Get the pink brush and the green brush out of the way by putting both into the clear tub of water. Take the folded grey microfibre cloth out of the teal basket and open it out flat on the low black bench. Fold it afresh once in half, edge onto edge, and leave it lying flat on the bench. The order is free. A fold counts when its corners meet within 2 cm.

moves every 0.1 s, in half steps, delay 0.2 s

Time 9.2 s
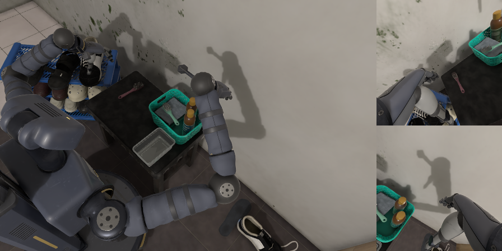C557 R538700409500600500569500573096t515488623i521606624m504606625r487607622l472604602e542689322 L420722469500600500431500427096t515512623i521394624m504394625r487393622l472396602e339721445

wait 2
Li501500500r500511501l500502501
Li502500500m501500500r500542494l502524507
Lm502500500r502564467l506554496
Li502500500r503552448l507562468
Lr502525456l504538454
Ll502512462
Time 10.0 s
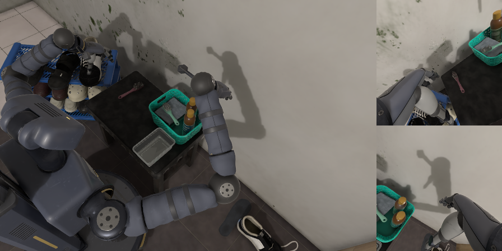C557 R538700409500600500569500573096t515488623i521606624m504606625r487607622l472604602e542689322 L420722469500600500431500427096t515512623i523395624m505394625r488436614l474422609e339721445

Lr500500495l500500484
Lt500499500i500501500m500501500r500499495l501500494
L503504503500504500500t500491501i500512501m500509500
L507510504503510500500t500489501i500515501m500512500
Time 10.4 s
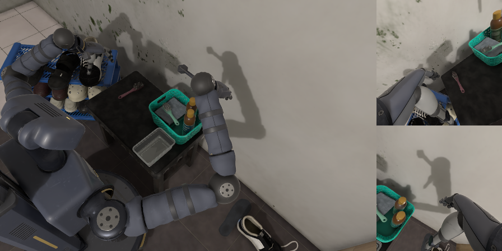C557 R538700409500600500569500573096t515488623i521606624m504606625r487607622l472604602e542689322 L420722469500600500431500427096t515512623i524395624m506394625r490461570l479461562e339721445

L513518509506520500500t500485501i500513500m500512500
L518526513506528500500t500487500i500511500m500512500
L524530516508532500500t500487500i500505500m500512500
L525532517508534500500t500493500i500506500m500506500
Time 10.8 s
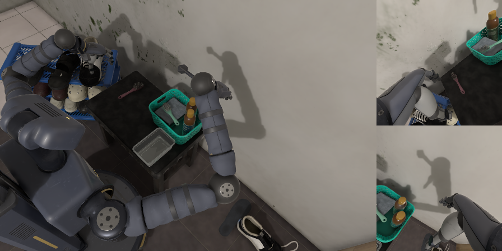C557 R538700409500600500569500573096t515488623i521606624m504606625r487607622l472604602e542689322 L422724470500600502426501433079t515501624i524409625m506405625r490460567l479461559e339722444

L525534517508534500500t500496500i500504500m500505500
L525534517508536500500t500496500i500502500m500501500
L524534518508536500500t501487499i499506500m500506499r500500497l500499498
L525532517508534500500t500497500i500503500m500502500r500500499l500499500
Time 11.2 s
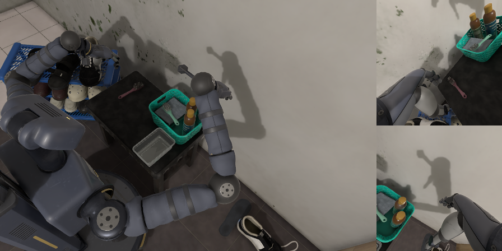C557 R538700409500600500569500573096t515488623i521606624m504606625r487607622l472604602e542689322 L427731474501600507412505453058t515489624i524417625m506415625r490460567l479461559e340727443

L524532516508534500500t500503500i500499500l500500501
L524532516510536498500i500497500r500500501
L524532518510536498500i500498500
L524534518508534500500
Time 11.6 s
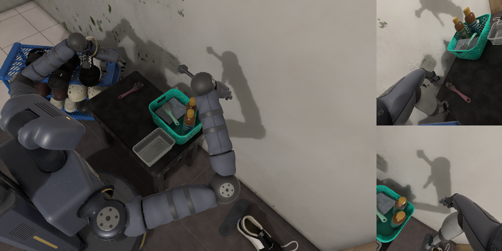C557 R538700409500600500569500573096t515488623i521606624m504606625r487607622l472604602e542689322 L432738478504599513403507478049t515484624i524420625m506419625r490460565l479461559e343732443

L524534518508534500500
L524534516508536500500
L524532516508536500500
L522532517508534500500
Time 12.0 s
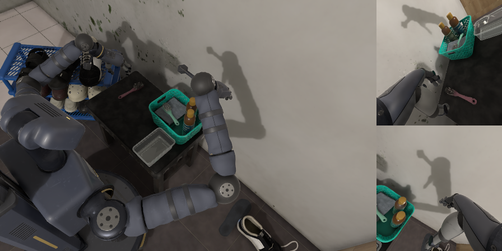C557 R538700409500600500569500573096t515488623i521606624m504606625r487607622l472604602e542689322 L438745482508598517400508504054t515488624i523418625m506419625r490460566l479461560e348736444

L524532518508534500500
L524532518508536500500
L524534518510536501500
L524534516510536501500
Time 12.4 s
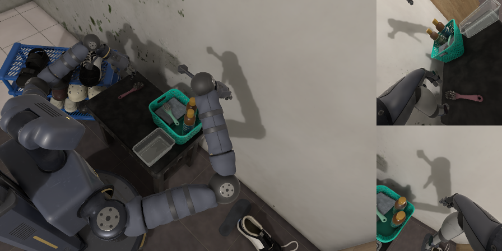C557 R538700409500600500569500573096t515488623i521606624m504606625r487607622l472604602e542689322 L443752485514597520405507530054t515488624i523418625m506419625r490460566l479461560e355739446

L522532517508534500500
L524532518508534500500
L524532518508534500500
L522532517508534500500
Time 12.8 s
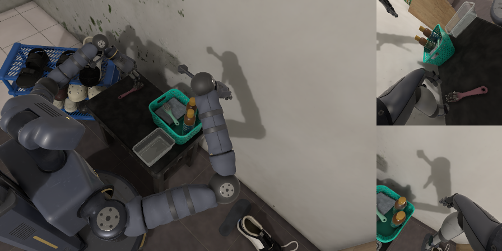C557 R538700409500600500569500573096t515488623i521606624m504606625r487607622l472604602e542689322 L448759489519596522416504554054t515488624i523418625m506419625r490460566l479461560e364740448

L518526513508528500500
L513518509506520500500
L507510507503512500500
hold
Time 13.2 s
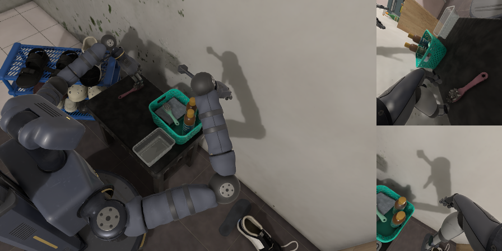C557 R538700409500600500569500573096t515488623i521606624m504606625r487607622l472604602e542689322 L453766493525594522431501572054t515488624i523418625m506419625r490460566l479461560e374740449

hold
hold
hold
L501502501
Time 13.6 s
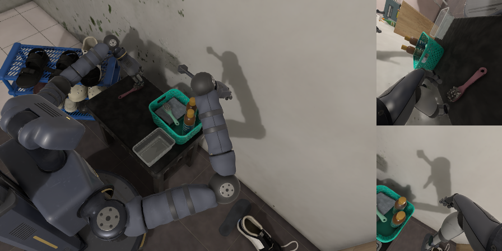C557 R538700409500600500569500573096t515488623i521606624m504606625r487607622l472604602e542689322 L454767494526594522435500576054t515488624i523418625m506419625r490460566l479461560e376740450

L502516504500498500500
L502532504
L500542503500496500500
L501544501
L501538501
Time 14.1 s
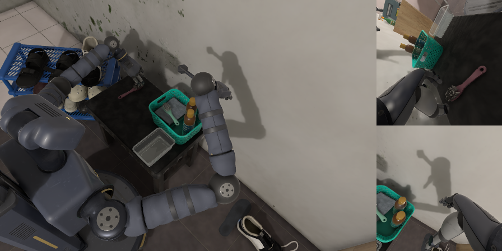C557 R538700409500600500569500573096t515488623i521606624m504606625r487607622l472604602e542689322 L454771494526594522434500576054t515488624i523418625m506419625r490460566l479461560e376741449

L501532501
L500520500
hold
hold
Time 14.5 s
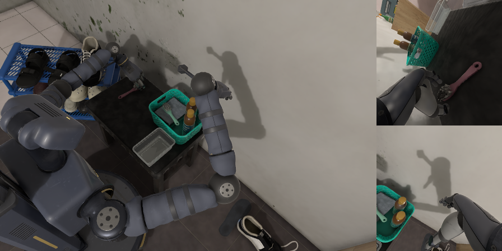C557 R538700409500600500569500573096t515488623i521606624m504606625r487607622l472604602e542689322 L454779495525594523433500574054t515488624i523418625m506419625r490460566l479461560e377744448

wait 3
L500500500
L500504500
L500508500
L500510500
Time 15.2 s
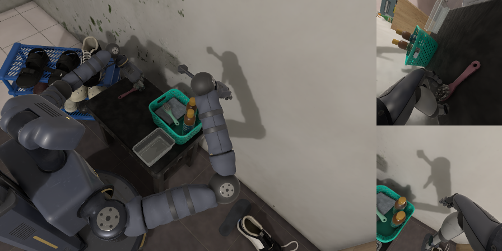C557 R538700409500600500569500573096t515488623i521606624m504606625r487607622l472604602e542689322 L454780495525594523433500574054t515488624i523418625m506419625r490460566l479461560e377744448

L500510500
L500510500
L500510500
L500510500
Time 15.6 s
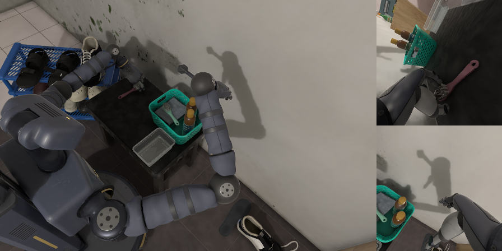C557 R538700409500600500569500573096t515488623i521606624m504606625r487607622l472604602e542689322 L454782495526594523433500575054t515488624i523418625m506419625r490460566l479461560e377745447

L500500500
hold
hold
hold
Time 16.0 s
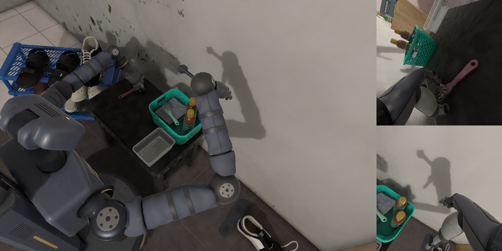C557 R538700409500600500569500573096t515488623i521606624m504606625r487607622l472604602e542689322 L454782495526594522433501575054t515488624i523419625m506419625r490460566l479461560e377745447

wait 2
Lt500498500i501501500m500502500
Lt500494500i500505500m500505500
hold
Li500505500m501505500
Lt500496500i500505500m501505500
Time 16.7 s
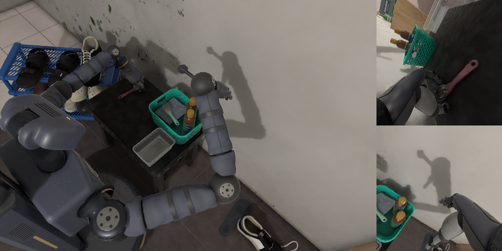C557 R538700409500600500569500573096t515488623i521606624m504606625r487607622l472604602e542689322 L455782495526594523433500575049t515485624i524420625m506422625r490460566l479461560e377745447

Li500505500m500505500
Lt500496500i500505500m500505500
Lt500496500i500505500m500505500
Lt500496500i500505500m500505500
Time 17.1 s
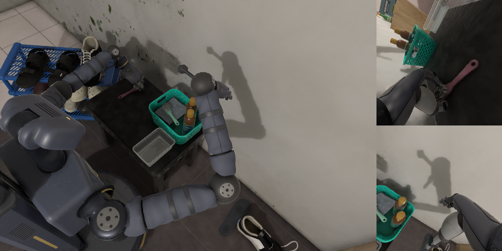C557 R538700409500600500569500573096t515488623i521606624m504606625r487607622l472604602e542689322 L455782495526594523433500574039t515480624i523426625m506428625r490460566l479461560e377745447

Lt500496500i500505500m500505500
Lt500496500i500505500m500505500
Lt500496500i500505500m500505500
Lt500496500i500505500m500505500
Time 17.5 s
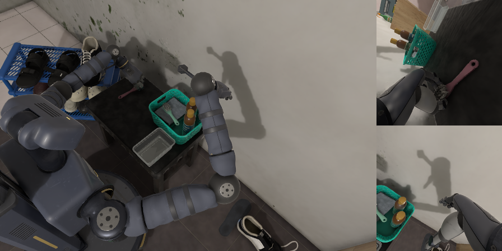C557 R538700409500600500569500573096t515488623i521606624m504606625r487607622l472604602e542689322 L455782495526594523433500574028t515476624i523431625m506434625r490460566l479461560e377745447

Lt499501500i500505500m500500499
Lt500498499i500501499m500502499
Lt500489498i500504499m500505498r500499499l500500499
Lt502480495i499507498m499509497r500500497l501500497
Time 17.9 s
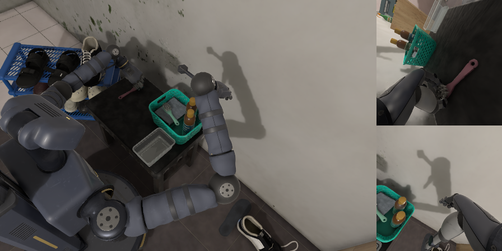C557 R538700409500600500569500573096t515488623i521606624m504606625r487607622l472604602e542689322 L455782495526594523433500574025t515476625i523435626m507436626r490460566l479461560e377745447

Lt502476493i499510497m499511496
Lt502478493m499512495r500500497l501499497
Li499511496m500513495r500500497l501499497
Lt501483495i499509497m500511496
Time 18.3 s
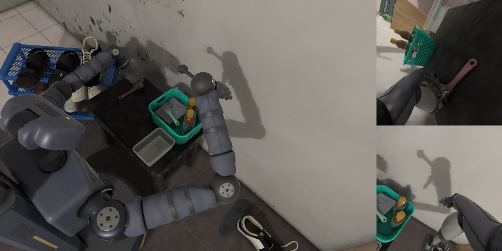C557 R538700409500600500569500573096t515488623i521606624m504606625r487607622l472604602e542689322 L454782495526594523433500574022t516473624i524435625m506436625r490460563l479461557e377745447

Lt501485496i499508498m500509497r500500497l500500498
Li499507498r500499497l500500498
Ll500500498
L500486500r500499498l500499498
L500464500
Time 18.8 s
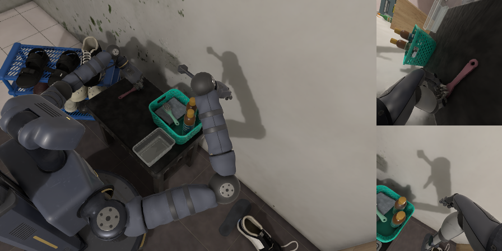C557 R538700409500600500569500573096t515488623i521606624m504606625r487607622l472604602e542689322 L454782495526594523433500574022t515473624i524436625m507436626r490460559l479460554e377745447

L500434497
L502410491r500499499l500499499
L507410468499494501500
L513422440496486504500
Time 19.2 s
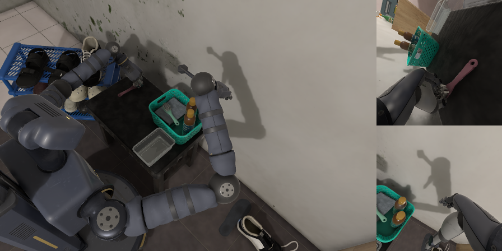C557 R538700409500600500569500573096t515488623i521606624m504606625r487607622l472604602e542689322 L454775494526594523433500574022t515473624i524436625m507436626r490459558l478459552e376743448

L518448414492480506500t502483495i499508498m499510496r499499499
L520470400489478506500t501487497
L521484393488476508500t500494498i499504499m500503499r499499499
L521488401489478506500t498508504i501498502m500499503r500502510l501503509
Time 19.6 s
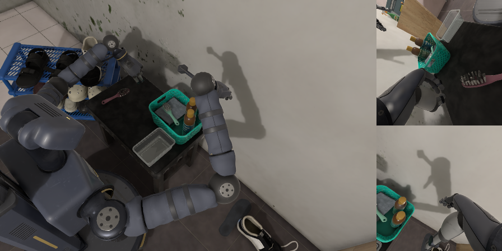C557 R538700409500600500569500573096t515488623i521606624m504606625r487607622l472604602e542689322 L457759483521595523427500568002t516460621i523442623m506444623r490458557l478458551e373741449

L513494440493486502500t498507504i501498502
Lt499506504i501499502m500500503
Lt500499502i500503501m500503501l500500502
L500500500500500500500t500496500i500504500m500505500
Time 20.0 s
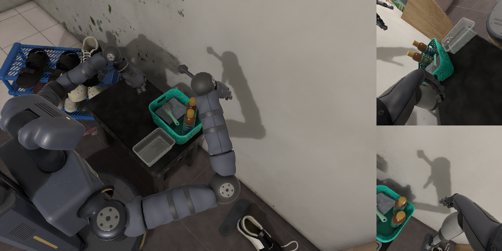C557 R538700409500600500569500573096t515488623i521606624m504606625r487607622l472604602e542689322 L460756464514597519418501557004t515462623i523442625m506445624r490460564l479461558e370745446

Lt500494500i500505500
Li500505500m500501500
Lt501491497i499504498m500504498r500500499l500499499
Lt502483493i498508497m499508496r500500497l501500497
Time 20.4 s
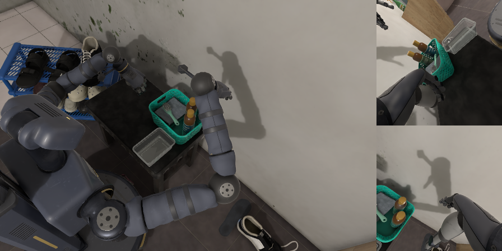C557 R538700409500600500569500573096t515488623i521606624m504606625r487607622l472604602e542689322 L460756464514597519418501557000t515460625i524445625m506449625r490460566l479461560e370745446

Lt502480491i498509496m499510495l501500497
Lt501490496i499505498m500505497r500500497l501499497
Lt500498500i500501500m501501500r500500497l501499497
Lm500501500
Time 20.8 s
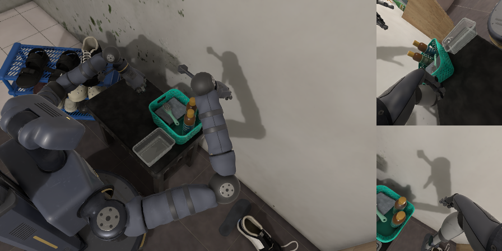C557 R538700409500600500569500573096t515488623i521606624m504606625r487607622l472604602e542689322 L460757464514597519418501557000t515455623i523448625m506451625r490460564l479461557e370745446

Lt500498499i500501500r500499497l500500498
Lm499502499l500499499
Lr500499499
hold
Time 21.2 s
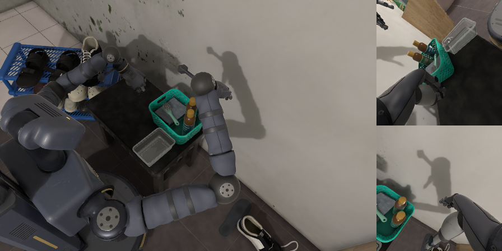C557 R538700409500600500569500573096t515488623i521606624m504606625r487607622l472604602e542689322 L460757464514597519418501557000t516457624i524448626m506450626r490460561l479460554e370745446

L486500495499500501500t500502500i500497500m500496500r500500501l501500501
L467500489497500503500t499515501i501486501m501488500r500500502l500500502
L442500481495500503500t499529502i501474501m501472501l501502503
L421502475493500505500t499528500i500476500m500476500r500500502l501502503
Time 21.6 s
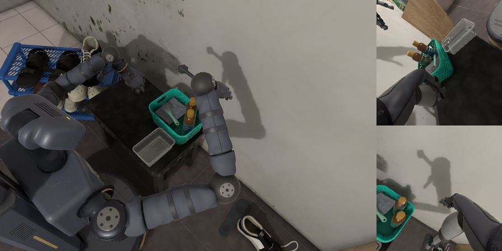C557 R538700409500600500569500573096t515488623i521606624m504606625r487607622l472604602e542689322 L458757463514597518418501557000t516458624i524446625m506448625r490459560l479459554e369745446

L406502470492500506500t500518499i499484499m500482500r500500502l500501504
L400502468491498508500i499493499m500491499r500500502l500500502
L399504469491498508500r500500502
L398504468491500508500m500498500r500500502l500500501e401462460
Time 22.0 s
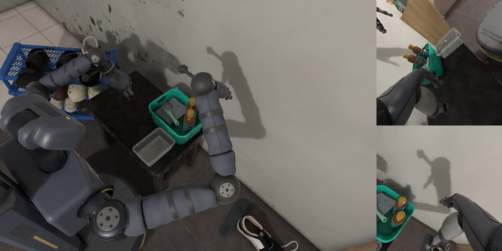C557 R538700409500600500569500573096t515488623i521606624m504606625r487607622l472604602e542689322 L441757457510599514417501556051t515487624i524420626m506421626r490459563l479461558e354743443

L399502466491500508500e412472451
L399502466489500509500r500501501e429496442
L401502470489500509500r500501501e444518437
L405504472491500508500
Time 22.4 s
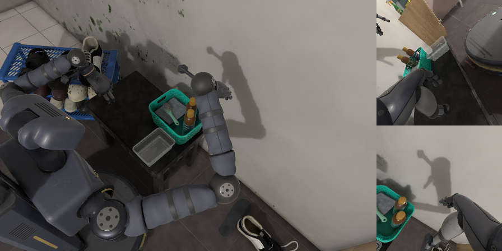C557 R538700409500600500569500573096t515488623i521606624m504606625r487607622l472604602e542689322 L420757450505600507417500556055t515488624i524419626m506418625r490459565l479461560e333736434

L421504475492498506500
L441502482493498505500
L467502489496500504500
L487500497
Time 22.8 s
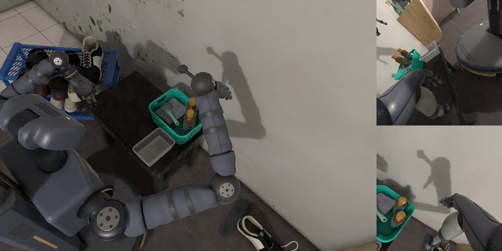C557 R538700409500600500569500573096t515488623i521606624m504606625r487607622l472604602e542689322 L401758444502600501416501555055t515488624i524419626m506418625r490460566l479461560e324741421

L497500500
hold
hold
hold
Ri501500500r500487501l500497502
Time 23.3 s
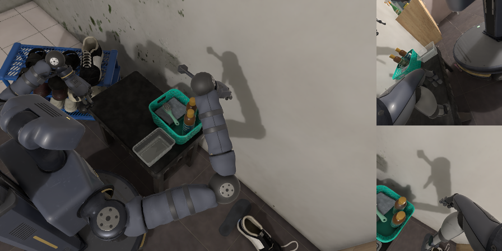C557 R538700409500600500569500573096t515488623i521606624m504606625r487607622l472604602e542689322 L398758443500600500417500555055t515488624i524419626m506418625r490460566l479461560e323743418

Ri502500500m501500500r500460494l502476507
Rm502500500r502439468l506444494
Rm502500500r503449451l507439465
Ri501500500r502475452l504461454
Rr501495473l502490464
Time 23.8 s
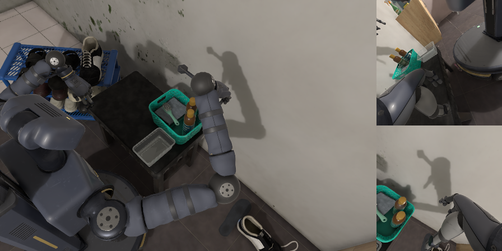C557 R538700409500600500569500573096t515488623i523606624m506606625r489545593l477549597e542689322 L398758443500600500417500555055t515488624i524419626m506418625r490460566l479461560e323743418

Rl500501488
Rl501500497
R500506500l501500498 L500506500
R500518500e500518500 L500518500e499518499
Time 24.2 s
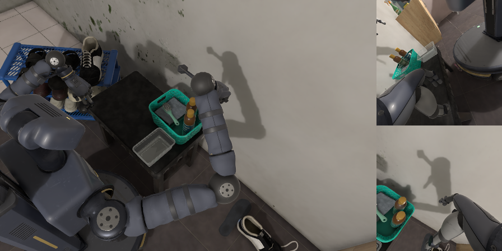C557 R538700409500600500569500573096t515488623i524605624m506606625r490540566l478539562e542689322 L398758443500600500417500555055t515488624i524419626m506418625r490460566l479461560e323743418

R500536500e500536500 L500536500e500536500
R500548500e500546500 L500548500e500546497
R500550500l500501499e501546499 L500550500e500544497
R500546500e501544499 L500546500e500544497
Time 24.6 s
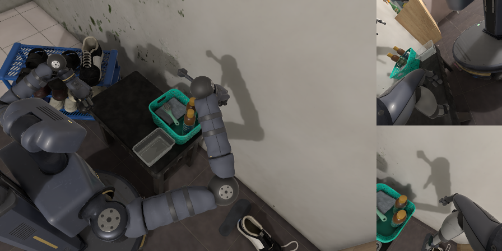C557 R538705409500600500569500573096t515488623i524605624m506606625r490540566l479538561e542693322 L398764444500600500416500555055t515488624i524419626m506418625r490460566l479461560e323746418

R500540500e500542500 L500540500e500542500
R500538500e500540500 L500538500e500540500
R500538500e500538500 L499538499e500538500
R500538500e500538500 L501538499e500538500
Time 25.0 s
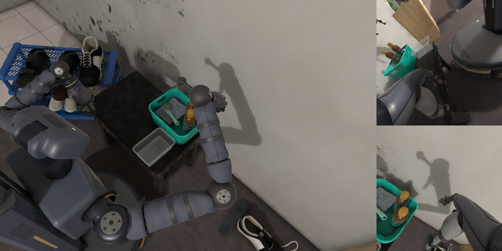C557 R538715409500600500569500573096t515488623i524605624m506606625r490540566l479539560e542702322 L398773444500600500416500555055t515488624i524419626m506418625r490460566l479461560e323756417

R500530500e499534501 L500530500e500536503
R500516500e497522503 L500516500e499524507
hold
hold
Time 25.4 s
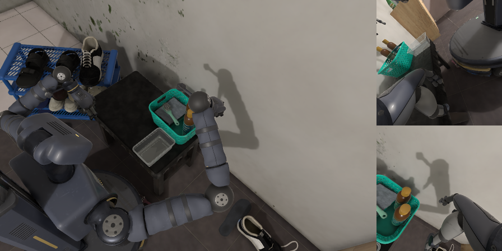C557 R538722409500600500569500573096t515488623i524605624m506606625r490540566l479539560e542710322 L398781443500600500416500555055t515488624i524419626m506418625r490460566l479461560e323764417

hold
hold
R500514484500496500500t500502501i500496501m500498500
R504528466500490500500t500510501i500486501m500489500
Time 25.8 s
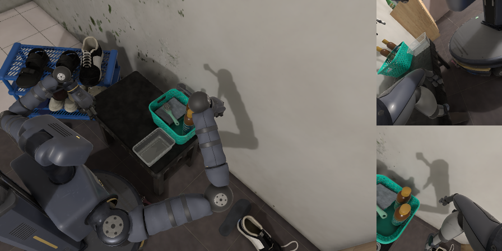C557 R538722409500600500569500573096t515488623i524605624m506606625r490540566l479539560e542711322 L398780443500600500417500555055t515488624i524419626m506418625r490460566l479461560e323765418

R507546444500482500500t500511501i500486501m500488500
R506560430500478500500t500513501i500489500m500488500
R505568422500474500500t500512500i500490500m500488500
R508570419500474500500t500512500i500496500m500488500
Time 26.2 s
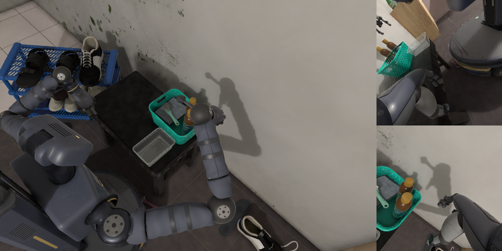C557 R539729401500600500562500579081t515498624i524592626m506596625r490540566l479539560e544716314 L398781443500600500417500555055t515488624i524419626m506418625r490460566l479461560e323765418

R506570417499474501500t500505500i500496500m500495500
R506570417499474501500t500505500i500496500m500495500
R505572419499472501500t500503500i500498500m500498500
R504574423500472500500t500514499i500494500m500493499r500500498l500500498
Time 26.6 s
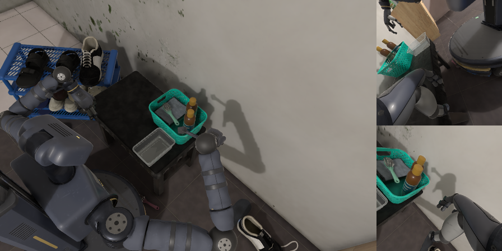C557 R540744383500600500546500589061t515509625i524585626m506585625r490540566l479539560e546726292 L398781443500600500417500555055t515488624i524419626m506418625r490460566l479461560e323765418

R497580431500472500500t500502500i500499500m500498500r500501500l500499500
R491586438499470501500t500498500m500501500r500500501
R484592449499468501500m500502500r500500501l500500501
R478596459497468500500
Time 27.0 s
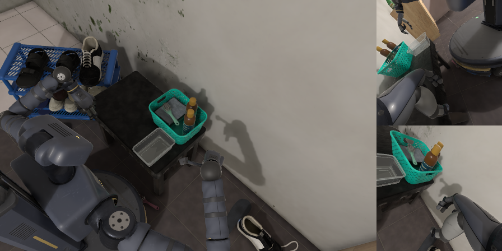C557 R540761368501600500526500597049t515517624i524581626m506580625r490540565l479539559e540731269 L398781443500600500417500555055t515488624i524419626m506418625r490460566l479461560e323765418

R471600472497466500500
R466602481497466500500
R465602485497468500500
R464600487497468500500e502512504
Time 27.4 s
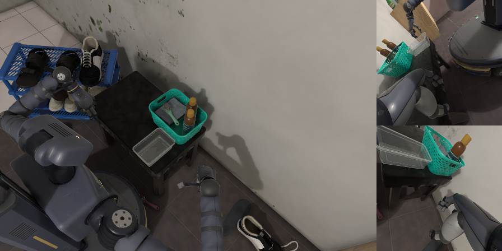C557 R535781360501600498502502600055t515512624i524582626m506581625r490540566l478539560e534732257 L398781443500600500416500555055t515488624i524419626m506418625r490460566l479461560e323765418

R464600487497468500500e503518511
R464598487499468499500
R462602485499468499500
R461600487499468499500
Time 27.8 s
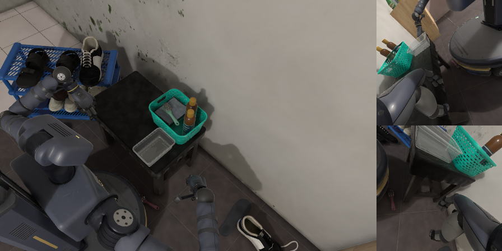C557 R528803357501600496478504598055t515512624i524582626m506581625r490540566l478539560e534735258 L398781443500600500417500555055t515488624i524419626m506418625r490460566l479461560e323765418

R462600488497468500500
R463598491497468500500
R463596494497470500500
R463590497499472499500
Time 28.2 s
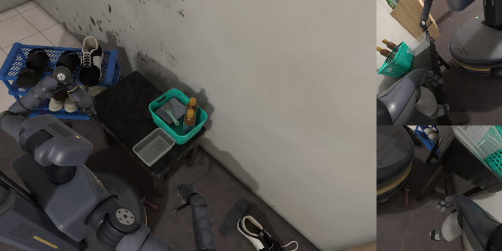C557 R520824354503600495456506590055t515512624i524582626m506581625r490540566l478539560e535743262 L398781443500600500417500555055t515488624i524419626m506418625r490460566l479461560e323765418

R463580499499480499500e501540535
R463574502499486499500
R466572508501488499500
R464572508500488500500
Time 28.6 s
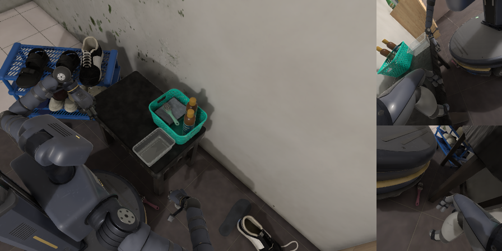C557 R512843353504600494441507580055t515512624i524582626m506581625r490540566l478539560e535753269 L398781443500600500417500555055t515488624i524419626m506418625r490460566l479461560e323765418

R464570508500488500500
R462570509500488500500
R462570512500488500500
R464568511500488500500
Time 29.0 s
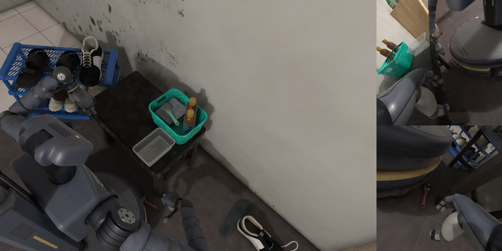C557 R504858355505600494434507575055t515512624i524582626m506581625r490540566l478539560e533763277 L398781443500600500417500555055t515488624i524419626m506418625r490460566l479461560e323765418

R469556507501490499500
R476542506501494499500
R489522503
hold
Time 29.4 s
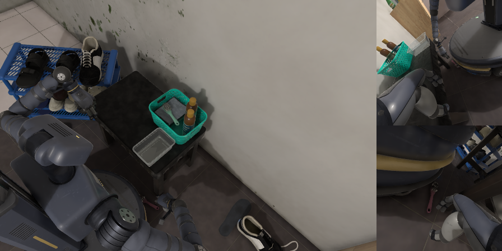C557 R497871357505600495428507569055t515512624i524582626m506581625r490540566l478539560e529772284 L398781443500600500417500555055t515488624i524419626m506418625r490460566l479461560e323765418

hold
hold
R500512500503498500500
R499528499505498497500
R499538499507500495500
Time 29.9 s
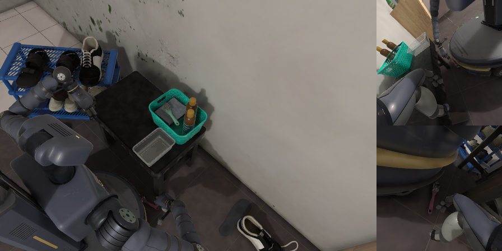C557 R496873357506600495428507569055t515512624i524582626m506581625r490540566l478539560e528774285 L398781443500600500417500555055t515488624i524419626m506418625r490460566l479461560e323765418

R500538497507500493500
R500534497
R500528500
R500516500
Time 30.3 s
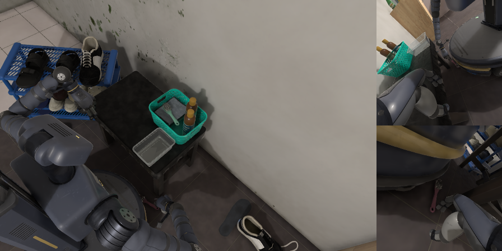C557 R496880357509600500427507568055t515512624i524582626m506581625r490540566l478539560e525778286 L398781443500600500417500555055t515488624i524419626m506418625r490460566l479461560e323765418

hold
hold
hold
R500502500
R500506500
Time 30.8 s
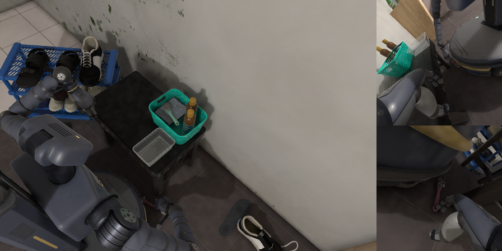C557 R496884357510600500427507568055t515512624i524582626m506581625r490540566l478539560e524780287 L398781443500600500417500555055t515488624i524419626m506418625r490460566l479461560e323765418

R500508500
R500508500
R500508500
R500508500
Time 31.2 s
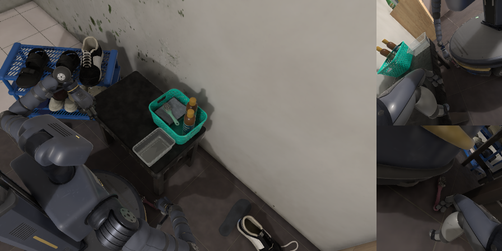C557 R496885357510600500427507568055t515512624i524582626m506581625r490540566l478539560e523780287 L398781443500600500417500555055t515488624i524419626m506418625r490460566l479461560e323765418

R500510500
R500512500500500500500
R501500499
Ri500503500
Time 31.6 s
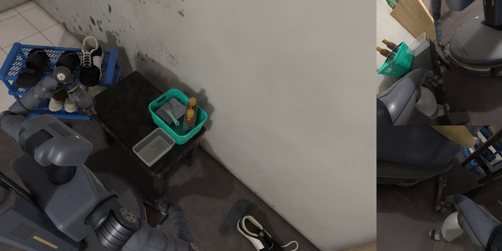C557 R496886358509600501427506568054t515512624i524580625m506581625r490540566l478539560e523781288 L398781443500600500417500555055t515488624i524419626m506418625r490460566l479461560e323765418

hold
hold
hold
hold
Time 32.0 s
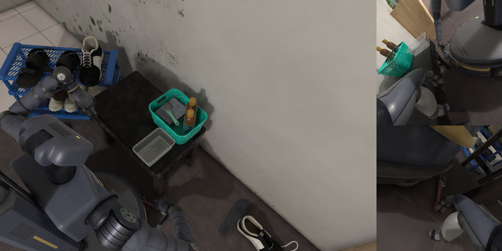C557 R496886357509600500427506568055t515512624i524582625m506581625r490540566l478539560e523781288 L398781443500600500417500555055t515488624i524419626m506418625r490460566l479461560e323765418

R510502495
R519502490
R528502487
R532502485
R541502481i500498500
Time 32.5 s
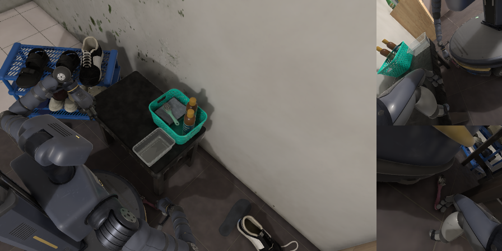C557 R498886356509600501427506568056t515512624i524583625m506581625r490540566l478539560e523780287 L398781443500600500417500555055t515488624i524419626m506418625r490460566l479461560e323765418

R548502479
R553502480
R554502478i500497500
R554502478i500497501
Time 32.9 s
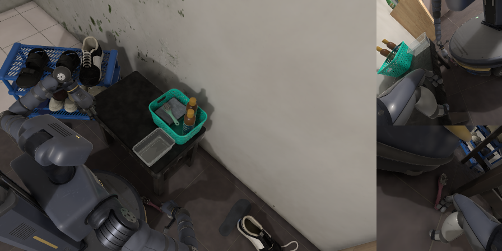C557 R506886353509600501427506568056t515512624i524583625m506581625r490540566l478539560e523779284 L398781443500600500417500555055t515488624i524419626m506418625r490460566l479461560e323765418

R553502483
R556502488
R557502490i500497500
R559504491i499496500
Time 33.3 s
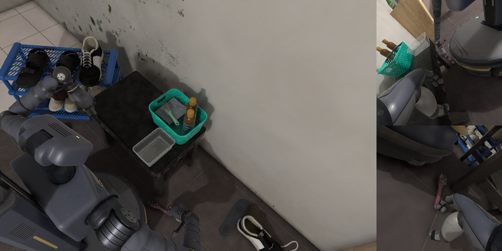C557 R517886349509600501427506568056t515511624i524583626m506581625r490540566l478539560e523779282 L398781443500600500417500555055t515488624i524419626m506418625r490460566l479461560e323765418

R559504494i499496499
R558502495e506500524
R558502495e506500527
R558502495e503504530
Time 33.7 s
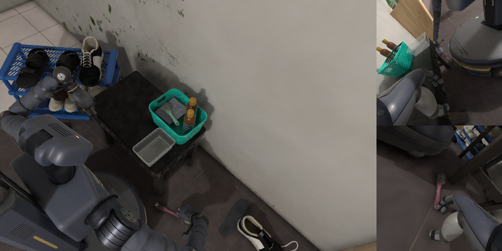C557 R529886347509600501427506568055t515511624i524582626m506581625r490540566l478539560e523779283 L398781443500600500417500555055t515488624i524419626m506418625r490460566l479461560e323765418

R555502495e502506531
R549502496e502506531
R540502498i500500501
R523502499
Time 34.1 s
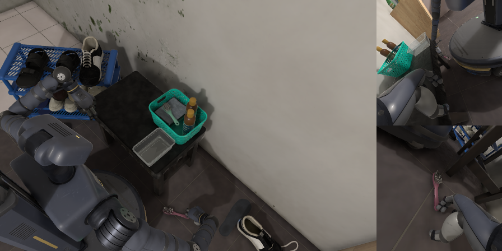C557 R541886346509600501427506568054t515511624i524580625m506581625r490540566l478539560e524780289 L398781443500600500417500555055t515488624i524419626m506418625r490460566l479461560e323765418

R508502500
Ri499499500
hold
Ri499498499
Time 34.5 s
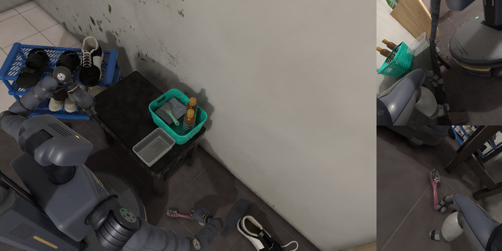C557 R547886345509600501427506568055t515511624i524582626m506581625r490540566l478539560e524780293 L398781443500600500417500555055t515488624i524419626m506418625r490460566l479461560e323765418

hold
hold
Ri500499500
R499494501500502500500
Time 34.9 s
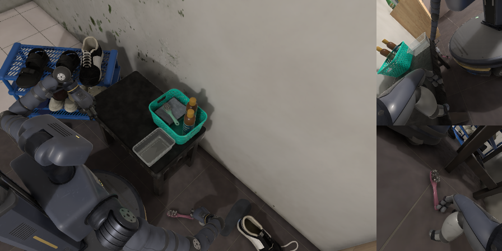C557 R547886345509600501427506568055t515511624i523582625m506581625r490540566l478539560e524780293 L398781443500600500417500555055t515488624i524419626m506418625r490460566l479461560e323765418

R495480503497508500500
R485466505496518502500
R472462507496526504500i500501500
R462470509498532506500
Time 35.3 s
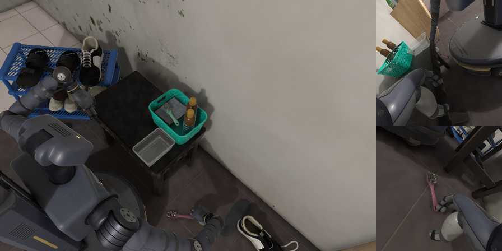C557 R545882346509600498432507573055t515511624i523581625m506581625r490540566l478539560e526778288 L398781443500600500417500555055t515488624i524419626m506418625r490460566l479461560e323765418

R458482511500534508500
R460490512500534508500
R460494512500536508500
R458496511500536508500e502488480
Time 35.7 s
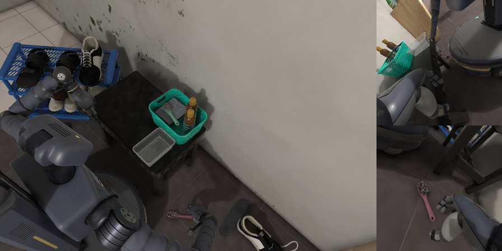C557 R538878348504600496448505585055t515511624i523582625m506581625r490540566l478539560e527774281 L398781443500600500417500555055t515488624i524419626m506418625r490460566l479461560e323765418

R457496510502534507500e505486486
R457496512502534507500
R458496511502536507500
R462498509500532506500
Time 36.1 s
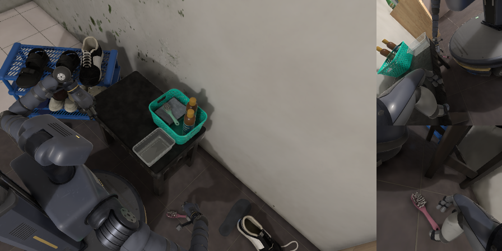C557 R529877350497600496471503596055t515511624i523582625m506581625r490540566l478539560e527772277 L398781443500600500417500555055t515488624i524419626m506418625r490460566l479461560e323765418

R471498506500526506500
R472496507502518507500e510490509
R472496507502516507500e488512484
R473498506500518506500e465532464
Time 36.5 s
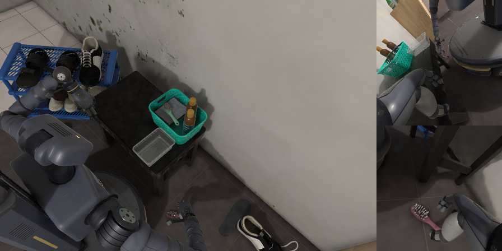C557 R521877352493600498492501600055t515511624i523582625m506581625r490540566l478539560e530768278 L398781443500600500416500555055t515488624i524419626m506418625r490460566l479461560e323765418

R472498507500526506500e445548451
R469498507500528506500
R476498506500524503500
R486498504500518503500
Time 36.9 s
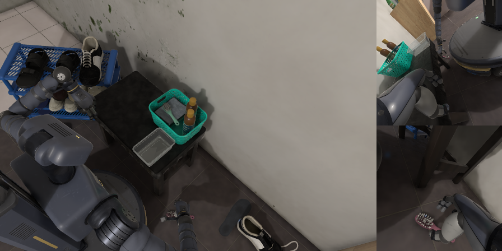C557 R515876354487599501507500600055t515511624i523582625m506581625r490540566l478539560e524773272 L398781443500600500417500555055t515488624i524419626m506418625r490460566l479461560e323765418

R493500502
R497500500500502500500
hold
hold
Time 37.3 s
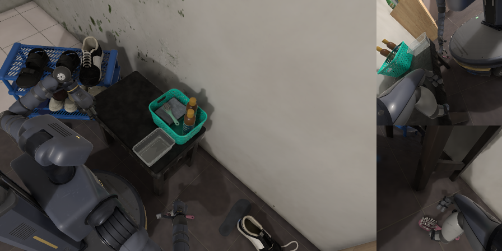C557 R512876354486599502518501598055t515511624i523582625m506581625r490540566l478539560e516779266 L398781443500600500417500555055t515488624i524419626m506418625r490460566l479461560e323765418

R496514496501496499500
R493528493501494496500
R493536493500494497500
R497534495
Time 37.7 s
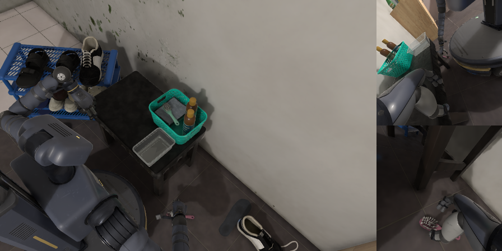C557 R511877354487599502516500599055t515511624i523582625m506581625r490540566l478539560e515780266 L398781443500600500417500555055t515488624i524419626m506418625r490460566l479461560e323765418

R499532499501498499500
R500528500
hold
R501504501
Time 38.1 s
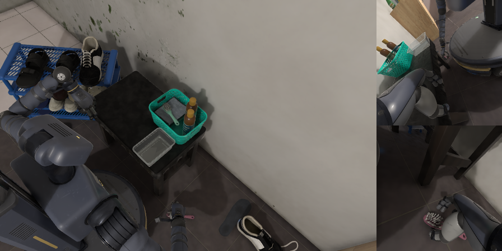C557 R511885353488599502514500599055t515511624i523582625m506581625r490540566l478539560e514782270 L398781443500600500417500555055t515488624i524419626m506418625r490460566l479461560e323765418

hold
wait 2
R500504500
R499508499
R500508500
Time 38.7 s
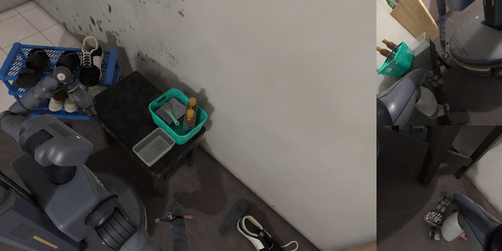C557 R511886353488599502514500599055t515511624i523582625m506581625r490540566l478539560e514783271 L398781443500600500417500555055t515488624i524419626m506418625r490460566l479461560e323765418

R501508499
R501508501
R500508500
R500508500
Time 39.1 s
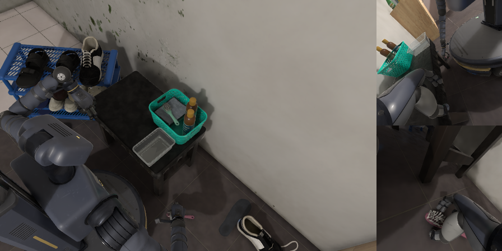C557 R511888353488599502514500599055t515511624i523582625m506581625r490540566l478539560e514784272 L398781443500600500417500555055t515488624i524419626m506418625r490460566l479461560e323765418

R500500500500500500500m500502501
Rm500503501
Rm500503501
Rm500503501
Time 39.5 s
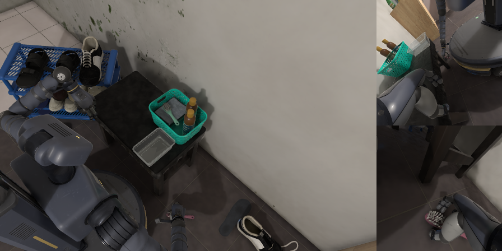C557 R511888353489599502514499599055t515511624i523582625m506580625r490540566l478539560e514784272 L398781443500600500417500555055t515488624i524419626m506418625r490460566l479461560e323765418

Rm500504501
hold
R499502499499500501500t500503500i500498500m500500501
Rt500505500i500495500m500496501
hold
Rt500505500i500495500m500495500
Rt500504500i500496500m500495500
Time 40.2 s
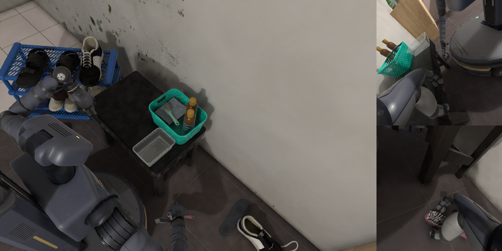C557 R511888353488599503514499599050t515514624i523579625m506579625r490540566l478539560e514784272 L398781443500600500417500555055t515488624i524419626m506418625r490460566l479461560e323765418

Rt500504500i500496500m500494500
Rt499504500i500496500
Rt499504500i500496500m500494499
Rt500504500i500496500m500494499
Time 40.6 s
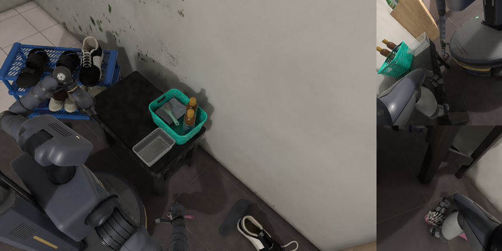C557 R511888354488599503514499599041t516519624i523573625m506577626r490540566l478539560e514784272 L398781443500600500416500555055t515488624i524419626m506418625r490460566l479461560e323765418

Rt500504500i500496500m500494499
Rt500504500i500496500m500495500
Rt500504500i500496500m500495500
Rt500505500i500496500m500495500
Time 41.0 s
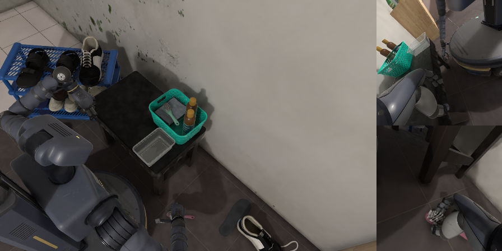C557 R511888353488599503514499599032t515524625i523568625m506572625r490540566l478539560e514784272 L398781443500600500416500555055t515488624i524419626m506418625r490460566l479461560e323765418

Rt500505500i500496500m500494500
Rt500500499i500501500
Rt500499500i500501500m500494500
Rm500493500
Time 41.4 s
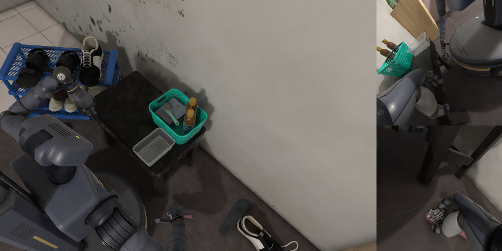C557 R511888354488599503514499599026t515527625i524566626m507570626r490540566l478539560e514784272 L398781443500600500417500555055t515488624i524419626m506418625r490460566l479461560e323765418

Rm500493499
Rm500492499
R500504494497500500500t500502500i500499500m499497499
Rt501510498i500496499m499495498r500500499l501500499
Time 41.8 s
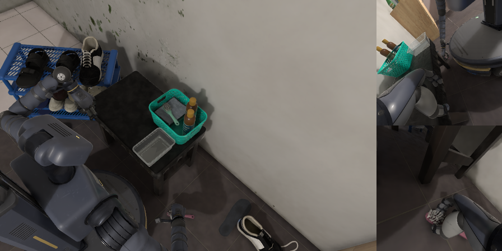C557 R511888354488599503514499599026t515525625i524567626m507566626r490540566l478539560e514784272 L398781443500600500417500555055t515488624i524419626m506418625r490460566l479461560e323765418

Rt501518495i499492498m499491496r500500497l501500497
R498504496t502523493i499490497m499488495
Rr500500497l501500497
Ri499489497m499487495r500500497l501500497
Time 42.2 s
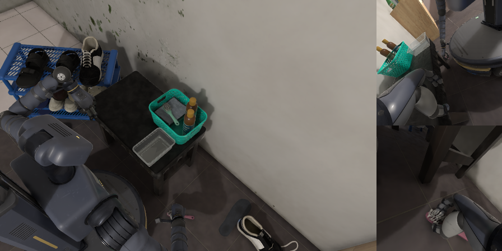C557 R511888353488599502514499599022t515528624i524565625m506566626r490540564l479539558e514784272 L398781443500600500417500555055t515488624i524419626m506418625r490460566l479461560e323765418

Rm500487495
Rr500500497l500500498
R500502497i498490497r500500497l500500498
R500496497e501492501 L500494500e500494500
R499482499e501480501 L500480500e500480500
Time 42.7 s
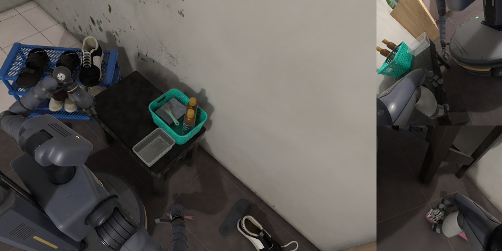C557 R511888353488599502514500599022t515528624i524565625m507565625r490540561l479539554e514784272 L398781443500600500417500555055t515488624i524419626m506418625r490460566l479461560e323765418

R500464503m499488496r500501498l500501499e500464500 L500462500e500464500
R501450501e500454497 L500450500e500454503
R500444500e501450493 L500446500e500452503
R500448500t501521493r499501499l500501499e501454496 L500450500e500454503
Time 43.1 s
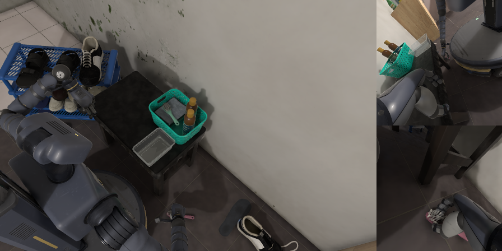C557 R511884353488599502514500599022t515528624i524565625m507565626r490540558l479540553e514780272 L398776443500600500417500555055t515488624i524419626m506418625r490460566l479461560e323761418

R500456500e500458500 L500456500e500456500
R500458500e500458500 L500458500e500458500
R500460500r500502499l500501499e501458501 L500460500e500458500
R500464500e502460504 L500464500e500462497
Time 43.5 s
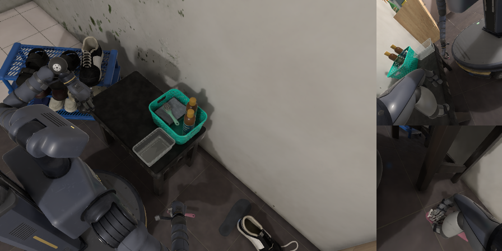C557 R511873353488599502514500599022t515528624i524565625m506565626r490541557l478541551e514770271 L398765443500600500416500555055t515488624i524419626m506418625r490460566l479461560e323751419

R500476500e499466510 L500476500e500468494
Re498484509
hold
hold
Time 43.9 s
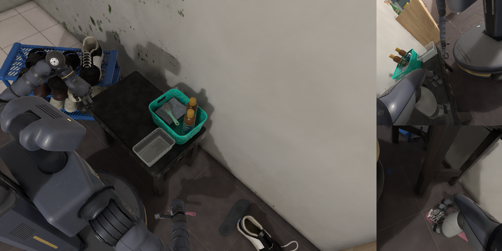C557 R511866353488599502514500599022t515528624i524565625m506565626r490543556l478542551e514762272 L398758444500600500417500555055t515488624i524419626m506418625r490460566l479461560e323743418

hold
hold
R503478500500494500500
R504454501501488499500
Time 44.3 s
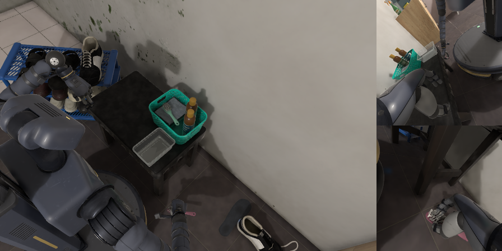C557 R511866353488599502514500599022t515528624i524565625m506565626r490543556l478542551e514761273 L398758443500600500416500555055t515488624i524419626m506418625r490460566l479461560e323743418

R509424502503482497500
R508406500503478497500
R511392499501474496500
R508388500501472496500
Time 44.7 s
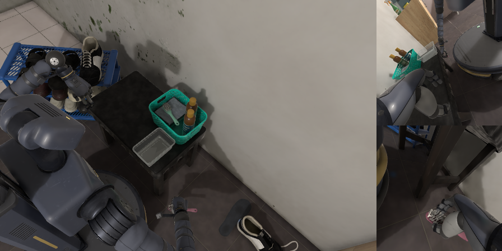C557 R512854353490599502504499600022t515528624i524565625m506565626r490543556l478542551e520755270 L398758443500600500417500555055t515488624i524419626m506418625r490460566l479461560e323742418

R508388500503472497500
R508388500503472497500
R508388500503472497500
R504388501503472497500
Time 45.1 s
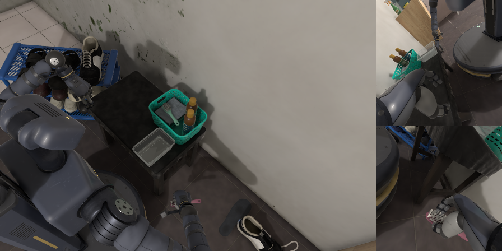C557 R514831353493600502484497599022t515528624i524565625m506565626r490543556l478542551e532736268 L398758444500600500417500555055t515488624i524419626m506418625r490460566l479461560e323742418

R499388504503472497500
R496388507503470497500
R493388507502468494500
R491390508502466494500
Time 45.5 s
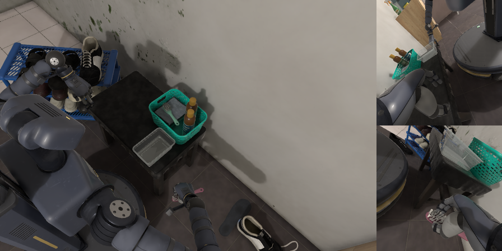C557 R515807353496600503464496593022t515528624i524565625m506565626r490543556l478542551e536720264 L398758443500600500417500555055t515488624i524419626m506418625r490460566l479461560e323742418

R488390508503468497500
R488390508503468497500
R488390508502468494500
R488390511502468494500t500521493
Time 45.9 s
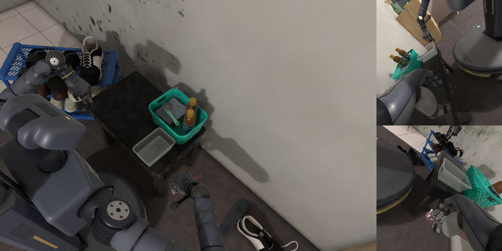C557 R513783355499600504443496582022t515528624i524565625m506565626r490543556l478542551e535713260 L398758444500600500417500555055t515488624i524419626m506418625r490460566l479461560e323742418

R478398518503466497500
R468410530503466497500
R452432548501470496500
R439452566501474496500e537504603
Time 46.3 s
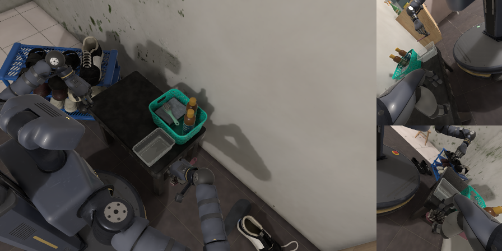C557 R509761358501600507424496565022t514528624i523565625m506565626r490543556l478542551e537709262 L398758443500600500417500555055t515488624i524419626m506418625r490460566l479461560e323742418

R429474576503476497500e534506616
R427490579503478497500e524510623
R427500577503478497500e513510627
R432506573503478497500e504510619
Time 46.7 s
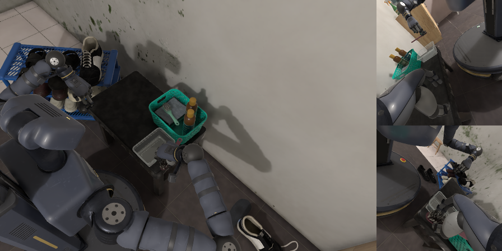C557 R494752374503600508412499548021t514528624i523565625m506565626r490543556l478542551e545711289 L398758444500600500417500555055t515488624i524419626m506418625r490460566l479461560e323742418

R446518564503486497500e496512598
R462528552
R477534538
R487534526501500501500
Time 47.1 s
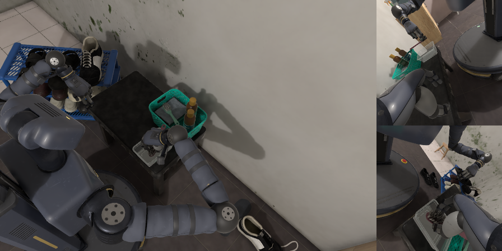C557 R483755387504599510407500538021t514528624i523565625m506565626r490543556l478542551e545712307 L398758444500600500417500555055t515488624i524419626m506418625r490460566l479461560e323743418

R495522514
hold
hold
hold
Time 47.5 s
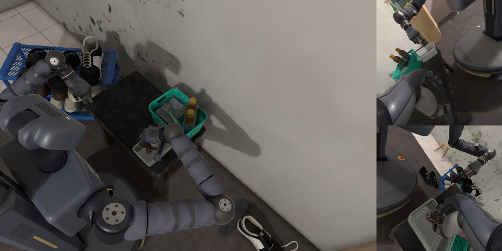C557 R480760392504599510407500538021t514528624i523565625m506565626r490543556l478542551e544716314 L398758444500600500417500555055t515488624i524419626m506418625r490460566l479461560e323743418

R500520497
R497540495
R497552495
R496552496
R497546497
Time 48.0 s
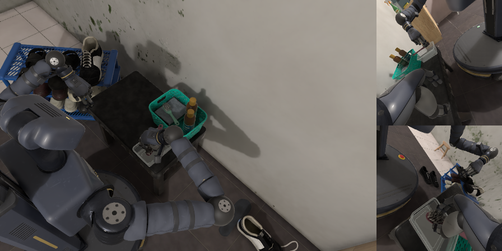C557 R480764391504599510407499538021t514528624i523565625m506565626r490543556l478542551e544718313 L398758444500600500417500555055t515488624i524419626m506418625r490460566l479461560e323743418

R499538499
R500530500
R500526500e499506499
R499516499
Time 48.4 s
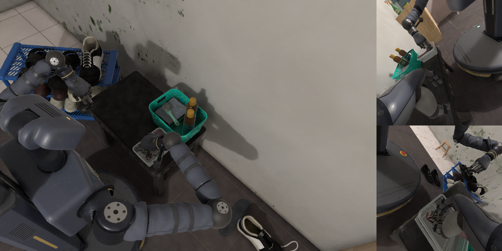C557 R479774390504599510407499538021t514528624i523565625m506565626r490543556l478542551e542723312 L398758444500600500417500555055t515488624i524419626m506418625r490460566l479461560e323743418

R500506500
hold
Rt502521493
Rt502516496i499492498m500491497 Lt500499500m500501500
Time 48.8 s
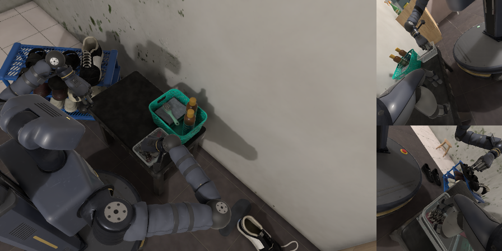C557 R479778390504599510407499538021t514528624i523564625m506565626r490543556l478542551e542724312 L398758444500600500417500555055t515488624i524419626m506418625r490460566l479461560e323743418

Rt501505499i500497499m500497499 Lt500494500i499503500m500503500r500500499l500500499
Rt500499500i500501500m500501500 Lt500499500i499500500m500501500r500499500l501500500
Rt500498500i500502500m500502500 Li500501500r500500501
Rt500497500i500504500m500503500 Lr500500501
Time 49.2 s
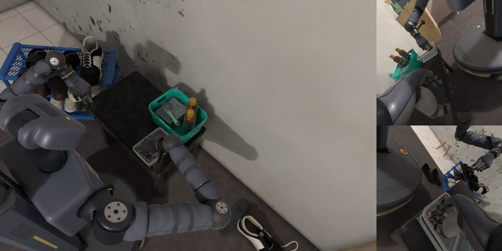C557 R479778390504599510407499538023t514527625i524565625m507565626r490543556l478542551e542724312 L398758443500600500417500555051t515486624i524420626m506420625r490460565l479461559e323743418

Rt500496500i500504500m500504500
Rt500494499i500506500m500506499r500498504l500498504
Rt501495499i500503500m500504499r500499504l500499503
Rt501496500i500502500r500498507l501498506
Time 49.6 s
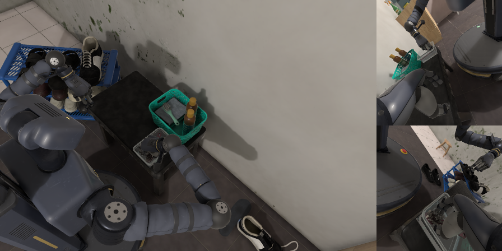C557 R479778390504599510407499538029t514525625i524568625m507569626r490543556l478542551e542724312 L398758444500600500417500555052t515487624i524420626m506419625r490460566l479461560e323743418

hold
Rt501498500r500500504l500500503
Rt501499500r500500502l500500502
Rt501500500r500500502l500500502 L503498500
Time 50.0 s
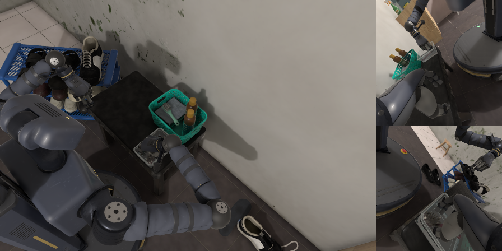C557 R479778390504599510407499538038t515520624i524572625m507573625r490541562l479539556e542724312 L398758444500600500417500555052t515487624i524420626m506419625r490460566l479461560e323743418

Rm499499500r500499502l501499502 L517494499500494500500
R500496500t500505500i500498500m499497500r500500501l501500501 L534490501503486500500
R500482500t500510499i499495500m500495499r500500497l501500497 L558484504504478498500
R501462499t500501500i500501500m500501500r500500501l500500501 L577476504504472498500
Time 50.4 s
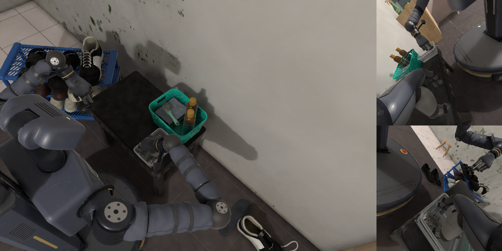C557 R479778390504599510407499538038t515520624i524572625m507572625r490540565l478539559e542724312 L400758443500600500416500554052t515487624i524420626m506419625r490460566l479461560e323742419

R503436497r500500501l500500501 L588474503504468498500
R507418495500502500500 L591472503505468497500
R518420486499506501500i500501500 L585474503505470497500
R533432475499512501500 L575476503505472497500e536460550
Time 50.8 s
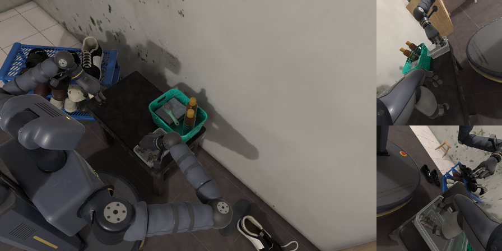C557 R480770390504599510407499538033t515524624i524571625m506571625r490540566l479539559e543721312 L415753444500600503407498537052t515487624i524420626m506419625r490460566l479461560e326735428

R546444466496516502500 L575478503503472497500e562514545
R557450457495520503500 L582476504503470497500e591546546
R568456451495522503500 L590476505505468497500e607548545
R573458445495524503500 L592478504507466498500e617540540
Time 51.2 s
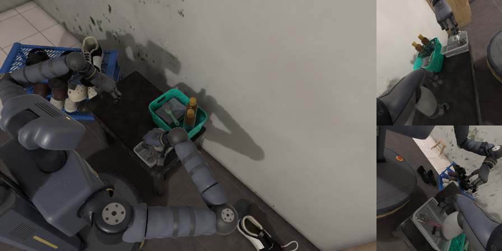C557 R486755385504600509411499545036t515522624i524572625m506572625r490540566l479539559e545713304 L431748445499600506401498516052t515487624i524420626m506419625r490460566l479461560e335728439

R575458443495524503500 L595484504507466498500e624534532
R573460445495524503500 L599492503506468500500
R573460445495524503500 L602500502506468500500
R571460448495522503500 L602508502506470500500
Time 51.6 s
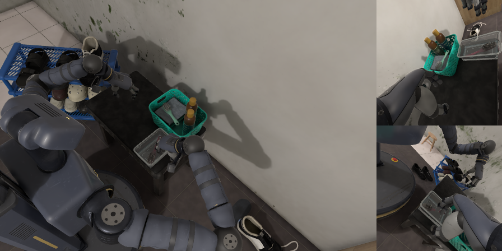C557 R501746374502600505420499560036t515522624i524572625m506572625r490540566l479539560e545708285 L451744447498600510400499492052t515487624i524420626m506419625r490460566l479461560e359737448

R562466454495520503500e482478442 L602516502506470500500
R546474466496516502500 L602520505504470501500
R530484478497510500500 L601522504504470501500
R514492491 L598520504504472501500
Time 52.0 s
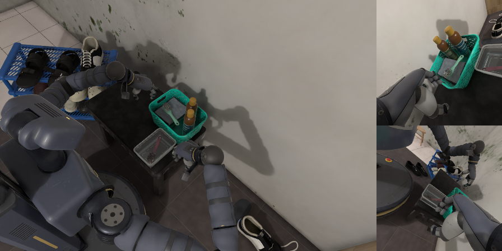C557 R515738363500600501431499572036t515522624i524572625m506572625r490540566l479539560e541704270 L472745447495599512405499470052t515487624i524420626m506419625r490460566l479461560e385740450

L585520503504476501500
L564516503504482501500
L540512503503488500500
L517506502
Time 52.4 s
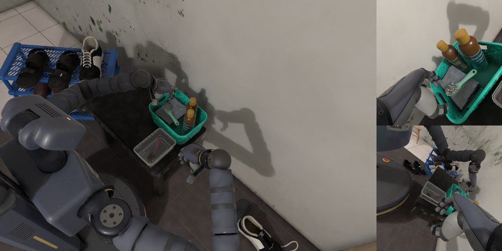C557 R519735360500600500434500575036t515522624i524572625m506572625r490540566l479539560e540703267 L493749448491599514413499451052t515487624i524420626m506419625r490460566l479461560e407739446

hold
hold
hold
L496520502
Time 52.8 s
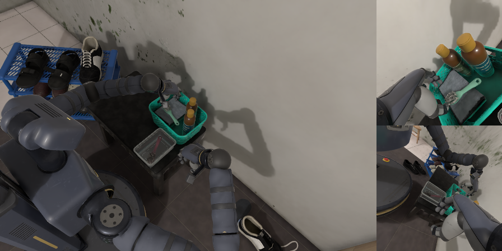C557 R519735360500600500434500575036t515522624i524572625m506572625r490540566l479539560e540703267 L498751448491598515416500447052t515487624i524420626m506419625r490460566l479461560e412739444

L493538502
L493546502
L494540500
L499536499
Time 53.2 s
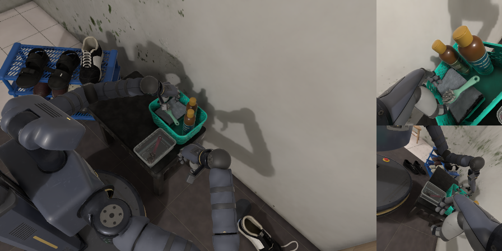C557 R519736360500600500434500575036t515522624i524572625m506572625r490540566l479539560e540703267 L497756449491598515415500447052t515487624i524420626m506419625r490460566l479461560e410741444

L499534499
L500532500
L500528500
L500516500
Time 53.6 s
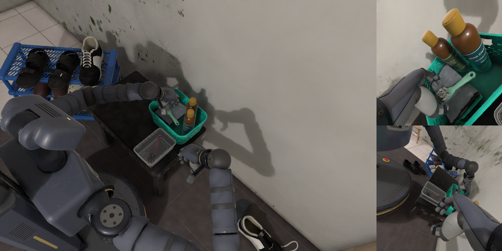C557 R519736360500600500434500575036t515522624i524572625m506572625r490540566l479539560e540703267 L497763448491598515415500447052t515487624i524420626m506419625r490460566l479461560e407745443

hold
hold
Lt500496500i500504500m500504500
Lt500495500i500505500m500505500
L500500500i500505500m500505500
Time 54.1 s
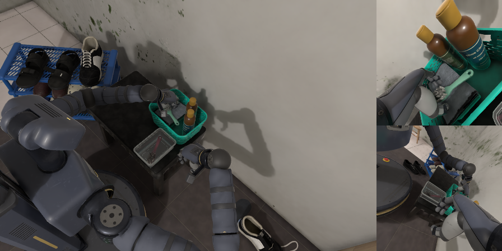C557 R519735360500600500434500575036t515522624i524572625m506572625r490540566l479539560e540703267 L497766448491598515415500447052t515487624i524420626m506419625r490460566l479461560e406747442

Lt500496500i500505500m500505500
Lt500496500i500506500m500505500
Li500506500m500505500
Lt500497500i500506500m500505500
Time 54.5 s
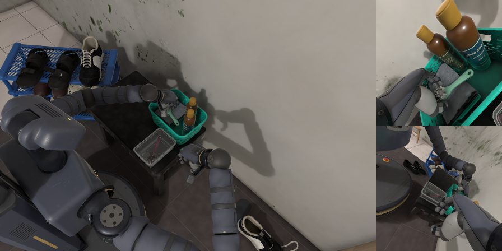C557 R519735360500600500434500575036t515522624i524572625m506572625r490540566l479539560e540703267 L497766449491598515415500447040t515482624i524427626m506426625r490460566l479461560e406747442

Lt500496500i500506500m500505500
Li500506500m500505500
Lt500496500i500506500m500505500
Lt500496500i500506500m500505500
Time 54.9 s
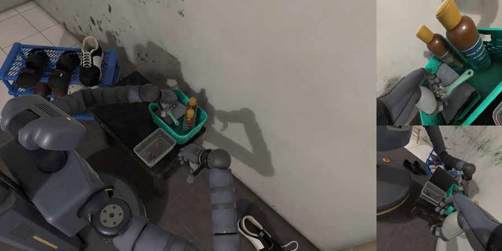C557 R519735360500600500434500575036t515522624i524572625m506572625r490540566l479539560e540703267 L497766448491598515415500447029t515478624i524434626m506432625r490460566l479461560e406747442

Lt500501500i500501500m500505500
Lt500496499i499503499m500502499
Lt501487497i499506497m500505497r500500497l500500498
Lt502478494i498510496m500507496l500500497
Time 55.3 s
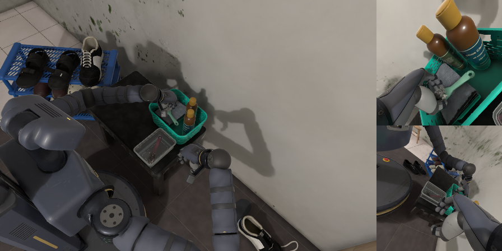C557 R519735360500600500434500575036t515522624i524572625m506572625r490540566l479539560e540703267 L497766448491598515415500447025t515478624i524438626m506437626r490460566l479461560e406747442

Lt502477494i498510497m499509496r500500497
Lr500500497l500500497
Li499511497r500500497
Lm500510496r500500497l501499498
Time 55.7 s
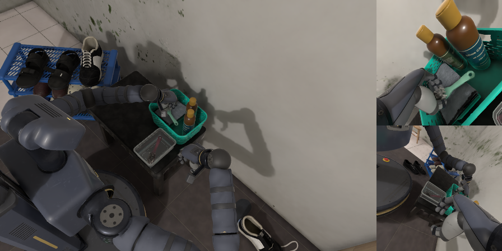C557 R519735360500600500434500575036t515522624i524572625m506572625r490540566l479539560e540703267 L497766448491598515415500447022t515475624i523439625m506437625r490460563l479461557e406747442

Lr500500497l501499498
hold
L500496500r500499497l500500498
L499480499
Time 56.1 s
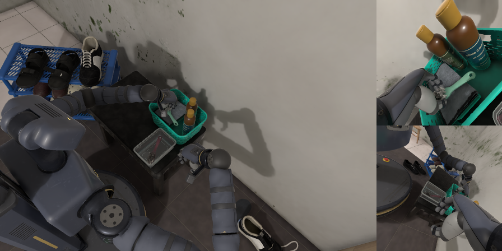C557 R519735360500600500434500575036t515522624i524572625m506572625r490540566l479539560e540703267 L497766448491598515415500447022t515475624i524439626m506437625r491460560l479460554e406747442

L496458496
L494432489r499499499l500499499
L489420482500502500500e515466513
L486438480499514499500e501472514
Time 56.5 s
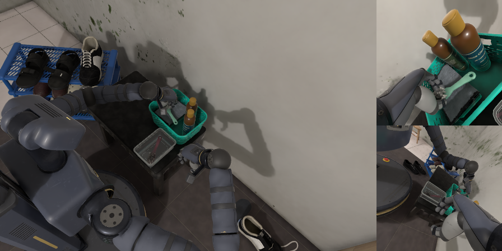C557 R519736360500600500434500575036t515522624i524572625m506572625r490540566l479539560e540703267 L496760448491598515415500447022t515475624i524439626m506437625r491459557l479460552e407745443

L485466481497528500500t503479494r500499499l500499499
L486486480496536502500
L487490478496536502500
L484494475497536500500
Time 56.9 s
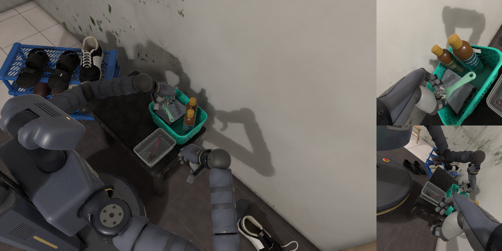C557 R519736360500600500434500575036t515522624i524572625m506572625r490540566l479539560e540702267 L493749444493599515409500459022t515475624i524439626m506437625r490458556l478459551e407740445

L483496474497536500500
L481496473496536502500
L481496473494534500500
L484496473494534500500
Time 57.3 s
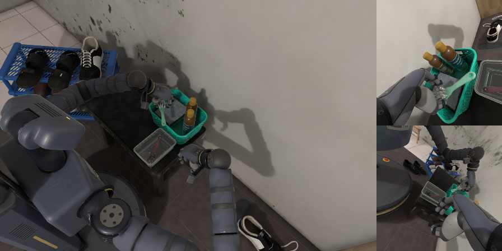C557 R519735360500600500434500575036t515522624i524572625m506572625r490540566l479539560e540702267 L490748438496599514401499484022t515475624i524439626m506437625r490458556l478458551e402740447

L486498471497536500500
L487498472497536500500
L488500471496536502500
L491502468496534502500
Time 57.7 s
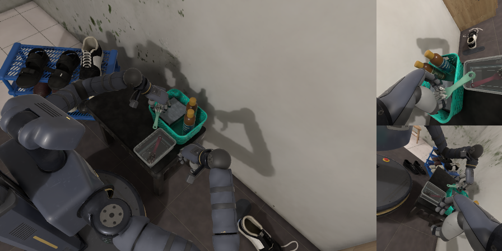C557 R519736360500600500434500575036t515522624i524572625m506572625r490540566l479539560e540702267 L487748432499599512401498510022t515475624i524439626m506437625r490458556l478458551e399741447

L494506462496534502500
L498508458496536499500
L501512453496536499500
L506514452496534502500
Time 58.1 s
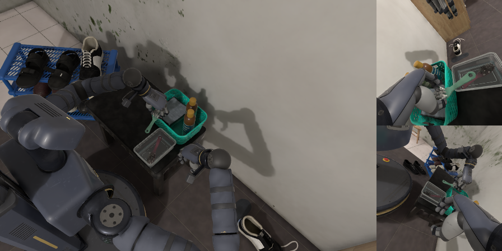C557 R519735360500600500434500575036t515522624i524572625m506572625r490540566l479539560e540702267 L485748425501600509407498535022t515475624i524439626m506437625r490458556l478458551e398741447

L508516451496534502500
L509518454497536500500
L507520458497536500500
L506522466497530500500
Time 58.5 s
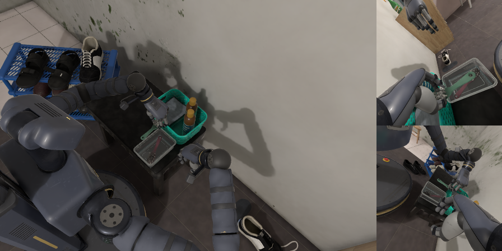C557 R519736360500600500434500575036t515522624i524572625m506572625r490540566l479539560e540702267 L487751414503600506419499558022t515475624i524439626m506437625r490458556l478458551e402743445

L504528471497524500500
L503544479497514500500
L502558486
L501558493
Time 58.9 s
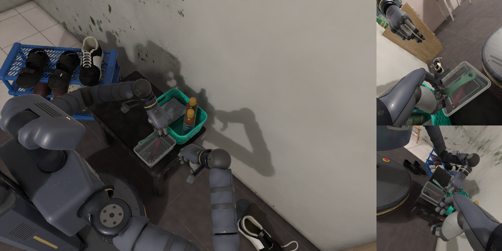C557 R519735360500600500434500575036t515522624i524572625m506572625r490540566l479539560e540702267 L488757407504600504433500574022t515475624i524439626m506437625r490458556l478458551e405746443

L500552497500500500500
L500542500
L499536501t504479494m499509497r500499500
L500530500
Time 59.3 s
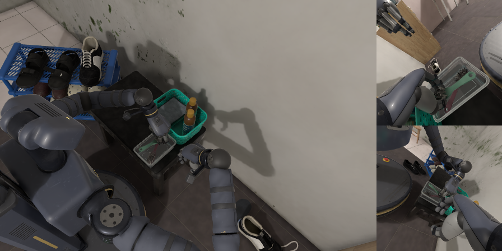C557 R519735360500600500434500575036t515522624i524572625m506572625r490540566l479539560e540702267 L488769406504600503433500575022t515475624i524439626m506437625r490458556l478458551e402751440

L500528500
L500516500
hold
hold
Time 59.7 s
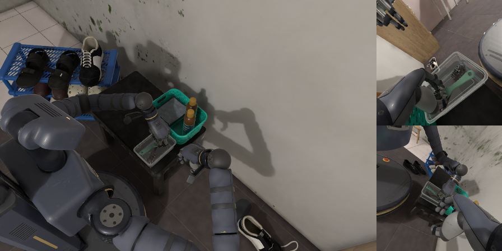C557 R519736360500600500434500575036t515522624i524572625m506572625r490540566l479539560e540702267 L488775406504600503433500575022t516475624i524439626m506437625r490457556l478458551e400753438

L501506499
L503512497
L503516497
L501514499
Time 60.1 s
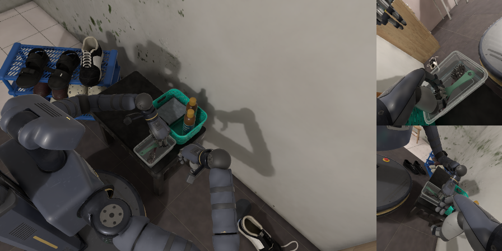C557 R519735360500600500434500575036t515522624i524572625m506572625r490540566l479539560e540702267 L489776406504600503433500575022t516475624i524439626m506437625r490457556l478458551e400754438

L501510499
Lt502479494i497511496
hold
hold
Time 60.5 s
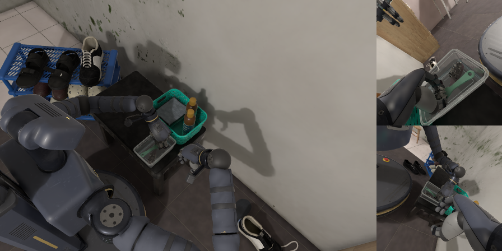C557 R519735360500600500434500575036t515522624i524572625m506572625r490540566l479539560e540702267 L489779405504600503433500575022t516475624i524439626m506437625r490457556l478458551e400755437

Lt501489497i500506498m500504498
Lt501500500i501500500m501500500
Lt500502500i501499500m500499500
Lt500503500i500497500m500497500
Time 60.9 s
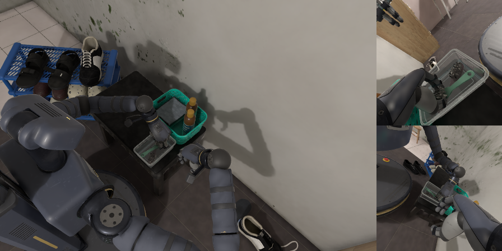C557 R519735360500600500434500575036t515522624i524572625m506572625r490540566l479539560e540702267 L489779405504600503433500575022t516475624i524439626m506437625r490457556l478458551e400755437

Lt500503500i500496500m499496500
Lt500505500i500490500m500493500r500501502l500501501
Lt500505500i500492500r500502504l501503503
Lm501494500r500501503l500502505
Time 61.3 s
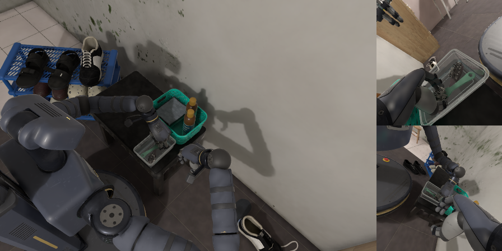C557 R519735360500600500434500575036t515522624i524572625m506572625r490540566l479539560e540702267 L489779405504600503433500575029t516478624i524435626m506433625r490457556l478458551e400755437

Lt499506500r500501506l500501503
Lm500493500l500500502
Lt499508501m500492501r500501505l500500502
Lm500491501r500500502
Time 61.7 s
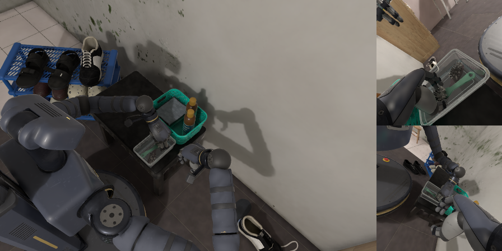C557 R519735360500600500434500575036t515522624i524572625m506572625r490540566l479539560e540702267 L489779405504600503433500575032t515477624i524428626m506433625r490459562l478461555e400755437

Lt500509501m500490501r500500502
Lt501509500m500490501l501500502
L500488500t501510500m500489501
L500470500
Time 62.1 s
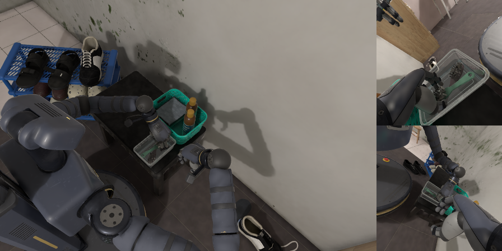C557 R519735360500600500434500575036t515522624i524572625m506572625r490540566l479539560e540702267 L489779405504600503433500575033t514478625i524428626m506431625r490460565l478461557e400755437

L500442500t501512500m500489501l500500501
L500416500m500488501l500500501
L502402507t502513500m500489500
L502400518500498500500t500498500m500501500
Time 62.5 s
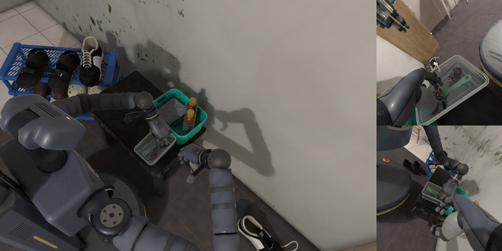C557 R519736360500600500434500575036t515522624i524572625m506572625r490540566l479539560e540702267 L489771405504600503433500575039t515481625i524428626m506426626r490460566l479461559e401753439

L504412541503490497500t500491500m500507500
L507434568507478495500t499490500m500508500
L512464589508474494500
R500500500 L524488599507478495500
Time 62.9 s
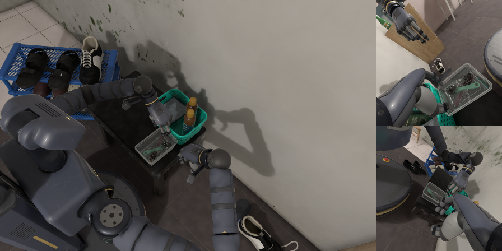C557 R519736360500600500434500575036t515522624i524572625m506572625r490540566l479539560e540702267 L490751411505600505430500571042t515483625i524428626m506425626r490460566l479461559e407744443

L535508596503486497500
L541524590501494499500
L538528571
L529524552
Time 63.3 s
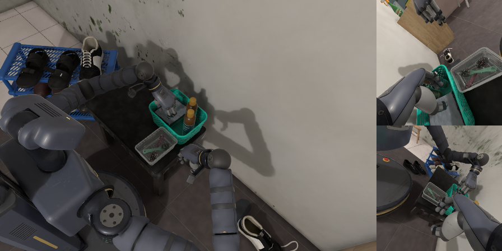C557 R519736360500600500434500575036t515522624i524572625m506572625r490540566l479539560e540702267 L495749432507599509420500561036t515479624i524428626m506428626r490460566l479461559e405739447

L519514530
L508506512
hold
hold
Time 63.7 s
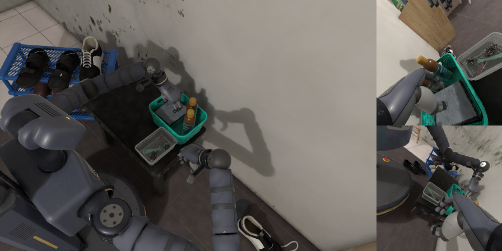C557 R519736360500600500434500575036t515522624i524572625m506572625r490540566l479539560e540702267 L501754442507599509421500561036t515479624i524428626m506428626r490460566l479461559e409737446

hold
hold
hold
hold
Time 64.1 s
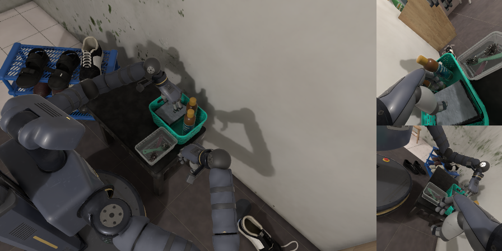C557 R519736360500600500434500575036t515522624i524572625m506572625r490540566l479539560e540702267 L501754441507599510421500561036t515479624i524428626m506428626r490460566l479461559e409737446

hold
hold
hold
hold
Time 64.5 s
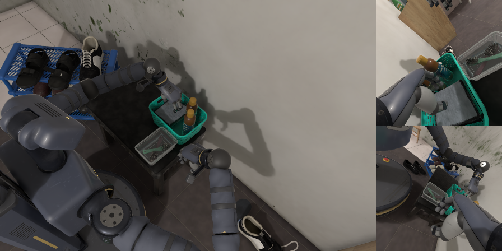C557 R519736360500600500434500575036t515522624i524572625m506572625r490540566l479539560e540702267 L501754441507599510421500561036t515479624i524428626m506428626r490460566l479461559e409737446

hold
L508512497501502501500
L517524493502502504500
L521532492502502504500
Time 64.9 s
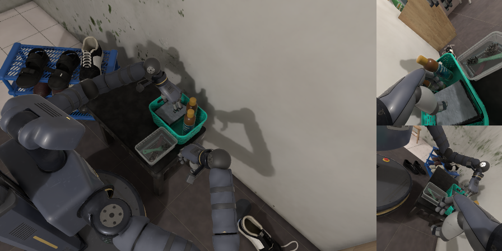C557 R519736360500600500434500575036t515522624i524572625m506572625r490540566l479539560e540702267 L501754441507599510421500561036t515479624i524428626m506428626r490460566l479461559e409737446

L519534490502504504500
L515534492
L514530494
L510526495
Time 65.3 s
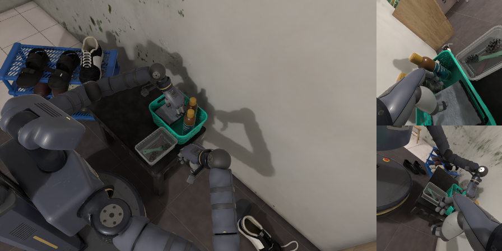C557 R519736360500600500434500575036t515522624i524572625m506572625r490540566l479539560e540702267 L505761440504599511422497563036t515479624i524428626m506428626r490460566l479461559e412738444

L507524495
L504522498
L501518499
L500510500
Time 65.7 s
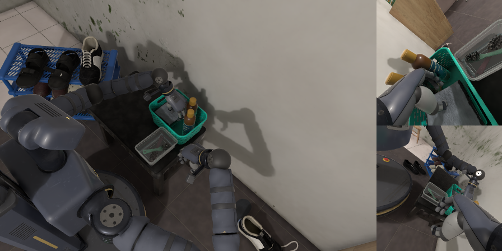C557 R519736360500600500434500575036t515522624i524572625m506572625r490540566l479539560e540702267 L507766439504599511422497563036t515479624i524428626m506428626r490460566l479461559e414740442

hold
L500500500
hold
Lt500496500i499506500m500505500
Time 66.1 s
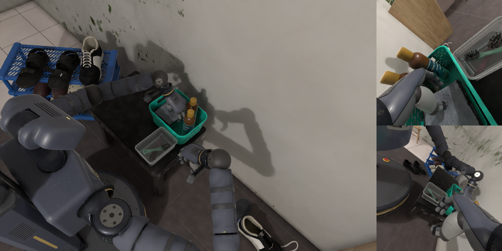C557 R519736360500600500434500575036t515522624i524572625m506572625r490540566l479539560e540702267 L507768439504599511422497563036t515479624i524428626m506428626r490460566l479461559e413741442

L499500501m500506500
L497500503t500495500i500507500m500506500
L497500503t500495500i500506500m500506500
L497500503t500495500i500506500m500506500
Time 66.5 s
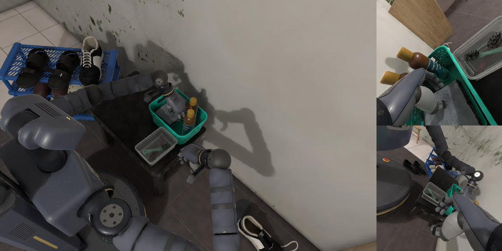C557 R519736360500600500434500575036t515522624i524572625m506572625r490540566l479539560e540702267 L507768439504599511422497563028t515476625i523433626m506433626r490460566l479461559e413741442

L497500503t500495500i500507500m500506500
L496500504t500494500i500507500m500506500
L496500504t500494499i500507499m500506499
L496500504t500494499i500507499m500507499
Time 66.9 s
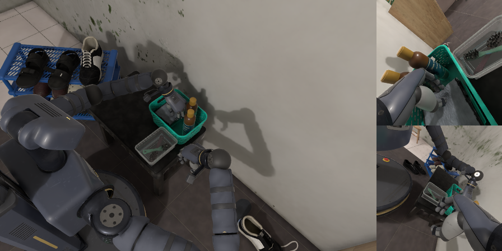C557 R519736360500600500434500575036t515522624i524572625m506572625r490540566l479539560e540702267 L506768440504599511422497563016t515471625i524440626m506439626r490460566l479461559e413741442

Lt500494499i500507499m500506499
L496500502t500495500m500505500
Lt500495500i500506499m500505500
L499500501t500494500i499506499m500506500
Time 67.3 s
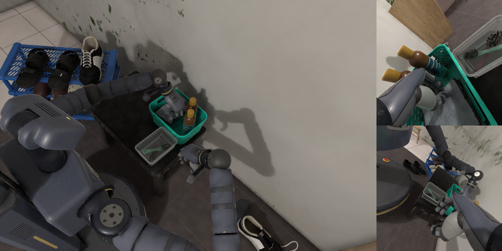C557 R519736360500600500434500575036t515522624i524572625m506572625r490540566l479539560e540702267 L505768440504599511422497563005t515467625i524448626m507446626r490460566l479461559e412741443

Lt500492499m500507499
Lt501485496i497506498m499507497r500500499l500500499
Lt503473490i496512495m498512493r500500497l500500497
Lt504465485i494516493m497517490
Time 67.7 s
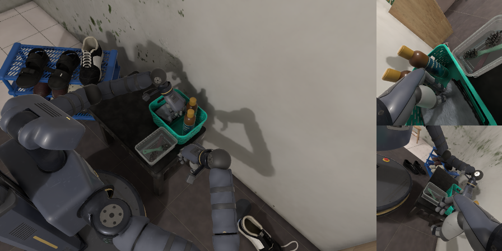C557 R519736360500600500434500575036t515522624i524572625m506572625r490540566l479539560e540702267 L505768440504599511422497563003t515467626i525450626m507449627r490460566l479461559e412741443

Lr500500497l501499497
Lt504466485r500500497l501499498
Li493512494l501499498
Lr500500497l500500498
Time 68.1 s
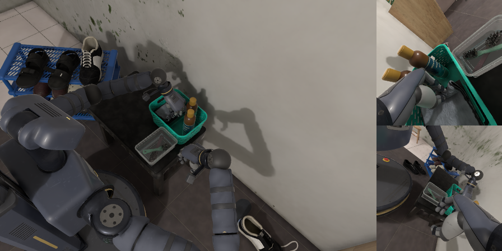C557 R519736360500600500434500575036t515522624i524572625m506572625r490540566l479539560e540702267 L505768440504599511422497563000t514466626i526454624m507450627r491460562l479460556e412741443

Ll500500498
Li495512494r499500497l500500498
L499496501l500499498
L493480502r500499498
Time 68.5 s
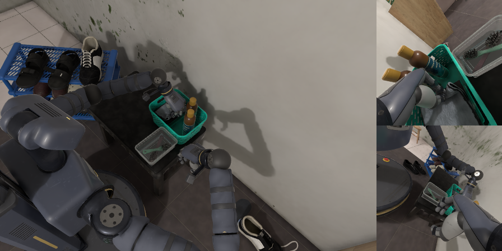C557 R519736360500600500434500575036t515522624i524572625m506572625r490540566l479539560e540702267 L505768440504599511422497563000t513466625i523453624m507450627r491460559l479460553e412741443

L487460502l500499499
L483442504r500499499l500499499
L482432502r499499499
L479424503499498501500
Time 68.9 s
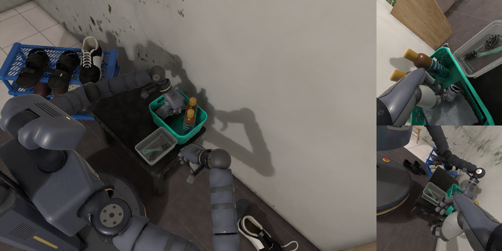C557 R519736360500600500434500575036t515522624i524572625m506572625r490540566l479539560e540702267 L504763441504599511422497563000t513466626i525454624m507450627r490459557l478459552e411740444

L476420503495496503500r500499499
L473408506490494505500r500499499
L468400503488492505500
L453404499488492505500
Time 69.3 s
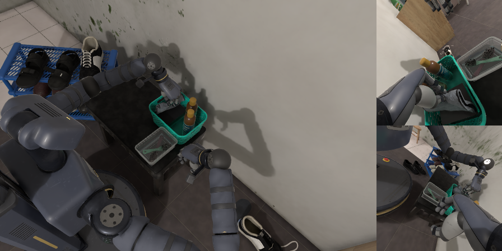C557 R519736360500600500434500575036t515522624i524572625m506572625r490540566l479539560e540702267 L499746442503600509421497561000t513466626i525454624m507450627r490458556l478458551e411734447

L436420494489492503500
L416448489
L401476485
L394502481
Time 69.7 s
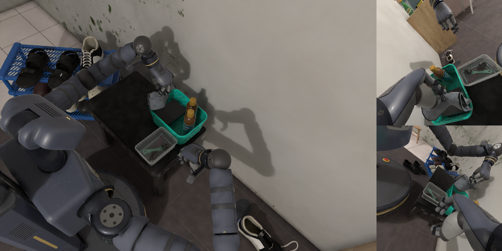C557 R519736360500600500434500575036t515522624i524572625m506572625r490540566l479539560e540702267 L487727441500600501417500556000t513466626i525454624m507450627r490457556l478458551e408727451

L400526480
L416556487
L433580491
L452592494
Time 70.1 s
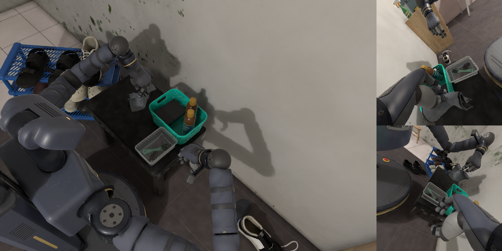C557 R519736360500600500434500575036t515522624i524572625m506572625r490540566l479539560e540702267 L466729437500600501417500556000t513466625i525454624m507450627r490457556l478458551e391731453

L464590498
L477574499
L484550500
L493524499
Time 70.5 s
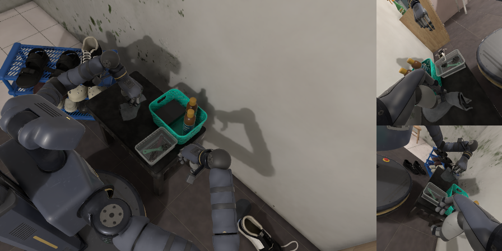C557 R519736360500600500434500575036t515522624i524572625m506572625r490540566l479539560e540702267 L456748436500600500417500556000t513466626i525454624m507450627r490457556l478458551e373740449

L497506500
hold
hold
hold
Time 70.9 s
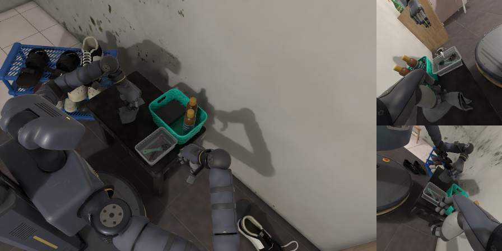C557 R519736360500600500434500575036t515522624i524572625m506572625r490540566l479539560e540702267 L455752436500600500417500556000t513466625i525454624m507450627r490457556l478458551e369743447

hold
hold
L500502500
L496518504500500503500
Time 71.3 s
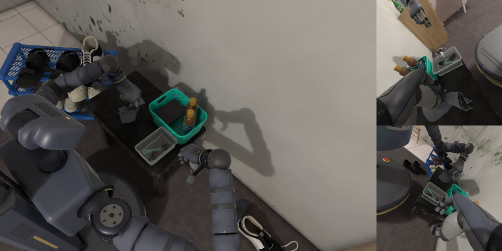C557 R519736360500600500434500575036t515522624i524572625m506572625r490540566l479539560e540702267 L455752436500600500417500556000t513466625i525454624m507450627r490457556l478458551e369743447

L492534509503500505500
L484538515506500511500
L477534523511500515500
L470526527512500516500
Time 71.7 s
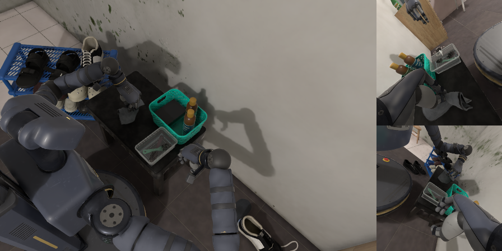C557 R519736360500600500434500575036t515522624i524572625m506572625r490540566l479539560e540702267 L454757437497600502418496556000t513466626i525454624m507450627r490457556l478458551e368744447

L465516533512500516500t505465485
L462508536511500515500
L461504538508500512500
L464502535505500510500
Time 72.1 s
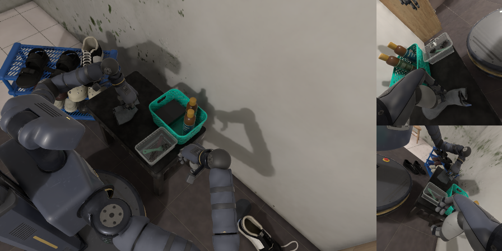C557 R519736360500600500434500575036t515522624i524572625m506572625r490540566l479539560e540702267 L447762444485598510419482556000t513466626i525455624m507450626r490457556l478458551e365741447

L469500529505500507500
L483500517503500505500
hold
hold
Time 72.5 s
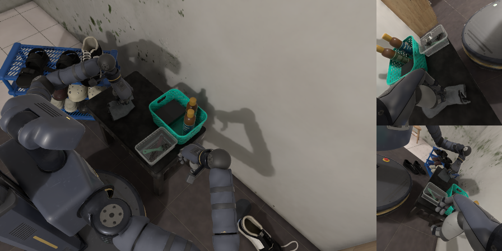C557 R519736360500600500434500575036t515522624i524572625m506572625r490540566l479539560e540702267 L439762451479597514420475555000t513466626i524455624m507450626r490457556l478458551e360738448

hold
hold
hold
hold
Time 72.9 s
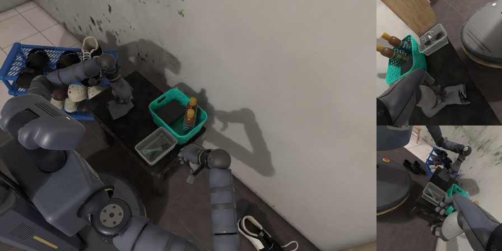C557 R519736360500600500434500575036t515522624i524572625m506572625r490540566l479539560e540702267 L439762451478597514420474555000t513466626i524455624m507450626r490457556l478458551e360738448

hold
L503506497503500503500
L507514495506500505500
L513520488
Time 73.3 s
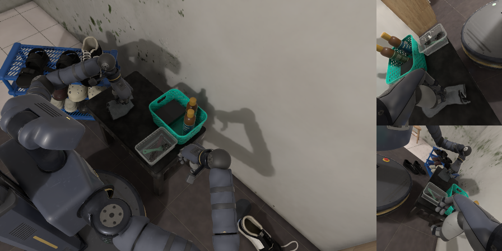C557 R519736360500600500434500575036t515522624i524572625m506572625r490540566l479539560e540702267 L439762451478597514420474555000t513466626i524455624m507450626r490457556l478458551e360738448

L519524482
L521528479499500499500
L521528479497500495500
L519526482495500493500
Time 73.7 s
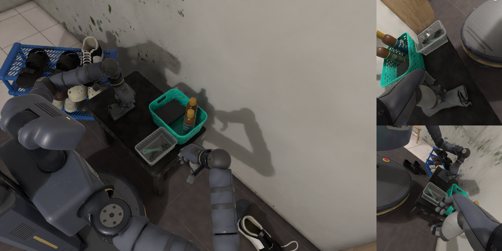C557 R519736360500600500434500575036t515522624i524572625m506572625r490540566l479539560e540702267 L442767448476596517421471554000t513466626i524455624m507451626r490457556l478458551e363740448

L511522488497500495500
L505514494498500496500
hold
hold
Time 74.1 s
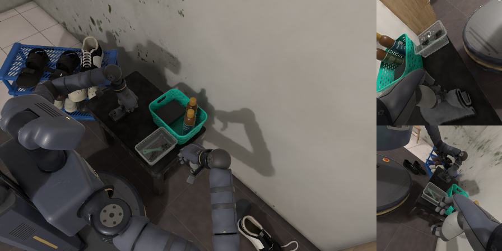C557 R519736360500600500434500575036t515522624i524572625m506572625r490540566l479539560e540702267 L446772445480597514420476555000t513466626i524455624m507450626r490457556l478458551e364743446

hold
hold
L487500512497500495500
L472502526492500491500
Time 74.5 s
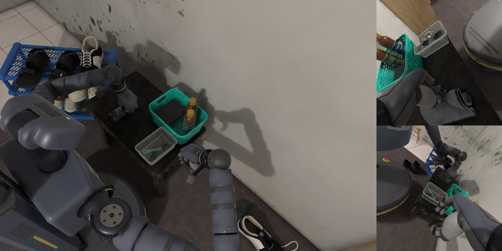C557 R519736360500600500434500575036t515522624i524572625m506572625r490540566l479539560e540702267 L446772445480597514420476555000t513466626i524455624m507450626r490457556l478458551e363744446

L462504536491500489500
L461506538491500486500
L461508538489500485500
L461512535489500485500
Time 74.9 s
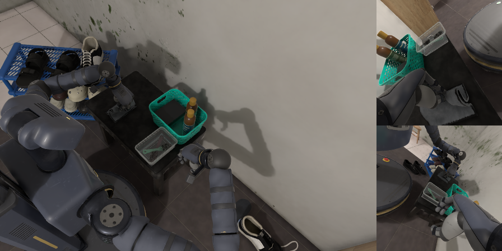C557 R519736360500600500434500575036t515522624i524572625m506572625r490540566l479539560e540702267 L440773450487599509418484556000t513466626i525455624m507450626r490457556l478458551e356742444

L461518535488500484500
L464522535486500482500
L469522529489500482500
L476518521491500486500
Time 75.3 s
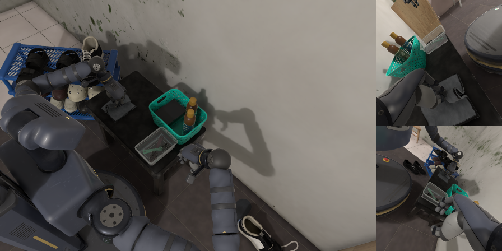C557 R519736360500600500434500575036t515522624i524572625m506572625r490540566l479539560e540702267 L432776457499600500417499556000t513466626i525454624m507450627r490457556l478458551e346739441

L488510511495500493500
hold
L500498500
L500498500
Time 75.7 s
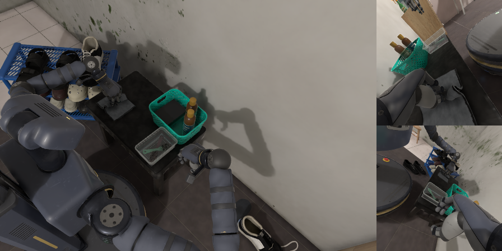C557 R519736360500600500434500575036t515522624i524572625m506572625r490540566l479539560e540702267 L429779461507600495418509556000t513466626i525454624m507450627r490457556l478458551e341739438

Lt505466485
Lt504476490i497503498m499508493r500501502l500501501
Lt502495497i500490501m500491499r500502506l501501502
Lt502509499i500481502m499482500l501502507
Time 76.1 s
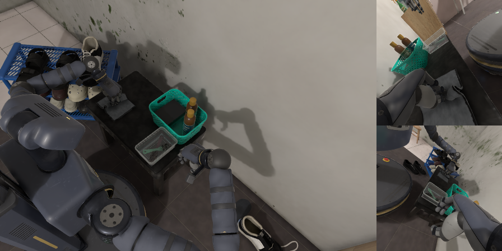C557 R519736360500600500434500575036t515522624i524572625m506572625r490540566l479539560e540702267 L429779461507600495418509556000t513466625i525454624m507450627r490457556l478458551e341739438

Lt501513500i500482501m499484499l500502505
Lt501514500i499484499m499487499r500500502l500501503
Lt500506500i499492499m500495499r500500502l500500502
Lt500501500i499497500m500499500r500500502
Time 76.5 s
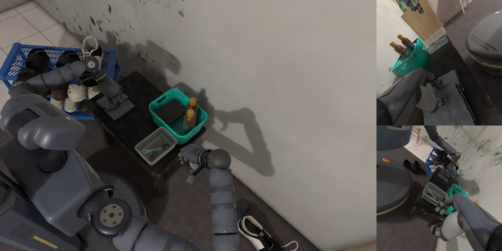C557 R519736360500600500434500575036t515522624i524572625m506572625r490540566l479539560e540702267 L429779461507600495418509556024t515473624i525435626m507433626r490459562l478461557e341739438

Lr500500502
Li500501500r500500502l500500501
Lr500500502
hold
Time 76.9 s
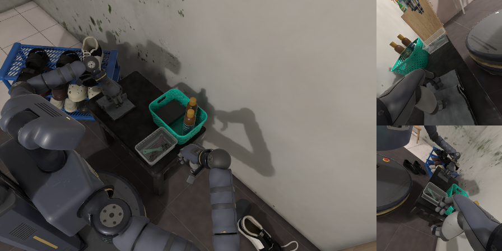C557 R519736360500600500434500575036t515522624i524572625m506572625r490540566l479539560e540702267 L429779461507600495418509556031t515476624i523430626m507430625r490460564l478460558e341739438

L500498500l501501501
L500484500503500503500
L500466500505500507500
L494448500506504508500
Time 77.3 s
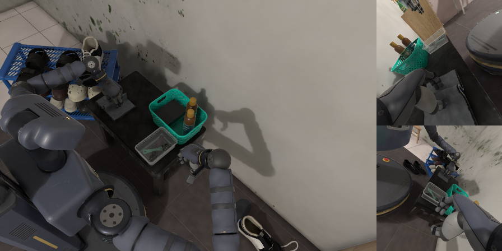C557 R519736360500600500434500575036t515522624i524572625m506572625r490540566l479539560e540702267 L429779461507600495418508556030t515476624i524431625m507431625r490460566l479461559e341739438

L489440503510508506500
L481450507511514502500
L474468509511520497500
L475482507508518494500
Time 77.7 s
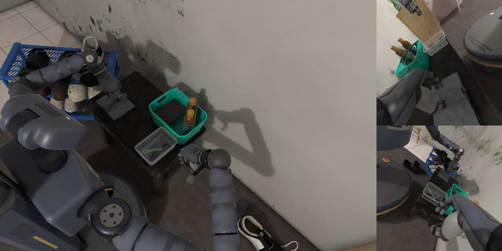C557 R519736360500600500434500575036t515522624i524572625m506572625r490540566l479539560e540702267 L427768461502600502420501560030t515476624i524431625m507431625r490460566l479461560e341735441

L482490505504512496500
L492496503501506499500
hold
hold
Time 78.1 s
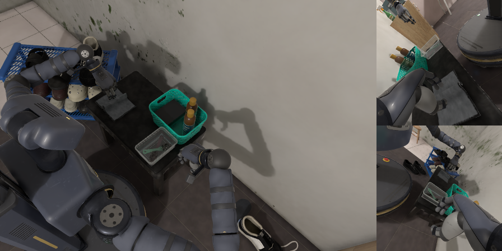C557 R519736360500600500434500575036t515522624i524572625m506572625r490540566l479539560e540702267 L423764463506600506427500568030t515476624i524431625m507431625r490460566l479461560e338731441

hold
L498512509499502501500
L496526523496504504500
L495542536493506505500
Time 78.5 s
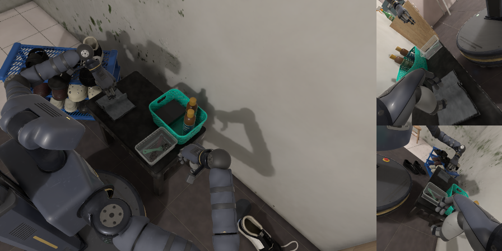C557 R519736360500600500434500575036t515522624i524572625m506572625r490540566l479539560e540702267 L422764463506600506427500569030t515476624i524431625m507431625r490460566l479461560e338731441

L493548542492506506500
L494546534495506506500
L496538523496504504500
L497534513
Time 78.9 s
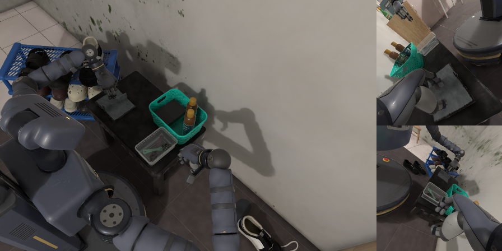C557 R519736360500600500434500575036t515522624i524572625m506572625r490540566l479539560e540702267 L421773470502600501430501572030t515476624i524431625m507431625r490460566l479461560e344735442

L498530506
L499530501501500501500
L500526500
L500516500
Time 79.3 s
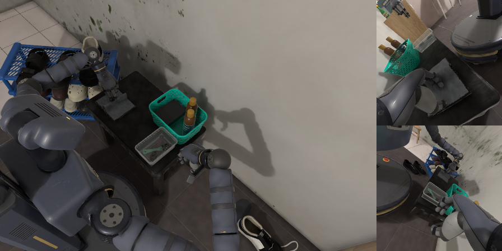C557 R519736360500600500434500575036t515522624i524572625m506572625r490540566l479539560e540702267 L420780473501600499431501572030t515476624i524431625m507431625r490460566l479461560e347738443

L500506500
hold
hold
Lt500495500i500504500m500505500
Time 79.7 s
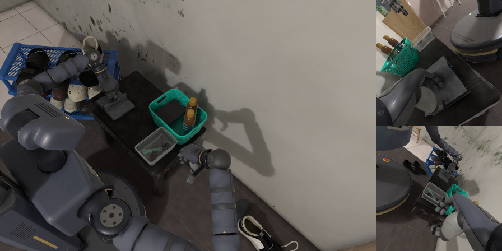C557 R519735360500600500434500575036t515522624i524572625m506572625r490540566l479539560e540702267 L420783473500600500431500572030t515476624i524431625m507431625r490460566l479461560e348739442

hold
Li500504500
Lt500495500i500504500m500505500
Lt500495500i500504500
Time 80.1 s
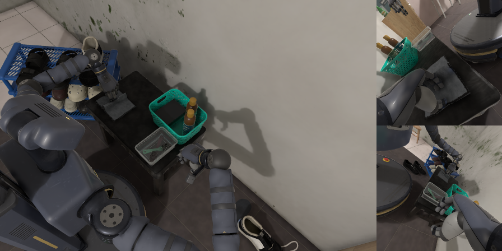C557 R519736360500600500434500575036t515522624i524572625m506572625r490540566l479539560e540702267 L420783473500600500431500572024t515473624i524434625m507435625r490460566l479461560e348739442

Li500504500m500505500
Lt500495500i500504500m500505500
Lt500495500i500504500m500505500
Lt500494500i500504500m500505500
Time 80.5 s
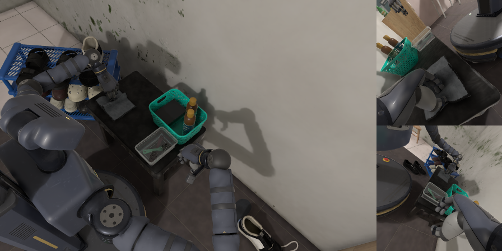C557 R519736360500600500434500575036t515522624i524572625m506572625r490540566l479539560e540702267 L420783473500600500431500572015t515470625i524439625m507440625r490460566l479461560e348739442

Lt500494500i500504500m500505500
Lt500494499i500504500m500505500
Lt500493499i500505500m500505500
Lt501494500i500505500m500506500
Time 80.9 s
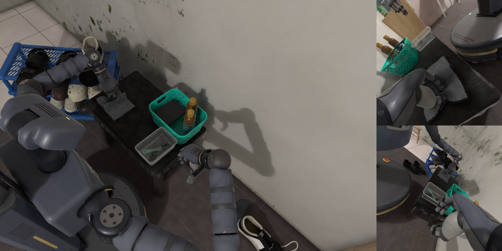C557 R519735360500600500434500575036t515522624i524572625m506572625r490540566l479539560e540702267 L420783473500600500431500572005t514464625i524443625m507445625r490460566l479461560e348739442

Lt501499500i500505500m499506500
Li500506499m499501499
Li500506499
Lt501483495i498505498m499507496r500500499l500499499
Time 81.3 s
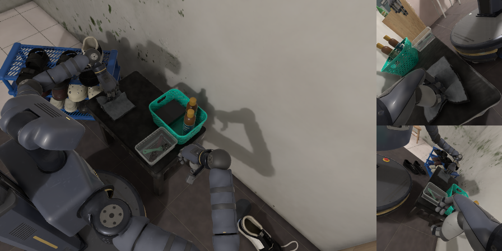C557 R519735360500600500434500575036t515522624i524572625m506572625r490540566l479539560e540702267 L421782473500600500431500573001t515464626i524448626m507448627r490460566l479461560e348739442

Lt503473491i496509496m499513494r500500497l500500497
Lt504466485i495513493m499517491l501500497
Lr500500497l501500497
Lm498516491r500500497l501499497
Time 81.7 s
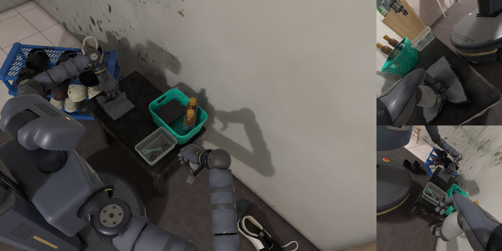C557 R519735360500600500434500575036t515522624i524572625m506572625r490540566l479539560e540702267 L420782473500600500431500572000t515462625i523449626m506449626r490460564l479461558e348739442

hold
Lr500500497l500500498
Lr500500497l500500498
Ll500500498
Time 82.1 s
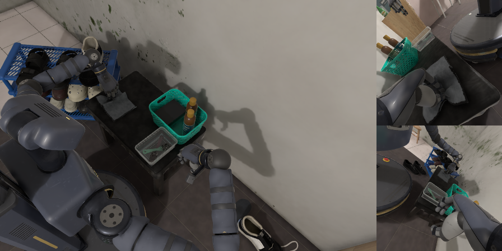C557 R519736360500600500434500575036t515522624i524572625m506572625r490540566l479539560e540702267 L420783473500600500431500572000t514462625i521448626m507449626r490460561l479460555e348739442

L499496499r500499497l500499498
L497478500
L496450504l500499499
L495422506r500499499l500499499
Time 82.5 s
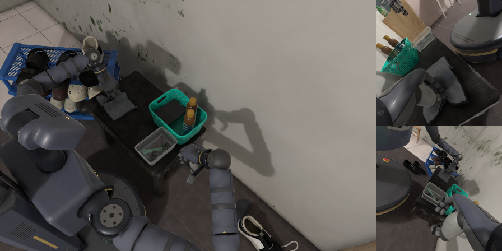C557 R519736360500600500434500575036t515522624i524572625m506572625r490540566l479539560e540702267 L420782473500600500431500573000t514462625i521448626m507449626r490459558l479460552e348739442

L491404508
L485398508500498500500r499498499e494458516
L482398508
L479398508500496500500
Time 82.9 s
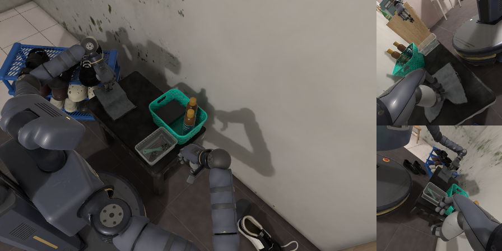C557 R519735360500600500434500575036t515522624i524572625m506572625r490540566l479539560e540702267 L419765474500600500431500572000t514462625i521448626m507449626r490458556l478459551e347734444

L478400507499494501500e494456513
L478404507499494501500e492452512
L481420507e496458510
L486442504499498499500e495464506
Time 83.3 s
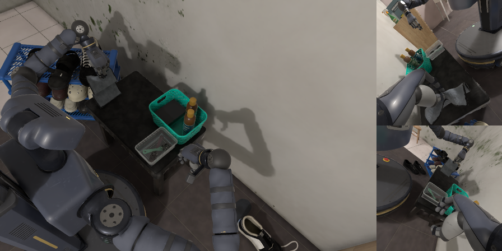C557 R519736360500600500434500575036t515522624i524572625m506572625r490540566l479539560e540702267 L414743476500600500429500570000t514462625i521448626m507449626r490457556l478459551e346725447

L490466502e493476502
L496486502500498500500
hold
hold
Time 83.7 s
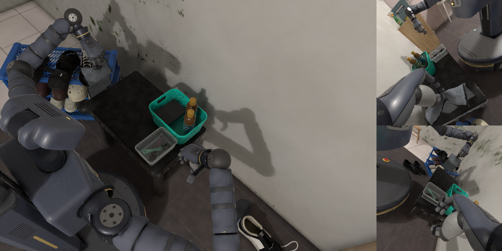C557 R519736360500600500434500575036t515522624i524572625m506572625r490540566l479539560e540702267 L411732477500600500427501569000t514462625i521448626m507449626r490457556l478459551e344717449

hold
hold
hold
hold
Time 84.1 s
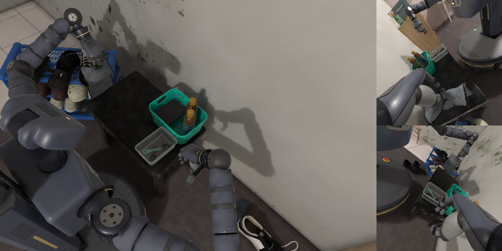C557 R519736360500600500434500575036t515522624i524572625m506572625r490540566l479539560e540702267 L411733477500600500427500569000t514462625i521448626m507449626r490457556l478459551e344717449

hold
hold
hold
hold
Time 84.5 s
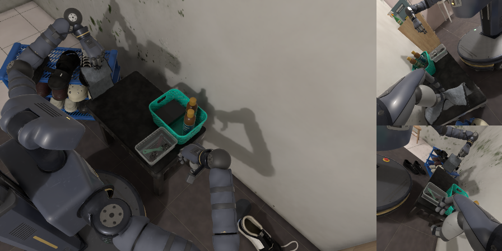C557 R519736360500600500434500575036t515522624i524572625m506572625r490540566l479539560e540702267 L411733477500600500427500569000t514462625i521448626m507449626r490457556l478459551e344717449

hold
hold
hold
hold
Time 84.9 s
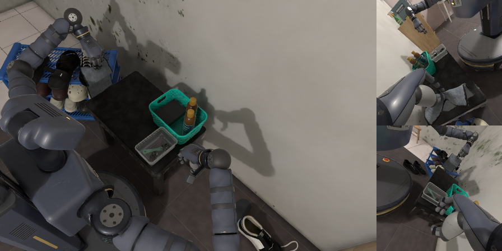C557 R519736360500600500434500575036t515522624i524572625m506572625r490540566l479539560e540702267 L411733477500600500427500569000t514462625i521448626m507449626r490457556l478459551e344717449

hold
hold
hold
hold
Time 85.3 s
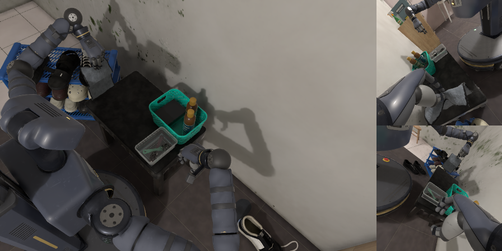C557 R519736360500600500434500575036t515522624i524572625m506572625r490540566l479539560e540702267 L411733477500600500427500569000t514462625i521448626m507449626r490457556l478459551e344717449

hold
hold
hold
hold
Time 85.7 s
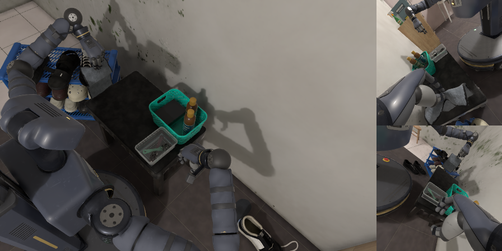C557 R519736360500600500434500575036t515522624i524572625m506572625r490540566l479539560e540702267 L411733477500600500427500569000t514462625i521448626m507449626r490457556l478459551e344717449

hold
hold
hold
hold
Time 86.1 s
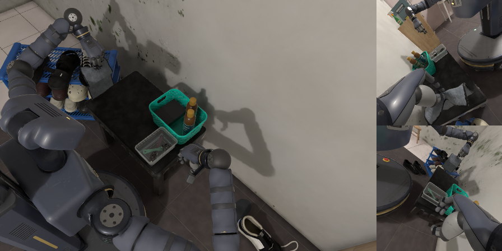C557 R519736360500600500434500575036t515522624i524572625m506572625r490540566l479539560e540702267 L411733477500600500427500569000t514462625i521448626m507449626r490457556l478459551e344717449

hold
hold
hold
hold
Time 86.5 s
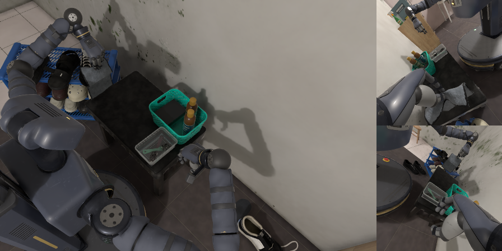C557 R519736360500600500434500575036t515522624i524572625m506572625r490540566l479539560e540702267 L411733477500600500427500569000t514462625i521448626m507449626r490457556l478459551e344717449

hold
hold
hold
hold
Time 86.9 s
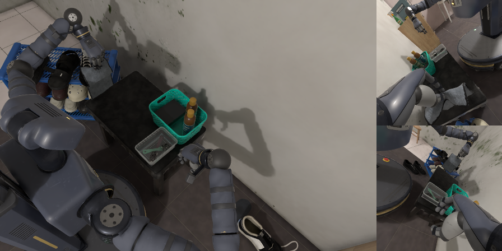C557 R519736360500600500434500575036t515522624i524572625m506572625r490540566l479539560e540702267 L411733477500600500427500569000t514462625i521448626m507449626r490457556l478459551e344717449

hold
hold
hold
hold
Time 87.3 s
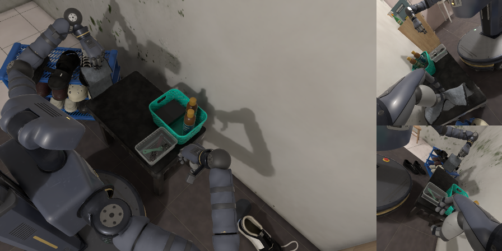C557 R519736360500600500434500575036t515522624i524572625m506572625r490540566l479539560e540702267 L411733477500600500427500569000t514462625i521448626m507449626r490457556l478459551e344717449

hold
hold
hold
hold
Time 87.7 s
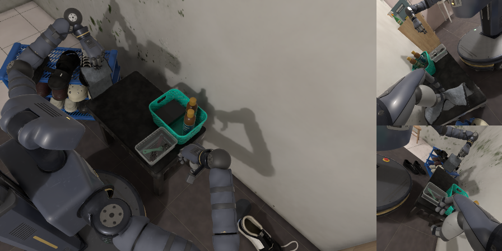C557 R519736360500600500434500575036t515522624i524572625m506572625r490540566l479539560e540702267 L411733477500600500427500569000t514462625i521448626m507449626r490457556l478459551e344717449

hold
L507518493500502500500
L516536485501504501500
L528554474506504505500
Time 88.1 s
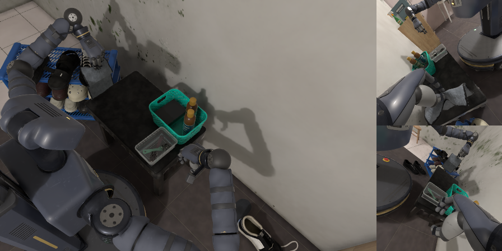C557 R519736360500600500434500575036t515522624i524572625m506572625r490540566l479539560e540702267 L412733477500600500427500569000t514462625i521448626m507449626r490457556l478459551e344717449

L538562464511502512500
L543566458514502515500
L547564456514500515500
L547564456515500513500
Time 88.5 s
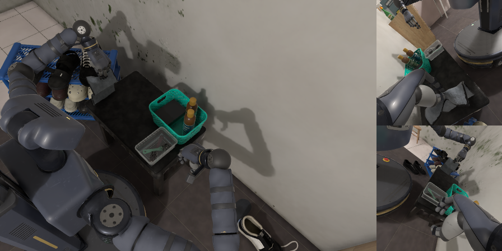C557 R519736360500600500434500575036t515522624i524572625m506572625r490540566l479539560e540702267 L418745471494600505429492570000t514462625i521448625m507449626r490457556l478459551e344720448

L544564456516500515500
L544564456515500516500
L546562458514500515500
L544556459514500515500
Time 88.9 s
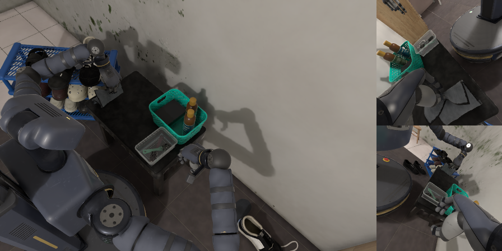C557 R519736360500600500434500575036t515522624i524572625m506572625r490540566l479539560e540702267 L427758462483597516431476569000t514462625i521448625m507449626r490457556l478459551e349726449

L540548461516500515500
L538542464516500515500
L536536465515500516500
L535534467515500516500
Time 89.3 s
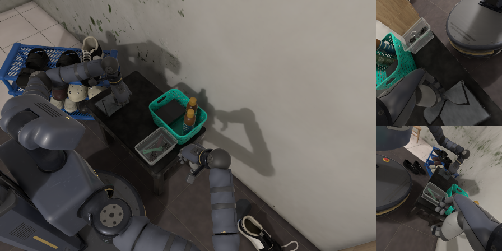C557 R519736360500600500434500575036t515522624i524572625m506572625r490540566l479539560e540702267 L436770454472592527435461565000t514462625i521448625m507449626r490457556l478459551e359733450

L534532468515500516500
L529528470513500512500
L523520477512500511500
L513512488
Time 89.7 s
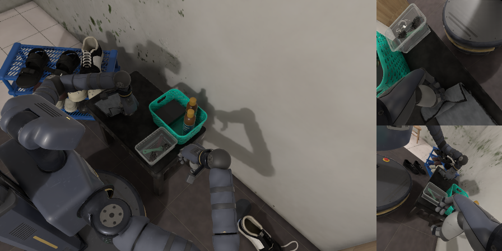C557 R519736360500600500434500575036t515522624i524572625m506572625r490540566l479539560e540702267 L443777447461584537441446560000t514462625i521448625m507449626r490457556l478459551e374740450

hold
hold
hold
hold
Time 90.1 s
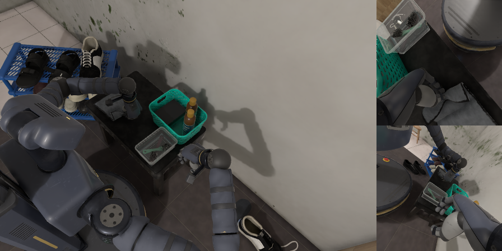C557 R519736360500600500434500575036t515522624i524572625m506572625r490540566l479539560e540702267 L445779445458582540442443558000t514462625i521448625m507449626r490457556l478459551e377741449

Lt504472488i500513495m498512493r500500501
Lt502488494i502500498m499500497r500502503l500501501
Lt501507499i502487501m499486500r500501505l501502505
Lt499514499i500483500m499482500r500501505l501502508
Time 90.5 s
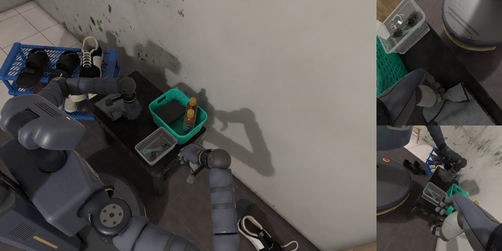C557 R519736360500600500434500575036t515522624i524572625m506572625r490540566l479539560e540702267 L445779445458582539442443558000t515462625i523448626m507449626r490457556l478459551e377741449

Lt499517500i500483500m499483500r500501504
Lt500511501i500492500m500492500r500500502
Lt500503500m500498500r500500502
Li500501500r500500502l500500501
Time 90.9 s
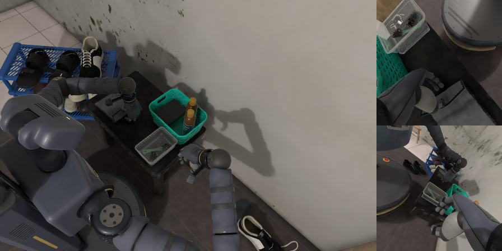C557 R519736360500600500434500575036t515522624i524572625m506572625r490540566l479539560e540702267 L445779445458582539442443558029t515475624i523431625m506431625r490459562l479461559e377741449

Lm500501500r500500502
Lr500500502
hold
Lr500501501
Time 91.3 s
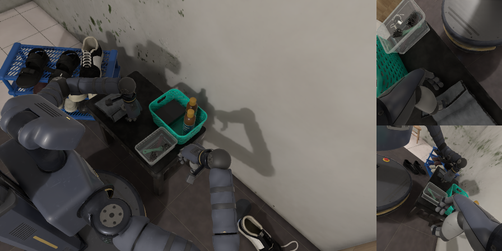C557 R519736360500600500434500575036t515522624i524572625m506572625r490540566l479539560e540702267 L445779445458582539442443558030t515476624i523431625m506430625r490459565l478461560e377741449

L505492494e507488507
L516482485e519478512
L519466482497500497500e518474513
L511454488490500491500
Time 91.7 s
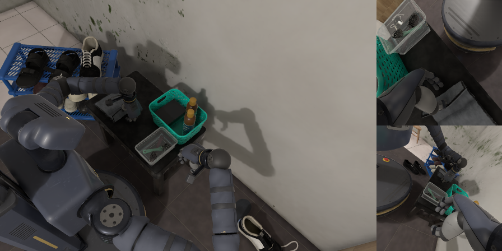C557 R519736360500600500434500575036t515522624i524572625m506572625r490540566l479539560e540702267 L446778444458582539442443558030t515476624i523431625m506431625r490460566l478461560e377740450

L499448501485500484500
L491448510479500479500
L484452515476500476500
L481456515476500476500
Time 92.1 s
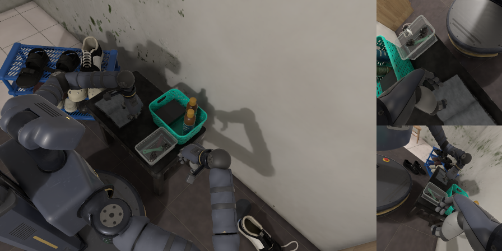C557 R519736360500600500434500575036t515522624i524572625m506572625r490540566l479539560e540702267 L448768443466588533438452562030t515476624i523431625m506431625r490460566l479461560e378735452

L481464515477500474500
L480472514480500471500
L479482511484498470500
L481490510486498471500e438502480
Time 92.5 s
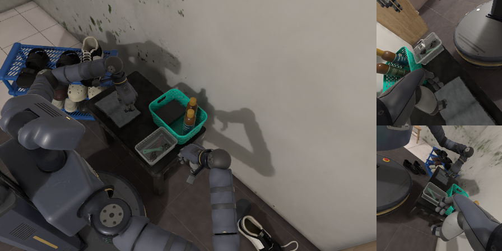C557 R519736360500600500434500575036t515522624i524572625m506572625r490540566l479539560e540702267 L445760445483597517431476569030t515476624i523431625m506431625r490460566l479461560e366732452

L485496508489498477500
L489498506492500482500
L493500502497500489500
hold
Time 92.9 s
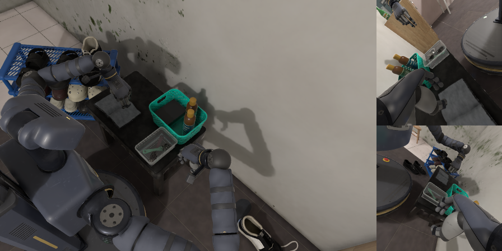C557 R519736360500600500434500575036t515522624i524572625m506572625r490540566l479539560e540702267 L442758447503600507428497569030t515476624i523431625m506431625r490460566l479461560e353732448

L500500500
hold
hold
L505518497497500500500
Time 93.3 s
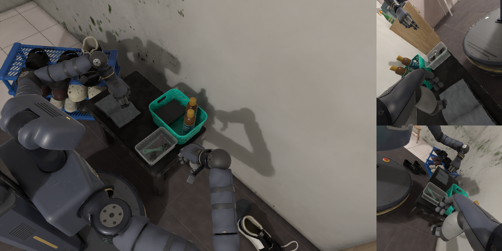C557 R519736360500600500434500575036t515522624i524572625m506572625r490540566l479539560e540702267 L441758447506600507428500569030t515476624i523431625m506431625r490460566l479461560e350731447

L512538492495500503500
L521560489493502507500
L523570489493502507500
L522566490493502505500
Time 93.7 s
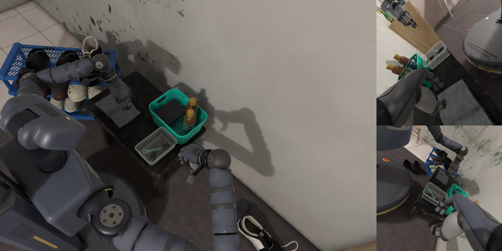C557 R519736360500600500434500575036t515522624i524572625m506572625r490540566l479539560e540702267 L443763446504600504428500569030t515476624i523431625m506431625r490460566l479461560e351733446

L514554494496502504500
L507542495
L504536498500500500500
L501532499
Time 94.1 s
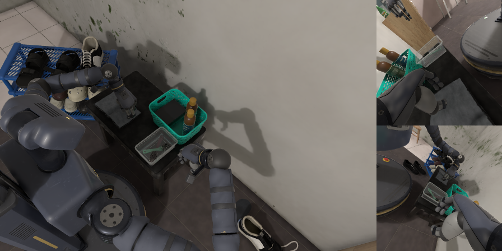C557 R519736360500600500434500575036t515522624i524572625m506572625r490540566l479539560e540702267 L447777444500600500429500570030t515476624i523431625m506431625r490460566l479461560e356740445

L500528500
L500516500
hold
L500504500
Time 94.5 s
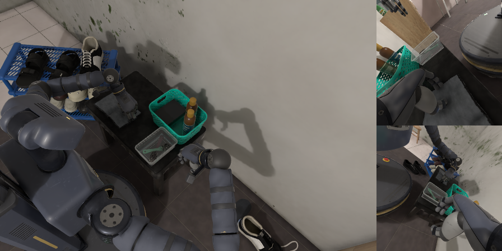C557 R519735360500600500434500575036t515522624i524572625m506572625r490540566l479539560e540702267 L447783444500600500429501570030t515476624i524431625m506431625r490460566l479461560e357743444

hold
Lt500497500i500504500m500503500
Lt500496500m500504500
Li500505500m500504500
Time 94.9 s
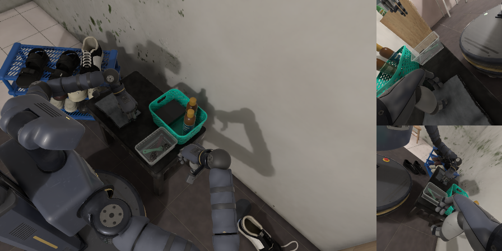C557 R519736360500600500434500575036t515522624i524572625m506572625r490540566l479539560e540702267 L447783443501600500429501570030t515476624i524431625m506431625r490460566l479461560e357743444

Lt500496500i500505500m500504500
Lt500496500i500505500m500504500
Lt500496500i500505500m500504500
Lt500496500i500505500m500504500
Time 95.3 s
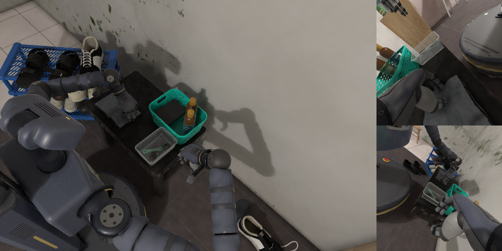C557 R519736360500600500434500575036t515522624i524572625m506572625r490540566l479539560e540702267 L447783443501600500429501570020t515472624i524437625m506436625r490460566l479461560e357743444

Lt500496500i500505500m500504500
Lt500495500i500505500m500504501
Lt500495500i500505500m500504501
Lt500495500i500505500m500504500
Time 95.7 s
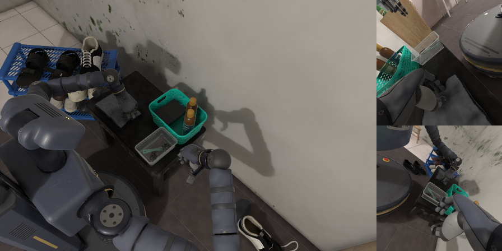C557 R519736360500600500434500575036t515522624i524572625m506572625r490540566l479539560e540702267 L447783443501600500429501570011t515468624i524443625m506441625r490460566l479461560e357743444

Lt500494500i500506500m500505500
Lt500494500i500506500m500505500
Lt500493499i500506498m500505500
Lt500497499i500504499m500505500
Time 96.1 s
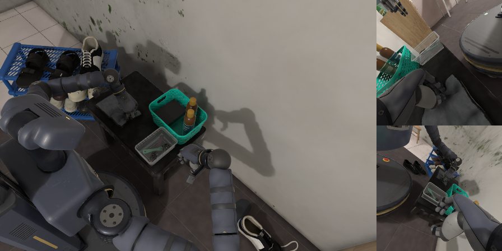C557 R519735360500600500434500575036t515522624i524572625m506572625r490540566l479539560e540702267 L447783443501600500429501570002t515465625i524449626m506446625r490460566l479461560e357743444

Lt500495499
Lt501484495i497505498m499505497r500500499l500500499
Lt503472490i496510496m499510494r500500497l501500497
Lt504465485i495514494m498513492
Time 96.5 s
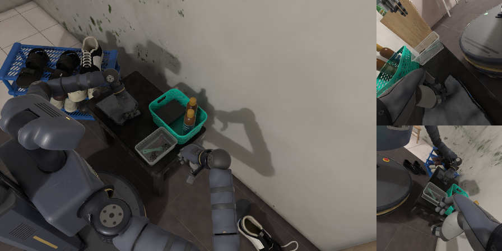C557 R519736360500600500434500575036t515522624i524572625m506572625r490540566l479539560e540702267 L447782443501600500429501570000t515465626i525451625m507450626r490460566l479461560e357743444

Lr500500497
Lt504466485m497514492r500500497l501500497
Lt504465485i496515493
Lr500500497
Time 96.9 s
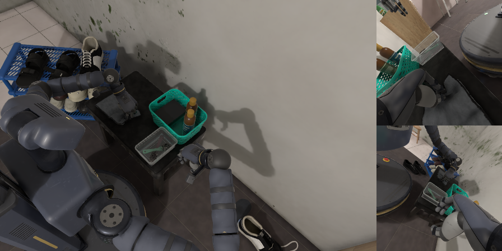C557 R519736360500600500434500575036t515522624i524572625m506572625r490540566l479539560e540702267 L447782444501600500429500570000t515464626i523451625m509450625r490460563l479461557e357743444

Lr500499497l500500498
Ll500500498
Lr500499498l500499498
L495496503497500497500r500499498
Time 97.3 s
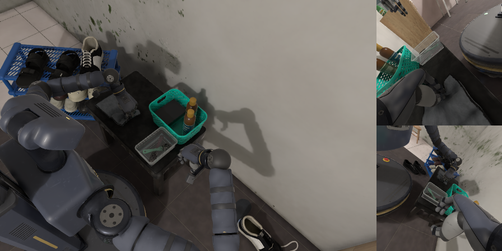C557 R519735360500600500434500575036t515522624i524572625m506572625r490540566l479539560e540702267 L447782444501600500429500570000t513463626i522449626m505450625r490460559l479461554e357743444

L491484508491498492500l500499499
L484468515485496487500r500499499l500499499
L477454520481496483500
L468452527479498479500r499499499l500499499
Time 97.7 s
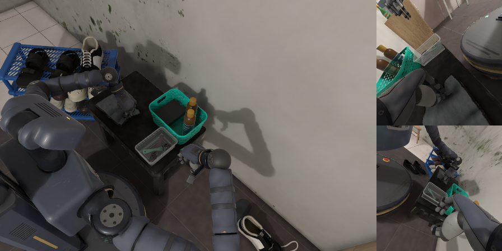C557 R519736360500600500434500575036t515522624i524572625m506572625r490540566l479539560e540702267 L446780444504600496428506569000t513462625i522449626m505449626r490459557l479460552e355742444

L462458533477498477500r499499499
L457468539477498477500
L454476542477500477500
L454488542480500480500r500499500
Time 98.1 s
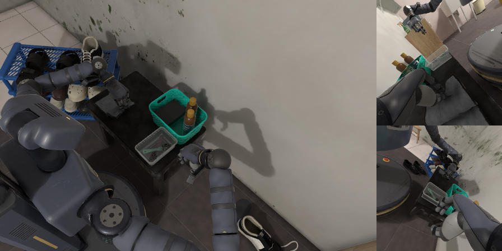C557 R519735360500600500434500575036t515522624i524572625m506572625r490540566l479539560e540702267 L440771450520596481429528565000t514462625i522449626m505449626r490458556l478458551e347739442

L460500539482500481500
L462512536483500483500
L462520533485500484500
L465524530489500488500
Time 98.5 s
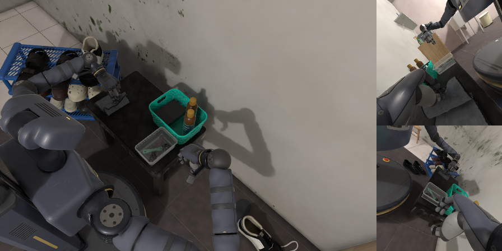C557 R519735360500600500434500575036t515522624i524572625m506572625r490540566l479539560e540702267 L431768458534588468435547560000t514462625i522449626m505449626r490457556l478458551e343739440

L470526527491502492500
L476526524
L477526523499500499500e509500505
L477526520
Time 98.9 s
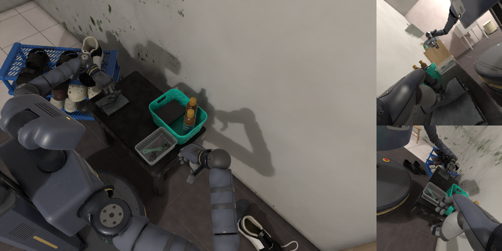C557 R519736360500600500434500575036t515522624i524572625m506572625r490540566l479539560e540702267 L424773464541582460440557556000t514461625i522449626m505449626r490457556l478458551e344742438

L478524518
L487516512
hold
hold
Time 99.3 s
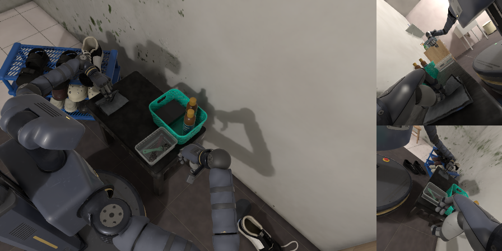C557 R519736360500600500434500575036t515522624i524572625m506572625r490540566l479539560e540702267 L420779468542582461440558555000t514461625i522449626m505449626r490457556l478458551e346742439

hold
hold
Lt505470486i497516493m500513492
Lt503484493i500505497m501502496r500502502l501501502
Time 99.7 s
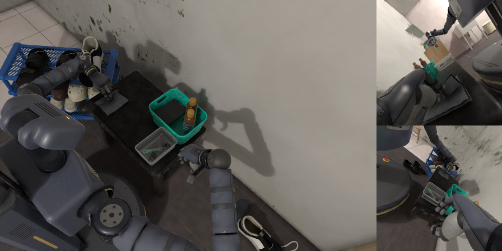C557 R519736360500600500434500575036t515522624i524572625m506572625r490540566l479539560e540702267 L419779469542582461440557556000t514461625i522449626m505449626r490457556l478458551e346743439

Lt501505498i500489500m502487499r500501504l501502505
Lt499516499i498482500m502479501r500502506l501502507
Lt499520500i499483500m501480502l500501506
Lt499514501i499487500r500500502
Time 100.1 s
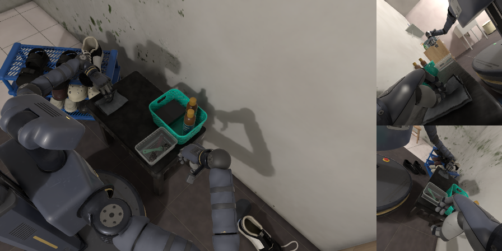C557 R519736360500600500434500575036t515522624i524572625m506572625r490540566l479539560e540702267 L419779469542582461440557556010t516465624i524440626m506439624r490459560l479460555e346743439

Lt500505500i499495499m500496500r500500502
Lm499500500r500500502l501500501
Lt500499500i500501500m500501500r500500502
Lr500500502
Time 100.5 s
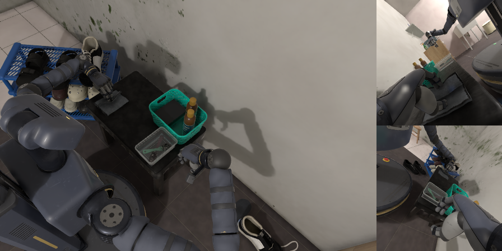C557 R519736360500600500434500575036t515522624i524572625m506572625r490540566l479539560e540702267 L419779469542582461440557556035t515478624i524429625m507428625r490459563l478461559e346743439

hold
hold
Lr500501501
hold
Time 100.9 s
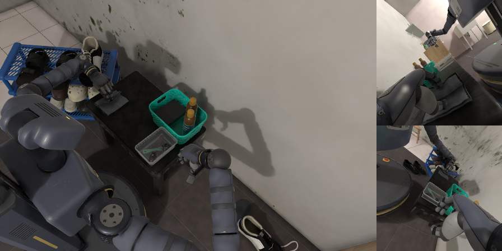C557 R519736360500600500434500575036t515522624i524572625m506572625r490540566l479539560e540702267 L419779469542582461440557556033t515477624i524430626m507429625r490459565l479461559e346743439

hold
hold
L496496504
L488486513
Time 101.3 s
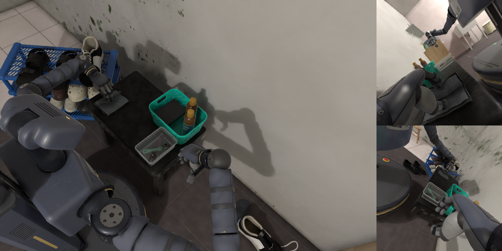C557 R519736360500600500434500575036t515522624i524572625m506572625r490540566l479539560e540702267 L419779469542582461440557556033t515477624i524430626m507429625r490460566l479461559e346743439

L481474518
L480466520
L483460517503500503500
L489460509509500511500
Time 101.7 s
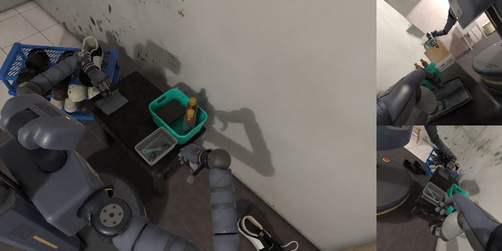C557 R519736360500600500434500575036t515522624i524572625m506572625r490540566l479539560e540702267 L417775471542582461440557556033t515477624i524430626m507429625r490460566l479461559e346741440

L497460500514500518500
L504454496521500521500
L508448491523500523500
L508446488524500524500
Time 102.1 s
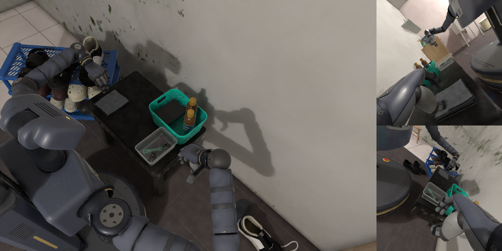C557 R519736360500600500434500575036t515522624i524572625m506572625r490540566l479539560e540702267 L415767473534588467435547560033t515477624i524430626m507429625r490460566l479461559e343736441

L506444484524500524500
L504440474525500520500e472446502
L501436466526498515500
L498438463526498515500
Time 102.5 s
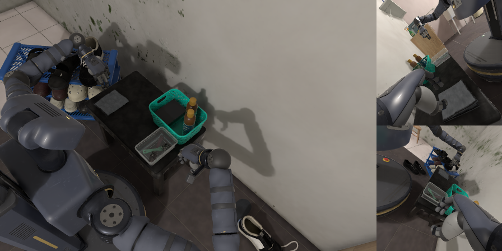C557 R519736360500600500434500575036t515522624i524572625m506572625r490540566l479539560e540702267 L416756471518597484429524566033t515477624i524430626m507429625r490460566l479461559e339727443

L497446468523500513500
L499460475518500510500
L499474483512500505500
hold
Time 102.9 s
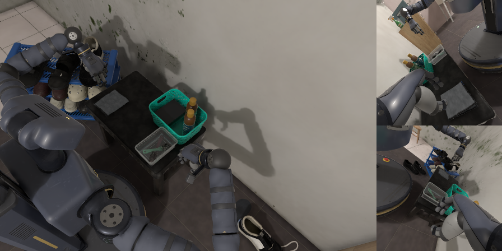C557 R519736360500600500434500575036t515522624i524572625m506572625r490540566l479539560e540703267 L415743464507600503427503568033t515477624i524430626m507429625r490460566l479461559e333716442

L499498499
hold
hold
hold
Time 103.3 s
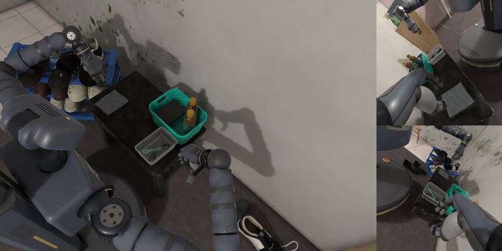C557 R519736360500600500434500575036t515522624i524572625m506572625r490540566l479539560e540703267 L415741463506600506427500568033t515477624i524430626m507429625r490460566l479461559e332713441

hold
hold
hold
hold
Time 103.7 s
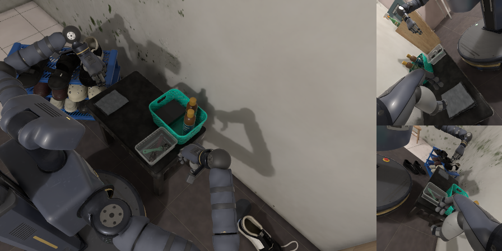C557 R519736360500600500434500575036t515522624i524572625m506572625r490540566l479539560e540703267 L415741463506600506427500568033t515477624i524430626m507429625r490460566l479461559e332713441

hold
hold
hold
hold
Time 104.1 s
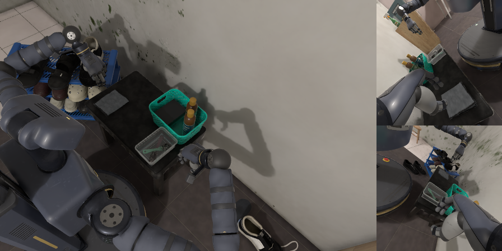C557 R519736360500600500434500575036t515522624i524572625m506572625r490540566l479539560e540703267 L415741463506600506427500568033t515477624i524430626m507429625r490460566l479461559e332713441

hold
hold
hold
hold
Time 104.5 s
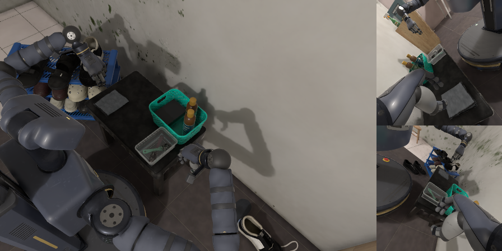C557 R519736360500600500434500575036t515522624i524572625m506572625r490540566l479539560e540703267 L415741463506600506427500568033t515477624i524430626m507429625r490460566l479461559e332713441

done
